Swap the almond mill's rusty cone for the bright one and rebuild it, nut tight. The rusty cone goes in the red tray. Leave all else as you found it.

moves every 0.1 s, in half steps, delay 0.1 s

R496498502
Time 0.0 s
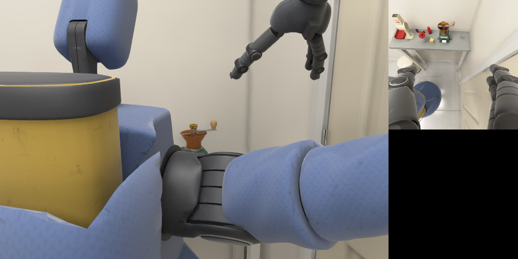C515 R545512430486576564598499522152t500408677i515590678m485590678e603497282

B499503502
B497511506
B495521512
B492532518
B489541523
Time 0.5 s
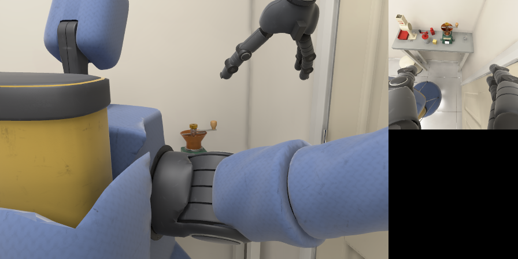C515 R535512434484575564597499525152t500408677i515590678m485590678e596496287

R496498500 B486549528
B484557532
B483563535
B482565537
B481566538
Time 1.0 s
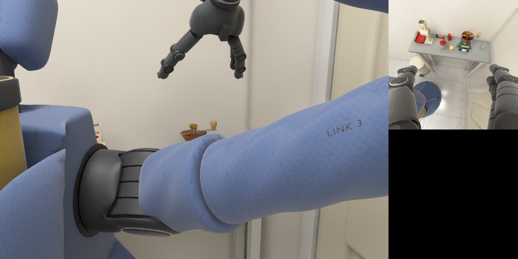C515 R495512442477576561593499537152t500408677i515590678m485590678e574496304

B482566537
B483564536
B483560534
B485554530
B488546525
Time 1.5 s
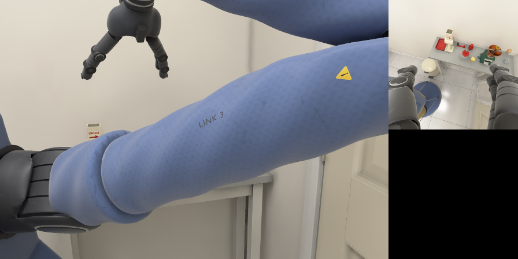C515 R452512446469576558588499548152t500408677i515590678m485590678e549497319

B490537521
B493527515
B496516509
hold
hold
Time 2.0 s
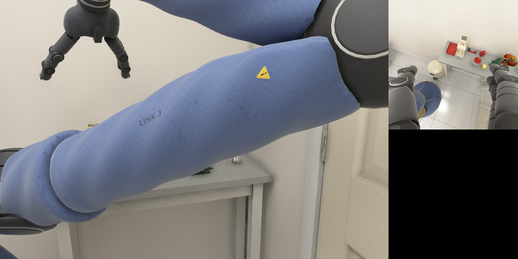C515 R436512446467576556585499552152t500408677i515590678m485590678e538497324

hold
hold
hold
hold
hold
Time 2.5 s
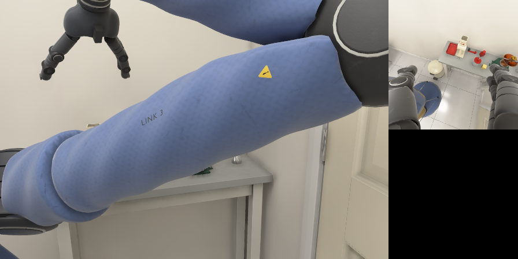C515 R436512446467576556585499552152t500408677i515590678m485590678e538497323

R505504511491516509500t500502500i500498500m500498500
R511508523483532519500t500511500i500489500m500489500
R517512536474550530500t500512500i500488500m500488500
R525516543469562537500t500511499i500489499m500489499
R530518548464570540500t500508499i500490499m500490499
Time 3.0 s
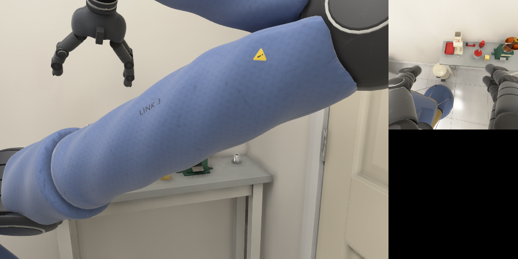C515 R441515452469579553595524520135t500420677i515578678m485578678e537491327

R529520551464572540500t500506500i500489500m500489500
R529520551465574539500t500506500i500488500m500488500
R529520551467576538500t500506500i500488500m500488500
R530518550468576535500t500507500i500488500m500488500
R530518550467578533500t500508500i500488500m500488500
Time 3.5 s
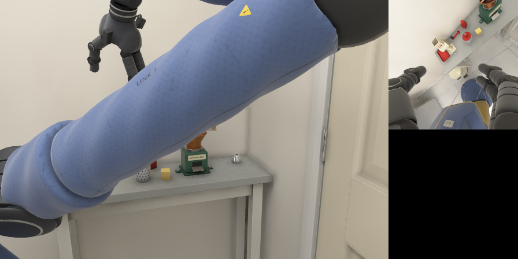C515 R450521466473585546569550448108t500430677i515561678m485561678e534482336

R528518549469578533500t500508500i500488500m500488500
R528518549469580533500t500509500i500488500m500488500
R530518548470582530500t500509500i500488500m500488500
R530518550472582529500t500510500i500488500m500488500
R529518551474582528500t500510500i500488500m500488500
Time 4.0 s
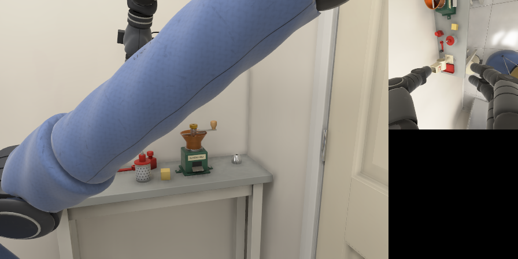C515 R458526479478590538498539408077t500443677i515543678m485543678e532472349

R530520548473582526500t500510500i500489500m500489500
R530518548474584524500t500512500i500495500m500495500
R530518548474584524500t500512500i500496500m500496500
R530518548475584523500t500512500
R530518548476584520500t500503499i500496499m500496499
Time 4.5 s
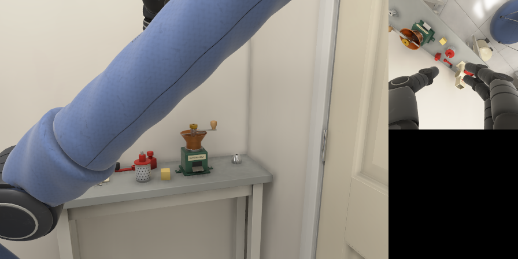C515 R467532492482594530428508432051t500460677i515533678m485533678e529466364

R530518548477586517500t500512497i500489498m500489498
R527518547479588517500t500502500i500499500m500499500
R527518547479588517500t500512498i500493499m500493499
R530518548479588517500t500499501i500506501m500506501
R530518550480588514500
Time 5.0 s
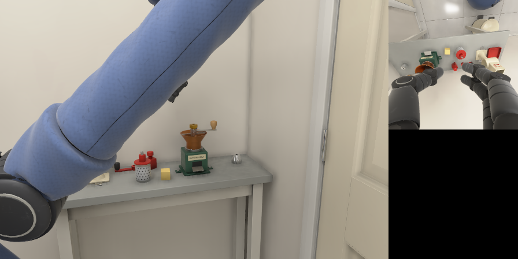C515 R476538505487597522401485505034t500470675i515527677m485527677e526461380

R530518548481588511500
R530518548483588510500t500498501
R530518548484590508500
R530518548486590507500
R530518548485590505500
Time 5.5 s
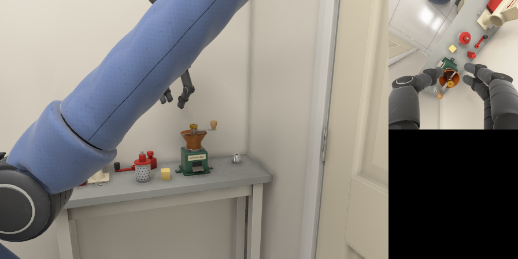C515 R485544518492599514438484577044t500466677i515533678m485533678e522459398

R530518548487590504500
R530518548486590502500
R530520548487590502500
R530520548490590498500e469496566
R528518544492588497500e460488561
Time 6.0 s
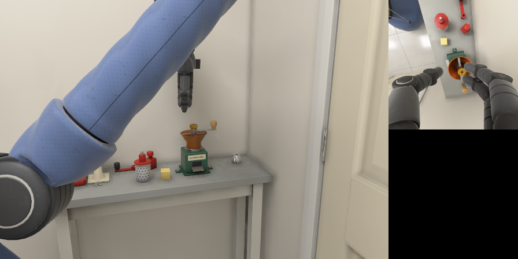C515 R494550532497600505516496599044t500466677i515533678m485533678e515458416

R523512540492580497500e467496560
R519510531495562498500
R515508522496542497500
R507502510499522498500
hold
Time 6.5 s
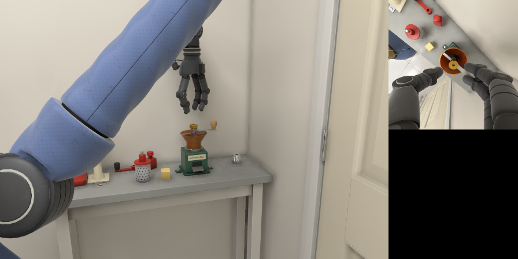C515 R499554539500600500562500579044t500466677i515533678m485533678e510458427

hold
hold
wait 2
R496496497
R496494495
hold
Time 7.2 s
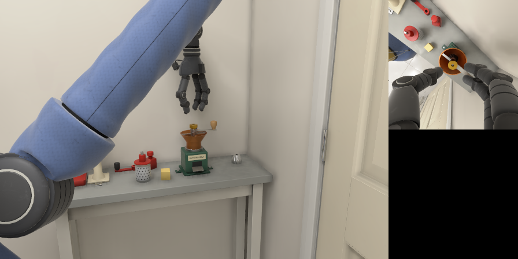C515 R498553539500600500562500579044t500466677i515533678m485533678e510458427

hold
hold
R497522495500506500500t500505500i500495500m500495500
R498544492498514501500
R499556494498514501500
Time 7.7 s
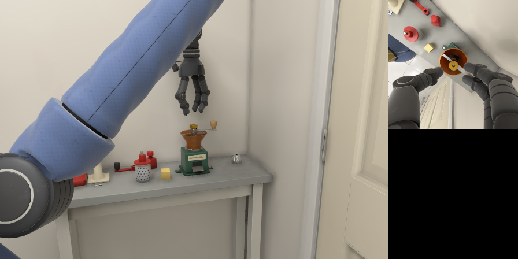C515 R498558538500600500565500576037t500470677i515530678m485530678e513461427

R498554496500512500500t500506498i500496499m500496499
R496546495t500503500i500497500m500497500
R497534495t500504500i500496500m500496500
R498518496t500503501
Rt500504500i500496500m500496500
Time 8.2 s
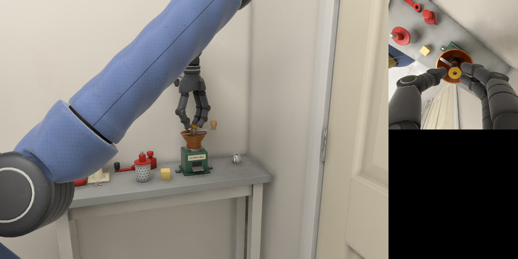C515 R498569538500600499569500572027t500475676i515525678m485525678e518466429

R497498499t500504500i500496500m500496500
Rt500504500i500496500m500496500
Rt500504500i500496500m500501500
Rt500499500i500496500
Rt500505498i500496499m500495499
Rt500515494i500490496m500487496
R498498496500494500500i500490496m500487496
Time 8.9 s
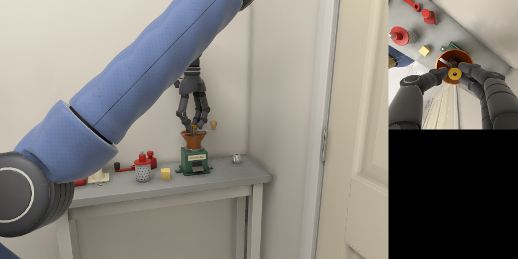C515 R498570538500600500569500572020t500479676i515520678m485522678e518466429

R498496496500460500500
R501496497500424500500t500517493i500488496m500486496
R501496497500404500500t500518492i500487495m500485495
R502496499500398500500t500521490i500485494m500484494
R502496499500396500500t500524489i500482493m500481493
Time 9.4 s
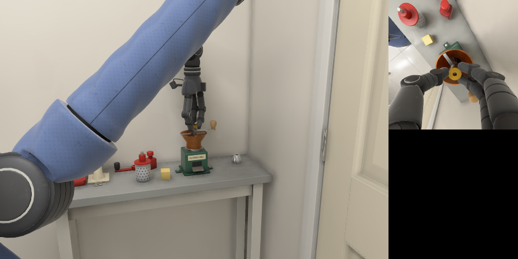C515 R499570538500600499521501598017t500481676i515519677m485520678e514462428

R503496501501396502500t500525488
R501496502501396502500i500483493m500482493e470474501
R501496502502396499500
R499496503502396499500
R500496504500396500500
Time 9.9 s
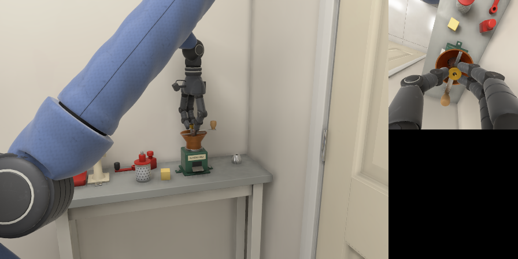C515 R499570538500600500433501574016t500481676i515518677m485519677e505454427

R500496504501396502500
R498496505501400502500
R497496504503402501500e479488508
R495496504502400499500e493498508
R494496505502400499500e502506508
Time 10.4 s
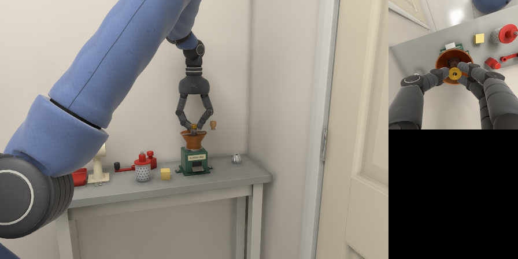C515 R500570539500600499400500491015t500481676i515518677m485519677e498449428

R493496503500402500500e503506510
R491496504501400502500e502506508
R490496503501400502500e503506507
R490496503501400502500e505506506
R489496501500402500500e505506506
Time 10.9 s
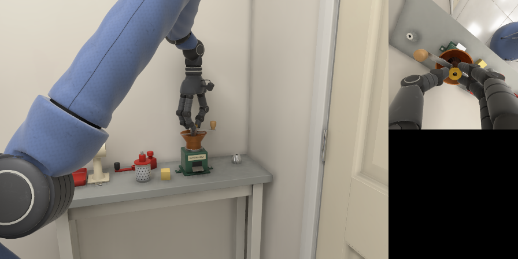C515 R499570539500600499446499416015t500481675i515519677m485519677e498449428

R488496499502402499500e504506505
R490496498501400502500e504506505
R489496496501400502500e504504505
R489496496501400502500e506504504
R491496495500400500500e506506504
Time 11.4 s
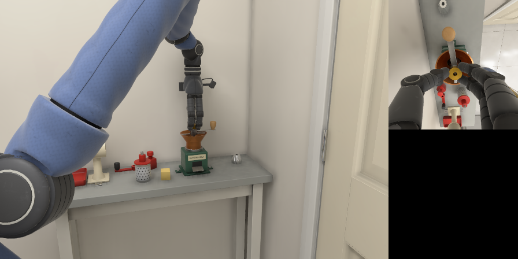C515 R499570539500600500532500405015t500482675i515519677m485520677e498449428

R491496495500400500500e506506504
R492496493501402502500e506506504
R494496492501402502500e505504502
R495496494501402502500e506506504
R497496493500400500500e506506504
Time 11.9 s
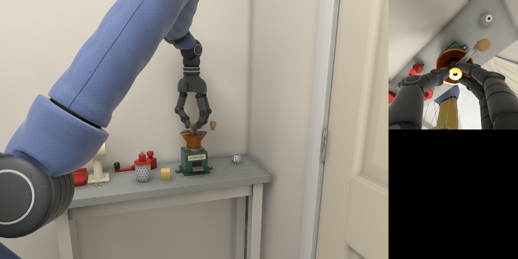C515 R498569539500600500594500467015t500482675i515519677m485520677e498449427

R497496493500400500500e506506504
R497496495500400500500e504506505
R499496494499420503500t500513495i500489497m500489497e509508505
Rt500501500i500499500m500499500e517514507
R498496496500492500500t500499500i500501500m500501500e522518509
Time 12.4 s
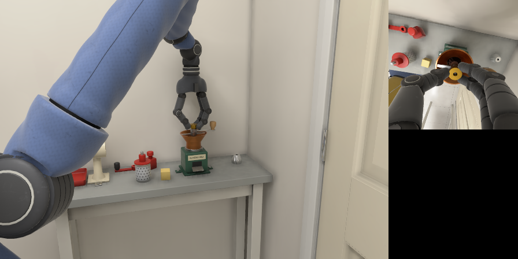C515 R498569538500600500589500545016t500481676i515520677m485521678e499449426

R498496496500504500500t500498500i500502500m500502500e524520508
R496496497500524500500t500497499i500504499m500503499e525524510
R496498500500562500500t500493500i500506500m500506500
R496498502500592500500t500492500i500507500m500507500
R498498501499602498500i500507501m500504501
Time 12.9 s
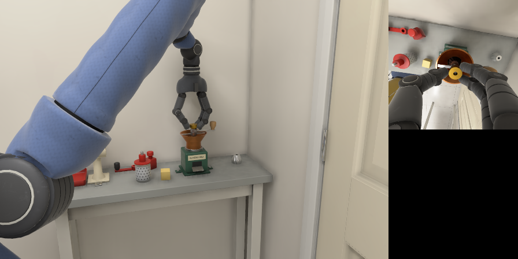C515 R498569538500600500598500518028t500475676i515525677m485526678e506455427

R496496502499602498500i500503500e535534517
R496496502500602500500
R498496501500602500500t500499501i500499500
R498498501500598500500
R498496501499592498500
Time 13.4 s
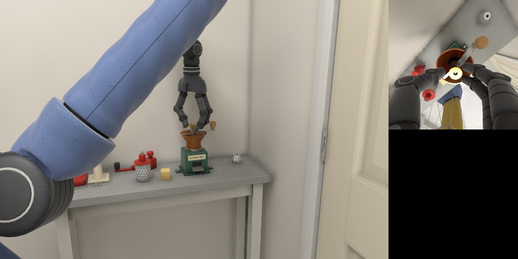C515 R498569539500600500573500431036t500470676i515529678m485528678e514462429

R500496500499594498500e511518513
R500496500500598500500
R499496498500602500500
R502498499500602500500
R502498499499604498500
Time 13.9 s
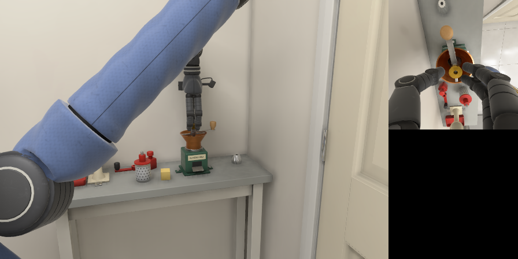C515 R498569540500600500492500400036t500470677i515529678m485528678e518467430

R501496497499602498500
R500496496500602500500e520528510
R501496497500604500500
R501498497500602500500
R500496496499600498500e519528511
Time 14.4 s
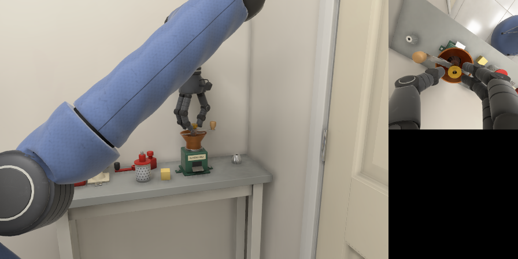C515 R499569540500600500415500448036t500470677i515529678m485528678e523473431

R499496494499598498500e513520509
R498496496500594500500
R497498495500590500500e501502502
R499498494500590500500e490490498
R497496495500590500500
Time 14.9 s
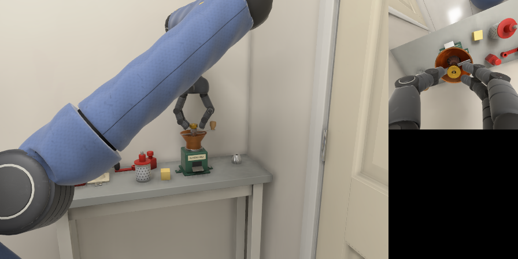C515 R500569539500600500405500531036t500470677i515529678m485528678e524474431

R497494495500590500500t500502500m500498500
R498496496500590500500t500508498i500495499m500493498e507510505
R498498496500590500500t500501500i500499500m500499500e496494502
R496496495500594500500t500509497i500493498m500493498
R493496495500596500500t500500501i500500501m500500501
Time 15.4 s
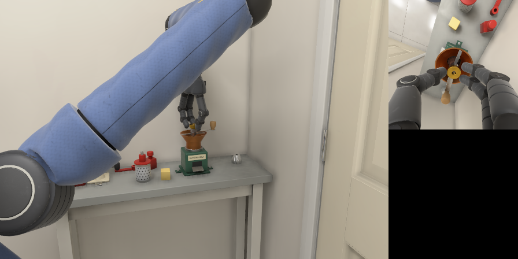C515 R500569538500600499459500591029t500474676i515526677m485525678e524474431

R496498495500596500500t500502500i500499500m500499500e502506504
R496498497500592500500t500507498i500495499m500495499e492492502
R494494496499592498500t500516494i500488496m500488496
R492494497499594498500t500523490i500482494m500482493
R496498500502588499500t500522490i500485494m500482493
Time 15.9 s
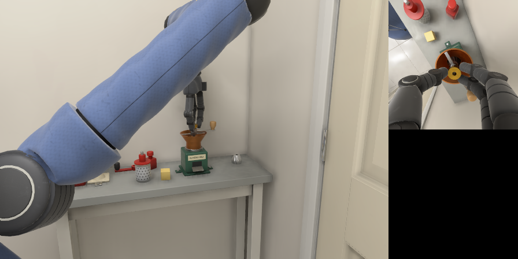C515 R499569538500600499543501590017t500480675i515520676m485520677e524474431

R496496500502554499500t500521490i500484494m500481493
Rt500522490i500485495
R497496499
hold
R497496499500490500500t500520492i500487496m500484495
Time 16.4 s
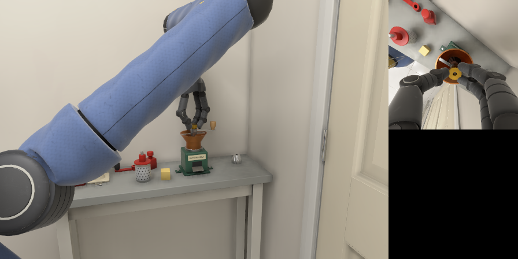C515 R498569538500600500570500572015t500481674i515519676m485519676e525475431

R499496498500456500500t500516494i500490497m500487496e488484497
R499496498501420502500t500513496i500492498m500490497
R501496497501402502500t500512496i500493498m500491497
R502498499500400500500t500510496i500494498m500492497
R500498500500400500500t500510496i500495498
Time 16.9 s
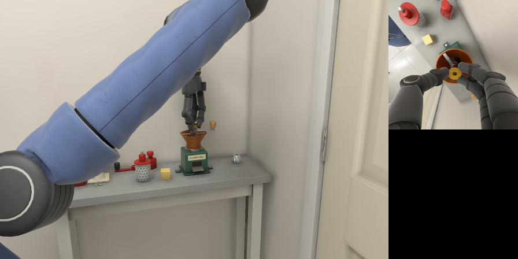C515 R499569538500600500520500598017t500480675i515519677m485519677e521470430

R500498500500400500500m500493498
R500498500500400500500t500510497i500496499m500494498
R501498502500398500500t500509497
R499498503500396500500
R499498503501394502500
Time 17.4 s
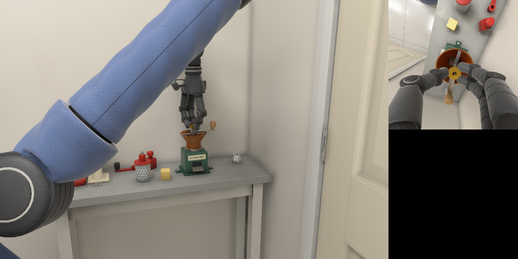C515 R500569538500600499435501576017t500479676i515519677m485519677e515463429

R499498503501396502500
R497498504503396501500
R497498504502394499500
R495498504502394499500
R495498504500394500500
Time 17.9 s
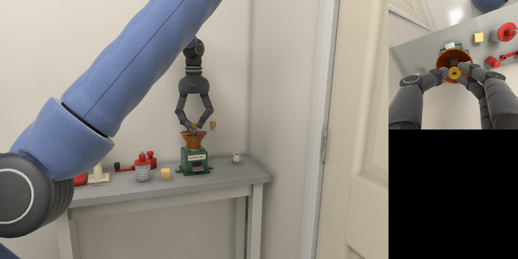C515 R500569539500600499400500492017t500480676i515520677m485519677e507456428

R495498503501394502500
R493498503501394502500
R492498502503396501500
R492498502503398501500e479486503
R491498500501400502500e495498504
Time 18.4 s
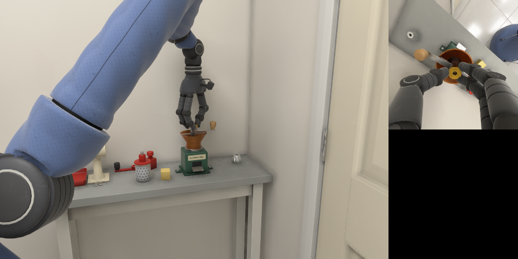C515 R499569539500600499448500414017t500480675i515520677m485519677e498449428

R492498497500400500500e503504505
R492498497500400500500e506506504
R492498497501400502500e506506504
R491498495501400502500e506506504
R493498495501400502500e505506502
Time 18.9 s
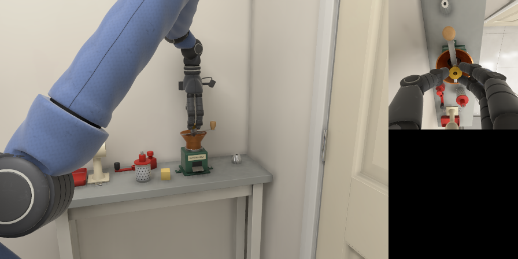C515 R498569540500600499535499406017t500481675i515521677m485520677e498449428

R493498495500400500500e506506504
R493498495500402500500e506506504
R495498494501402502500t500507498i500493498e506506504
R497498493501400502500e505506502
R497498495500400500500e506506504
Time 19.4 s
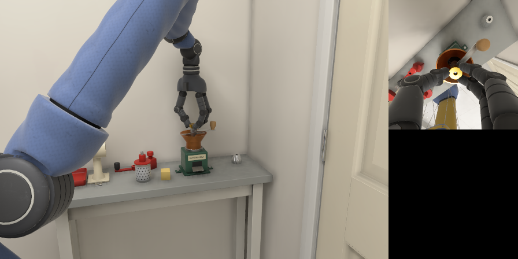C515 R498569539500600500595500469017t500481675i515521677m485520677e498449427

R497498495500400500500e505506506
R499498494500402500500t500506498m500493498e505506506
R500498496500430500500t500503499i500497499m500497499e512510506
Rt500499500i500501500m500501500
R497498499500498500500t500498500i500502500m500502500e522518509
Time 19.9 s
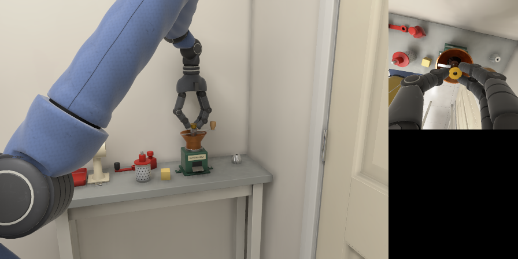C515 R498569538501600500590500543018t500480676i515521677m485520677e499449426

R497498499500506500500t500497500i500504500m500503500e527522509
R497498499500536500500t500496500i500504500m500504500e531528509
R496498500500576500500t500493500i500506500m500507500
R496496500500598500500t500493500i500504500m500505500
R496496502500602500500t500495501i500503501
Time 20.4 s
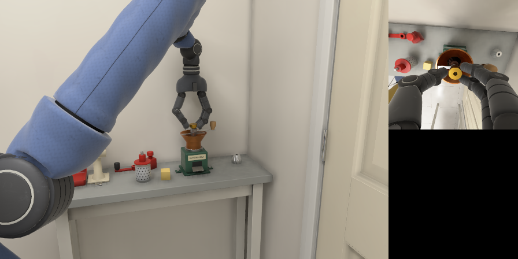C515 R498569538500600500600500508030t500474676i515527677m485526678e506455427

R496496502500602500500
R498498501500604500500e535536517
R498498501500600500500
R498498501500594500500
R498496501499590498500e511518513
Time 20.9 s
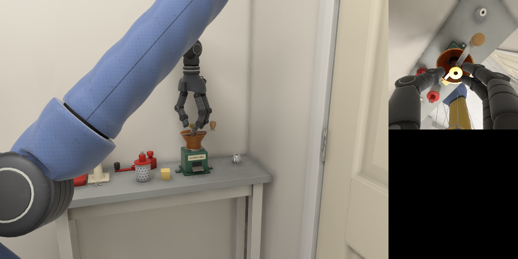C515 R498569539500600500566500425035t500470677i515529678m485528678e514462429

R500496500499594498500
R500496500500600500500
R502498499500602500500
R502498499500602500500
R499496498499602498500
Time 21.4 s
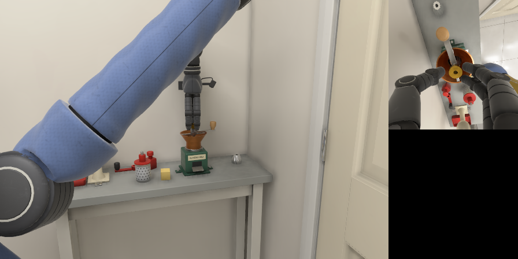C515 R499569540500600500483500401035t500470677i515529678m485528678e518468430

R498496496499602498500
R501496497500604500500
R503496496500602500500e522532509
R502498495500602500500
R500498496500602500500
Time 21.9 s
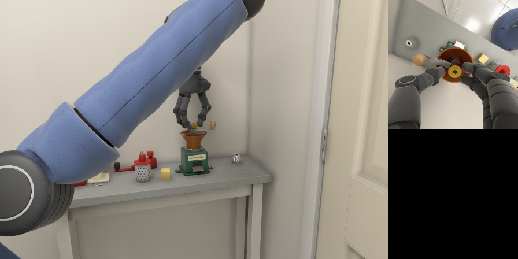C515 R499569539500600500411500455035t500470677i515529678m485528678e523474431

R498496496499598498500e505510506
R497496495499594498500
R497496495500592500500e496494500
R499498494500590500500
R497496495500588500500t500502500i500497500m500499501
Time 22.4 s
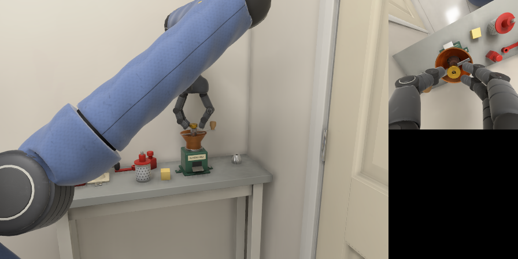C515 R500569539500600500408500540035t500470677i515529678m485528678e523474431

R496496495500590500500t500503499i500498499m500499500
R498496496500590500500t500502500i500498500e496494500
R497496495500590500500t500503499i500498499m500498499e493488499
R495494494500594500500t500506498i500495499m500495499
R494498496500596500500t500499500i500501500m500500501
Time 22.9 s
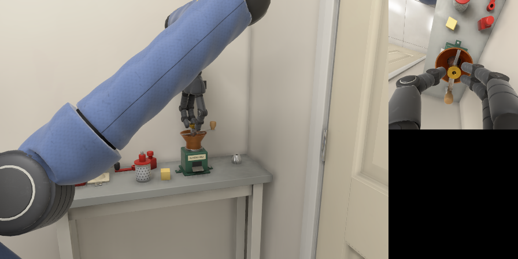C515 R499569538500600499467500594030t500474676i515526678m485527677e524473431

R496500497500594500500t500502500i500499500m500499500e496500502
R496498497500590500500t500497501i500497501m500497501
R494492496502592499500
R495496498500596500500m500496501
R497498499500572500500i500495500m500495500
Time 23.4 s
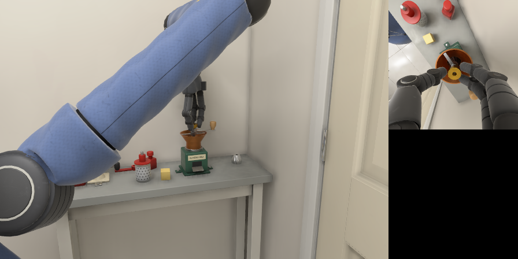C515 R498569538500600500550500586026t500474676i515522678m485523678e525475431

R496498497500534500500i500499500m500494500
Rm500498499
Rt500503499i500498499m500496498
Rt500507498i500494498m500493497
R496496497499498498500t500511496i500490496m500489496e494496505
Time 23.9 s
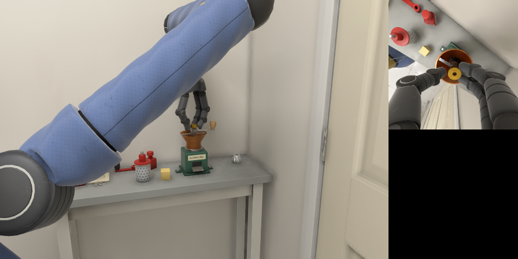C515 R498569538500600500570500572024t500474676i515521678m485522679e525476431

R496496497499496498500i500491497e488488503
R498496496500470500500t500508498i500491497e488484499
R500494496501434502500m500490497
R500494496500408500500
R500496496500400500500m500491497
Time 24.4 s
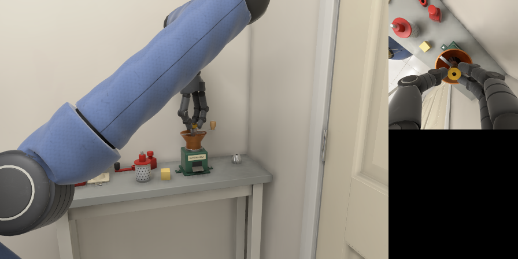C515 R499569538500600500545500589019t500478675i515519677m485519678e522471430

R501496497500398500500
R502496499500398500500
R502496499500398500500
R502496499500398500500
R503496501502396499500
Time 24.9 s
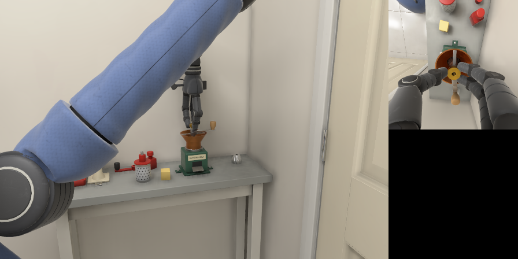C515 R499569538500600499456501590018t500478675i515519677m485519678e517465429

R500494500503396501500
R500494500501396502500t500508497m500494498
R499496503500396500500
R497496504502396499500
R497494504502396499500
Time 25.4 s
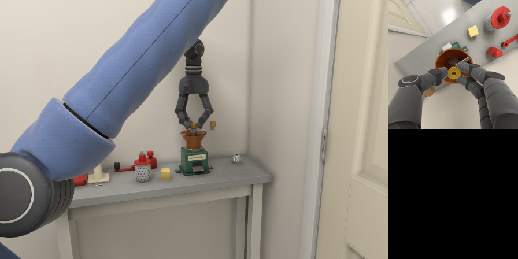C515 R499569539500600499401500517018t500478675i515519677m485517677e509458428

R499494503502396499500
R497496504500396500500
R496496502501394502500
R495494503503394501500
R494494501503398501500e477484502
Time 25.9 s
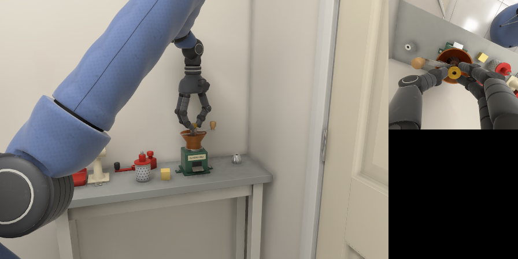C515 R499569539500600499429499430017t500479675i515520678m485517677e500450428

R494494501502400499500i500490497m500495498e489496505
R494496501502400499500e500502504
R493496499501402502500e504504505
R495494498501400502500e504504505
R495496498501402502500e504506505
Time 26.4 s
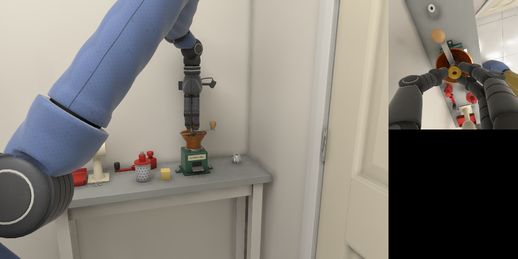C515 R498569539500600499511499401017t500479675i515521678m485518678e498449428

R493496499502402499500e504506503
R495494498502400499500e504504503
R494494496501400502500e506504504
R494496496501402502500e506504504
R496496495501402502500e504506503
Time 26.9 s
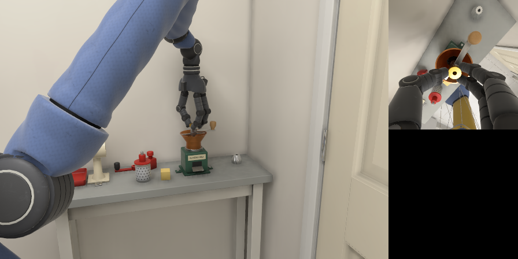C515 R498569539500600499584500446017t500480675i515521678m485518678e498449427

R496494495500400500500e504506505
R496494497500400500500e504506505
R496496497501400502500e504504505
R496494497501418502500t500504499i500493498m500496499e506506504
R496494497500456500500t500501500i500499500m500499500e514512507
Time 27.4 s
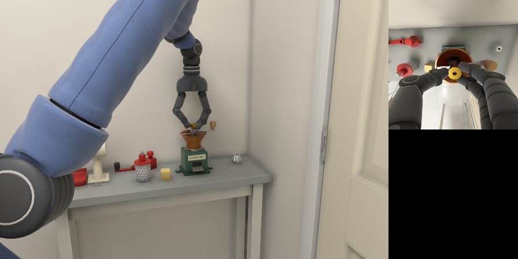C515 R498569538500600500595500532017t500479675i515520678m485518678e498449426

R495496498500488500500t500499500i500502500m500501500e521518508
R495496498500502500500t500498500i500503500m500503500e524520508
R496496500500522500500t500496500i500503500m500504500e527524509
R496496500500560500500t500494500i500506499m500508499
R496496502500592500500t500495501i500506500m500508500
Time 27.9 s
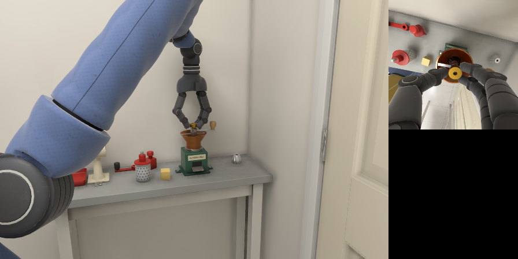C515 R498568538500600500595500532024t500476675i515524678m485522678e504453427

R496498502500602500500t500496501i500504500m500507500
R496498502500602500500t500497501m500503500
R496496500500604500500e534536515
R498496501499602498500m500499500
R500498500499596498500
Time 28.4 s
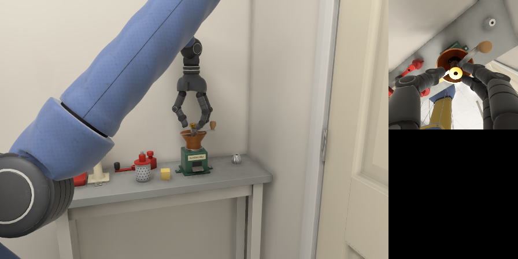C515 R498568539500600500582500443036t500471676i515529678m485529678e512461429

R498498501500592500500
R500496500500594500500e516520510
R502496499500598500500
R500496500499600498500
R500498500499602498500
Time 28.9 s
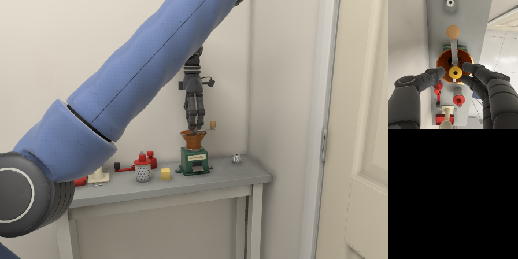C515 R498568540500600500509500400035t500471676i515529678m485529678e516465430

R500498500499602498500
R501496497500602500500e525532510
R500494496500602500500
R502496495500602500500
R501498497499602498500
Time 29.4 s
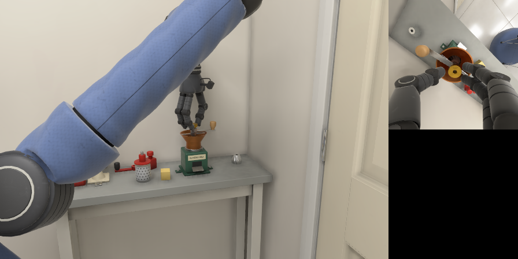C515 R499568539500600500425500434035t500471676i515529678m485529678e522472431

R500498496499602498500
R500496496500600500500
R499496494500596500500
R499496494500592500500e502502504
R497498495500590500500e491488500
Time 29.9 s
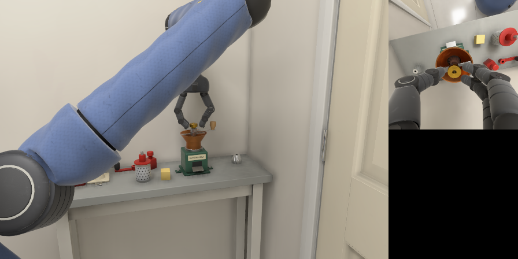C515 R500569539500600500402500518035t500471676i515529678m485529678e524475431

R496496495500590500500
R496496495500590500500t500501500i500499500m500499500
R498496496500590500500t500504499i500496499m500497499e499500503
R498498496500590500500t500501500i500499500m500499500
R495494494499592498500t500505499i500496499m500496499
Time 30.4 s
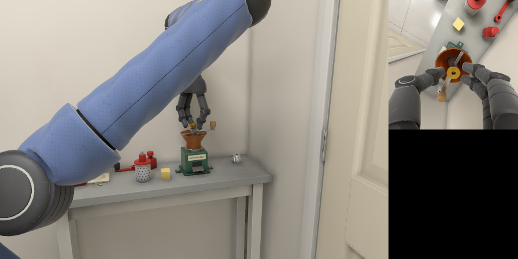C515 R500569538500600500447500585032t500473676i515527678m485527678e524473431

R495496494499594498500t500502501i500498501m500498501e507512505
R496498497500594500500t500501500i500499500m500499500e494494501
R496498497500592500500t500500501m500500501
R494494496502592499500t500504500i500495500m500495500
R494496496502594499500
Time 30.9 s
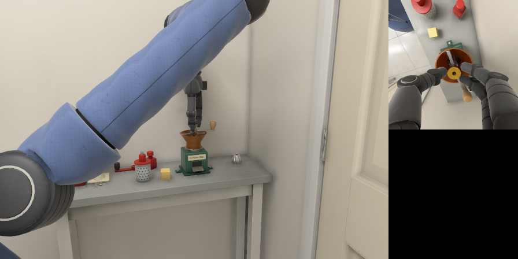C515 R499568538500600499528501596028t500475676i515525678m485526678e524474431

R495498498500584500500t500505500m500495500
R497498499500550500500t500499500i500499500m500495500
R497496499500516500500t500503499i500497499m500497499
Rt500508497i500494498m500494498
Rt500510496m500494497
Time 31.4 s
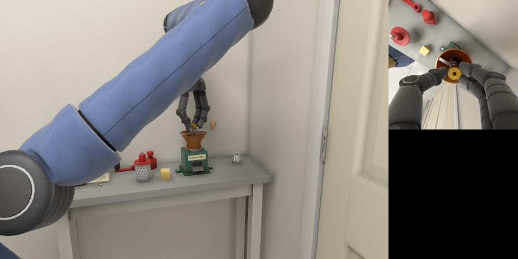C515 R498568538500600500569500572021t500477677i515521678m485521678e525475431

R498498496500488500500t500508497e492492502
R498496496500452500500m500494498
R500496496500418500500t500508498
R501496497500404500500t500509497i500493498m500493498
R502496499500402500500t500511497i500492498m500492498
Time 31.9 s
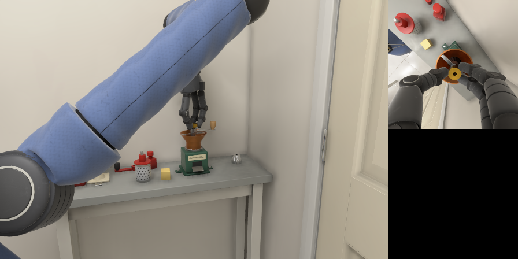C515 R499569538500600500535500594019t500479676i515521678m485521678e522471430

R502496499500402500500t500511496m500491497
R502496499500402500500m500492498
R501496502501400502500
R501496502501398502500
R501496502502398499500
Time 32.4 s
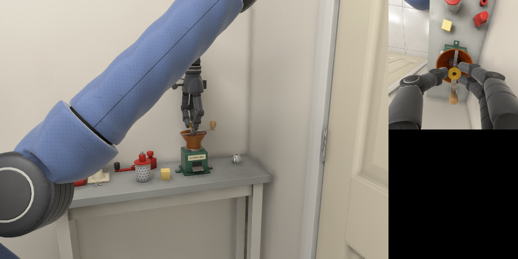C515 R499568538499600499448500586019t500478676i515520678m485519678e517465429

R499496503502398499500
R499496503500396500500
R497496504500396500500
R497496504502396499500e468472502
R497496504503396501500
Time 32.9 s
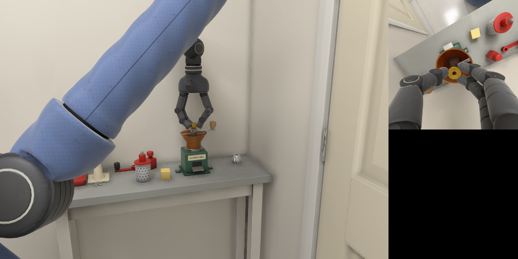C515 R500568539500600499400500509018t500479676i515520678m485518678e509458428

R496496502501396502500
R495496503500394500500i500491497m500495498
R495496503502394499500
R492496502503396501500
R494496501503400501500e481488502
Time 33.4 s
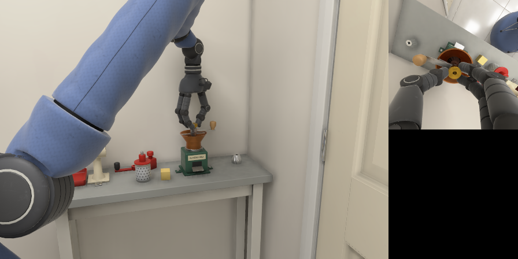C515 R499568539500600499435499424017t500480676i515521678m485518678e499450428

R493496499501402502500e495498504
R493496499501402502500e503504505
R493496499502402499500e504506505
R492496497502402499500e506506504
R492496497501402502500e506506504
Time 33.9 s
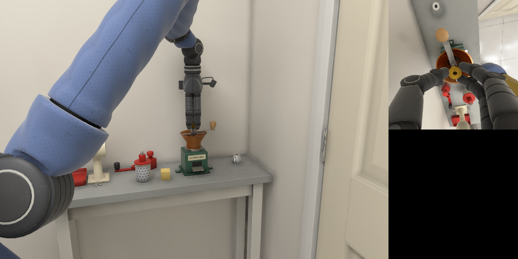C515 R498568539501600500519499402017t500480676i515521678m485519678e498449428

R494496496501400502500e504504505
R494496496501402502500e505504502
R494496496500402500500e506506504
R496496495500402500500e506506504
R496496495501402502500e505506502
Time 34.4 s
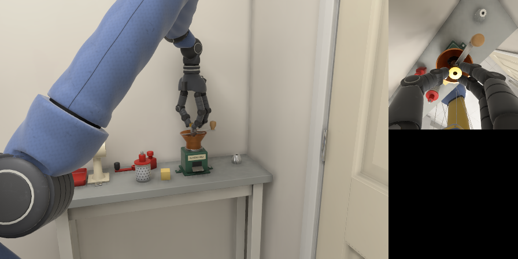C515 R498568539500600499589499454017t500481676i515521678m485520678e498449427

R497496495501400502500e505504502
R497496495501402502500e506504504
R498496496500404500500t500507497i500491497m500494498e507506505
R498496496500436500500t500503499i500496499m500497499e512512506
Rt500499500i500501500m500501500e519516507
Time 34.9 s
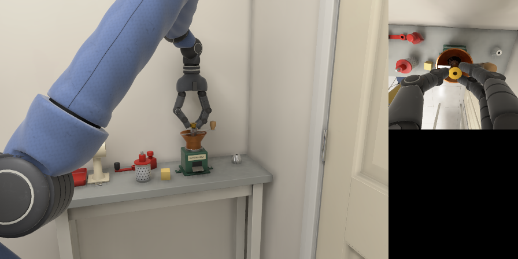C515 R498568538500600500592500538017t500480676i515521678m485520678e499449426

R497496499500500500500t500498500i500502500m500502500e521518508
R497496499500508500500t500497500i500503500m500503500e524520508
R496498500500538500500t500496500i500504500m500504500e529526510
R496498500500578500500t500493500i500507500m500507500
R496498500500600500500i500505500
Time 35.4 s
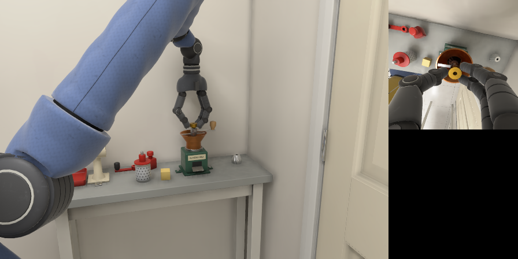C515 R498568538500600500597500524026t500476676i515525678m485524678e505454427

R496498502500604500500t500495500i500503500
R498498501500604500500
R498498501499604498500e532536516
R498498501499602498500i500499500
R498498501500594500500
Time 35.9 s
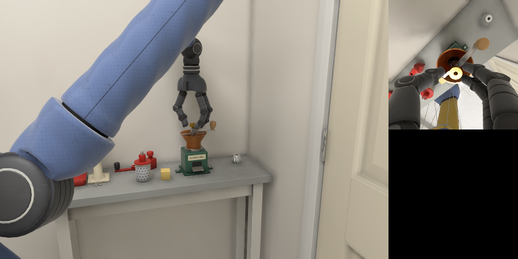C515 R498568539500600500576500435036t500470676i515529678m485529678e513461429

R500498500500592500500e512518512
R500496500500596500500
R498496501499600498500
R500498500499602498500
R501498497500600500500
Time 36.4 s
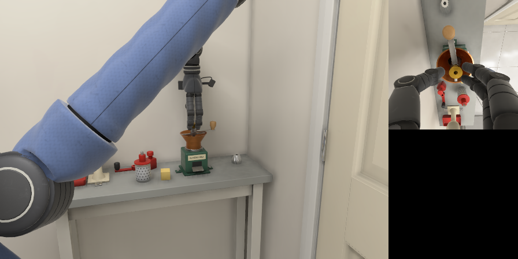C515 R498569540500600500498500400036t500470676i515528678m485529678e517466431

R503496496500600500500
R501496497500600500500e523530511
R499498498499600498500
R501498497499600498500
R500496496500598500500
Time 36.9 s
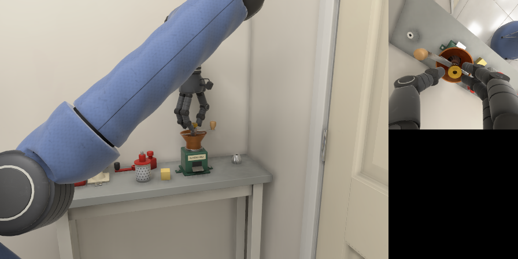C515 R499569540500600500419500441036t500470676i515528678m485529678e522472432

R499496494500596500500
R499496494500592500500
R498496496500590500500
R498498496500588500500e494494501
R497498495499590498500i500499500
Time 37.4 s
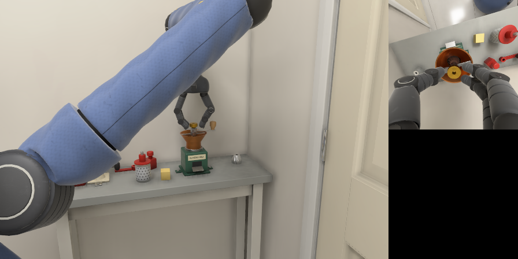C515 R500569539500600500403500523036t500470676i515528678m485529678e524474431

R497494493499594498500t500503499i500496499m500497499
R497496495500598500500t500500501i500499500m500499500
R500498496500594500500t500504499i500496499m500496499e497496499
R497498495500590500500t500499501i500499500m500500501
R493494495500588500500t500500501
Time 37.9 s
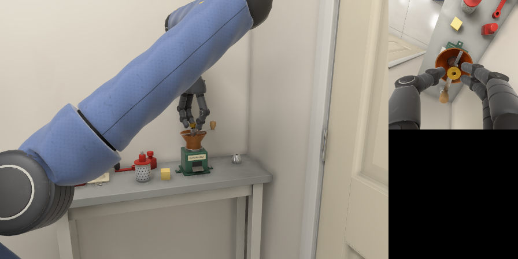C515 R500569538500600499453501588031t500472676i515525678m485527677e524473431

R494496496500588500500t500503500i500497500m500498500e506510504
R496498497500590500500t500504500i500496500m500495500e491490500
R496496497502592499500t500505500i500496500
R494494496502590499500t500505500i500496500m500495500
R496496497500560500500t500505500i500496500m500495500
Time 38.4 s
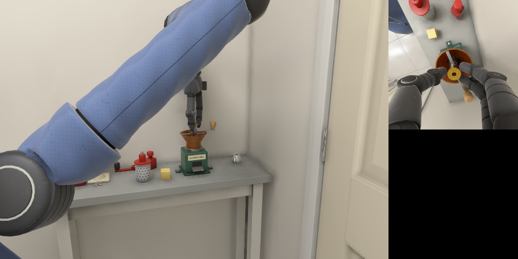C515 R499569538500600500532500595024t500476677i515521678m485523678e524474430

Rt500505500i500501500m500495500
Rt500502500i500499500m500499500
R498498496t500506497i500496498m500496498
R498498496500494500500t500509496i500493498m500493497e495496503
R499498498500460500500t500510496i500492498m500492497e484482499
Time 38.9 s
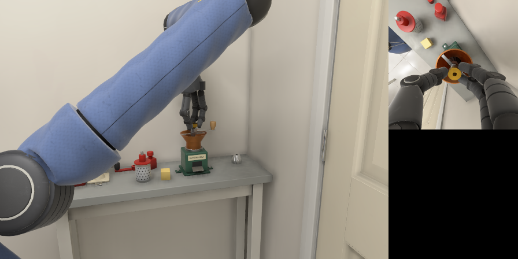C515 R498569538500600500548500588019t500479676i515520678m485521678e524474431

R501496497500422500500t500511496i500491497m500491497
R501496497500400500500t500513495i500491497m500491497
R502496499500396500500t500514494i500490496m500490496
R503496501502398499500i500491497
R501496502500398500500m500491497
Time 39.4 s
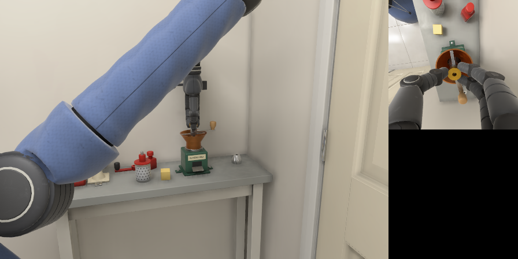C515 R499569538500600499476501597017t500479676i515518677m485519677e519467429

R501496502500398500500
R500496504500398500500
R500496504503398501500
R500496504503396501500
R498496505500396500500
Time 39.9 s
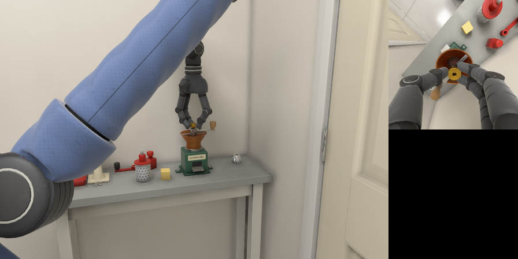C515 R500569538500600500408500539017t500479676i515518677m485519677e512460428

R496496506500396500500
R495496504502394499500
R495496504503394501500
R494496505503392501500
R493496503503392501500
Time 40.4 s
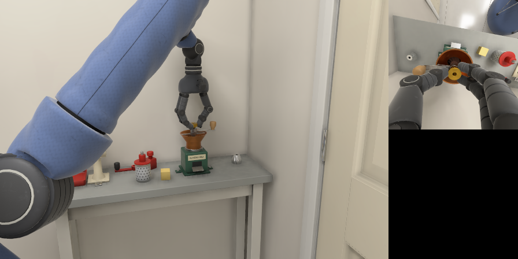C515 R500569539500600499415499447016t500480675i515519677m485519677e503453428

R492496502502394499500
R492496502500398500500e483490506
R491496500500402500500i500489496e501502506
R491496500501404502500e508506503
R490496498501402502500e505504502
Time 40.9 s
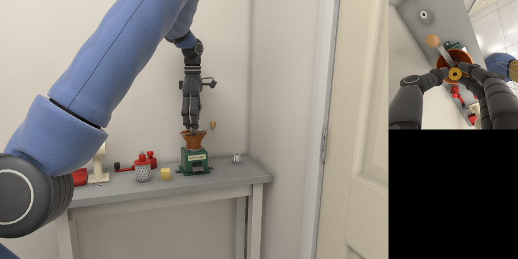C515 R499569539500600499492499400016t500481675i515519677m485520677e498449428

R491496495501402502500e506506504
R491496495501402502500e505506502
R491496495501404502500e505506502
R493494495500404500500e506504504
R493494495500404500500e506504504
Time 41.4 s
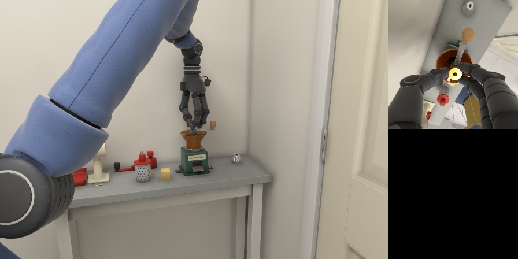C515 R498569539500600499572500431016t500481675i515519677m485520678e498449427

R495494494501402502500e505504502
R495494494501414502500e510508502
R496492495500438500500e518514505
R496492495500456500500e521518508
R496490497500462500500e523520507
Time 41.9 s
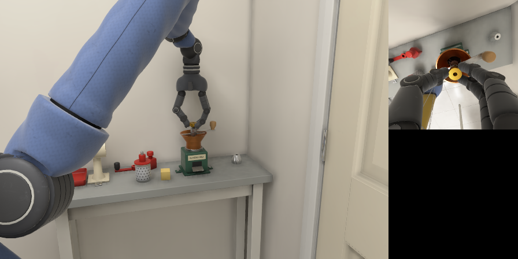C515 R498568539500600500600500497016t500481675i515519677m485520678e500450426

R496490497500462500500e523520507
R498488496500462500500e521520508
R498492496500472500500t500512496m500489496e517516507
R498494496500486500500e509510509
Rt500509497i500490497m500491497
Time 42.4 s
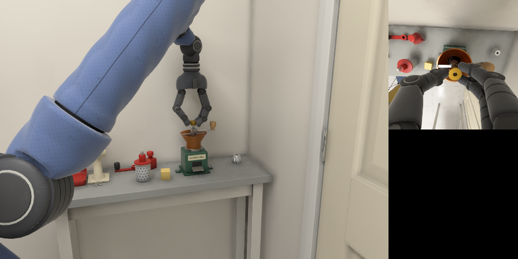C515 R498566538500600500596500527017t500480675i515519677m485520678e505453426

Rt500511496i500489496m500491497
Rt500512495m500490496
R497494499
R497490499e511512508
R497488499e515516508
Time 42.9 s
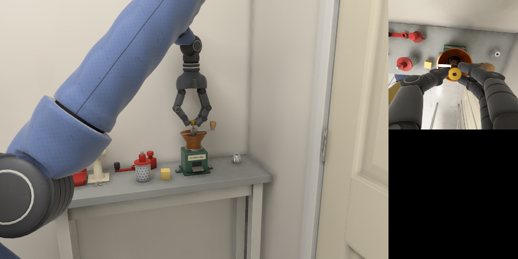C515 R498566538500600500596500527017t500480676i515519677m485519677e505454426

R498486496e515516508
R493478495502504499500e513510500
R483468488504508500500
R462470476513520498500
R434482459523536498500
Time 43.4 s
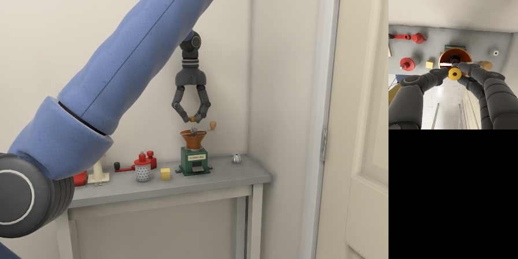C515 R496561537500600503597499523017t500480676i515519677m485519677e510455421

R414494446531548496500e568532425
R408500442536552496500e577554443
R407506445536552501500e568554461
R408516446536550510500e553544468
R408524446534550515500e534528475
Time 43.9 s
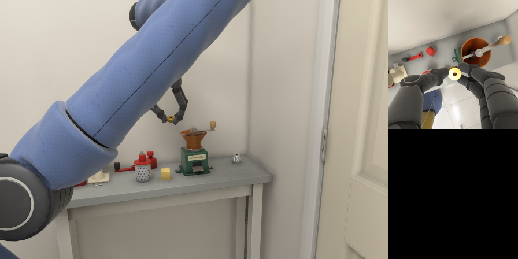C515 R474561525509595530598497478016t500480676i515519677m485519677e525464407

R412538447530548517500e519518493
R418552453518550518500e489496523
R428566461492556521500e459476562
R436576468474560524500e448478587
R443582474466558523500e458498593
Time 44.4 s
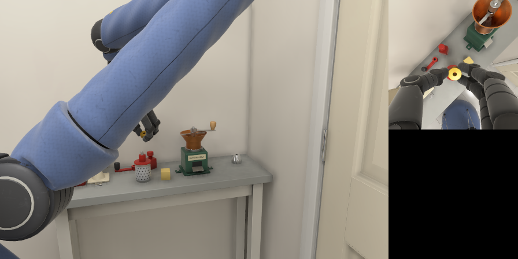C515 R453575513513592536576515436016t500480676i515519677m485519677e517460417

R448584474466554523500e474518590
R449584473467554524500
R455580475471550523500e510554582
R461576479476540518500e531578578
R473566486482528513500e531574560
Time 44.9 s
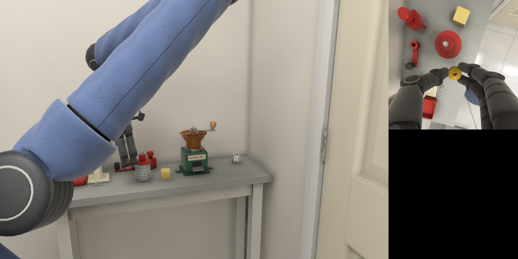C515 R440597506504600506535504406016t500480676i515519677m485519677e515469439

R488556493e521552539
R494536496
hold
R496500497
R499498498
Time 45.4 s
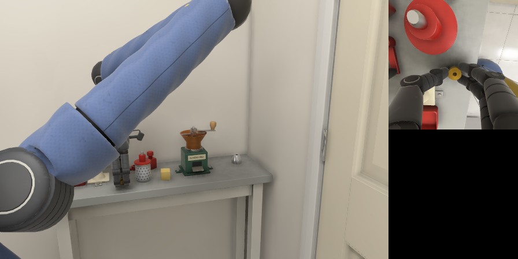C515 R437608505500600499526499404016t500480676i515519677m485519677e516475445

hold
hold
hold
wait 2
R499500498
R499504498
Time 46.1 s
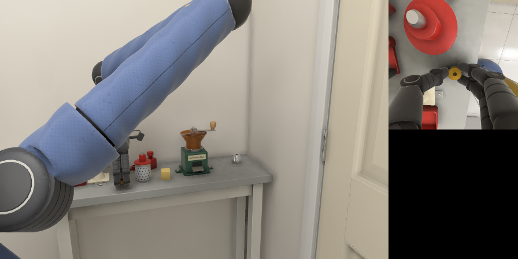C515 R437608505500600499527499404016t500480676i515519677m485519677e516475445

R497506499
R497506499
R498506496
R498496496
hold
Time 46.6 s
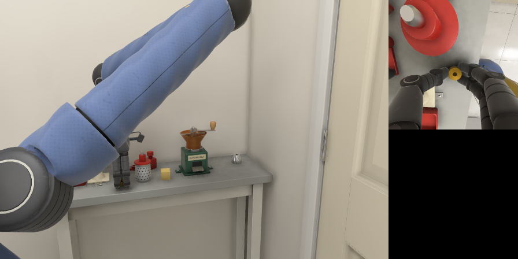C515 R437609505500600500527500404016t500480675i515519677m485520677e516476446

hold
hold
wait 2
Rt500508497i500492497m500494498
Rt500502500i500498500m500499500
Rt500499500i500501500m500501500
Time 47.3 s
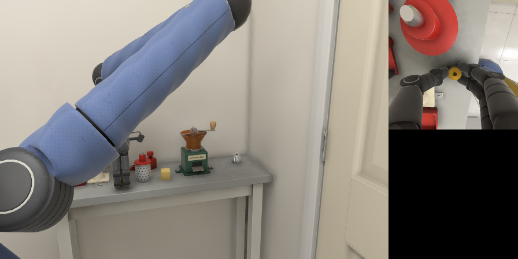C515 R437609505500600499527499404017t500480676i515519677m485520677e516476446

Rt500498500i500503500m500502500
Rt500497500i500503500m500503500
Rt500495500i500505500m500505500
Rt500494500i500506500m500505500
Rt500493500
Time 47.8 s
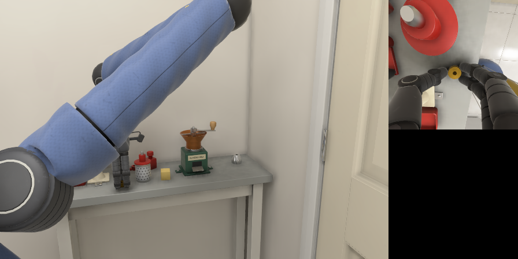C515 R437609505500600499527499404028t500474676i515525678m485525678e516476446

Rt500497500
Rt500499501
hold
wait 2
R498482496
R499464498503504501500t500502500i500498500m500498500
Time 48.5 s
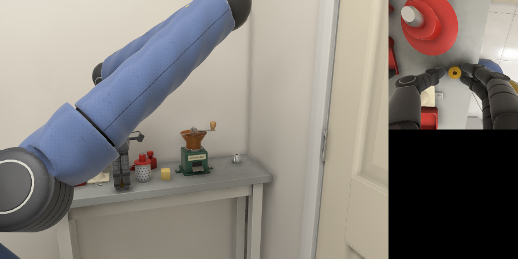C515 R437608505500600499527499404034t500471677i515528678m485527678e516475445

R507438501510516502500t500504499
R518416505519530502500t500510497i500494499m500494499
R528404507529546504500t500502499i500499500m500499500e552500413
R534400510536556505500t500506498i500495499m500496499e554508410
R537402513538562506500t500496502i500501501m500502501e544506415
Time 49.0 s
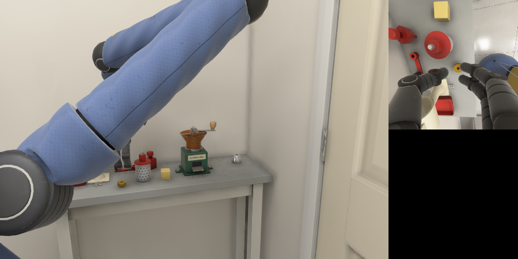C515 R443587507499598519495519402024t500477675i515524677m485523677e526473426

R536404514537562504500e526496425
R542408518540566505500t500495502e516492437
R552416522540568505500e505484445
R567430528529568510500e494470445
R576444534519566517500e495476452
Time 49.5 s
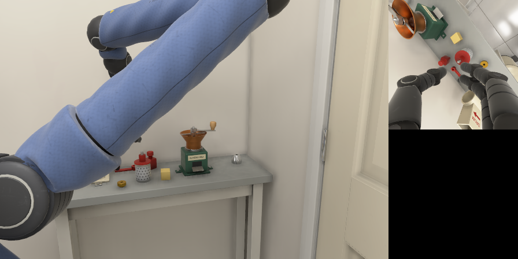C515 R456565513513588547441544432028t500474677i515524678m485525678e529469408

R586460541515564522500e495480456
R594476544510560522500e506498471
R594482544509558523500
R594486544509556523500e512512492
R594488544509558523500e500498491
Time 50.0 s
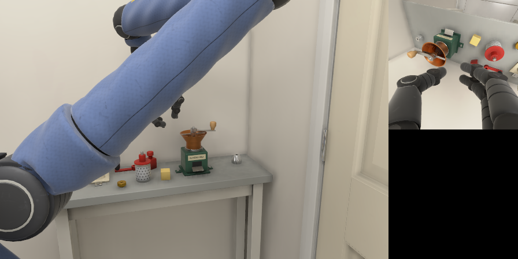C515 R481559525519587546408532479029t500474677i515524678m485525678e530469401

R594486544509560523500e503504501
R594488544507558523500e511518513
R597490545503558525500e513522523
R592494545497554526500e502512532
R584494542494548525500e481486534
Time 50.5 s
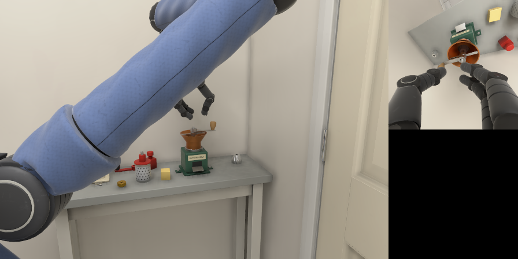C515 R507557537520591537405509530029t500474677i515524678m485525678e531471404

R566494531493538519500e477482531
R543492520495528513500e488494526
R522496509
R508498503501504502500
hold
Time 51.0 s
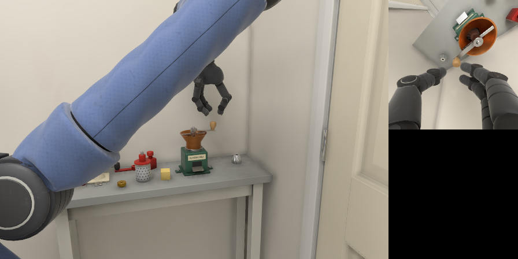C515 R518557542516594529413500549029t500474677i515524678m485525678e528468409

hold
hold
hold
R498506501499494503500
R501516506499488507500
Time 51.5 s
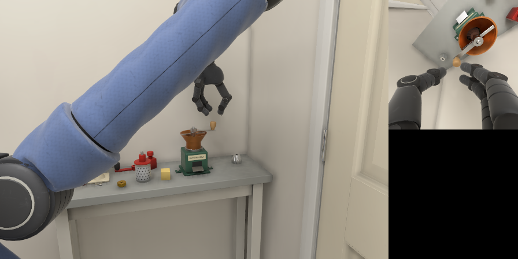C515 R518557542516594530412499548029t500474677i515524678m485525678e528469409

R503524510498482510500
R502528513497478512500
R498532510498482510500
R498532505499488507500t500505500i500496500m500496500
R498530501i500495500m500495500
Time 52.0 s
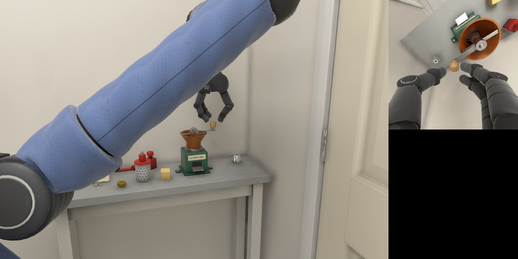C515 R518566545503596529406493534028t500474677i515524678m485525678e533476411

R499526498t500505500i500495500m500495500
R497516499t500505500i500495500m500495500
Rt500505500i500495500m500495500
R496498497t500505500i500499500m500495500
R498498496t500500499i500501500m500495500
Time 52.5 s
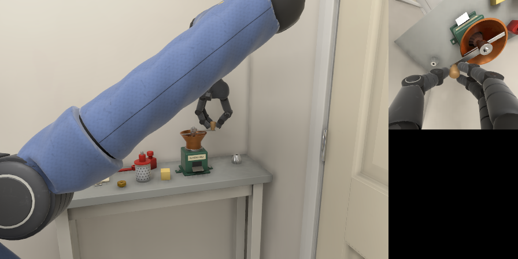C515 R518570545502596529406492534015t500481677i515518679m485518678e535478411

Rt500507497i500494498m500495498
Rt500519491i500484494m500487494
Rt500524489i500481492m500483492
Ri500482493m500484493
hold
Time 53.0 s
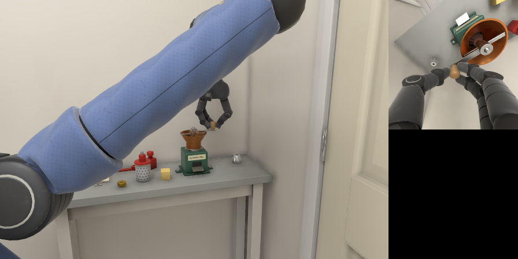C515 R518570545502596529406492534011t500483676i515517678m485516678e535478411

R496492497502500495500t500522490i500482493m500484493
R494486496505500487500t500523489i500481492m500483493
R491482495505500482500
R491478495503500483500
R494474496502500490500t500523489
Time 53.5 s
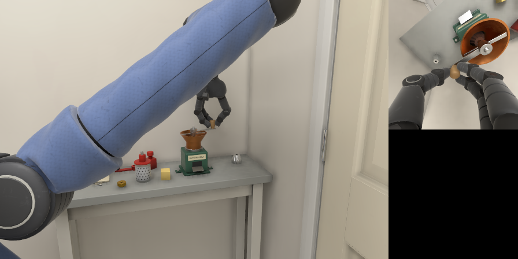C515 R517568545512594531406501533010t500483676i515517678m485516678e532473411

R497468499
R499464498
R500462496t500526487i500479491m500480491
R510462489500502500500t500529485i500476490m500478490
R526466476500504500500t500529484i500476489m500477489
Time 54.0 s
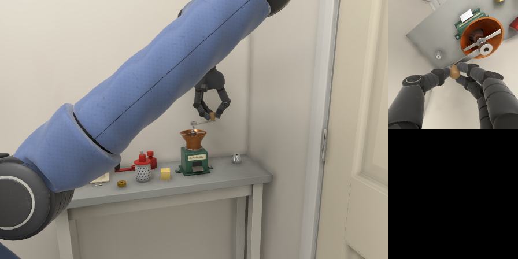C515 R518559544514594532406502534010t500484676i515517678m485516677e529470409

R554484459500508500500
R573506445500512500500
R576540446500514500500
R566566453499514498500
R549588463499514498500
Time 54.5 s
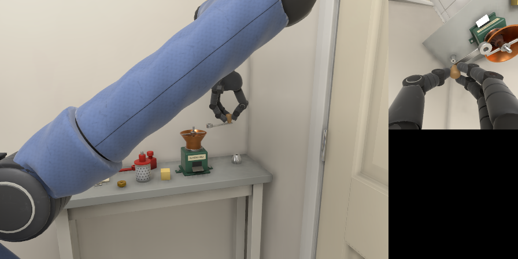C515 R535565532516594531410501543010t500484675i515517678m485516677e538478398

R537596471499516498500
R530600475499516498500
R526600476499514498500
R523594478500512500500
R518584482502510499500
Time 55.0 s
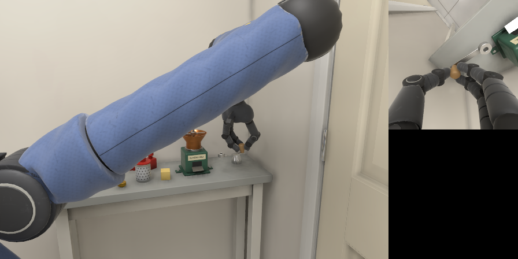C515 R544592526520594528416502554009t500484675i515517678m485516677e548493396

R510568489502506499500
R502552495
R499532498
R497518499
hold
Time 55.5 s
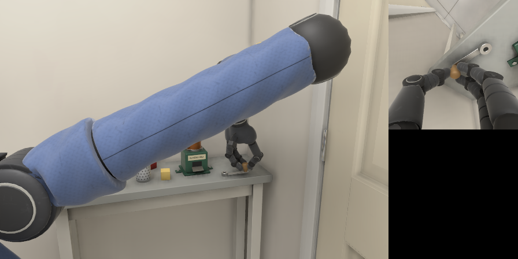C515 R546605525521594528417502556010t500484675i515517678m485515677e551500397

R498498496
hold
hold
Rt500522490i500481492m500482492
Rt500508497i500493498m500494498
Rt500499500i500501500m500501500
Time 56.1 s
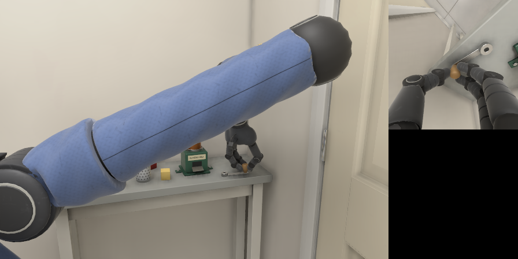C515 R546606525521594528417502556010t500484676i515517678m485516677e551501397

Rt500498500i500502500m500502500
Rt500497500i500503500m500503500
Rt500497500i500504500m500504500
Rt500493500i500507500m500508500
Rm500507500
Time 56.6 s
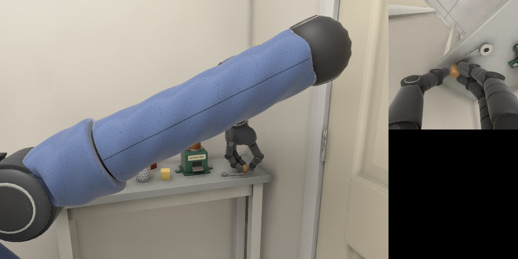C515 R546606525521594528417502556019t500479676i515521678m485520678e551501397

Ri500504500
hold
hold
hold
R497470499
R496444500500502500500
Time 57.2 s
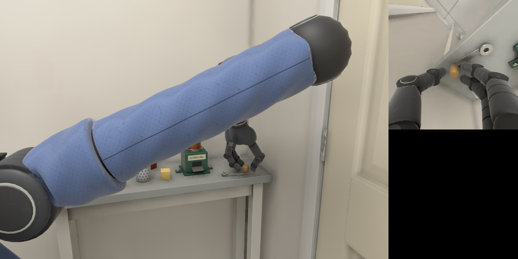C515 R546604525521594528417502556030t500474676i515526678m485526678e551500397

R487416500497508504500t500503499i500498499m500498499
R478404504495516507500t500499500i500501500m500501500
R467396509494522512500t500503500i500498500m500498500
R459396511495526513500t500505498i500496499m500496499
R459396511493528514500t500510497i500492498m500492498
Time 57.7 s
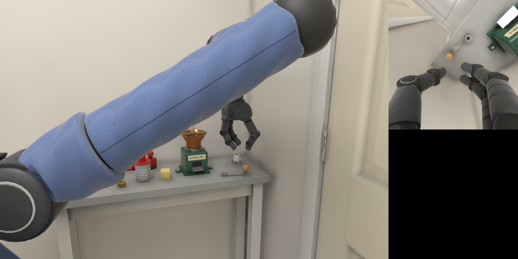C515 R540580526518596522427498568026t500476676i515524678m485524678e542485400

R459396511492528515500t500497501i500501501m500501501
R456404510492530515500
R452412512492530515500e429422536
R439428516493530514500m500502500e407406538
R421446520493528512500i500501500e415424545
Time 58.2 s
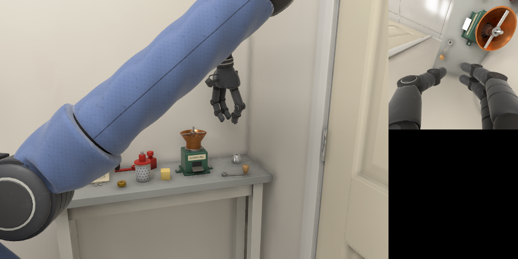C515 R527557530510599512448495585029t500474677i515525678m485525678e524464409

R408482522492528511500e450470557
R407516524490528511500
R414542524490528511500
R423548519492526511500
R438540514495520507500
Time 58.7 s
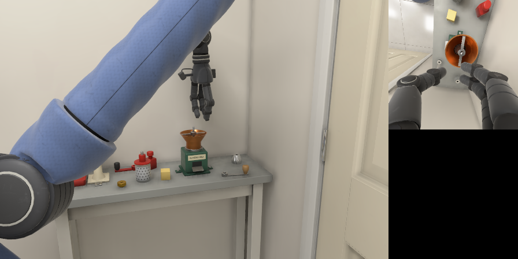C515 R505562536503600502471499596029t500473677i515525678m485525678e515461424

R455528508496514506500
R474514501497508504500
R490504498
hold
hold
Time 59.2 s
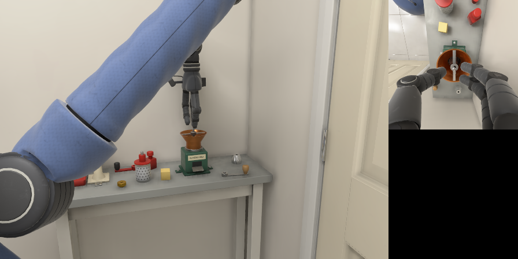C515 R499566538501600499478501598029t500473677i515525678m485525678e515463428

R499510498501494502500
R499524498504488503500
R501532497503490501500
R501530497501494502500t500504500i500495500m500496500
R496526497t500505500i500494500
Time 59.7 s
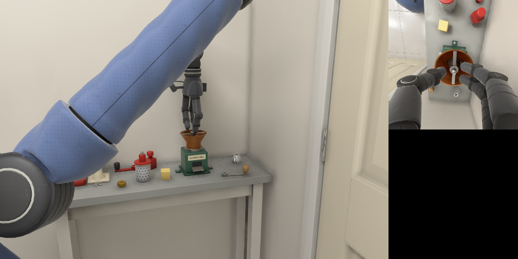C515 R499573538499600500472500596028t500474677i515525678m485525678e518467429

R496522497t500505500m500496500
R498514496t500505500i500494500m500495500
Rt500505500i500494500
Rt500505500i500494500m500496500
Rt500502500i500494500m500495500
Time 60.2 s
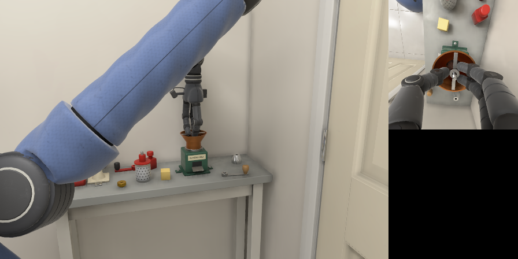C515 R499576538499600500471500596014t500481677i515516679m485518678e520468429

R497498499t500500499i500499499
Rt500505498i500496498m500498499
Rt500512495i500492496m500494497
Rt500518493i500487495m500490496
Rt500519492i500486494m500488495
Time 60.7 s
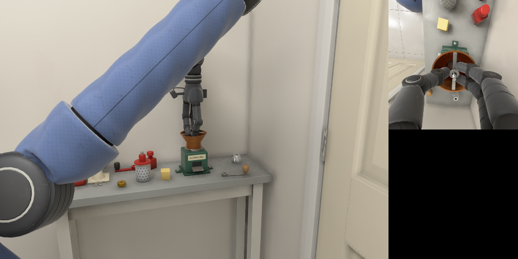C515 R499576538499600500472500596010t500483676i515515678m485516678e520468429

R498490496t500517493
R499480498i500487495
R497468499
R496458497
R496448497
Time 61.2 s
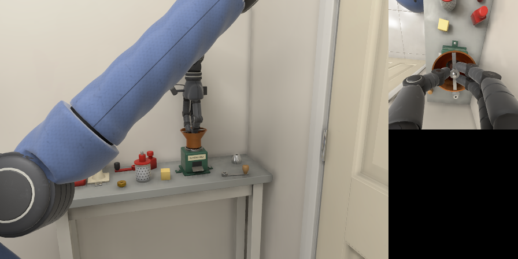C515 R499572538499600500472499596009t500483676i515514678m485517678e518466428

R498442496
R498440496t500515494i500489496m500489496
R498442496t500516493i500487495m500487495
R497442499
R502442499
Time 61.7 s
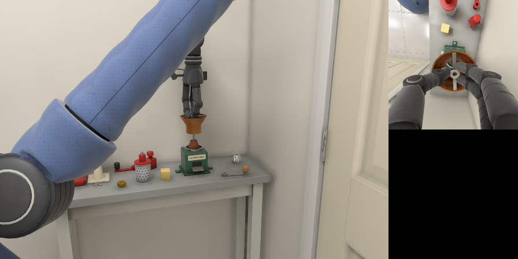C515 R499557538499600500471499596009t500483676i515514678m485517678e513460426

R521448497500496500500
R545458496500494500500
R570484498500490500500
R587514501499488498500
R581548499499486498500
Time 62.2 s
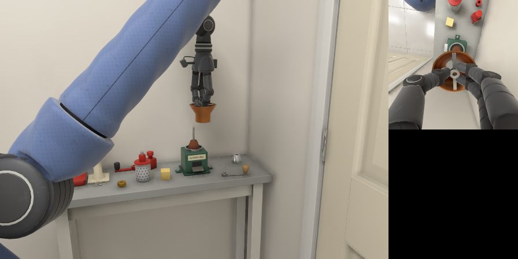C515 R513552538498600500465499594009t500483676i515514678m485517678e511458425

R564572498499486498500
R546588498499486498500
R535594499500486500500
R530594499500486500500
R530594497500486500500
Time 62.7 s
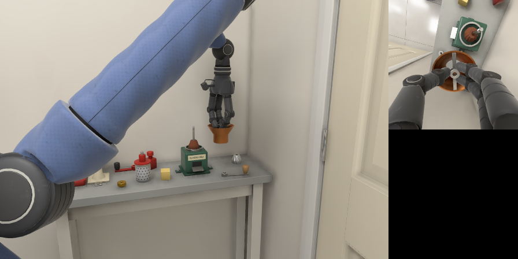C515 R526575538498600498453501588009t500484676i515514678m485517678e521469428

R523586498502488499500
R517574499502492499500
R508558498502496499500
R501544497
R496528497
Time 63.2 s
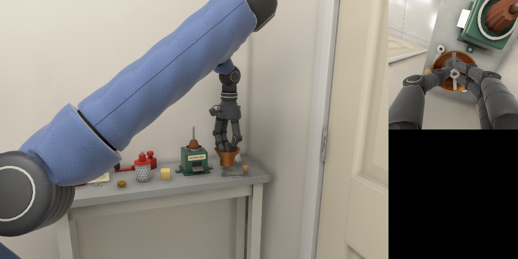C515 R531595538499600498448501585009t500484676i515514678m485517678e527478430

R497516499
hold
hold
R498496496
hold
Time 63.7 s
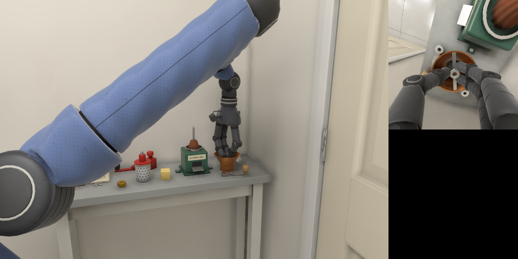C515 R531598538499600499448500585009t500483676i515514678m485517678e528479430

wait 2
Rt500508497i500494498m500493498
Rt500501500i500499500m500499500
Rt500498500i500502500m500502500
Rt500498500i500503500m500503500
Rt500497499i500504499m500504499
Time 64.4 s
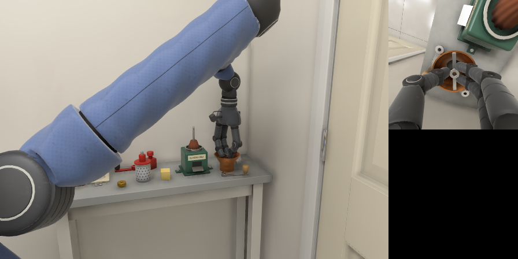C515 R531598538499600499448500585013t500481677i515515678m485518678e528479430

Rt500493500i500509500m500507500
Rm500505500
hold
hold
hold
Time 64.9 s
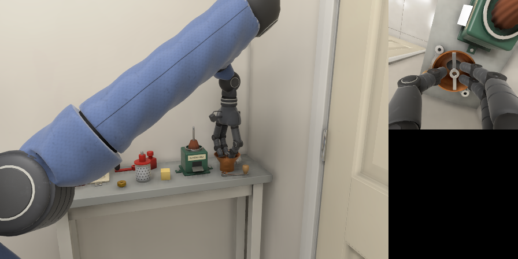C515 R531598538499600499448500585028t500474677i515525678m485524678e528479430

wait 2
R499482498
R499468498
R496458497
R496462497
R499476498
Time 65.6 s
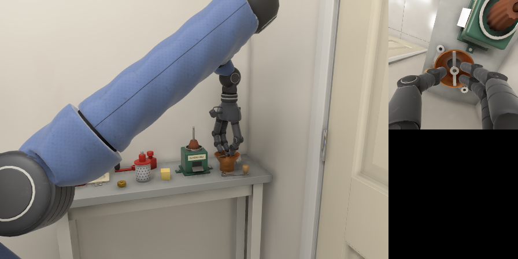C515 R531592538499600499447500585028t500474677i515525678m485524678e527476429

R499490498
hold
hold
Rm500501500
Rt500491503i500509502m500510503
Rt500469506i500529505m500531506
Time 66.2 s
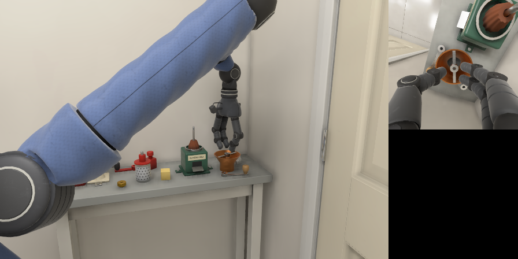C515 R531590538499600499448500585028t500474677i515525678m485525678e526476429

Rt500451504i500552503m500546504
Rt500448498i500554498m500555497
Rt500460493i500536495
Rt500479495i500520495m500523495
Rt500491497
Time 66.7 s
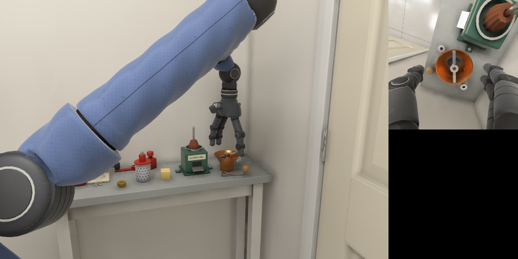C515 R531590538499600499448500585150t500413678i515584680m485586680e526476429

hold
R496496497t500504500i500497500m500496500
R492492497500502500500t500512500i500489500m500488500
R486486498i500489500
R477480498500504500500t500510499i500490499m500490499
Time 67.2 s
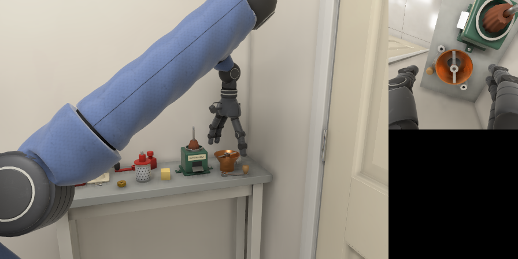C515 R530589538498600499448500586144t500416677i515582679m485582679e526475429

R472476498500506500500t500507499i500490499m500490499
R468472498501508497500t500506500i500490500m500489500
R463470498501508497500t500506500i500489500m500489500
R459466497500508500500t500507500i500488500m500488500
R457466498500510500500t500507500i500489500m500489500
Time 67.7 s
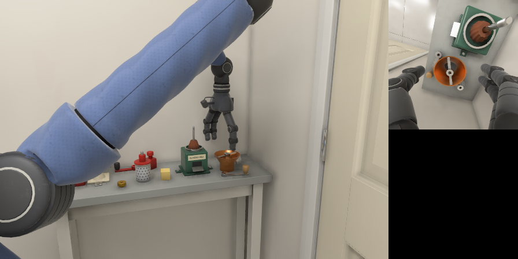C515 R522583538500600499454501589117t500427677i515567678m485567678e523472428

R459466497500510500500t500508500i500489500m500488500
R457466498500510500500t500508500i500488500m500488500
R457464498500508500500t500508500i500488500m500488500
R457466498500508500500t500509500i500488495m500488494
R456464497500510500500t500509500i500488488m500488488
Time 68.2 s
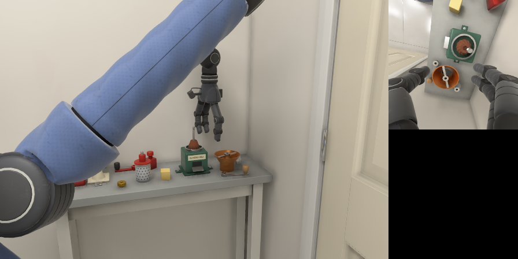C515 R511575538500600499461501592087t500439677i515549678m485549678e520468428

R456466497500510500500t500509500i500487483m500487483
R457466498500510500500t500509499i500489487m500489487
R460468499500510500500t500511492i500492493m500496493
R468484498500508500500t500512488i500497498m500497498
R474504497t500512484i500497499m500497500
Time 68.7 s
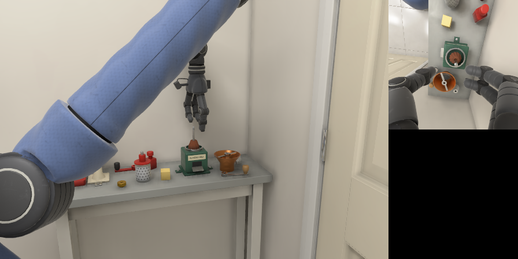C515 R501567538500600500470500595055t500455673i515531661m485532660e516464428

R486524498500502500500t500512488m500497500
R495532498t500506498i500497499
R499534498t500501504i500495499m500496499
R498534496t500497501i500501500m500499500
R498534496t500501496i500501500
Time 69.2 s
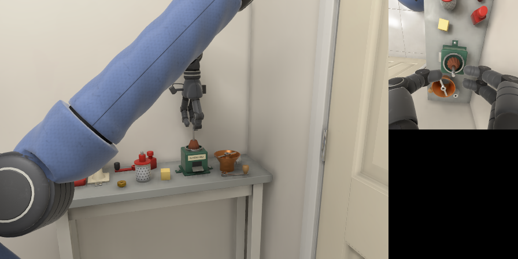C515 R499575538500600500471501596039t500466663i515527660m485528660e519468430

R498534496m500502500
R497534499t500503497m500501500
R497532499t500502499m500501500
R499530498
R498524496t500501500
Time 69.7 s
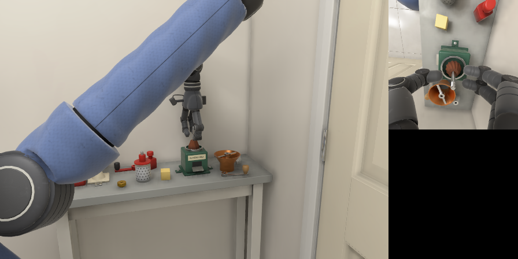C515 R499585538500600499471501596038t500468658i515529660m485529660e521472432

R498518496
R497512499
hold
hold
R498496496
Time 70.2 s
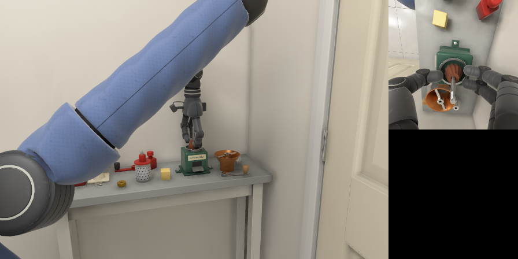C515 R499589538500600500471501596038t500469658i515529660m485529660e522474433

hold
hold
hold
R499498498
R499500498501500502500
R499502498
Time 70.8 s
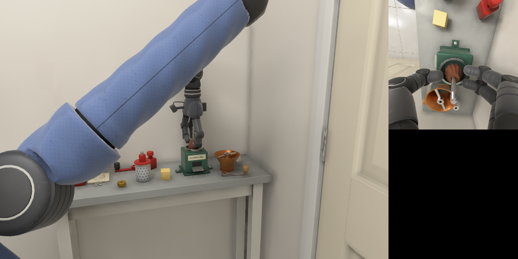C515 R499589538500600500471500596038t500469658i515529660m485529660e523474433

R498504496
R498506496
R498506496
R497506499
R497506499
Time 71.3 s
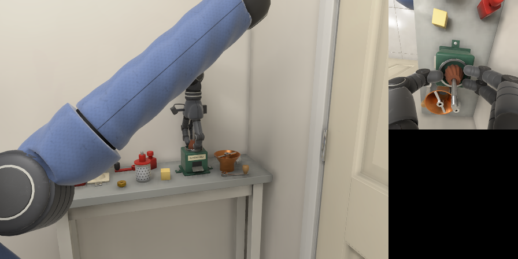C515 R499591538500600500471500596038t500469658i515529660m485529660e524475433

R499496498
R498496496i500501501
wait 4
Rt500501500i500499500
Rt500505500i500495500m500495500
hold
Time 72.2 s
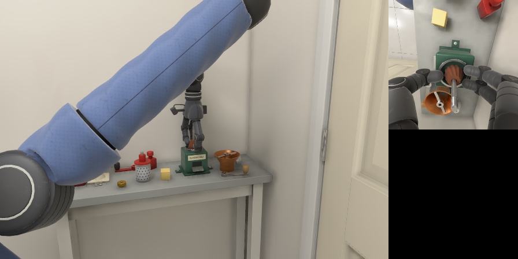C515 R499591538499600500471500596037t500469658i515529660m485529660e524475433

Rt500504500i500495500
Rt500498500i500495500m500495500
Rt500498500i500499500m500499500
Rt500505497i500495498m500495498
Rt500513494i500492496m500492496
Rt500517492i500488494m500488494
hold
Rt500518492i500486494m500486494
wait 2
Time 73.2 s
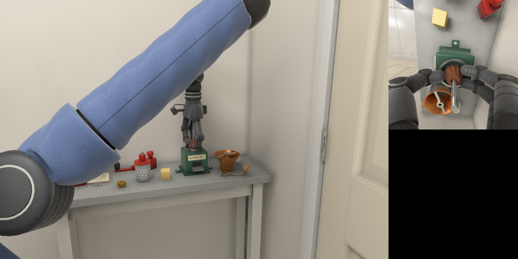C515 R499591538500600500471500596029t500473659i515524661m485525660e524475433

Ri500485493m500485493
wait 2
R497494499
R499488498
R499476498
R498462496
R496452497
R497448499
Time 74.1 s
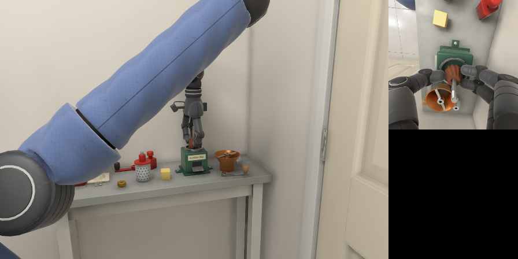C515 R499586538500600500471500596029t500473659i515524661m485525661e522472431

R499450498
R498450496
R496450497
R496448497
R499450498
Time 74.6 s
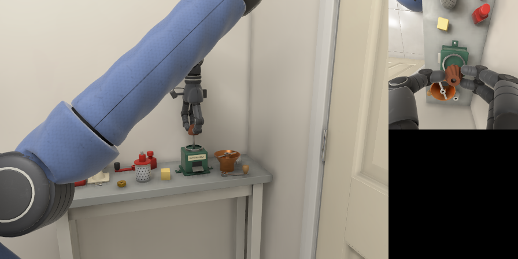C515 R499574538499600500471500596029t500473659i515524661m485525661e519467429

R499450498
R494444496504500498500
R486436493506500495500
R467428487514498491500
R445422482523498487500
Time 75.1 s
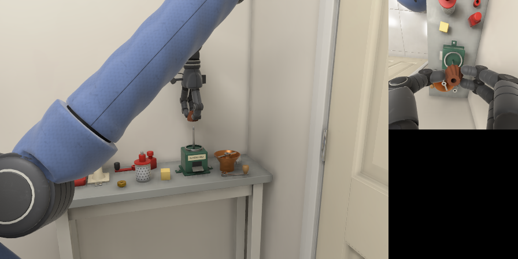C515 R497560537502600503471497596029t500473659i515524661m485525661e515460423

R423434477525496488500
R407454473523496493500
R399474475517496499500
R395488475512496501500
R395494475508496503500
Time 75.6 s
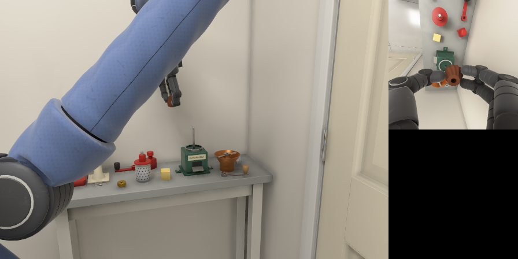C515 R475548533508597523467481593029t500473659i515524661m485525661e514456413

R392496474508496503500
R393496471508496503500
R394498473508496503500e495500513
R396498472508496503500e508516530
R395498475509494505500e502512532
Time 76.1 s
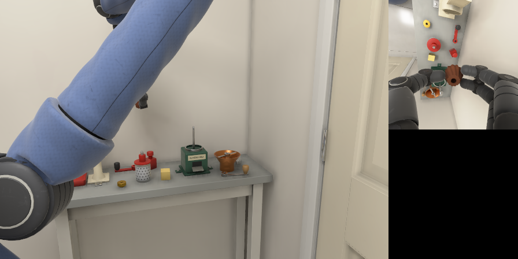C515 R448548526507595531465474590029t500473659i515524661m485525661e511454415

R395498475509494505500e485496525
R394498473510496502500e483500535
R391498472510496502500e481506544
R394502473508496503500e478502546
R399512475506496504500e477508558
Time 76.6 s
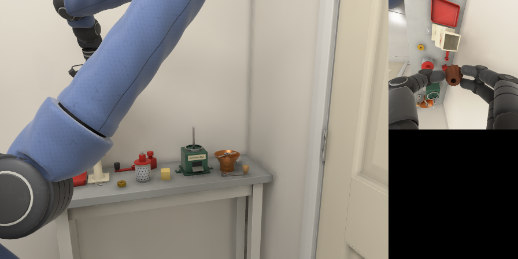C515 R420548520504592539462465586029t500473659i515524661m485525661e503452425

R403530478505494502500e468508564
R421548482497494499500e459502562
R443560487486496498500
R461564492478496495500e466520576
R471570496478496495500e482550597
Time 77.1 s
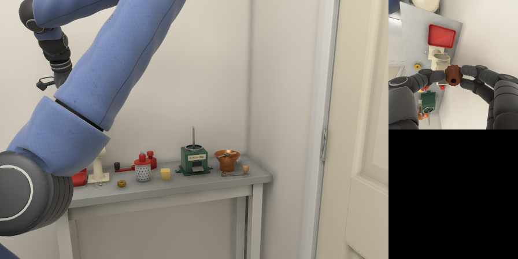C515 R400559516504593536459468585029t500473659i515524661m485525661e491452442

R479572499480496494500e494570607
R486572498480498496500e497582606
R485566496482498495500e497584601
R485562496484498494500e495590596
R485556496484498494500e494592589
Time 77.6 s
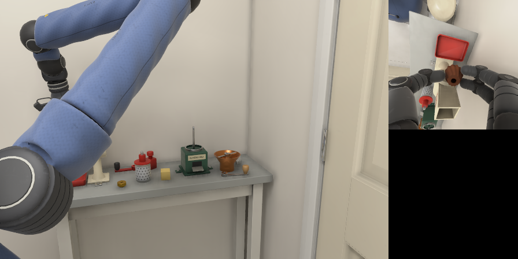C515 R396578515508598519455486588029t500473659i515524661m485525661e489472469

R490538498e499566558
Re503530525
hold
hold
R495522498493498499500e499542531
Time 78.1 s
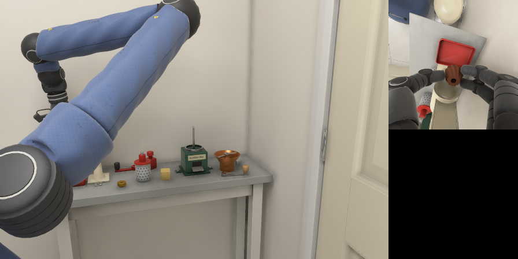C515 R394585515509599514454492589029t500473659i515524661m485525661e488480476

R495542498488498499500e499560545
R496534500e499542529
R496508497497500499500
hold
hold
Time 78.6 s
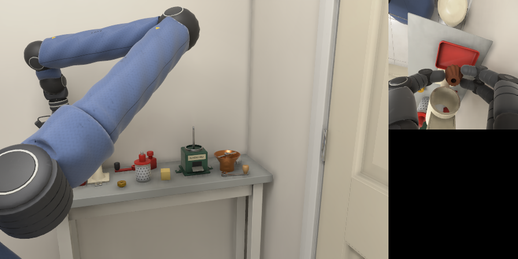C515 R394592515510599508453498588029t500473659i515524661m485525661e488487482

R499496498
hold
hold
R499496498
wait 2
R496520502
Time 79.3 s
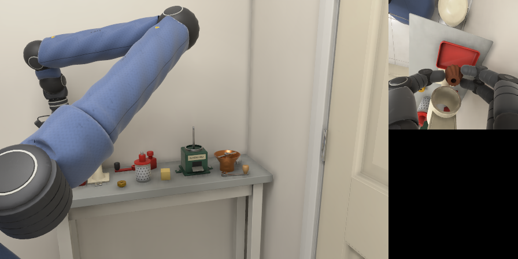C515 R394592515510599508453498588029t500473659i515524661m485525661e488487482

R494546505501498502500
R494562505
R494560505504498503500
R495552503e508540521
R497540499e509540518
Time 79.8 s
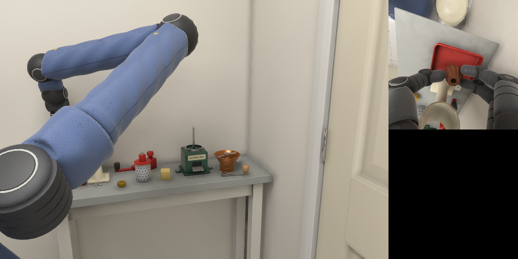C515 R393605517509599509452496588029t500473659i515524661m485525661e487495487

R499522498
R498504496500500500500
hold
hold
hold
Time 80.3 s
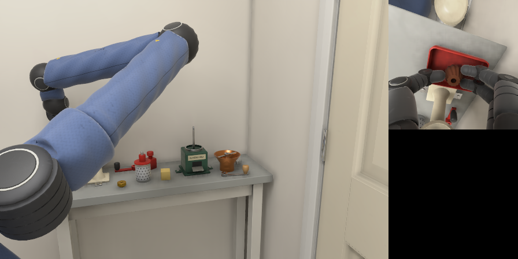C515 R393609517509599509452496588029t500473659i515524661m485525661e487497488

hold
R499498498
R499502498
R499506498
R499496498
hold
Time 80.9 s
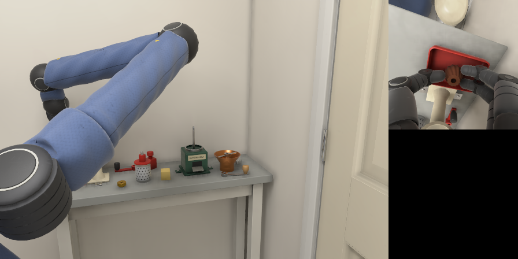C515 R393610517509599509452496588029t500473659i515524661m485525661e487497488

hold
hold
R496496497
hold
Rt500516491i500486493m500486494
R499498498t500508496i500493497m500493497
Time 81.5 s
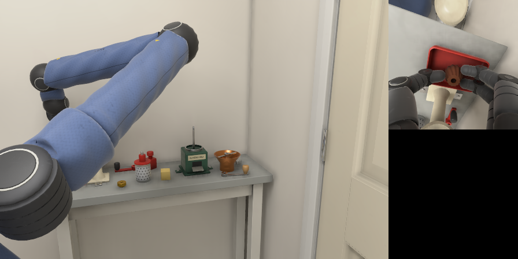C515 R393610517509599509452496588029t500473659i515524661m485525661e487497488

Rt500499500i500500501m500500501
Rt500498500i500502500m500502500
R497496499t500497500i500503500m500503500
Rt500495500i500505499m500505499
Ri500505500
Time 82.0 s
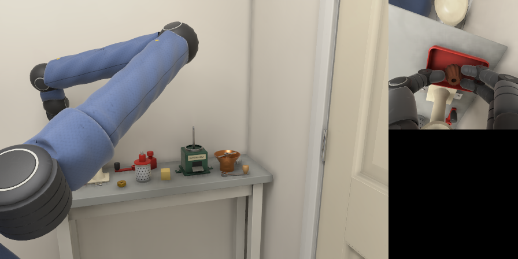C515 R393610517509599509452496588033t500471659i515526661m485526661e487497488

R498498496t500498500
Ri500501500m500501500
Rt500501500i500500499
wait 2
R499496498
R499486498
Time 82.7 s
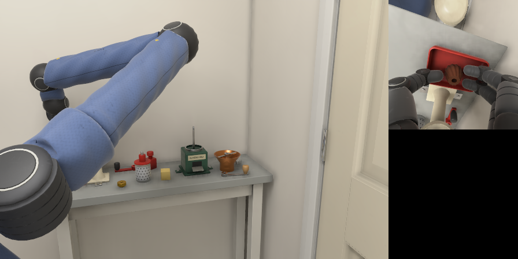C515 R393610517509599509452496588038t500469659i515529660m485530660e487497488

R499472498
R496458497
R497448495
R503430483510498502500e522470467
R510414466520496504500e540464450
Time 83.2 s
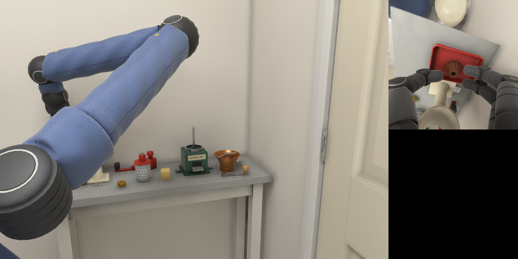C515 R393600516508599510452495588038t500469659i515529660m485530660e489490483

R515406448527494505500e550456434
R517406443531492505500e555454425
R524410444534492506500e561462420
R534418451534492506500t500498500i500502500m500501500e569474418
R552432466526492503500e578494418
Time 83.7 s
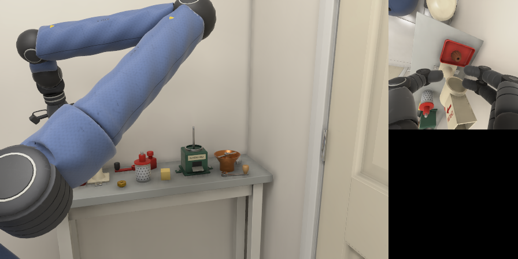C515 R398576504501593537448469580038t500469659i515529660m485530660e504478463

R572446483516494497500
R589466502506494490500m500501500e579504409
R598482515501494488500e568492397
R602490522498496487500e560486394
R601494525498496487500e550488401
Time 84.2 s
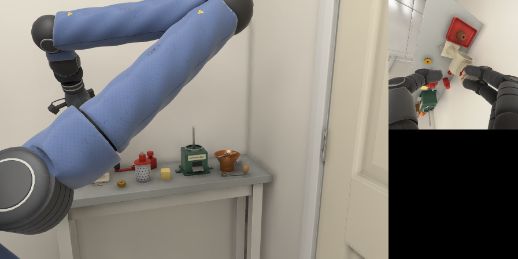C515 R420567504503588547441463572041t500467659i515531660m485531660e522477438

R602496527498496487500e541490405
R602496529498496487500e534488408
R602496527498496487500e525486413
R602496527500496487500e516482417
R603496526500496487500e508476419
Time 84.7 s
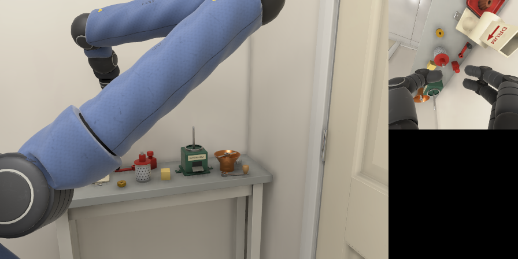C515 R448567511510589545435471570041t500467659i515531660m485531660e530473414

R604496528500496487500e502476426
R604494528500498487500e513498447
R602496529498498487500e524520466
R604498528498496487500e515508466
R604496528500496487500e511506468
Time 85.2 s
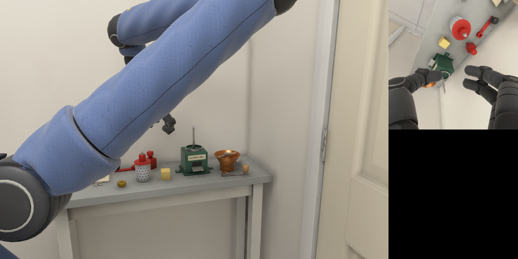C515 R476567519516588544429479568041t500467659i515531660m485531660e533472400

R604492528502496486500
R602496529500496487500
R605496530499496485500
R603498530499496485500
R600504534499496485500
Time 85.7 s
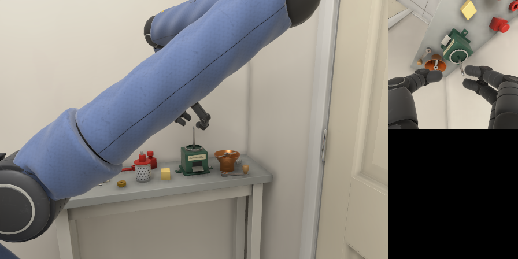C515 R504567526524586545424488564041t500467659i515531660m485531660e538478395

R596514538498496487500
R585528544489496496500
R573540547478494506500e507528556
R558548552474494510500e500524575
R547554551474496515500
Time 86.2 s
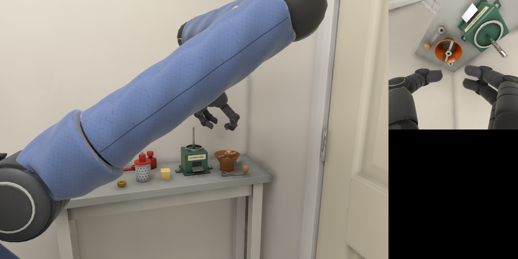C515 R527574537522591536421496561041t500467659i515531660m485531660e540484406

R536554547476496514500
R532554544477494513500
R531552545477494513500
R531552545477496513500
R527552543479496512500
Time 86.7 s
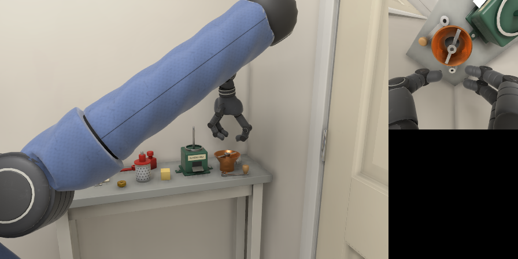C515 R537590549509599514418499558041t500467659i515531660m485531660e532484431

R524546537481496511500
R520534528485496510500
R510520517492498506500
R503506505
R499498498500500500500
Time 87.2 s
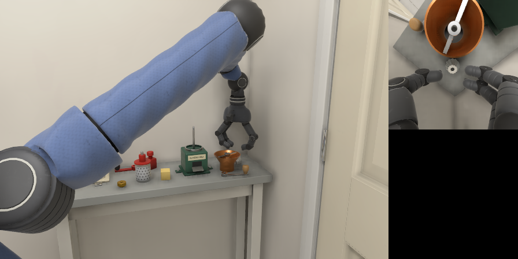C515 R542600557500600500417500555041t500467659i515531660m485531660e524487448

hold
hold
R500516496
R503534492
R503542492499500498500
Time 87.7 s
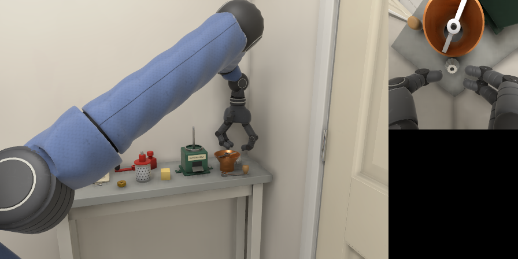C515 R542603557500600500417500555041t500467659i515531660m485531660e525489448

R500538496
R498532496
R498526496
R497512499
R497502499
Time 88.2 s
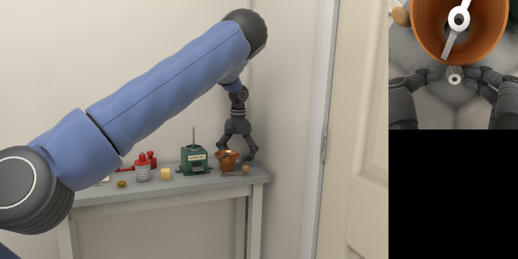C515 R543613556501600499417501555041t500467659i515531660m485531660e527493449

hold
Rt500505500i500496500m500495500
Rt500506500i500495500
Ri500495500m500495500
Rt500503500i500495500m500495500
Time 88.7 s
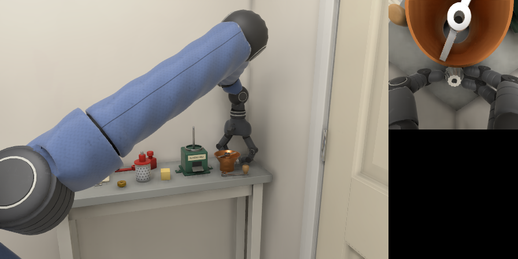C515 R543613556501600500417501555031t500473659i515527660m485526660e527493449

Rt500502500i500495500m500495500
Rt500497500i500501500m500495500
Rt500503497i500496498m500496498
Rt500510494i500492496m500492495
Rt500510495m500494496
R499498498t500509497i500493498m500493497
Rt500511496i500491497m500492496
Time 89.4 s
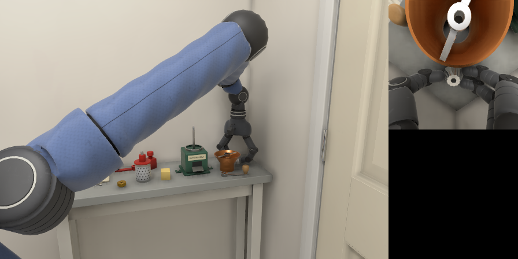C515 R543613556501600500417501555029t500473658i515525660m485524660e527493449

Rt500512495i500490497m500490496
Rt500514494i500488496m500489495
Rt500515493i500487495m500487494
Rt500517492i500485494m500486493
hold
R496492497
R496480497
R497462499502502499500
R497440499502504499500
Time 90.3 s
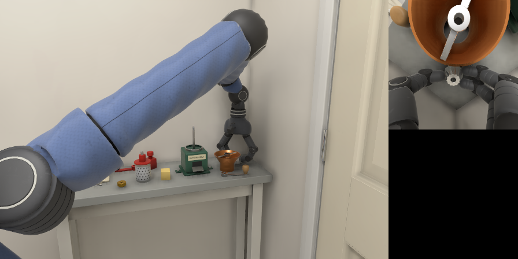C515 R543610556501600500417501556029t500473659i515524660m485523660e526491448

R496414497502512499500
R496396495499520498500
R498386496501524497500
R496384497501524497500
R490386494499526498500e456452505
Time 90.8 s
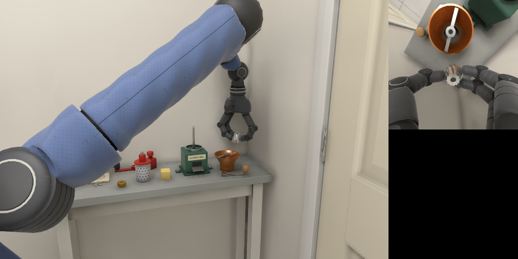C515 R542585556502600501427501569029t500473659i515524660m485523660e521481444

R478388491498528496500e446444504
R450406479500532496500e457446489
R427426468500532496500e465446473
R410456456501530497500e483458464
R401478454501528497500
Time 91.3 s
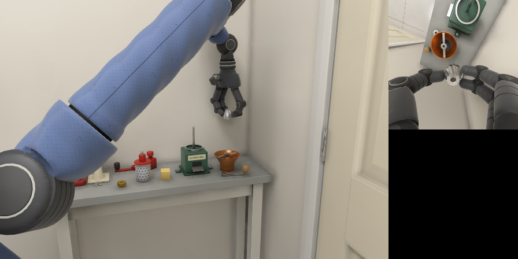C515 R528564550506600502449502586029t500473659i515524660m485523660e512465437

R396494454501526497500
R396498454500526500500
R398498453500524500500
R407500458500522500500e497490484
R439514474e486486493
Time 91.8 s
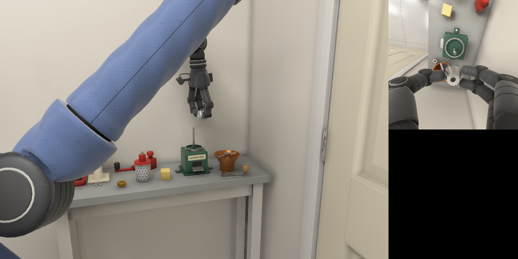C515 R503564539508600502470501595029t500473659i515524660m485523660e514462429

R472528487e495498503
R494524496499500503500e506508508
hold
hold
hold
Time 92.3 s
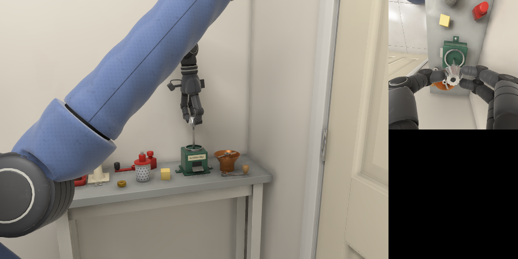C515 R500568538507600501471501596029t500473659i515524660m485523660e513461428

hold
hold
hold
R497498499499500503500
R496498500498500505500
R496498502497500508500
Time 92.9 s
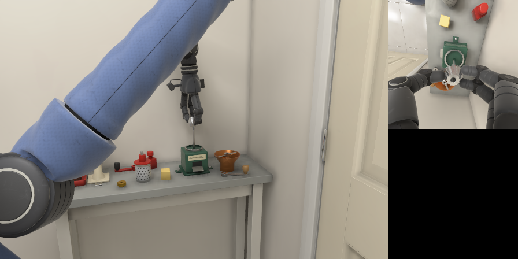C515 R499568538506600501471501596029t500473659i515524660m485523660e513462429

R497498499
R497500499499500503500
R496500497
R497502499
R499504498
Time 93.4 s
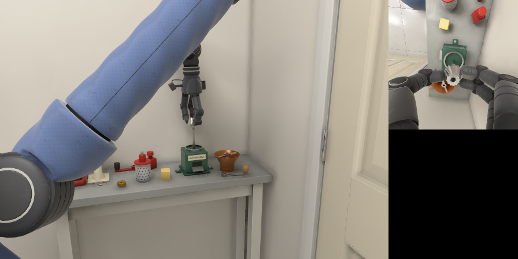C515 R499569538503600499471502596029t500473659i515524660m485523660e514463430

R498504496
R496504497
R496504497
R496504497
R496504497
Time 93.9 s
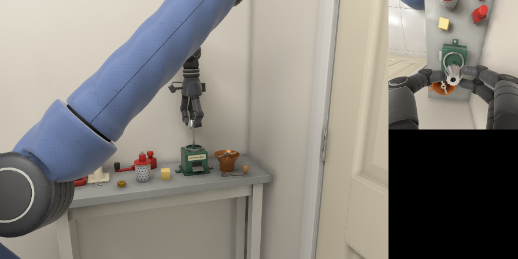C515 R499572538503600499471502596029t500473659i515524660m485523660e515464430

R496504497
R496506497
hold
hold
R497496499
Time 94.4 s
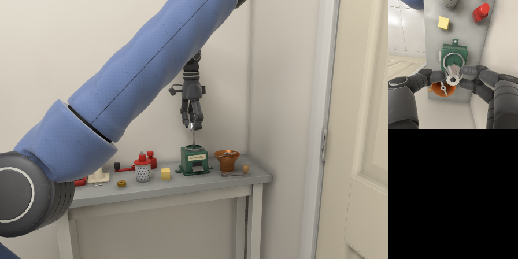C515 R499574538503600499471502596028t500473660i515524660m485523660e516465430

hold
hold
R498506496498500505500
R499520498497500508500
R499538498
R499548498
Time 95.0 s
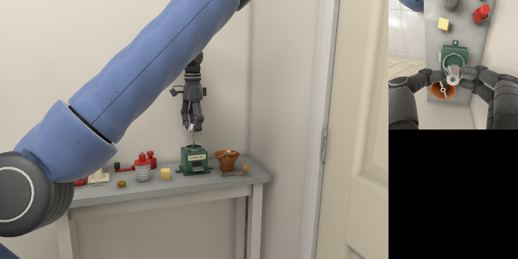C515 R499577539499600498471502596028t500473660i515524660m485523660e518468432

R498550496501500502500
R498548496t500518490i500486493m500487494
R499536498
R497520499
R496508497
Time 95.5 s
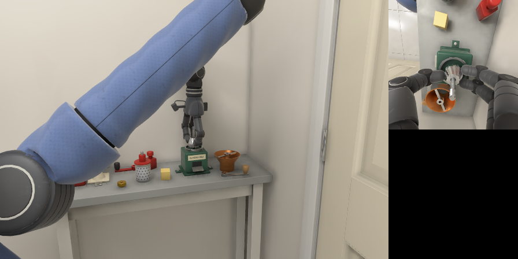C515 R499590539498600498471502596028t500473660i515524660m485523660e522474434

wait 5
R496494497
hold
hold
hold
Rt500509495i500492496m500493497
Rt500501500i500499500m500499500
Rt500498500i500502500m500502500
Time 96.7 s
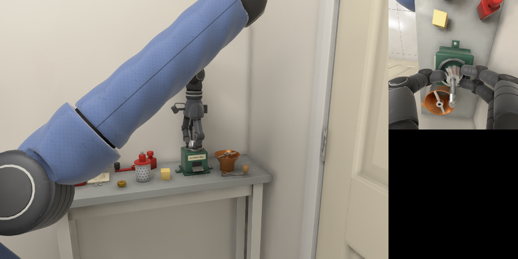C515 R499591538498600498471501596029t500472660i515524660m485523661e522474434

Rt500497500i500503500m500503500
Rt500495500i500505500m500505500
Rm500505500
Rt500499500
Rt500501499
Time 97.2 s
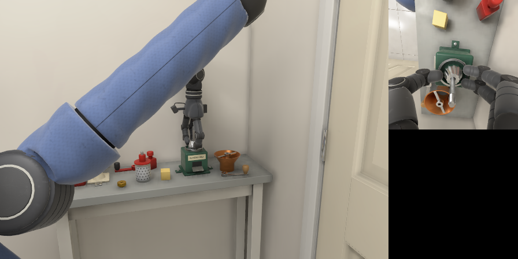C515 R499590538498600498471501596038t500468660i515529661m485529661e522474434

hold
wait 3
R499478498
R499458498
R496446497
R496450497
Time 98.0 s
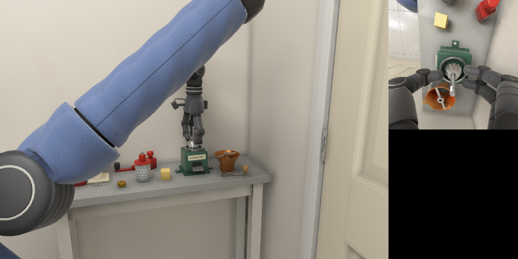C515 R499584538498600498471501596037t500469659i515529661m485529661e521471432

R497468499
R499488498
hold
hold
hold
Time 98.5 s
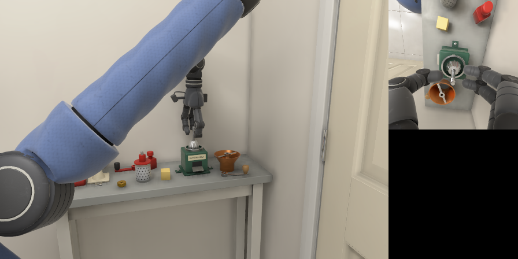C515 R499581538498600498471501596037t500469659i515529661m485529661e519469432

Rt500494507i500507506m500507506
Rt500477517i500526517m500526517
Rt500454519i500548518m500548518
Rt500453512i500552510m500552510
Rt500462502
Rt500480497i500518498m500518498
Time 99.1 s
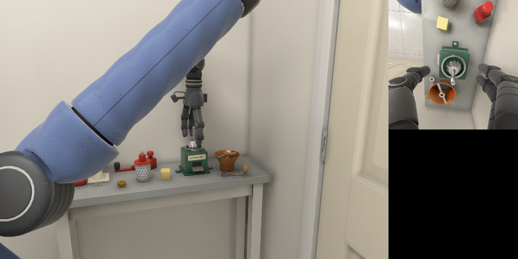C515 R499581538498600498471501596136t500422679i515580680m485580680e519469432

Rt500491498
hold
R499494498t500504500i500495500m500495500
R499488498t500512500i500487500m500488500
R496482497m500488500
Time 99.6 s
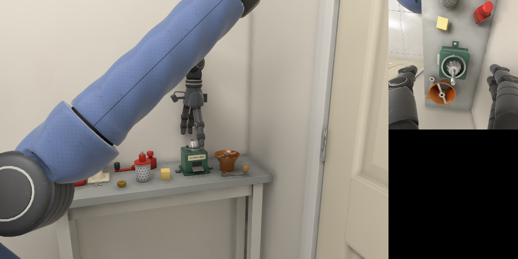C515 R499580538498600498471501596152t500411677i515587678m485588678e519469432

R496478497t500510500i500489500m500489500
R496472497t500507500i500489500m500489500
R497468499t500506500i500488500m500489500
R497464499t500506500i500489500m500489500
R499462498t500506500i500489500m500489500
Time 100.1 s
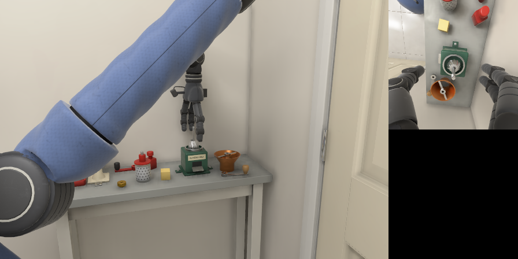C515 R499574538498600498471501596120t500426677i515568678m485569678e517466430

R498460496t500507499i500488500m500489500
R498460496t500508499i500488500m500489500
R499462498t500508500i500488500m500489500
R506470499t500509500i500488500m500488500
R515480499499496498500t500509500i500488500m500488500
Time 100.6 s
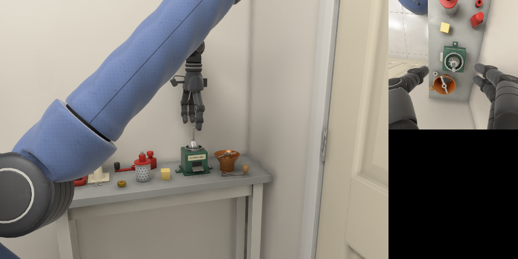C515 R499565538498600498471501596093t500437677i515551678m485553678e514462429

R525500497499494498500t500510500i500488500m500488500
R531518496502492499500t500509500i500488500m500488500
R536528496502492499500t500510500i500488500m500488500
R539528497502490499500t500512500i500488500m500488500
R537526498502490499500t500512500i500490500m500488500
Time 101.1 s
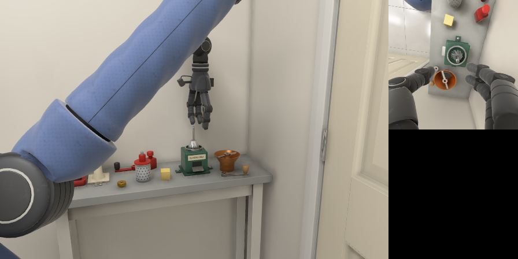C515 R507568538499600498465501594061t500451677i515534678m485535678e516464428

R534526497502492499500t500512500i500495500m500494500
R534526497501492497500t500512500i500496500m500495500
R536528496501492497500t500512500
R534526497502492499500t500503499i500496499m500496499
R536526496502492499500t500510497i500491497m500490497
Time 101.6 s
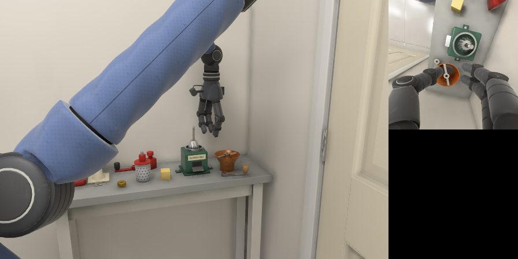C515 R517576538500600499458501591034t500469677i515525678m485526678e520468428

R536526496502492499500t500502500i500499500m500499500
R534526497502492499500t500511498i500495499m500494499
R530522497501492497500t500500501i500505501m500505501
R525520497499492498500i500504501m500504501
R521516499500494500500
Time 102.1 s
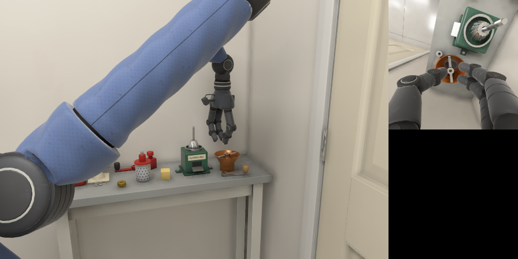C515 R526584537500600499451501587023t500476675i515522677m485521677e523472428

R519512498502496499500t500498501
R515510495
R509506496502498499500
hold
hold
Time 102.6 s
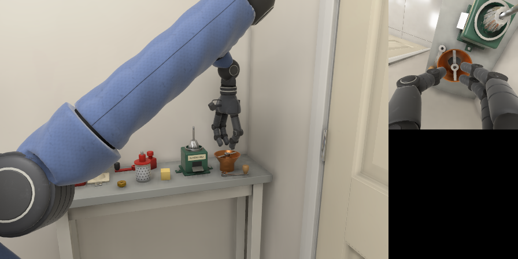C515 R531587537500600500448500586029t500473677i515525678m485525678e525474427

R497496499
hold
R499498498500498500500
R499508498500492500500
R497518499500488500500
R497528499500486500500
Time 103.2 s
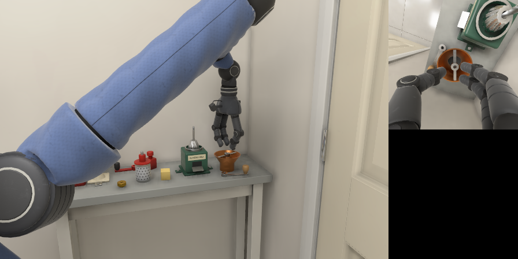C515 R531589538500600500445500584029t500473677i515525678m485525678e525474428

R497530499500490500500t500504500i500496500m500495500
R499530498500494500500t500505500i500495500
R497526499t500505500i500495500m500495500
R497514499t500505500i500495500m500495500
R498504496t500505500i500495500m500495500
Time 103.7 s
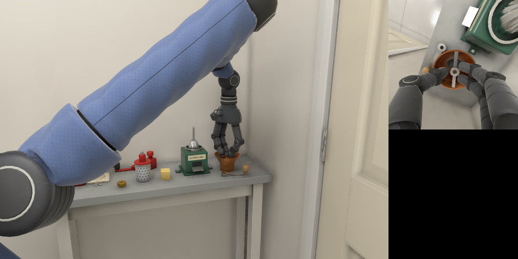C515 R531597538500600499440500580019t500478677i515520678m485520678e527477430

Rt500505500i500495500m500495500
Rt500505500i500495500m500494500
Rt500504498i500496498m500496498
R497498499t500514494i500489495m500488495
Rt500523488i500482492m500482491
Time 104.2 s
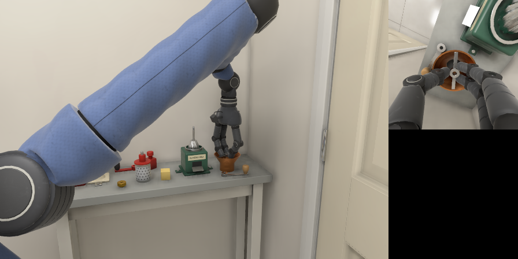C515 R531598538500600500440500580011t500482677i515516678m485516678e527478430

Rt500526487i500481492m500480491
R498494496i500481492
R498488496
R497480499
R496464500i500480492
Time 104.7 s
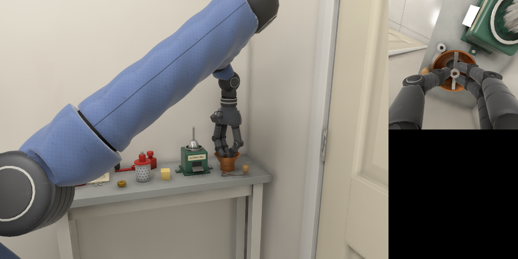C515 R531596538500600500440500580009t500484676i515515677m485515678e527477430

R493450499499502498500
R485428496501508497500
R477410498501514497500
R470396497499516498500
R468396498499518498500
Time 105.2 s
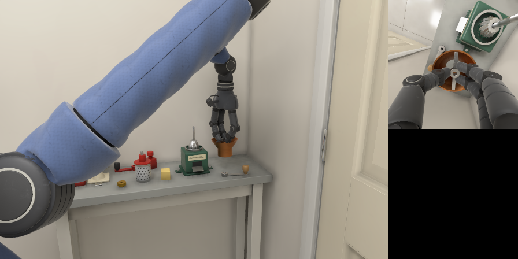C515 R527578538501600500447501585009t500484676i515515678m485515678e521468427

R464396499498518496500
R462400498498518496500
R453404498499518498500
R441414497499518498500
R423438497498518496500
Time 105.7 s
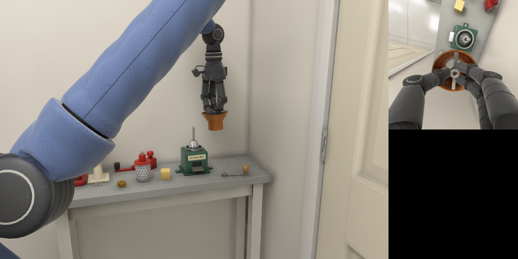C515 R516553538504600499461502592009t500484676i515515678m485515678e509457426

R410466497500516496500
R419506497499512498500
R443538496500510500500
R472558498
R492560497
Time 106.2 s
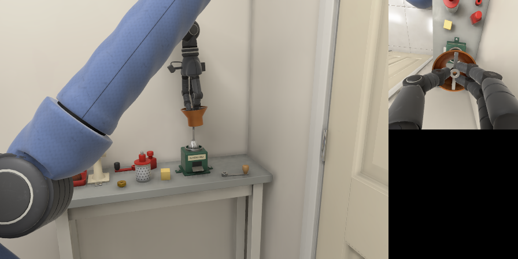C515 R499557538506600499472503596009t500484676i515515678m485515678e508457428

R498552496
R498540496
R496520497
hold
hold
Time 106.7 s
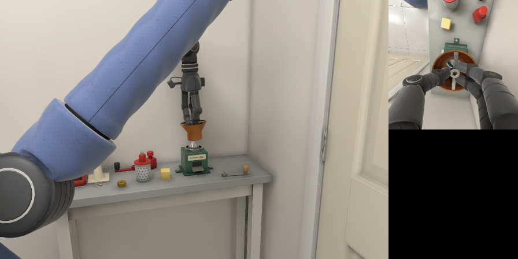C515 R499567538505600499471503596009t500484676i515515678m485515678e512461429

hold
hold
R499496498504500503500
R498498496506500504500
R500498496507500505500
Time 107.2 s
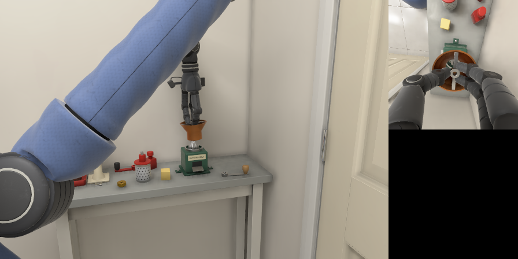C515 R499567538504600501471500596009t500484676i515515678m485515678e515462427

R499498494507500505500
R498500496
R498502496
R497502499
R497502499
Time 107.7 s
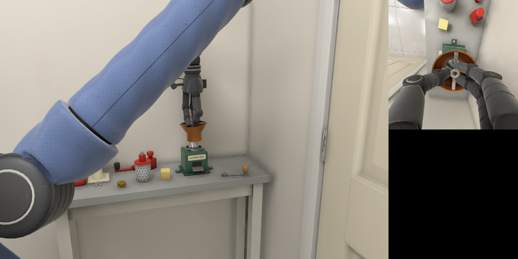C515 R499568538501600504471497596009t500484676i515515678m485515678e518465425

R498504496
R498506496
R498506496
R496506497
R496506497
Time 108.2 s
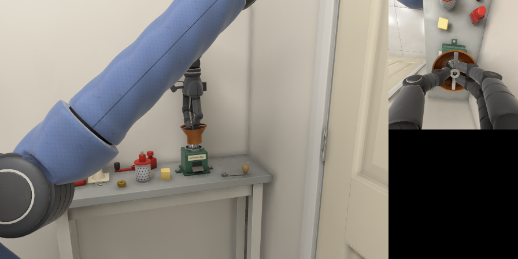C515 R499571537501600504471497596009t500484676i515515678m485515678e519466425

R496506497
R499506498499500503500
R501506497500500504500
R501506497499500507500
R499506498
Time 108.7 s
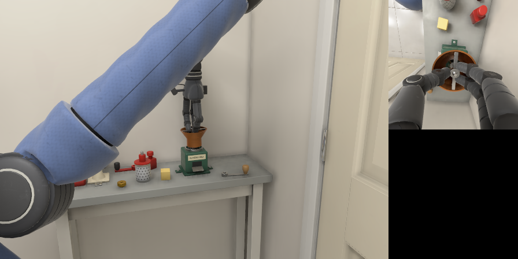C515 R499574537498600503472496596009t500484676i515515678m485515678e521468426

R499506498499500503500
R497506499t500524488i500479490
R497504499
R498504496
R498502496
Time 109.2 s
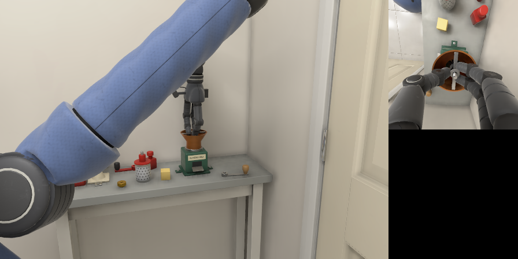C515 R499576538497600503472497596009t500484676i515515678m485515678e522470426

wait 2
Rt500513495i500490496m500490496
Rt500500501i500499500m500499500
Rt500498500i500501500m500501500
Rt500497500i500503500m500503500
Rt500497499i500504499m500504499
Rt500493500i500507500m500507500
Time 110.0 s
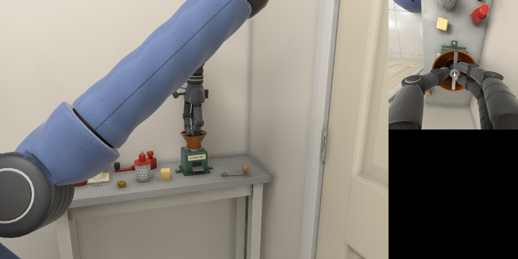C515 R499577537497600503472497596015t500480676i515518678m485518678e523470426

Ri500507500m500507500
Ri500505500
Ri500502500m500502500
hold
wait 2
R498480496
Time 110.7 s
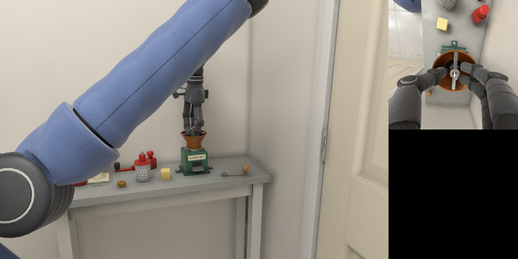C515 R499577537497600503472497596028t500474676i515525678m485524678e523470426

R498460496
R497442499
R501434497502498499500t500499500
R526442490503492496500
R556458482505484493500
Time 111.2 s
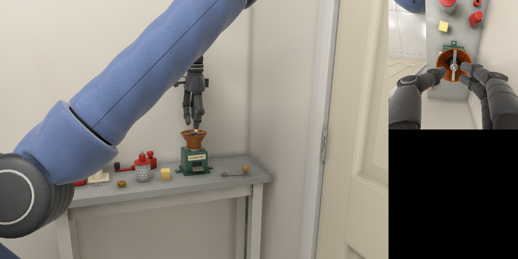C515 R502564537498600504469496595028t500474676i515525678m485524678e519464422

R579482475508478489500
R591500472511476486500e525506450
R593518471510474484500
R587530474510474484500
R577548476507474483500
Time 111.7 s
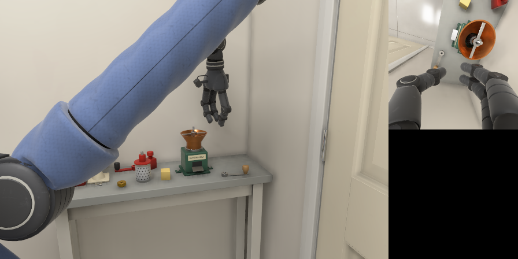C515 R525565531507599513449492585029t500473676i515525678m485524678e526467409

R566562480507474483500
R558574481508474480500
R551580482508474480500
R545582483508476480500
R539574484507478483500
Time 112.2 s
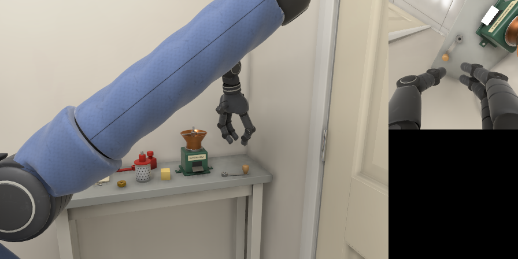C515 R541585526518596522429497571029t500473676i515525678m485524678e537477401

R530556488506482488500
R520536491505488491500
R509516496
hold
hold
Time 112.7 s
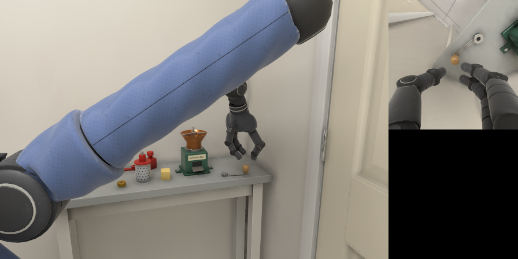C515 R546594525522594526423500564029t500473676i515525678m485524678e541483397

hold
R496514497
R496532497499502498500
R496540497
R497536499502502499500t500504500i500497500m500496500e511520513
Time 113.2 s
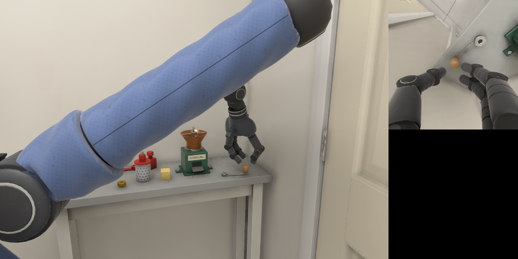C515 R546600525523594526424501565029t500473676i515525678m485524678e542485399

R498532496t500505500i500496500
R498524496i500496500m500496500
R496514497t500505500i500496500m500496500
Rt500505500i500496500m500496500
R499498498i500496500m500496500
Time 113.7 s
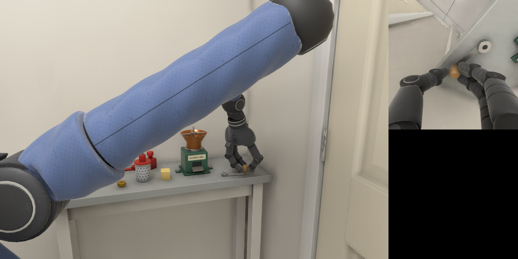C515 R546606525523594526424500565017t500480676i515520678m485519678e544487400

Rt500502500i500496500m500495500
Rt500506498i500496499m500496499
Rt500518492i500487495m500488495
Rt500528485i500479490m500480490
Rt500530483i500477489m500477489
Rt500530484i500476489
R497490499t500529485
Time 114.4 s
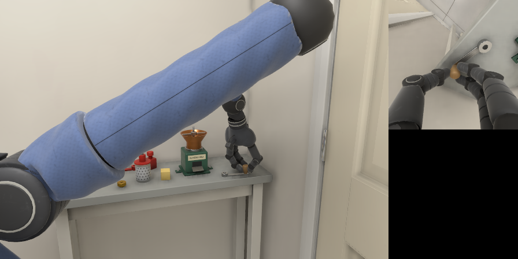C515 R546606525523594526424500565010t500484675i515517677m485516677e544488400

R497480499
R497466499
R493454499
R487434504500496500500
R480416509500490500500
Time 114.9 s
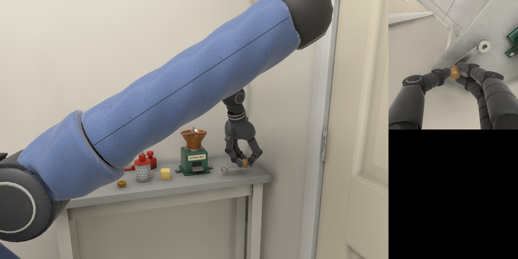C515 R545597525522594527423500564010t500484675i515517677m485516677e542483399

R476404514500488500500
R474400515499488498500
R474400515499488498500e465454501
R470402516500488500500e466456499
R466402521500488500500
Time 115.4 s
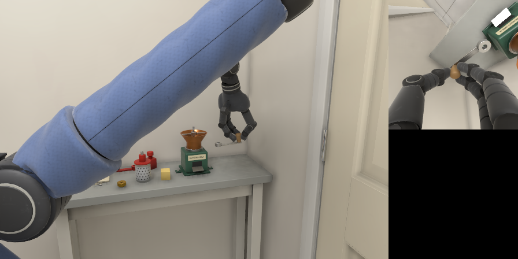C515 R538572530520594529417501555010t500484675i515517677m485516677e533471397

R458408524500488500500
R446428535502490499500
R432450544502490499500
R426474549502488499500
R429492545502488499500
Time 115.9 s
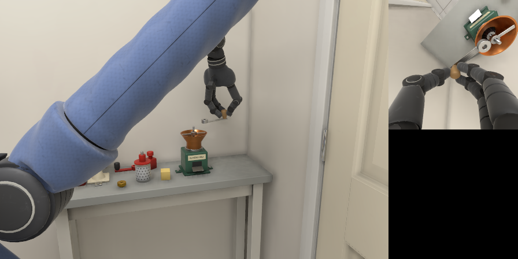C515 R524557540518593531411501546010t500484675i515517677m485516677e523461404

R451512528
R477524511
R492518502
hold
hold
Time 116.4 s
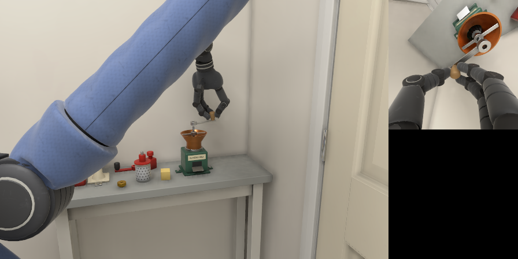C515 R517561545517593532410501544010t500484675i515517677m485516677e522462409

hold
hold
R499498498
R501500497499500503500
R503504496496500506500
R503506496497500508500
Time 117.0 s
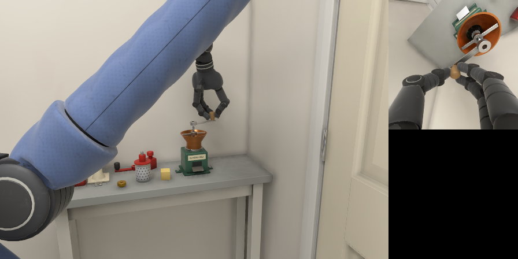C515 R517561545516593532410500544010t500484675i515517677m485516677e522463409

R503506496498500505500
R501504497
R497504499
R497506499
R498508496
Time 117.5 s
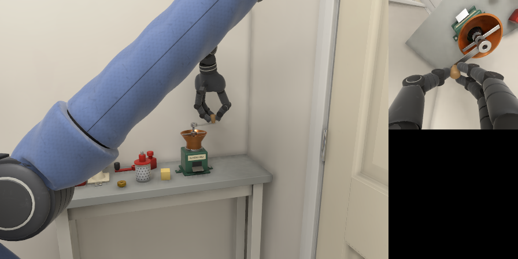C515 R518564545513594530410498544010t500484675i515517677m485516677e524464410

R498508496
R497508499
R497508499
R496506497
R498506496
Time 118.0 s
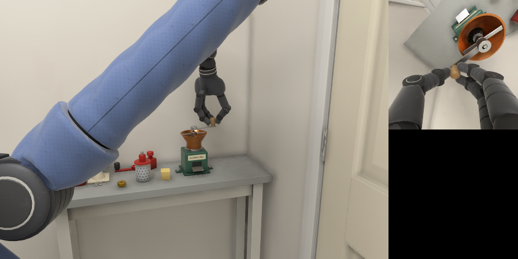C515 R518567544513594530410498544010t500484675i515517677m485516677e525466410

R496506497
R497504499
hold
hold
hold
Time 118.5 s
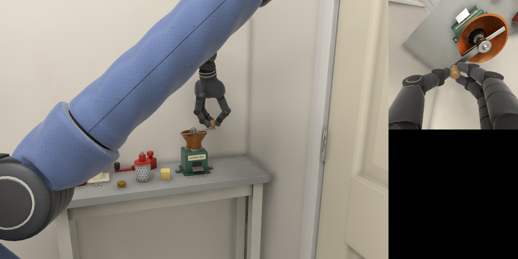C515 R518569544513594530410498544010t500484675i515517677m485516677e525466411

Rt500515494i500487495m500488496
Rt500499500i500499500m500499500
Rt500499500i500501500m500501500
Rt500498500i500503500m500503500
Rt500498500i500504500m500504500
Rt500494500i500506500m500507500
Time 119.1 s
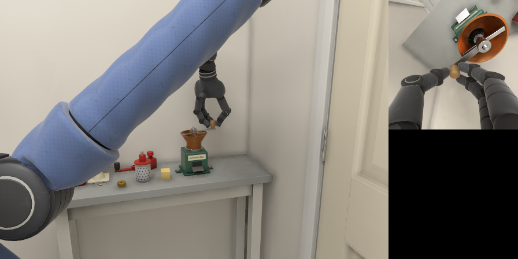C515 R518569545513594530410498544017t500481676i515520678m485519678e525466411

Rt500492500i500506500m500507500
Rt500494500i500504500m500505500
hold
R498496496
hold
hold
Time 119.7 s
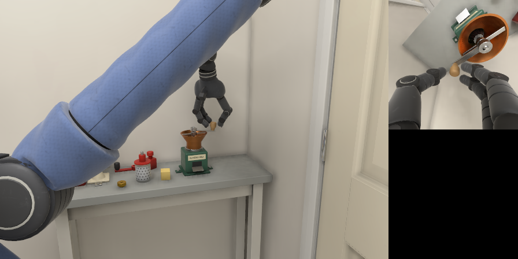C515 R518569544513594531410498544030t500473676i515526678m485525678e525466410

hold
R497470499
R494448496502496499500t500498500i500502500m500502500
R469442482505484491500
R442458466507472481500
R419478455510462475500e504494458
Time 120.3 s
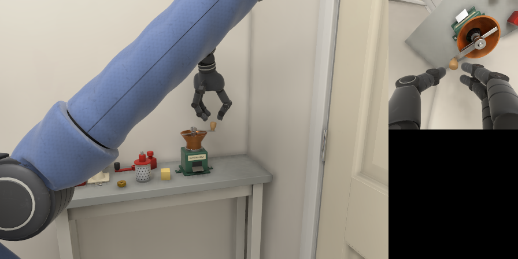C515 R514560542514593533407501537033t500472676i515527678m485527678e523461405

R408494451511456472500e523514460
R407504449505450473500e518512469
R407506449499446474500e500494476
R403506451495446476500
R402506449493448477500e503500492
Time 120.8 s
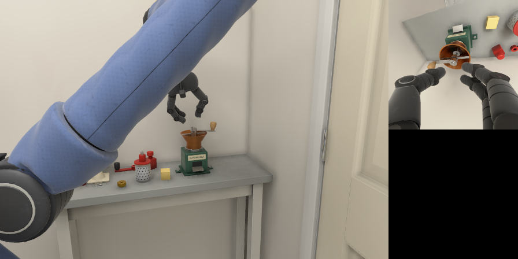C515 R491560531519587546403523495033t500472676i515527678m485527678e522459396

R405508450494448478500e515516504
R408510451492450479500e508506503
R408512451492450479500
R405518450491448477500e498502514
R411530454488444479500e516522532
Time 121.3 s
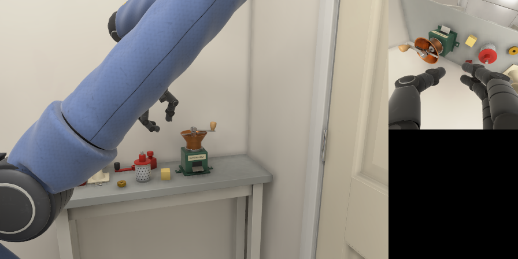C515 R466562518515586549422541452033t500472676i515527678m485527678e520458398

R421546460481440484500e515526541
R432564468469440491500e506518550
R440576471460440495500
R449582478456442497500
R456586481456444497500
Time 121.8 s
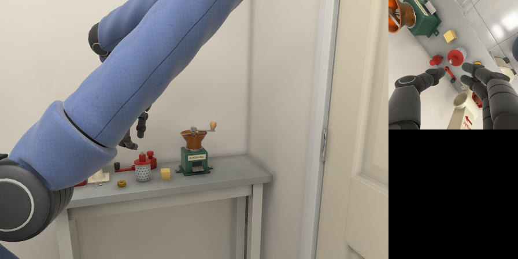C515 R447578509504595532464532412033t500471676i515527678m485527678e518460413

R459584484459448497500
R462576485463452498500
R472558487473464500500e482526584
R480538492482476500500e507540565
R490518494491488500500e514534538
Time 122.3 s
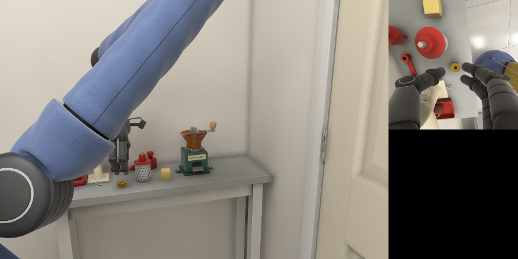C515 R438598505499600502504502400033t500471676i515527678m485527678e511463435

hold
hold
hold
R496518502e517530521
R497538504502500499500t500503500i500497500m500497500e527552538
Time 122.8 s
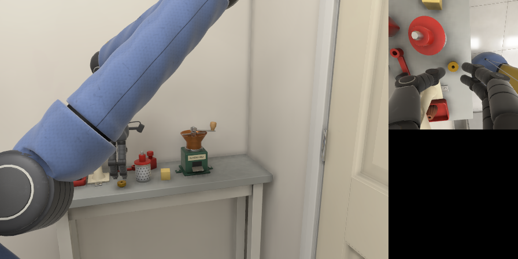C515 R437600504500600500508500400033t500471676i515527678m485527678e512466439

R499546503t500504500i500496500m500496500e523548538
R498536501m500496500
R496520497t500504500i500496500m500496500
Rt500504500i500496500m500496500
R498498496i500496500m500496500
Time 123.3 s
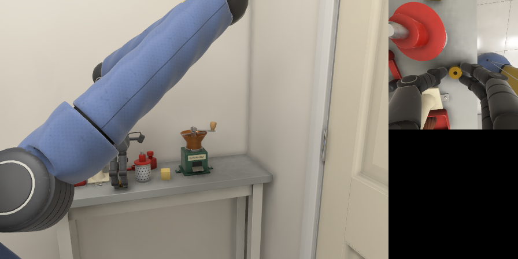C515 R437609505500600500508500400024t500476676i515523678m485523678e514473444

Rt500504500i500501500m500496500
Rt500499500i500501500m500501500
Rt500505498i500496499m500496499
Rt500510496i500491497m500492497
Rt500508497i500493498m500494498
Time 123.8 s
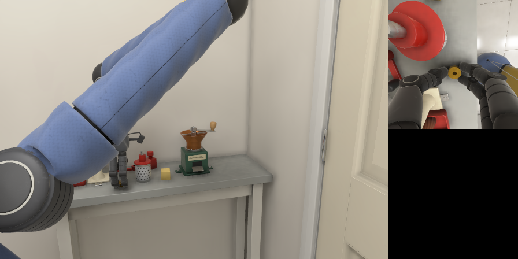C515 R437609505500600500508500400020t500478676i515522678m485521678e514473444

Rt500509497i500493498m500492497
R497490499
R499480498t500509497i500493498m500492497
R502464499501498497500
R504448500505490496500t500510497i500493498m500491498e503486474
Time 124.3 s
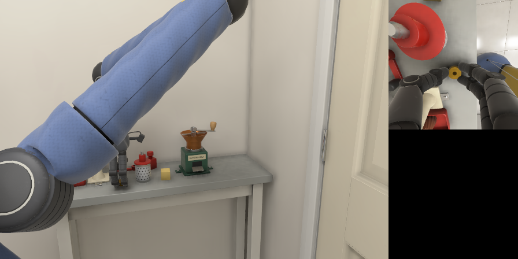C515 R437607505500600500508500400018t500480675i515520677m485520677e514471442

R517428507513472489500t500511496i500492497m500491497e518496467
R532414511520454482500t500512495i500491497m500489496e520490453
R540404514525444477500t500513495i500490497e510472438
R541400516525440475500m500488496e511468426
R544400517525440475500
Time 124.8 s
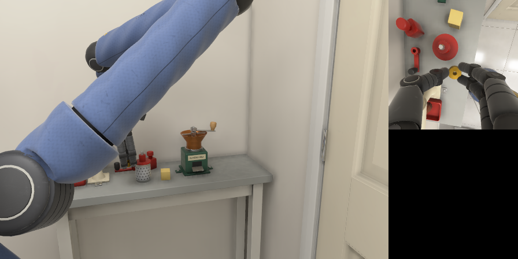C515 R445587508510598517542512410017t500480675i515520677m485520678e518465428

R545402516525440475500
R551406518527436474500
R557412522526432472500
R566430526507436477500e544524421
R571448533484446481500e505490446
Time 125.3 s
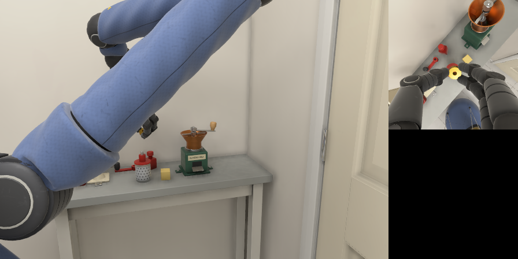C515 R459563514512588546587513452017t500480675i515519677m485520678e529468404

R576466543470450483500e484478485
R582482547464450484500
R591496547461448488500
R592500545464446495500e463476542
R589502542467444500500e445462548
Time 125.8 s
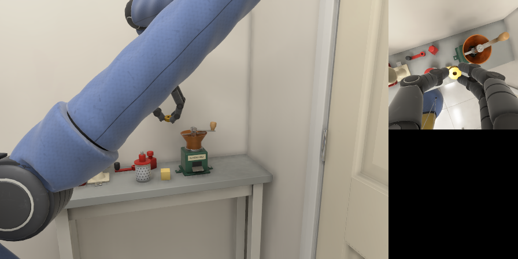C515 R481558526506597521600494497017t500480675i515519677m485520678e522462408

R585502539468444502500e433460568
R571508537472452502500e438472579
R544524523485472501500
R520528508495488498500
R505514497
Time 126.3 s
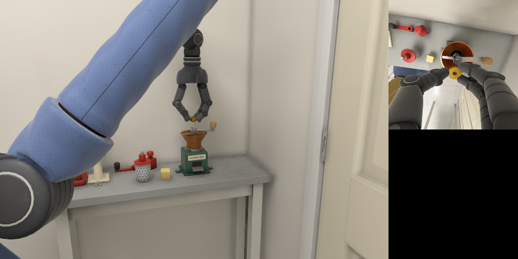C515 R499563534499600500593501536017t500480675i515519677m485520678e510456422

hold
R496496497
hold
hold
hold
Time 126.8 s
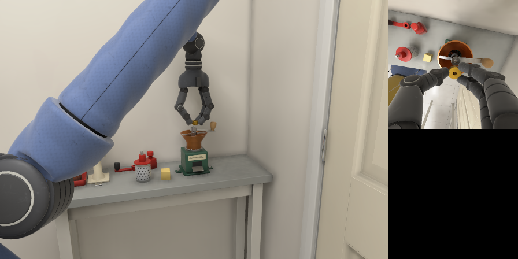C515 R500564534500600500593500536017t500480675i515519677m485520678e510456422

R496496500500502500500
R495496503500504500500
R494498505500506500500
R495498507500506500500
R495496507500506500500
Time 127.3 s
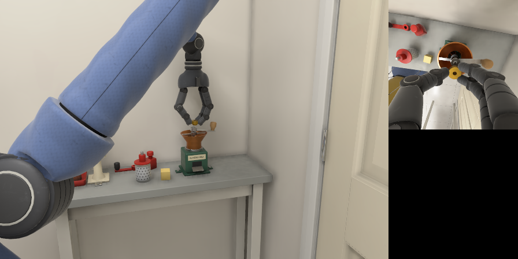C515 R499565535500600500594500533017t500480675i515519677m485520678e510457424

R495496507500508500500
R494496505500508500500
R495496507500506500500
R495496507502506499500
R495498507502506499500
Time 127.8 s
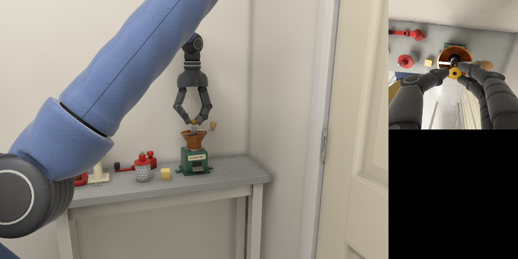C515 R498564537500600499596501528017t500480675i515519677m485520678e509457426

R496500502
R497504499
R498506496
R499508498
R497508499
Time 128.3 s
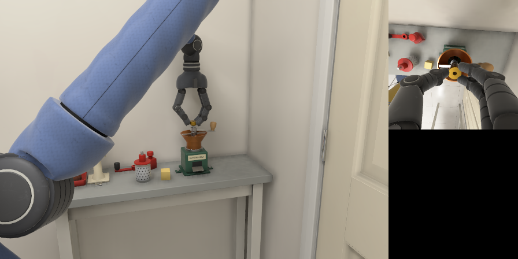C515 R498566538500600500597500526017t500480675i515519677m485520678e510458427

R497508499
R496506497
R496506497
R499508498
R499496498
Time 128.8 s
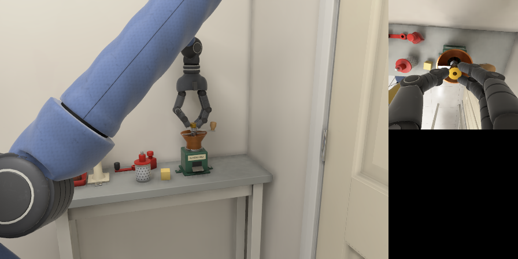C515 R498568538500600500597500526016t500480675i515519677m485520677e510458428

hold
hold
hold
hold
hold
R497498499500542500500t500512496i500492497
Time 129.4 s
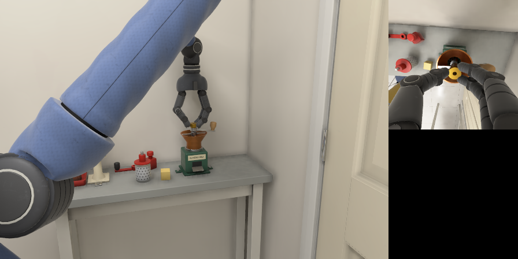C515 R498568538500600500597500526017t500480676i515519677m485519677e510458427

R497498499500584500500t500511496m500490496
R498498501500602500500t500510497i500493498
R498498501500602500500m500490497e531536514
R497498499500604500500
R499498498500602500500
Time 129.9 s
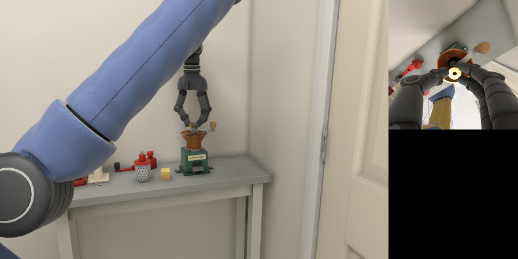C515 R498568539500600500583500444017t500480676i515519677m485520677e516465429

R499498498498604501500m500491497
R499498498500604500500t500510496i500494498e522532514
R499498498500602500500
R498498496500602500500
R498498496498602501500
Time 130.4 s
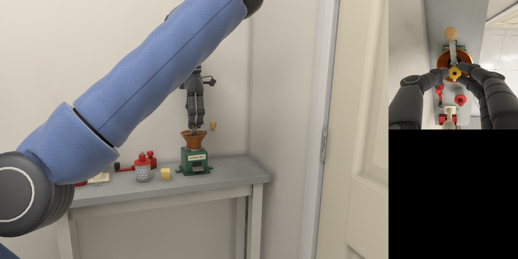C515 R499568539499600500504500400017t500480676i515519677m485519678e521471430

R498498496497602499500e518526514
R498498496499600498500
R496498495500596500500e502504504
R497498495500592500500
R496496495500590500500
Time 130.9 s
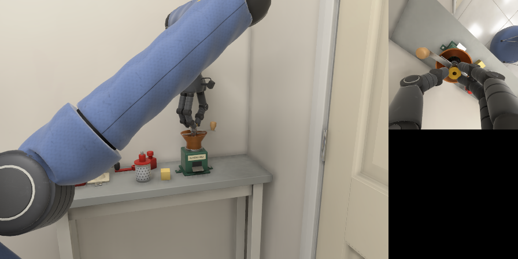C515 R500568539500600500425500434017t500479676i515519677m485519677e524473431

R496498495500590500500e505510506
R496498495498590501500e492492502
R496498495498592501500
R496498495500596500500
R496498495500596500500e504504503
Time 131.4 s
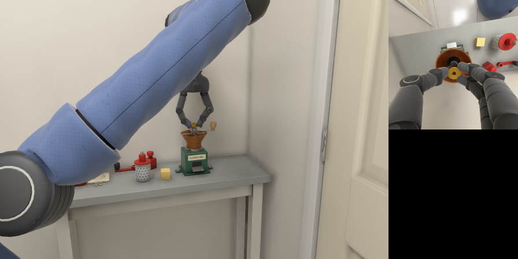C515 R500568538500600500401500513017t500479676i515518677m485519677e524474430

R496498495500594500500e495492503
R494496496500590500500
R494498496500590500500
R494498496500590500500e503510507
R494498496500592500500e493496503
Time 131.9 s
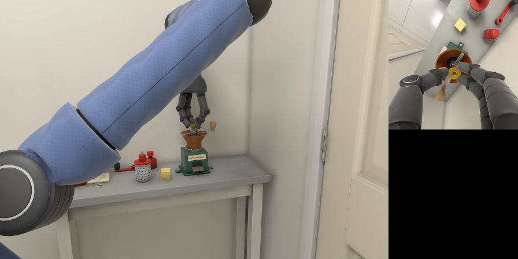C515 R499568538500600500443500582017t500479676i515518677m485519677e524474430

R494498496500594500500
R493498499500596500500
R495498498498594501500e504510509
R493498499500592500500e495496504
R493498499500592500500
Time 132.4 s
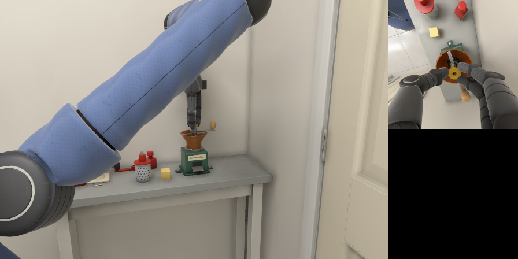C515 R499568538500600500525500597017t500479676i515519677m485519677e523473430

R495496498500594500500
R496498500500582500500t500506498i500497499m500494498
R496498500500546500500t500501500i500499500m500499500e500502504
R495498498500510500500t500498500i500501500m500501500
R496498497500496500500t500497500i500502500m500502500
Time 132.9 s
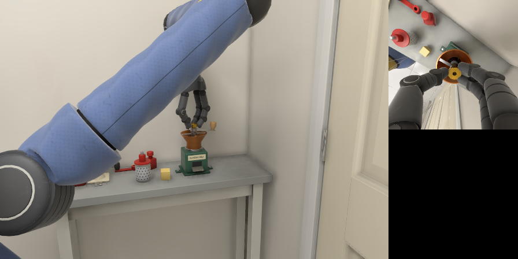C515 R498568538500600500571500570019t500479676i515520678m485521678e523473431

R497498499501478502500t500496500i500503500m500503500
R499498498501442502500t500493500i500507500m500506500
R500498496500412500500i500507500m500507500
R497496495502400499500
R498498496502398499500t500498500m500502500
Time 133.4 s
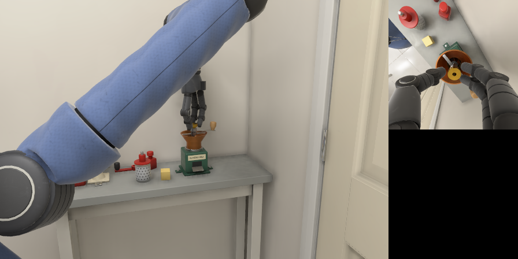C515 R498568538500600500524500597034t500471676i515527678m485528678e521470430

R501498497500398500500
R501498497500398500500
R501498497501398502500
R501498497501398502500
R500498500502398499500
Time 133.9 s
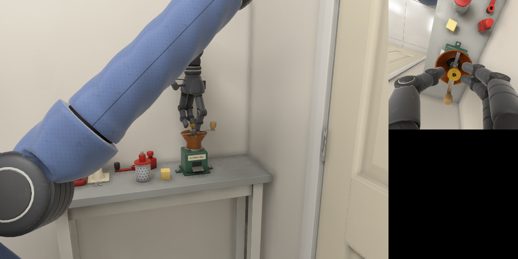C515 R499569538499600499436500577035t500470676i515528678m485529678e517464428

R500496500502400499500e471474499
R499496498502400499500
R499496498500400500500
R500496500501398502500
R498496501501396502500
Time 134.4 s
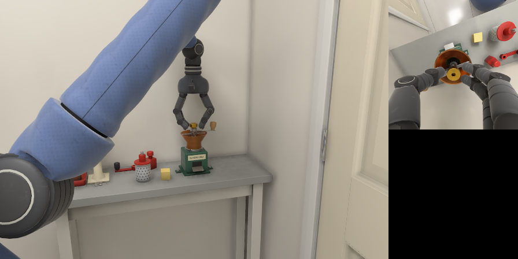C515 R499569538499600499400499494035t500470676i515528678m485529678e508457427

R497496499502394499500
R497496499502394499500
R497496499503394501500
R497498499501396502500
R497498499502400499500e486492507
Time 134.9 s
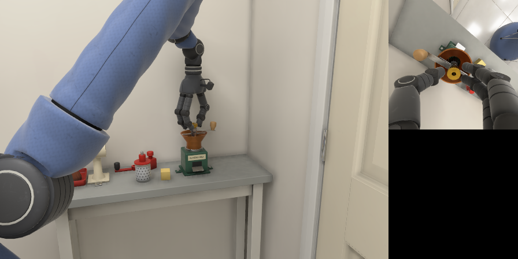C515 R499569539499600499447499415035t500470676i515528678m485529678e498449427

R496496500502402499500e501502506
R496496497501404502500e509508505
R496496497501404502500i500501500e505506506
R495496498502402499500t500503500i500498500m500497500e503506507
R495496498502402499500t500499500i500501500m500501500e503504507
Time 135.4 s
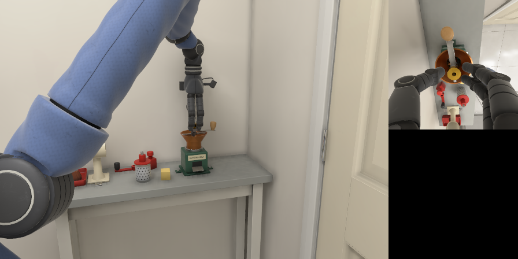C515 R499569539500600500533500406035t500471676i515528678m485528678e498449427

R495496498500402500500t500504499i500497499m500497499e503506507
R496496497501404502500t500502500i500498500m500497500e503506507
R496498495501404502500t500504501i500496501m500496501e504506505
R497496495500402500500t500502501i500497501m500497501e504504505
R496496495502402499500t500502500i500499500m500499500e503504505
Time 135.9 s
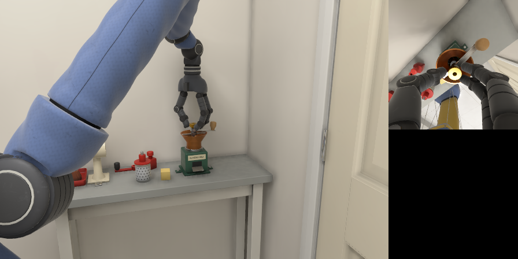C515 R498569539499600500594500467027t500475677i515525678m485525678e498449427

R496496497502404499500t500502500i500498500m500497500e503504505
R498496496500412500500t500505500i500495500m500494500e503504505
R498496496500446500500m500495500
Rt500505500i500495500m500500499
R497496499500498500500t500501500i500499500m500498500
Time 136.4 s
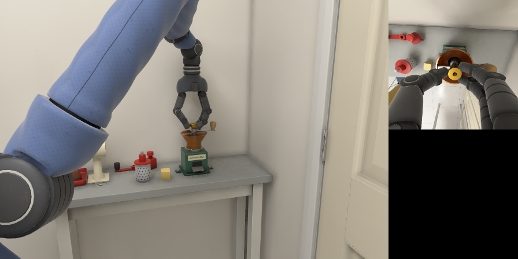C515 R498569538500600500597500525020t500479677i515521678m485521678e498448427

Rt500505498i500496498m500494498
Rt500508497i500493498m500491498
R497498499500510500500t500509496i500493497m500491497
R497496499500546500500t500510496i500492497m500491497
R497496499500584500500t500511496m500490497
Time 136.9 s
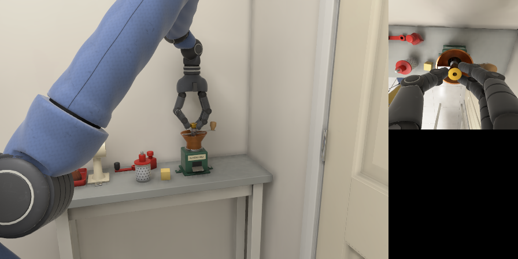C515 R498569538500600499599500512017t500480676i515520678m485520678e499449427

R498496501500604500500t500510496
R498496501500606500500e545540512
R498496501500606500500
R499496498499606498500
R499496498499606498500
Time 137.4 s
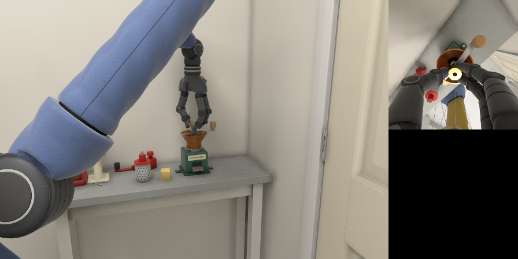C515 R498569539499600500567500426017t500480676i515520678m485520678e509458428

R499496498499604498500
R501496497500604500500e535536512
R498496496500602500500
R500496496500600500500
R498496496498600501500
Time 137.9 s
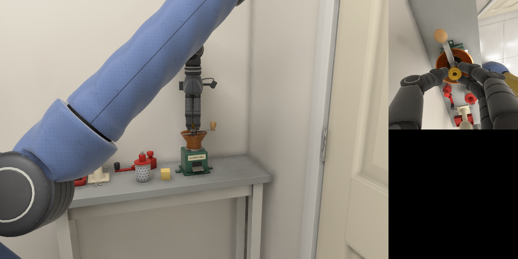C515 R499569539500600500480500402017t500480676i515519677m485519678e517465429

R498496496498602501500
R497496495499602498500e521532512
R497496495499600498500
R497496495498600501500
R497496495498600501500
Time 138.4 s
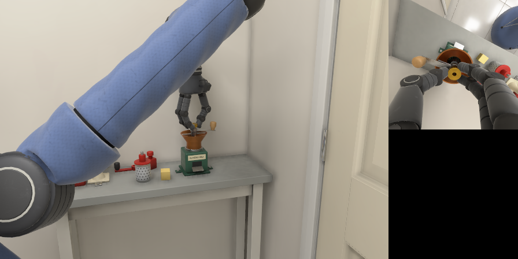C515 R500569539499600500410499457017t500479676i515519677m485519678e522471430

R496496495500602500500
R496496495499600498500
R496496495497596499500e501504506
R494496496498592501500e497498504
R494496496500590500500
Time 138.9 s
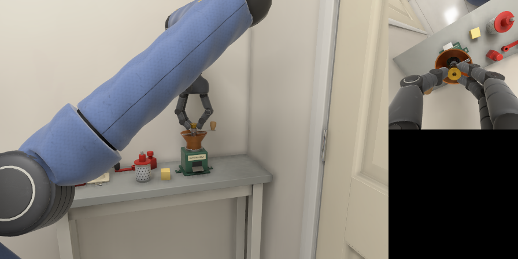C515 R499569538500600500410500543017t500479676i515518677m485518678e524473430

R496496495500588500500
R494496496500588500500e500502504
R494496496500592500500e495494503
R492496497500596500500
R492496497500598500500
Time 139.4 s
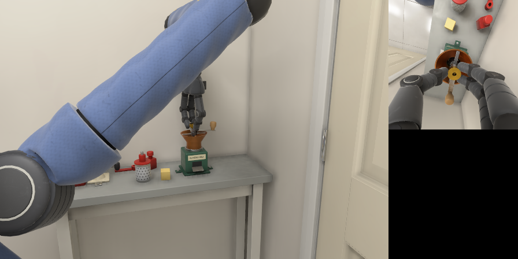C515 R499569538500600500472500596017t500479676i515518677m485519678e524474430

R494496496500594500500e498502505
R493496499500590500500e493494503
R493496499500592500500
R493496499501594502500t500510497i500495499m500493498
R496496500501566502500t500504499i500498500m500497499
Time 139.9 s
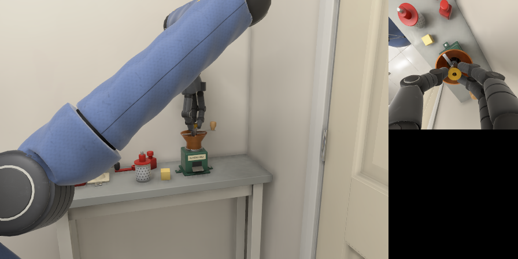C515 R499569538500600500555500584017t500480676i515519677m485519678e525475431

R496496500500524500500t500499500i500501500m500501500e495496503
R495496498500500500500t500498500i500502500m500502500
R495496498500492500500t500497500i500503500m500503500
R499498498500462500500t500496500i500504500m500503500
R499498498500424500500t500493500i500507500m500507499
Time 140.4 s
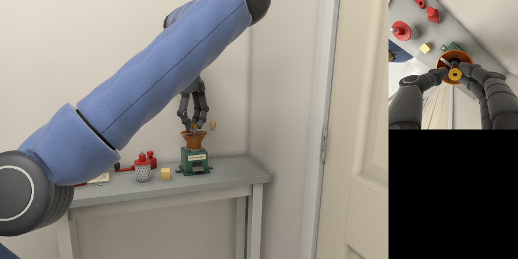C515 R498569538500600500555500584024t500476676i515522678m485523679e523473431

R498496496501404502500m500508499
R498496496501400502500m500505499
R500496496502400499500t500498500m500502500
R501496497502400499500i500501500m500499500
R501496497500400500500
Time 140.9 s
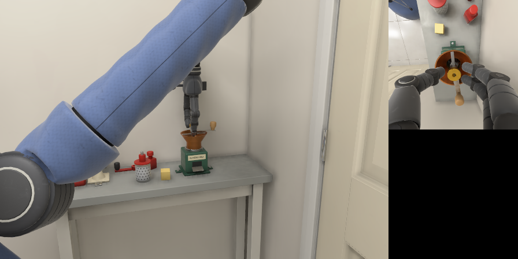C515 R499569538500600500469500595036t500470676i515528678m485529678e519467429

R502498499500400500500
R500498500502400499500
R499496498503398501500
R499494498501398502500
R500496500500396500500
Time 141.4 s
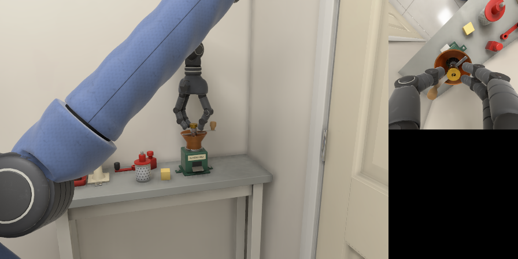C515 R499569538499600500405499532036t500470676i515528678m485528678e513461427

R498496501502396499500
R498496501502394499500
R499496498502394499500
R497496499500396500500
R497496499501396502500
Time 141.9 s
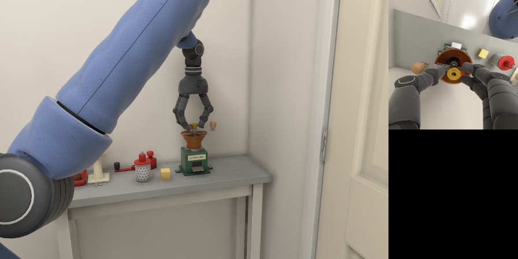C515 R499569539500600499419499441036t500470676i515528678m485528678e504453427

R496496500501396502500
R497496499503400501500e476484505
R496496497502400499500e491496504
R496498497502400499500e503504505
R495498498501400502500m500501500e505506506
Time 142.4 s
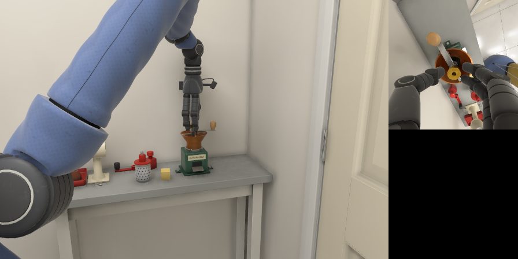C515 R499569539500600500499500400036t500470676i515528678m485528678e498449427

R496496500501402502500t500504499i500497499m500498500e505506506
R495496498502400499500t500503500i500497500m500497500e504506505
R496496497502400499500t500504499i500497499e503506505
R496496495500400500500t500502501i500498501e503504505
R496496497501400502500t500501500i500499500e503504507
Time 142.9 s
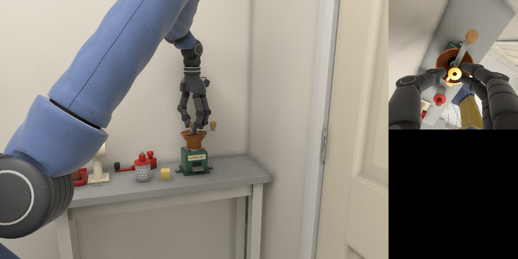C515 R498569539500600500578500438029t500474676i515525677m485526678e498449427

R496496497501400502500e504504505
R497496495500400500500t500505500i500495500m500496500e504506505
R497496495500400500500t500504500e504506505
R498496496500418500500t500504500e503504505
R498498496500456500500t500504500i500501500m500496500
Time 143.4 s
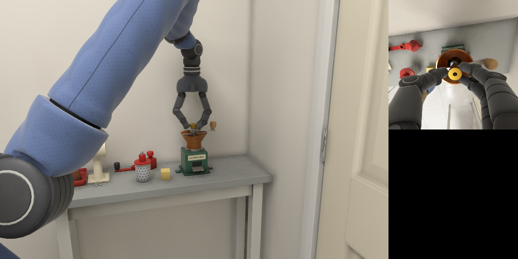C515 R498569538500600499598501520021t500478676i515521678m485522678e498449427

Rt500504500m500501500
Rt500503499i500497499m500498500
Rt500506497i500492498m500495498
R497496499500520500500t500510496i500489497m500491497
R498496501500560500500i500491497
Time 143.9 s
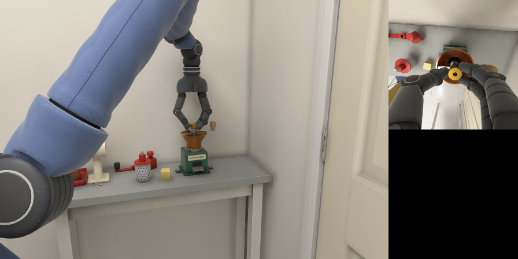C515 R498569538499600499599501515018t500481676i515520678m485521677e498449427

R498496501500592500500t500507497i500494498m500494498
R498496501500604500500t500508497i500493498m500493498
R500496500499606498500t500509497i500492498m500492498
R499496498499606498500e541538511
R499496498499606498500t500510496
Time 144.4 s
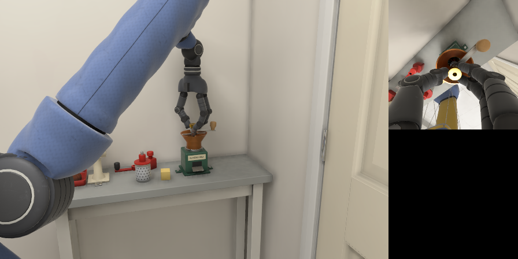C515 R498569539500600500577500436017t500480676i515520678m485520677e508456428

R499496498500606500500
R499496498500606500500
R499496498499604498500
R498496496497602499500
R498496496500600500500
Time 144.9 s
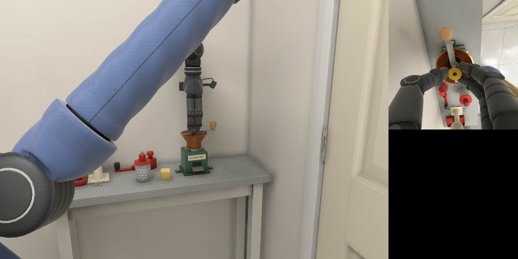C515 R499569539500600500492500400017t500480676i515519678m485520677e515464429

R498496496500602500500e529534510
R499496494500600500500
R497496495497600499500
R497496495498600501500
R496496495500602500500
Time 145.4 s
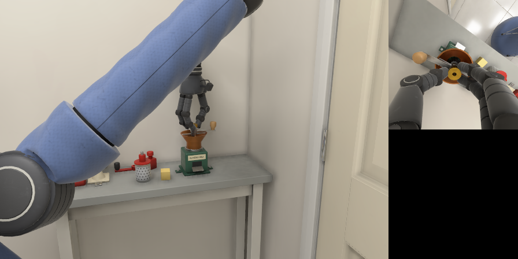C515 R500570539499600500416499446017t500479676i515519678m485519677e521470430

R497496495500600500500e520530510
R496496495498602501500
R496496495498600501500
R495496494499596498500e495498504
R494496496499592498500e495494503
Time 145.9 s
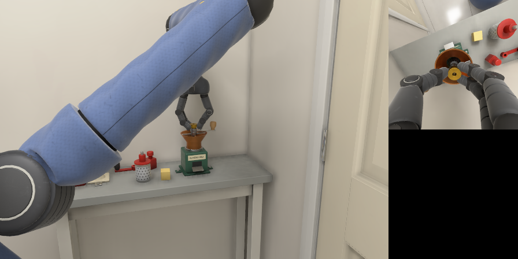C515 R500570538500600500406500533017t500480676i515519678m485519677e524474430

R494496496500590500500
R494496496500588500500
R494496496500588500500e495498503
R492496497500592500500
R492496497500598500500
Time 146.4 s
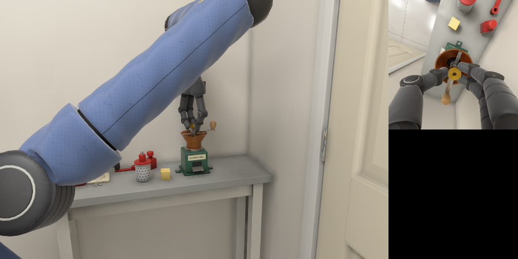C515 R499570538500600500460500592017t500479676i515518678m485519677e524474430

R495496498500598500500e508512507
R493496499501594502500e495492503
R493496499500592500500
R493496499500594500500
R494496501500588500500t500508497i500496498m500496498
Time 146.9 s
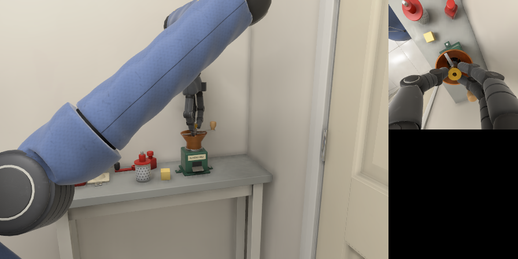C515 R499570538500600500545500589017t500480676i515519678m485520677e524474431

R496496500501552502500t500502499i500499499m500498499e502506504
Rt500499500i500501500m500501500
R495496498500498500500t500497500i500502500m500502500
R497496499500484500500t500496500i500503500m500503500
R497496499500450500500t500495500i500505500m500504500
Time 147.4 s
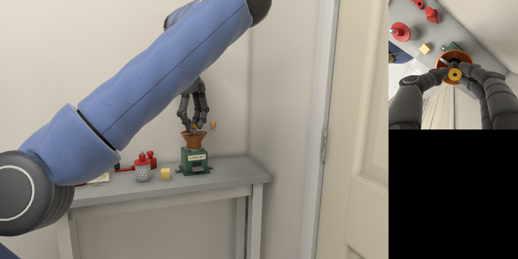C515 R498570538500600500561501579022t500477676i515521678m485523678e524474431

R498496496500418500500t500494500i500508500m500507500
R500496496502402499500i500506500m500507500
R500498496503400501500t500497500m500504500
R501498497501400502500m500501500
R501496497500400500500
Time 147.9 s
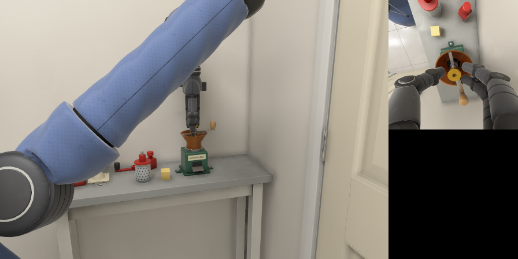C515 R499570538499600500482500598035t500471676i515528678m485529678e521469429

R499496498500400500500
R499496498500400500500
R502496499502400499500
R502496499503400501500
R499496498501400502500
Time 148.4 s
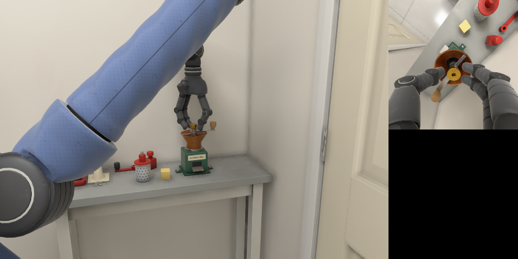C515 R499570538499600500411499546035t500471676i515528678m485529678e515462428

R500496500500398500500
R498496501502396499500
R498496501502396499500e465472501
R497496499503394501500
R496496500503394501500
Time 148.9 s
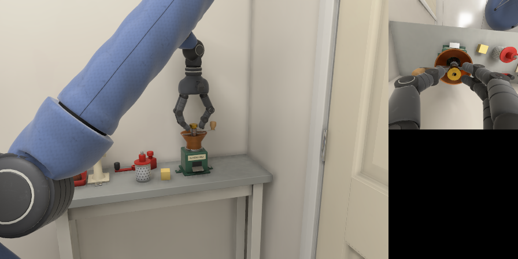C515 R499570539499600499411499454035t500471676i515528678m485529678e505454427

R497496499502396499500
R497498499500398500500
R496496497500398500500e477486507
R497496499503400501500e495498504
R496496497503400501500e506506504
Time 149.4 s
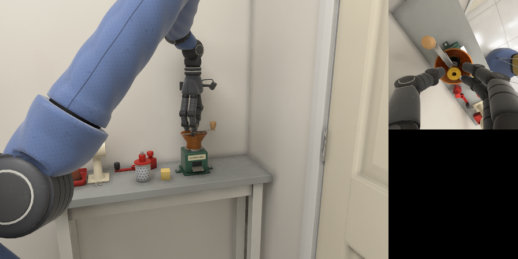C515 R499570539500600500484499401035t500471676i515528678m485529678e498449427

R496498497501402502500m500501500e505506506
R495496498500400500500t500503500i500497500m500498500e503506507
R495496498502400499500t500502500m500496500e503506507
R495496498502400499500t500503500m500498500e504506505
R496496497501400502500i500497500m500498500e503504505
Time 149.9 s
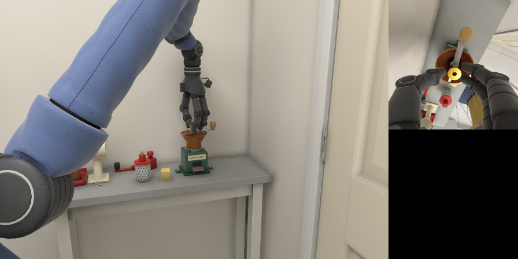C515 R498570539500600500568500427031t500473676i515526678m485527678e498449427

R496496497501400502500t500501500i500499500e503504507
R496496495500400500500i500499500e504504505
R497496495502400499500t500503500i500496500m500496500e504506505
R497496495500400500500e504506505
R498496496500426500500t500503500i500495500
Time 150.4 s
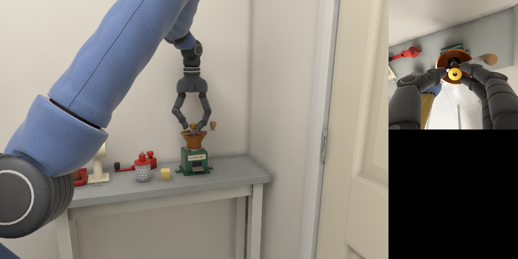C515 R498570538500600500600500509025t500476676i515522678m485524678e498449427

R496498497500464500500t500503500i500495500m500496500
Rt500503501i500501500
Rt500503501m500501501
Rt500501500
Rt500503499i500494499m500497499e516514506
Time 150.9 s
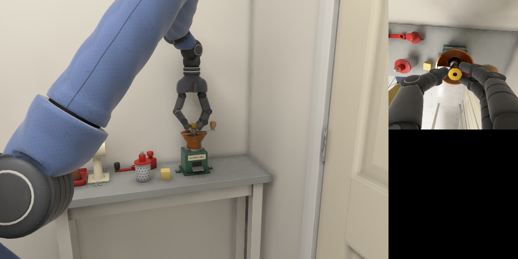C515 R498570538500600500597500525021t500479677i515522678m485523678e497448427

R499496498500504500500t500507497i500490498m500492498
R500496500500528500500t500510496i500488497m500489497e539532508
R497496499500562500500
R497498499500586500500t500510496
R497496499500598500500t500511496i500491497e537534513
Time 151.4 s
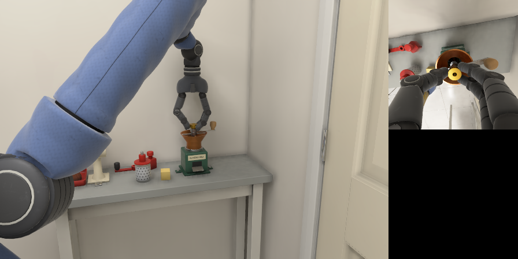C515 R498570539499600500599501487017t500480676i515519678m485520678e505455427

R498496501499602498500
R500496500500604500500
R497496499500604500500
R499496498500598500500e531536514
R499496498497592499500
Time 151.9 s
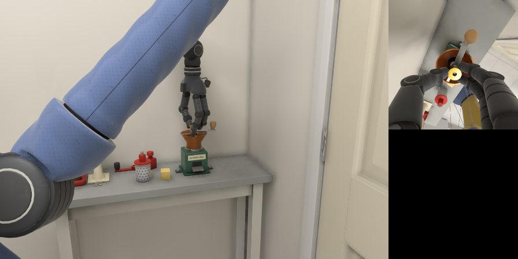C515 R499570539500600500549500413017t500480676i515519678m485520678e514462429

R499496498498592501500e514518511
R498496496500598500500
R498496496499602498500
R498496496499602498500
R498496496500602500500
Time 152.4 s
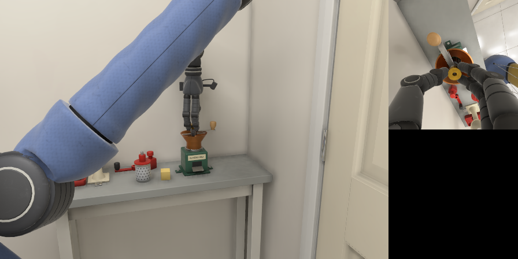C515 R499570539500600500463500407017t500480676i515519678m485520678e518467430

R497496495500600500500
R497496495498600501500e521532512
R496496495498600501500
R496496495500600500500
R496496495499596498500
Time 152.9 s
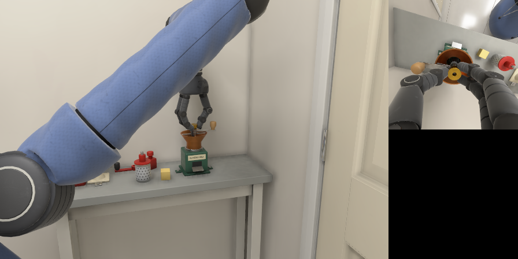C515 R500570538499600500404499473017t500480676i515518678m485519678e524473430

R496496495497592499500
R496496495498590501500
R494496496500588500500e509512505
R494496496500588500500e496492500
R494496496500592500500e491490500
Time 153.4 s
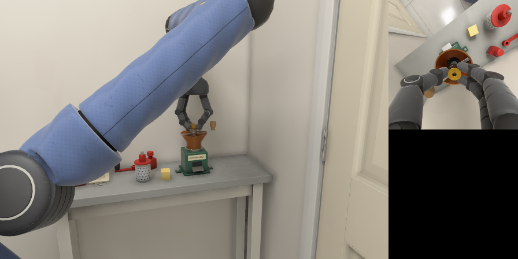C515 R500570538500600500415500553017t500479676i515518678m485519678e525474431

R494496496500596500500
R494496496500594500500
R494496496500592500500e499500503
R492496497500590500500
R493496499500594500500
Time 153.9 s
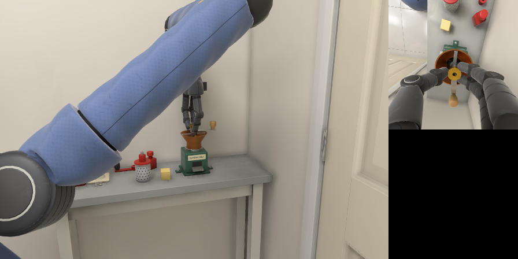C515 R499570538500600500484500599017t500480676i515518678m485520678e524474430

R493496499500598500500
R493496499500596500500
R493496499500592500500e496496502
R496496500500572500500t500506498i500496499m500496499e487484500
R495496498t500499500i500499500m500500501e486482498
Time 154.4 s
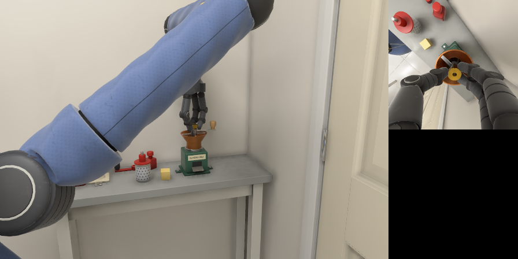C515 R498570538500600499561500579017t500480676i515519678m485520678e524474431

Rt500498500i500501500m500501500e493490499
R497496499501494502500t500497500i500502500m500502500
R497498499501472502500t500496500i500504499m500503499
R498498496500436500500t500493500i500509499m500507499
R498498496500408500500i500508500m500508500
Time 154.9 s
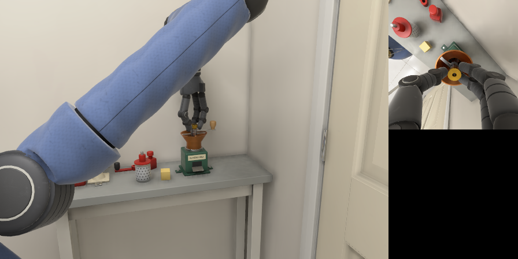C515 R498570538499600499545501589026t500475676i515523678m485524678e522471430

R498496496502400499500t500495500m500506500
R501496497503400501500m500502500
R503496496501400502500m500499500
R501498497500400500500
R500496500502400499500
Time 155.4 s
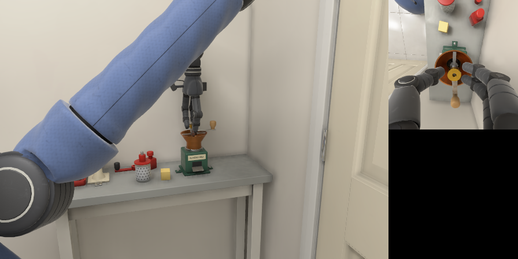C515 R499570538499600500456500590036t500470676i515529678m485529678e517465428

R499494498502402499500
R501496497500400500500
R499496498500398500500
R500498500501396502500
R500496500503396501500
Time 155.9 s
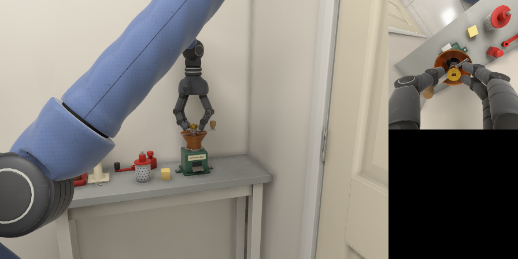C515 R499570538499600499402499519036t500470676i515529678m485528678e510458428

R500496500502396499500
R497496499502396499500
R496496500500396500500
R497496499501398502500
R497496499503400501500e473484504
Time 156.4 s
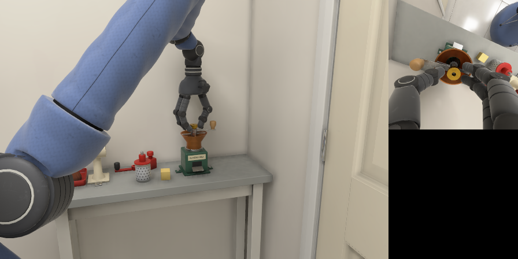C515 R499570539499600499427499431036t500470676i515529678m485528678e500450428

R497498499503400501500e491496504
R497496499502400499500e501504506
R497496499502402499500e503506507
R495496498500402500500t500502500i500497500m500498500e503506507
R495496498500400500500e503506507
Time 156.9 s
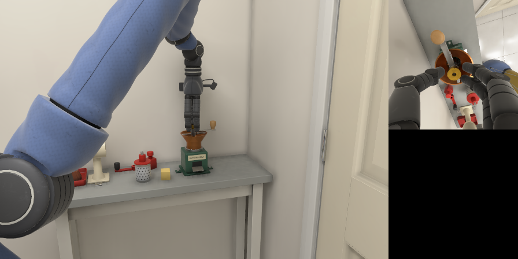C515 R499570539500600500509500400036t500470676i515528678m485528678e498449427

R495496498501400502500i500498500m500499500e505506506
R496498497501400502500t500503499i500498499m500498499e504504505
R496496497502400499500t500507498i500494498m500494499e503504505
R496496495502400499500t500501500i500499500m500499500e503506505
R496496495500402500500t500503500i500497500m500498500e504506505
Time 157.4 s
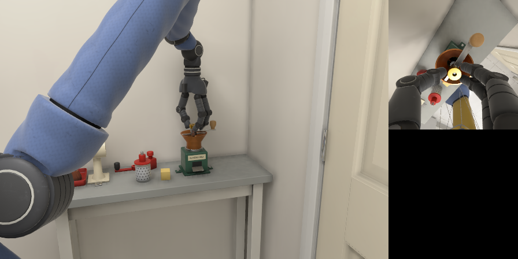C515 R498570539500600500585500447025t500476675i515523677m485523677e498449427

R496496497501402502500t500502501i500498501m500497501e503504507
R496496497501400502500t500503501i500496501e503504505
R497496495500408500500t500503501i500501501m500496501e503504505
R497498495500440500500t500504500i500502500m500501500
R496496497500476500500t500505500
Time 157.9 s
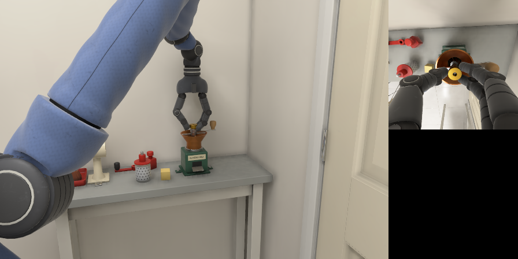C515 R498570538499600500597501523021t500479677i515523679m485521678e498449427

R497496499t500502499i500496499m500497499
Rt500505498i500493498m500492498
R499498498500508500500t500510496i500488497m500487497
R497496499500546500500t500520491i500483494m500481493
R498496501500586500500t500526487i500480492m500478491
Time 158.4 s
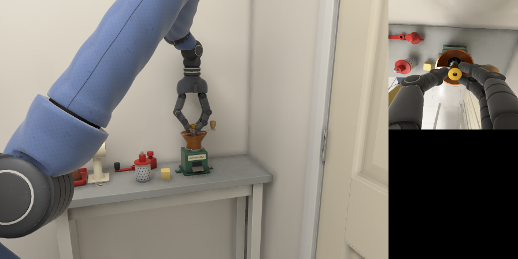C515 R498570538499600499599501512017t500481676i515520678m485520678e499450427

R498496501500602500500t500522489i500483493m500481492e546538509
R500496500499604498500t500526487i500480492m500478491
R500496500499606498500t500529485i500477491m500475490
R500496500499604498500i500478491
R499496498500604500500
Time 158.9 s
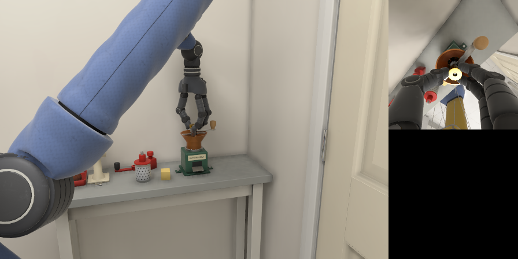C515 R498570539500600500568500427015t500481676i515519677m485519678e509457428

R499496498500604500500e538538511
R501496497500604500500
R500496496499604498500
R498494496499604498500
R498496496500604500500
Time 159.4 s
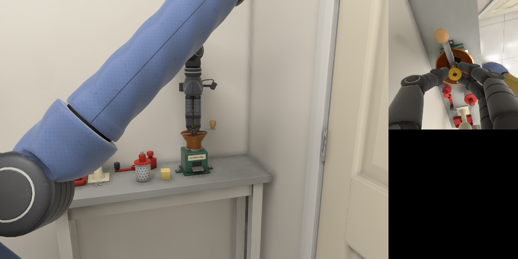C515 R499570539500600500480500402015t500481676i515519677m485518678e516465429

R499496494500604500500
R497494495498600501500e523532511
R497496495498600501500
R497496493499598498500
R495494494499600498500
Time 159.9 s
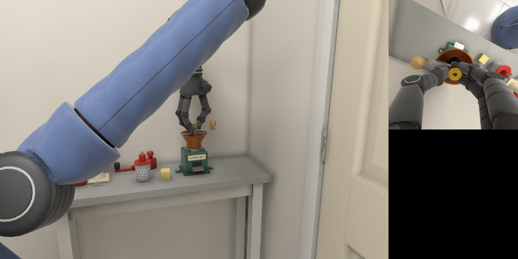C515 R500570539500600500410500457015t500481676i515519677m485518678e522472430

R495496494498598501500
R495496494498596501500
R493496495500586500500e498500505
R493496495500574500500e476470496
R493494495500566500500e463456496
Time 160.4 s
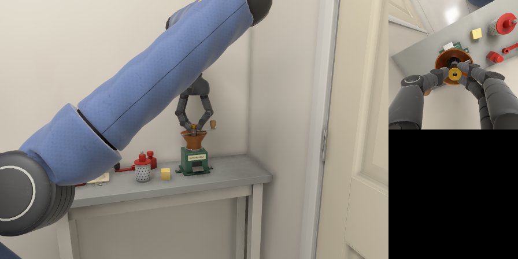C515 R500570538499600500407499537015t500481676i515518677m485518678e522471429

R494494496500562500500e476474500
R494496496500562500500e487488502
R494496496500564500500e488490503
R492494497500564500500
R492494497500564500500
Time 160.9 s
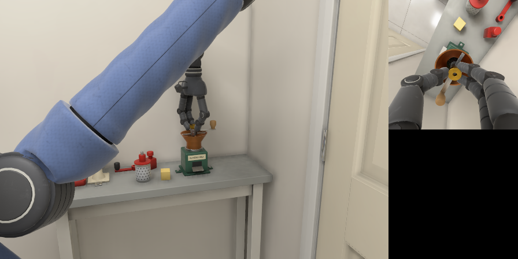C515 R499570538500600500442500582015t500481676i515518677m485518678e518466428

R493494499500564500500
R493496499500564500500e494496505
R495496498500550500500e487488502
R495494498500534500500
R496494500501524502500i500481492m500474488
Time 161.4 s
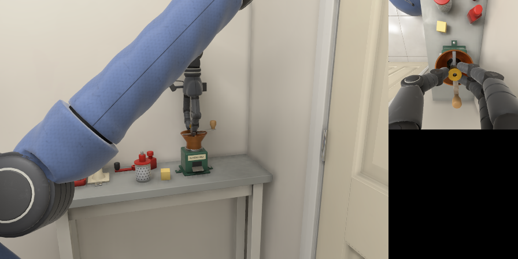C515 R499570537500600500485500599015t500481676i515517677m485520678e518466428

R499498498500492500500
hold
hold
hold
hold
Rt500518492i500488496m500484494
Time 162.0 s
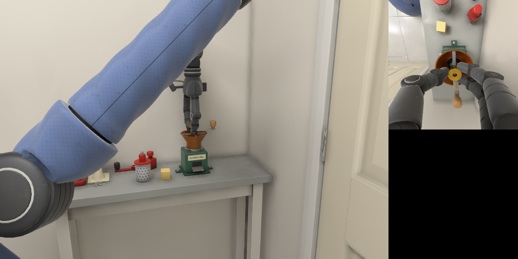C515 R499570538500600500481500598016t500480676i515518677m485520678e517466428

Rt500503499i500498499m500497499
R499496498t500499500i500501500m500501500
Rt500498500i500502500m500502500
Rt500497500i500503500m500503500
Rt500494500i500507500m500506500
Rt500492500i500509500m500507500
Rt500495500i500509500m500505500
Ri500504500m500502500
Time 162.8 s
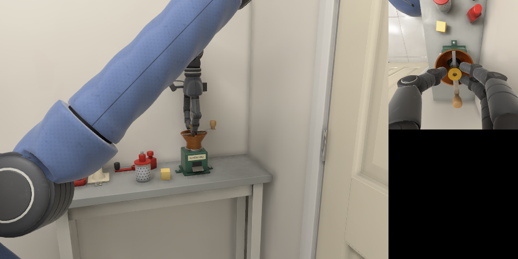C515 R499570538500600500482500598032t500472676i515526678m485527678e517465428

hold
Ri500499500
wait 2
R496476497
R496454495502500499500t500495501i500504501m500504500
R491442486505492497500t500487501i500513501m500513500
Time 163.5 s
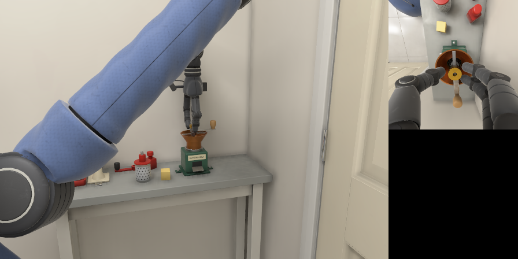C515 R499566538500600500482500598035t500471676i515528678m485528678e516464427

R489446477508484494500t500479500i500521500m500521500
R484454468513476489500t500474500i500526500m500526500
R481462460516470488500t500478499i500522499m500522499
R479466457516468488500i500514500
R480468458516468488500
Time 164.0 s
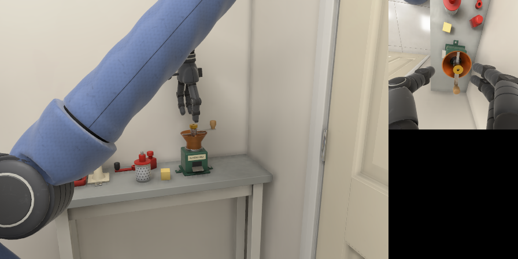C515 R496556531507599511463492592092t500442677i515556678m485556678e518459412

R478466459515468486500t500498500m500503500
R477466458515468484500
R477466458515468484500
R477466458515468484500
R480466458514470482500
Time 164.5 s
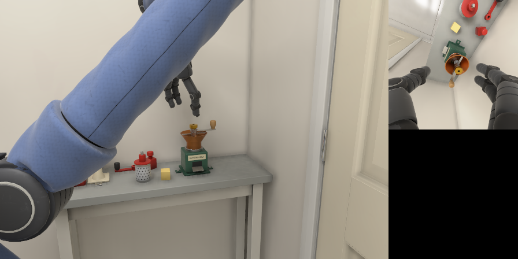C515 R491548521514595529436487576100t500438676i515560678m485561678e522459393

R480468458513470481500
R478468459512470479500
R478468459511472477500
R479468461511474477500
R481472465510476480500
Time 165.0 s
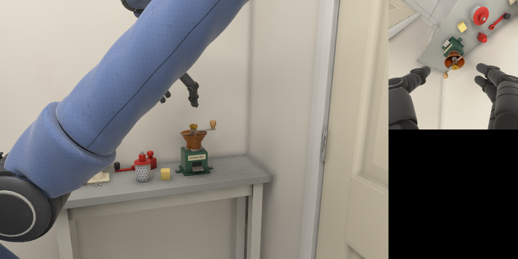C515 R486540511522587544416494554100t500438676i515560678m485561678e523458378

R486478471508480485500
R491484480506486488500
R493490490
R496496495
hold
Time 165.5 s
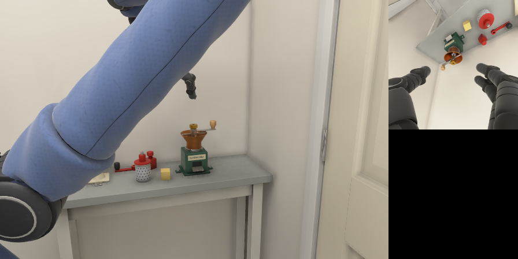C515 R483535506525582552410500543100t500438676i515560678m485561678e523459372

hold
hold
hold
hold
hold
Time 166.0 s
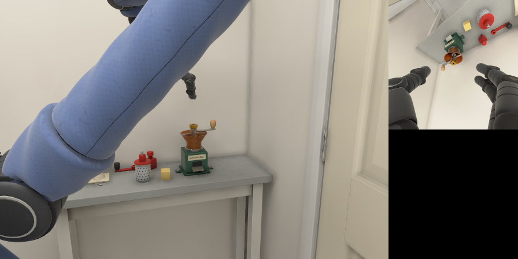C515 R484536506525582552410500543100t500438676i515560678m485561678e523459372

hold
hold
hold
hold
hold
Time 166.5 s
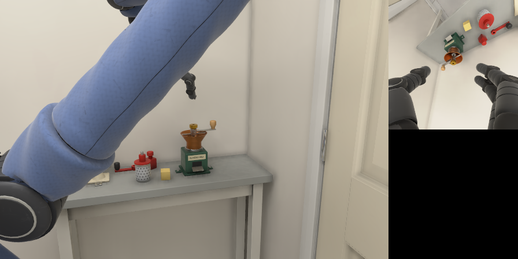C515 R484536506525582552410500543100t500438676i515560678m485561678e523459372

done
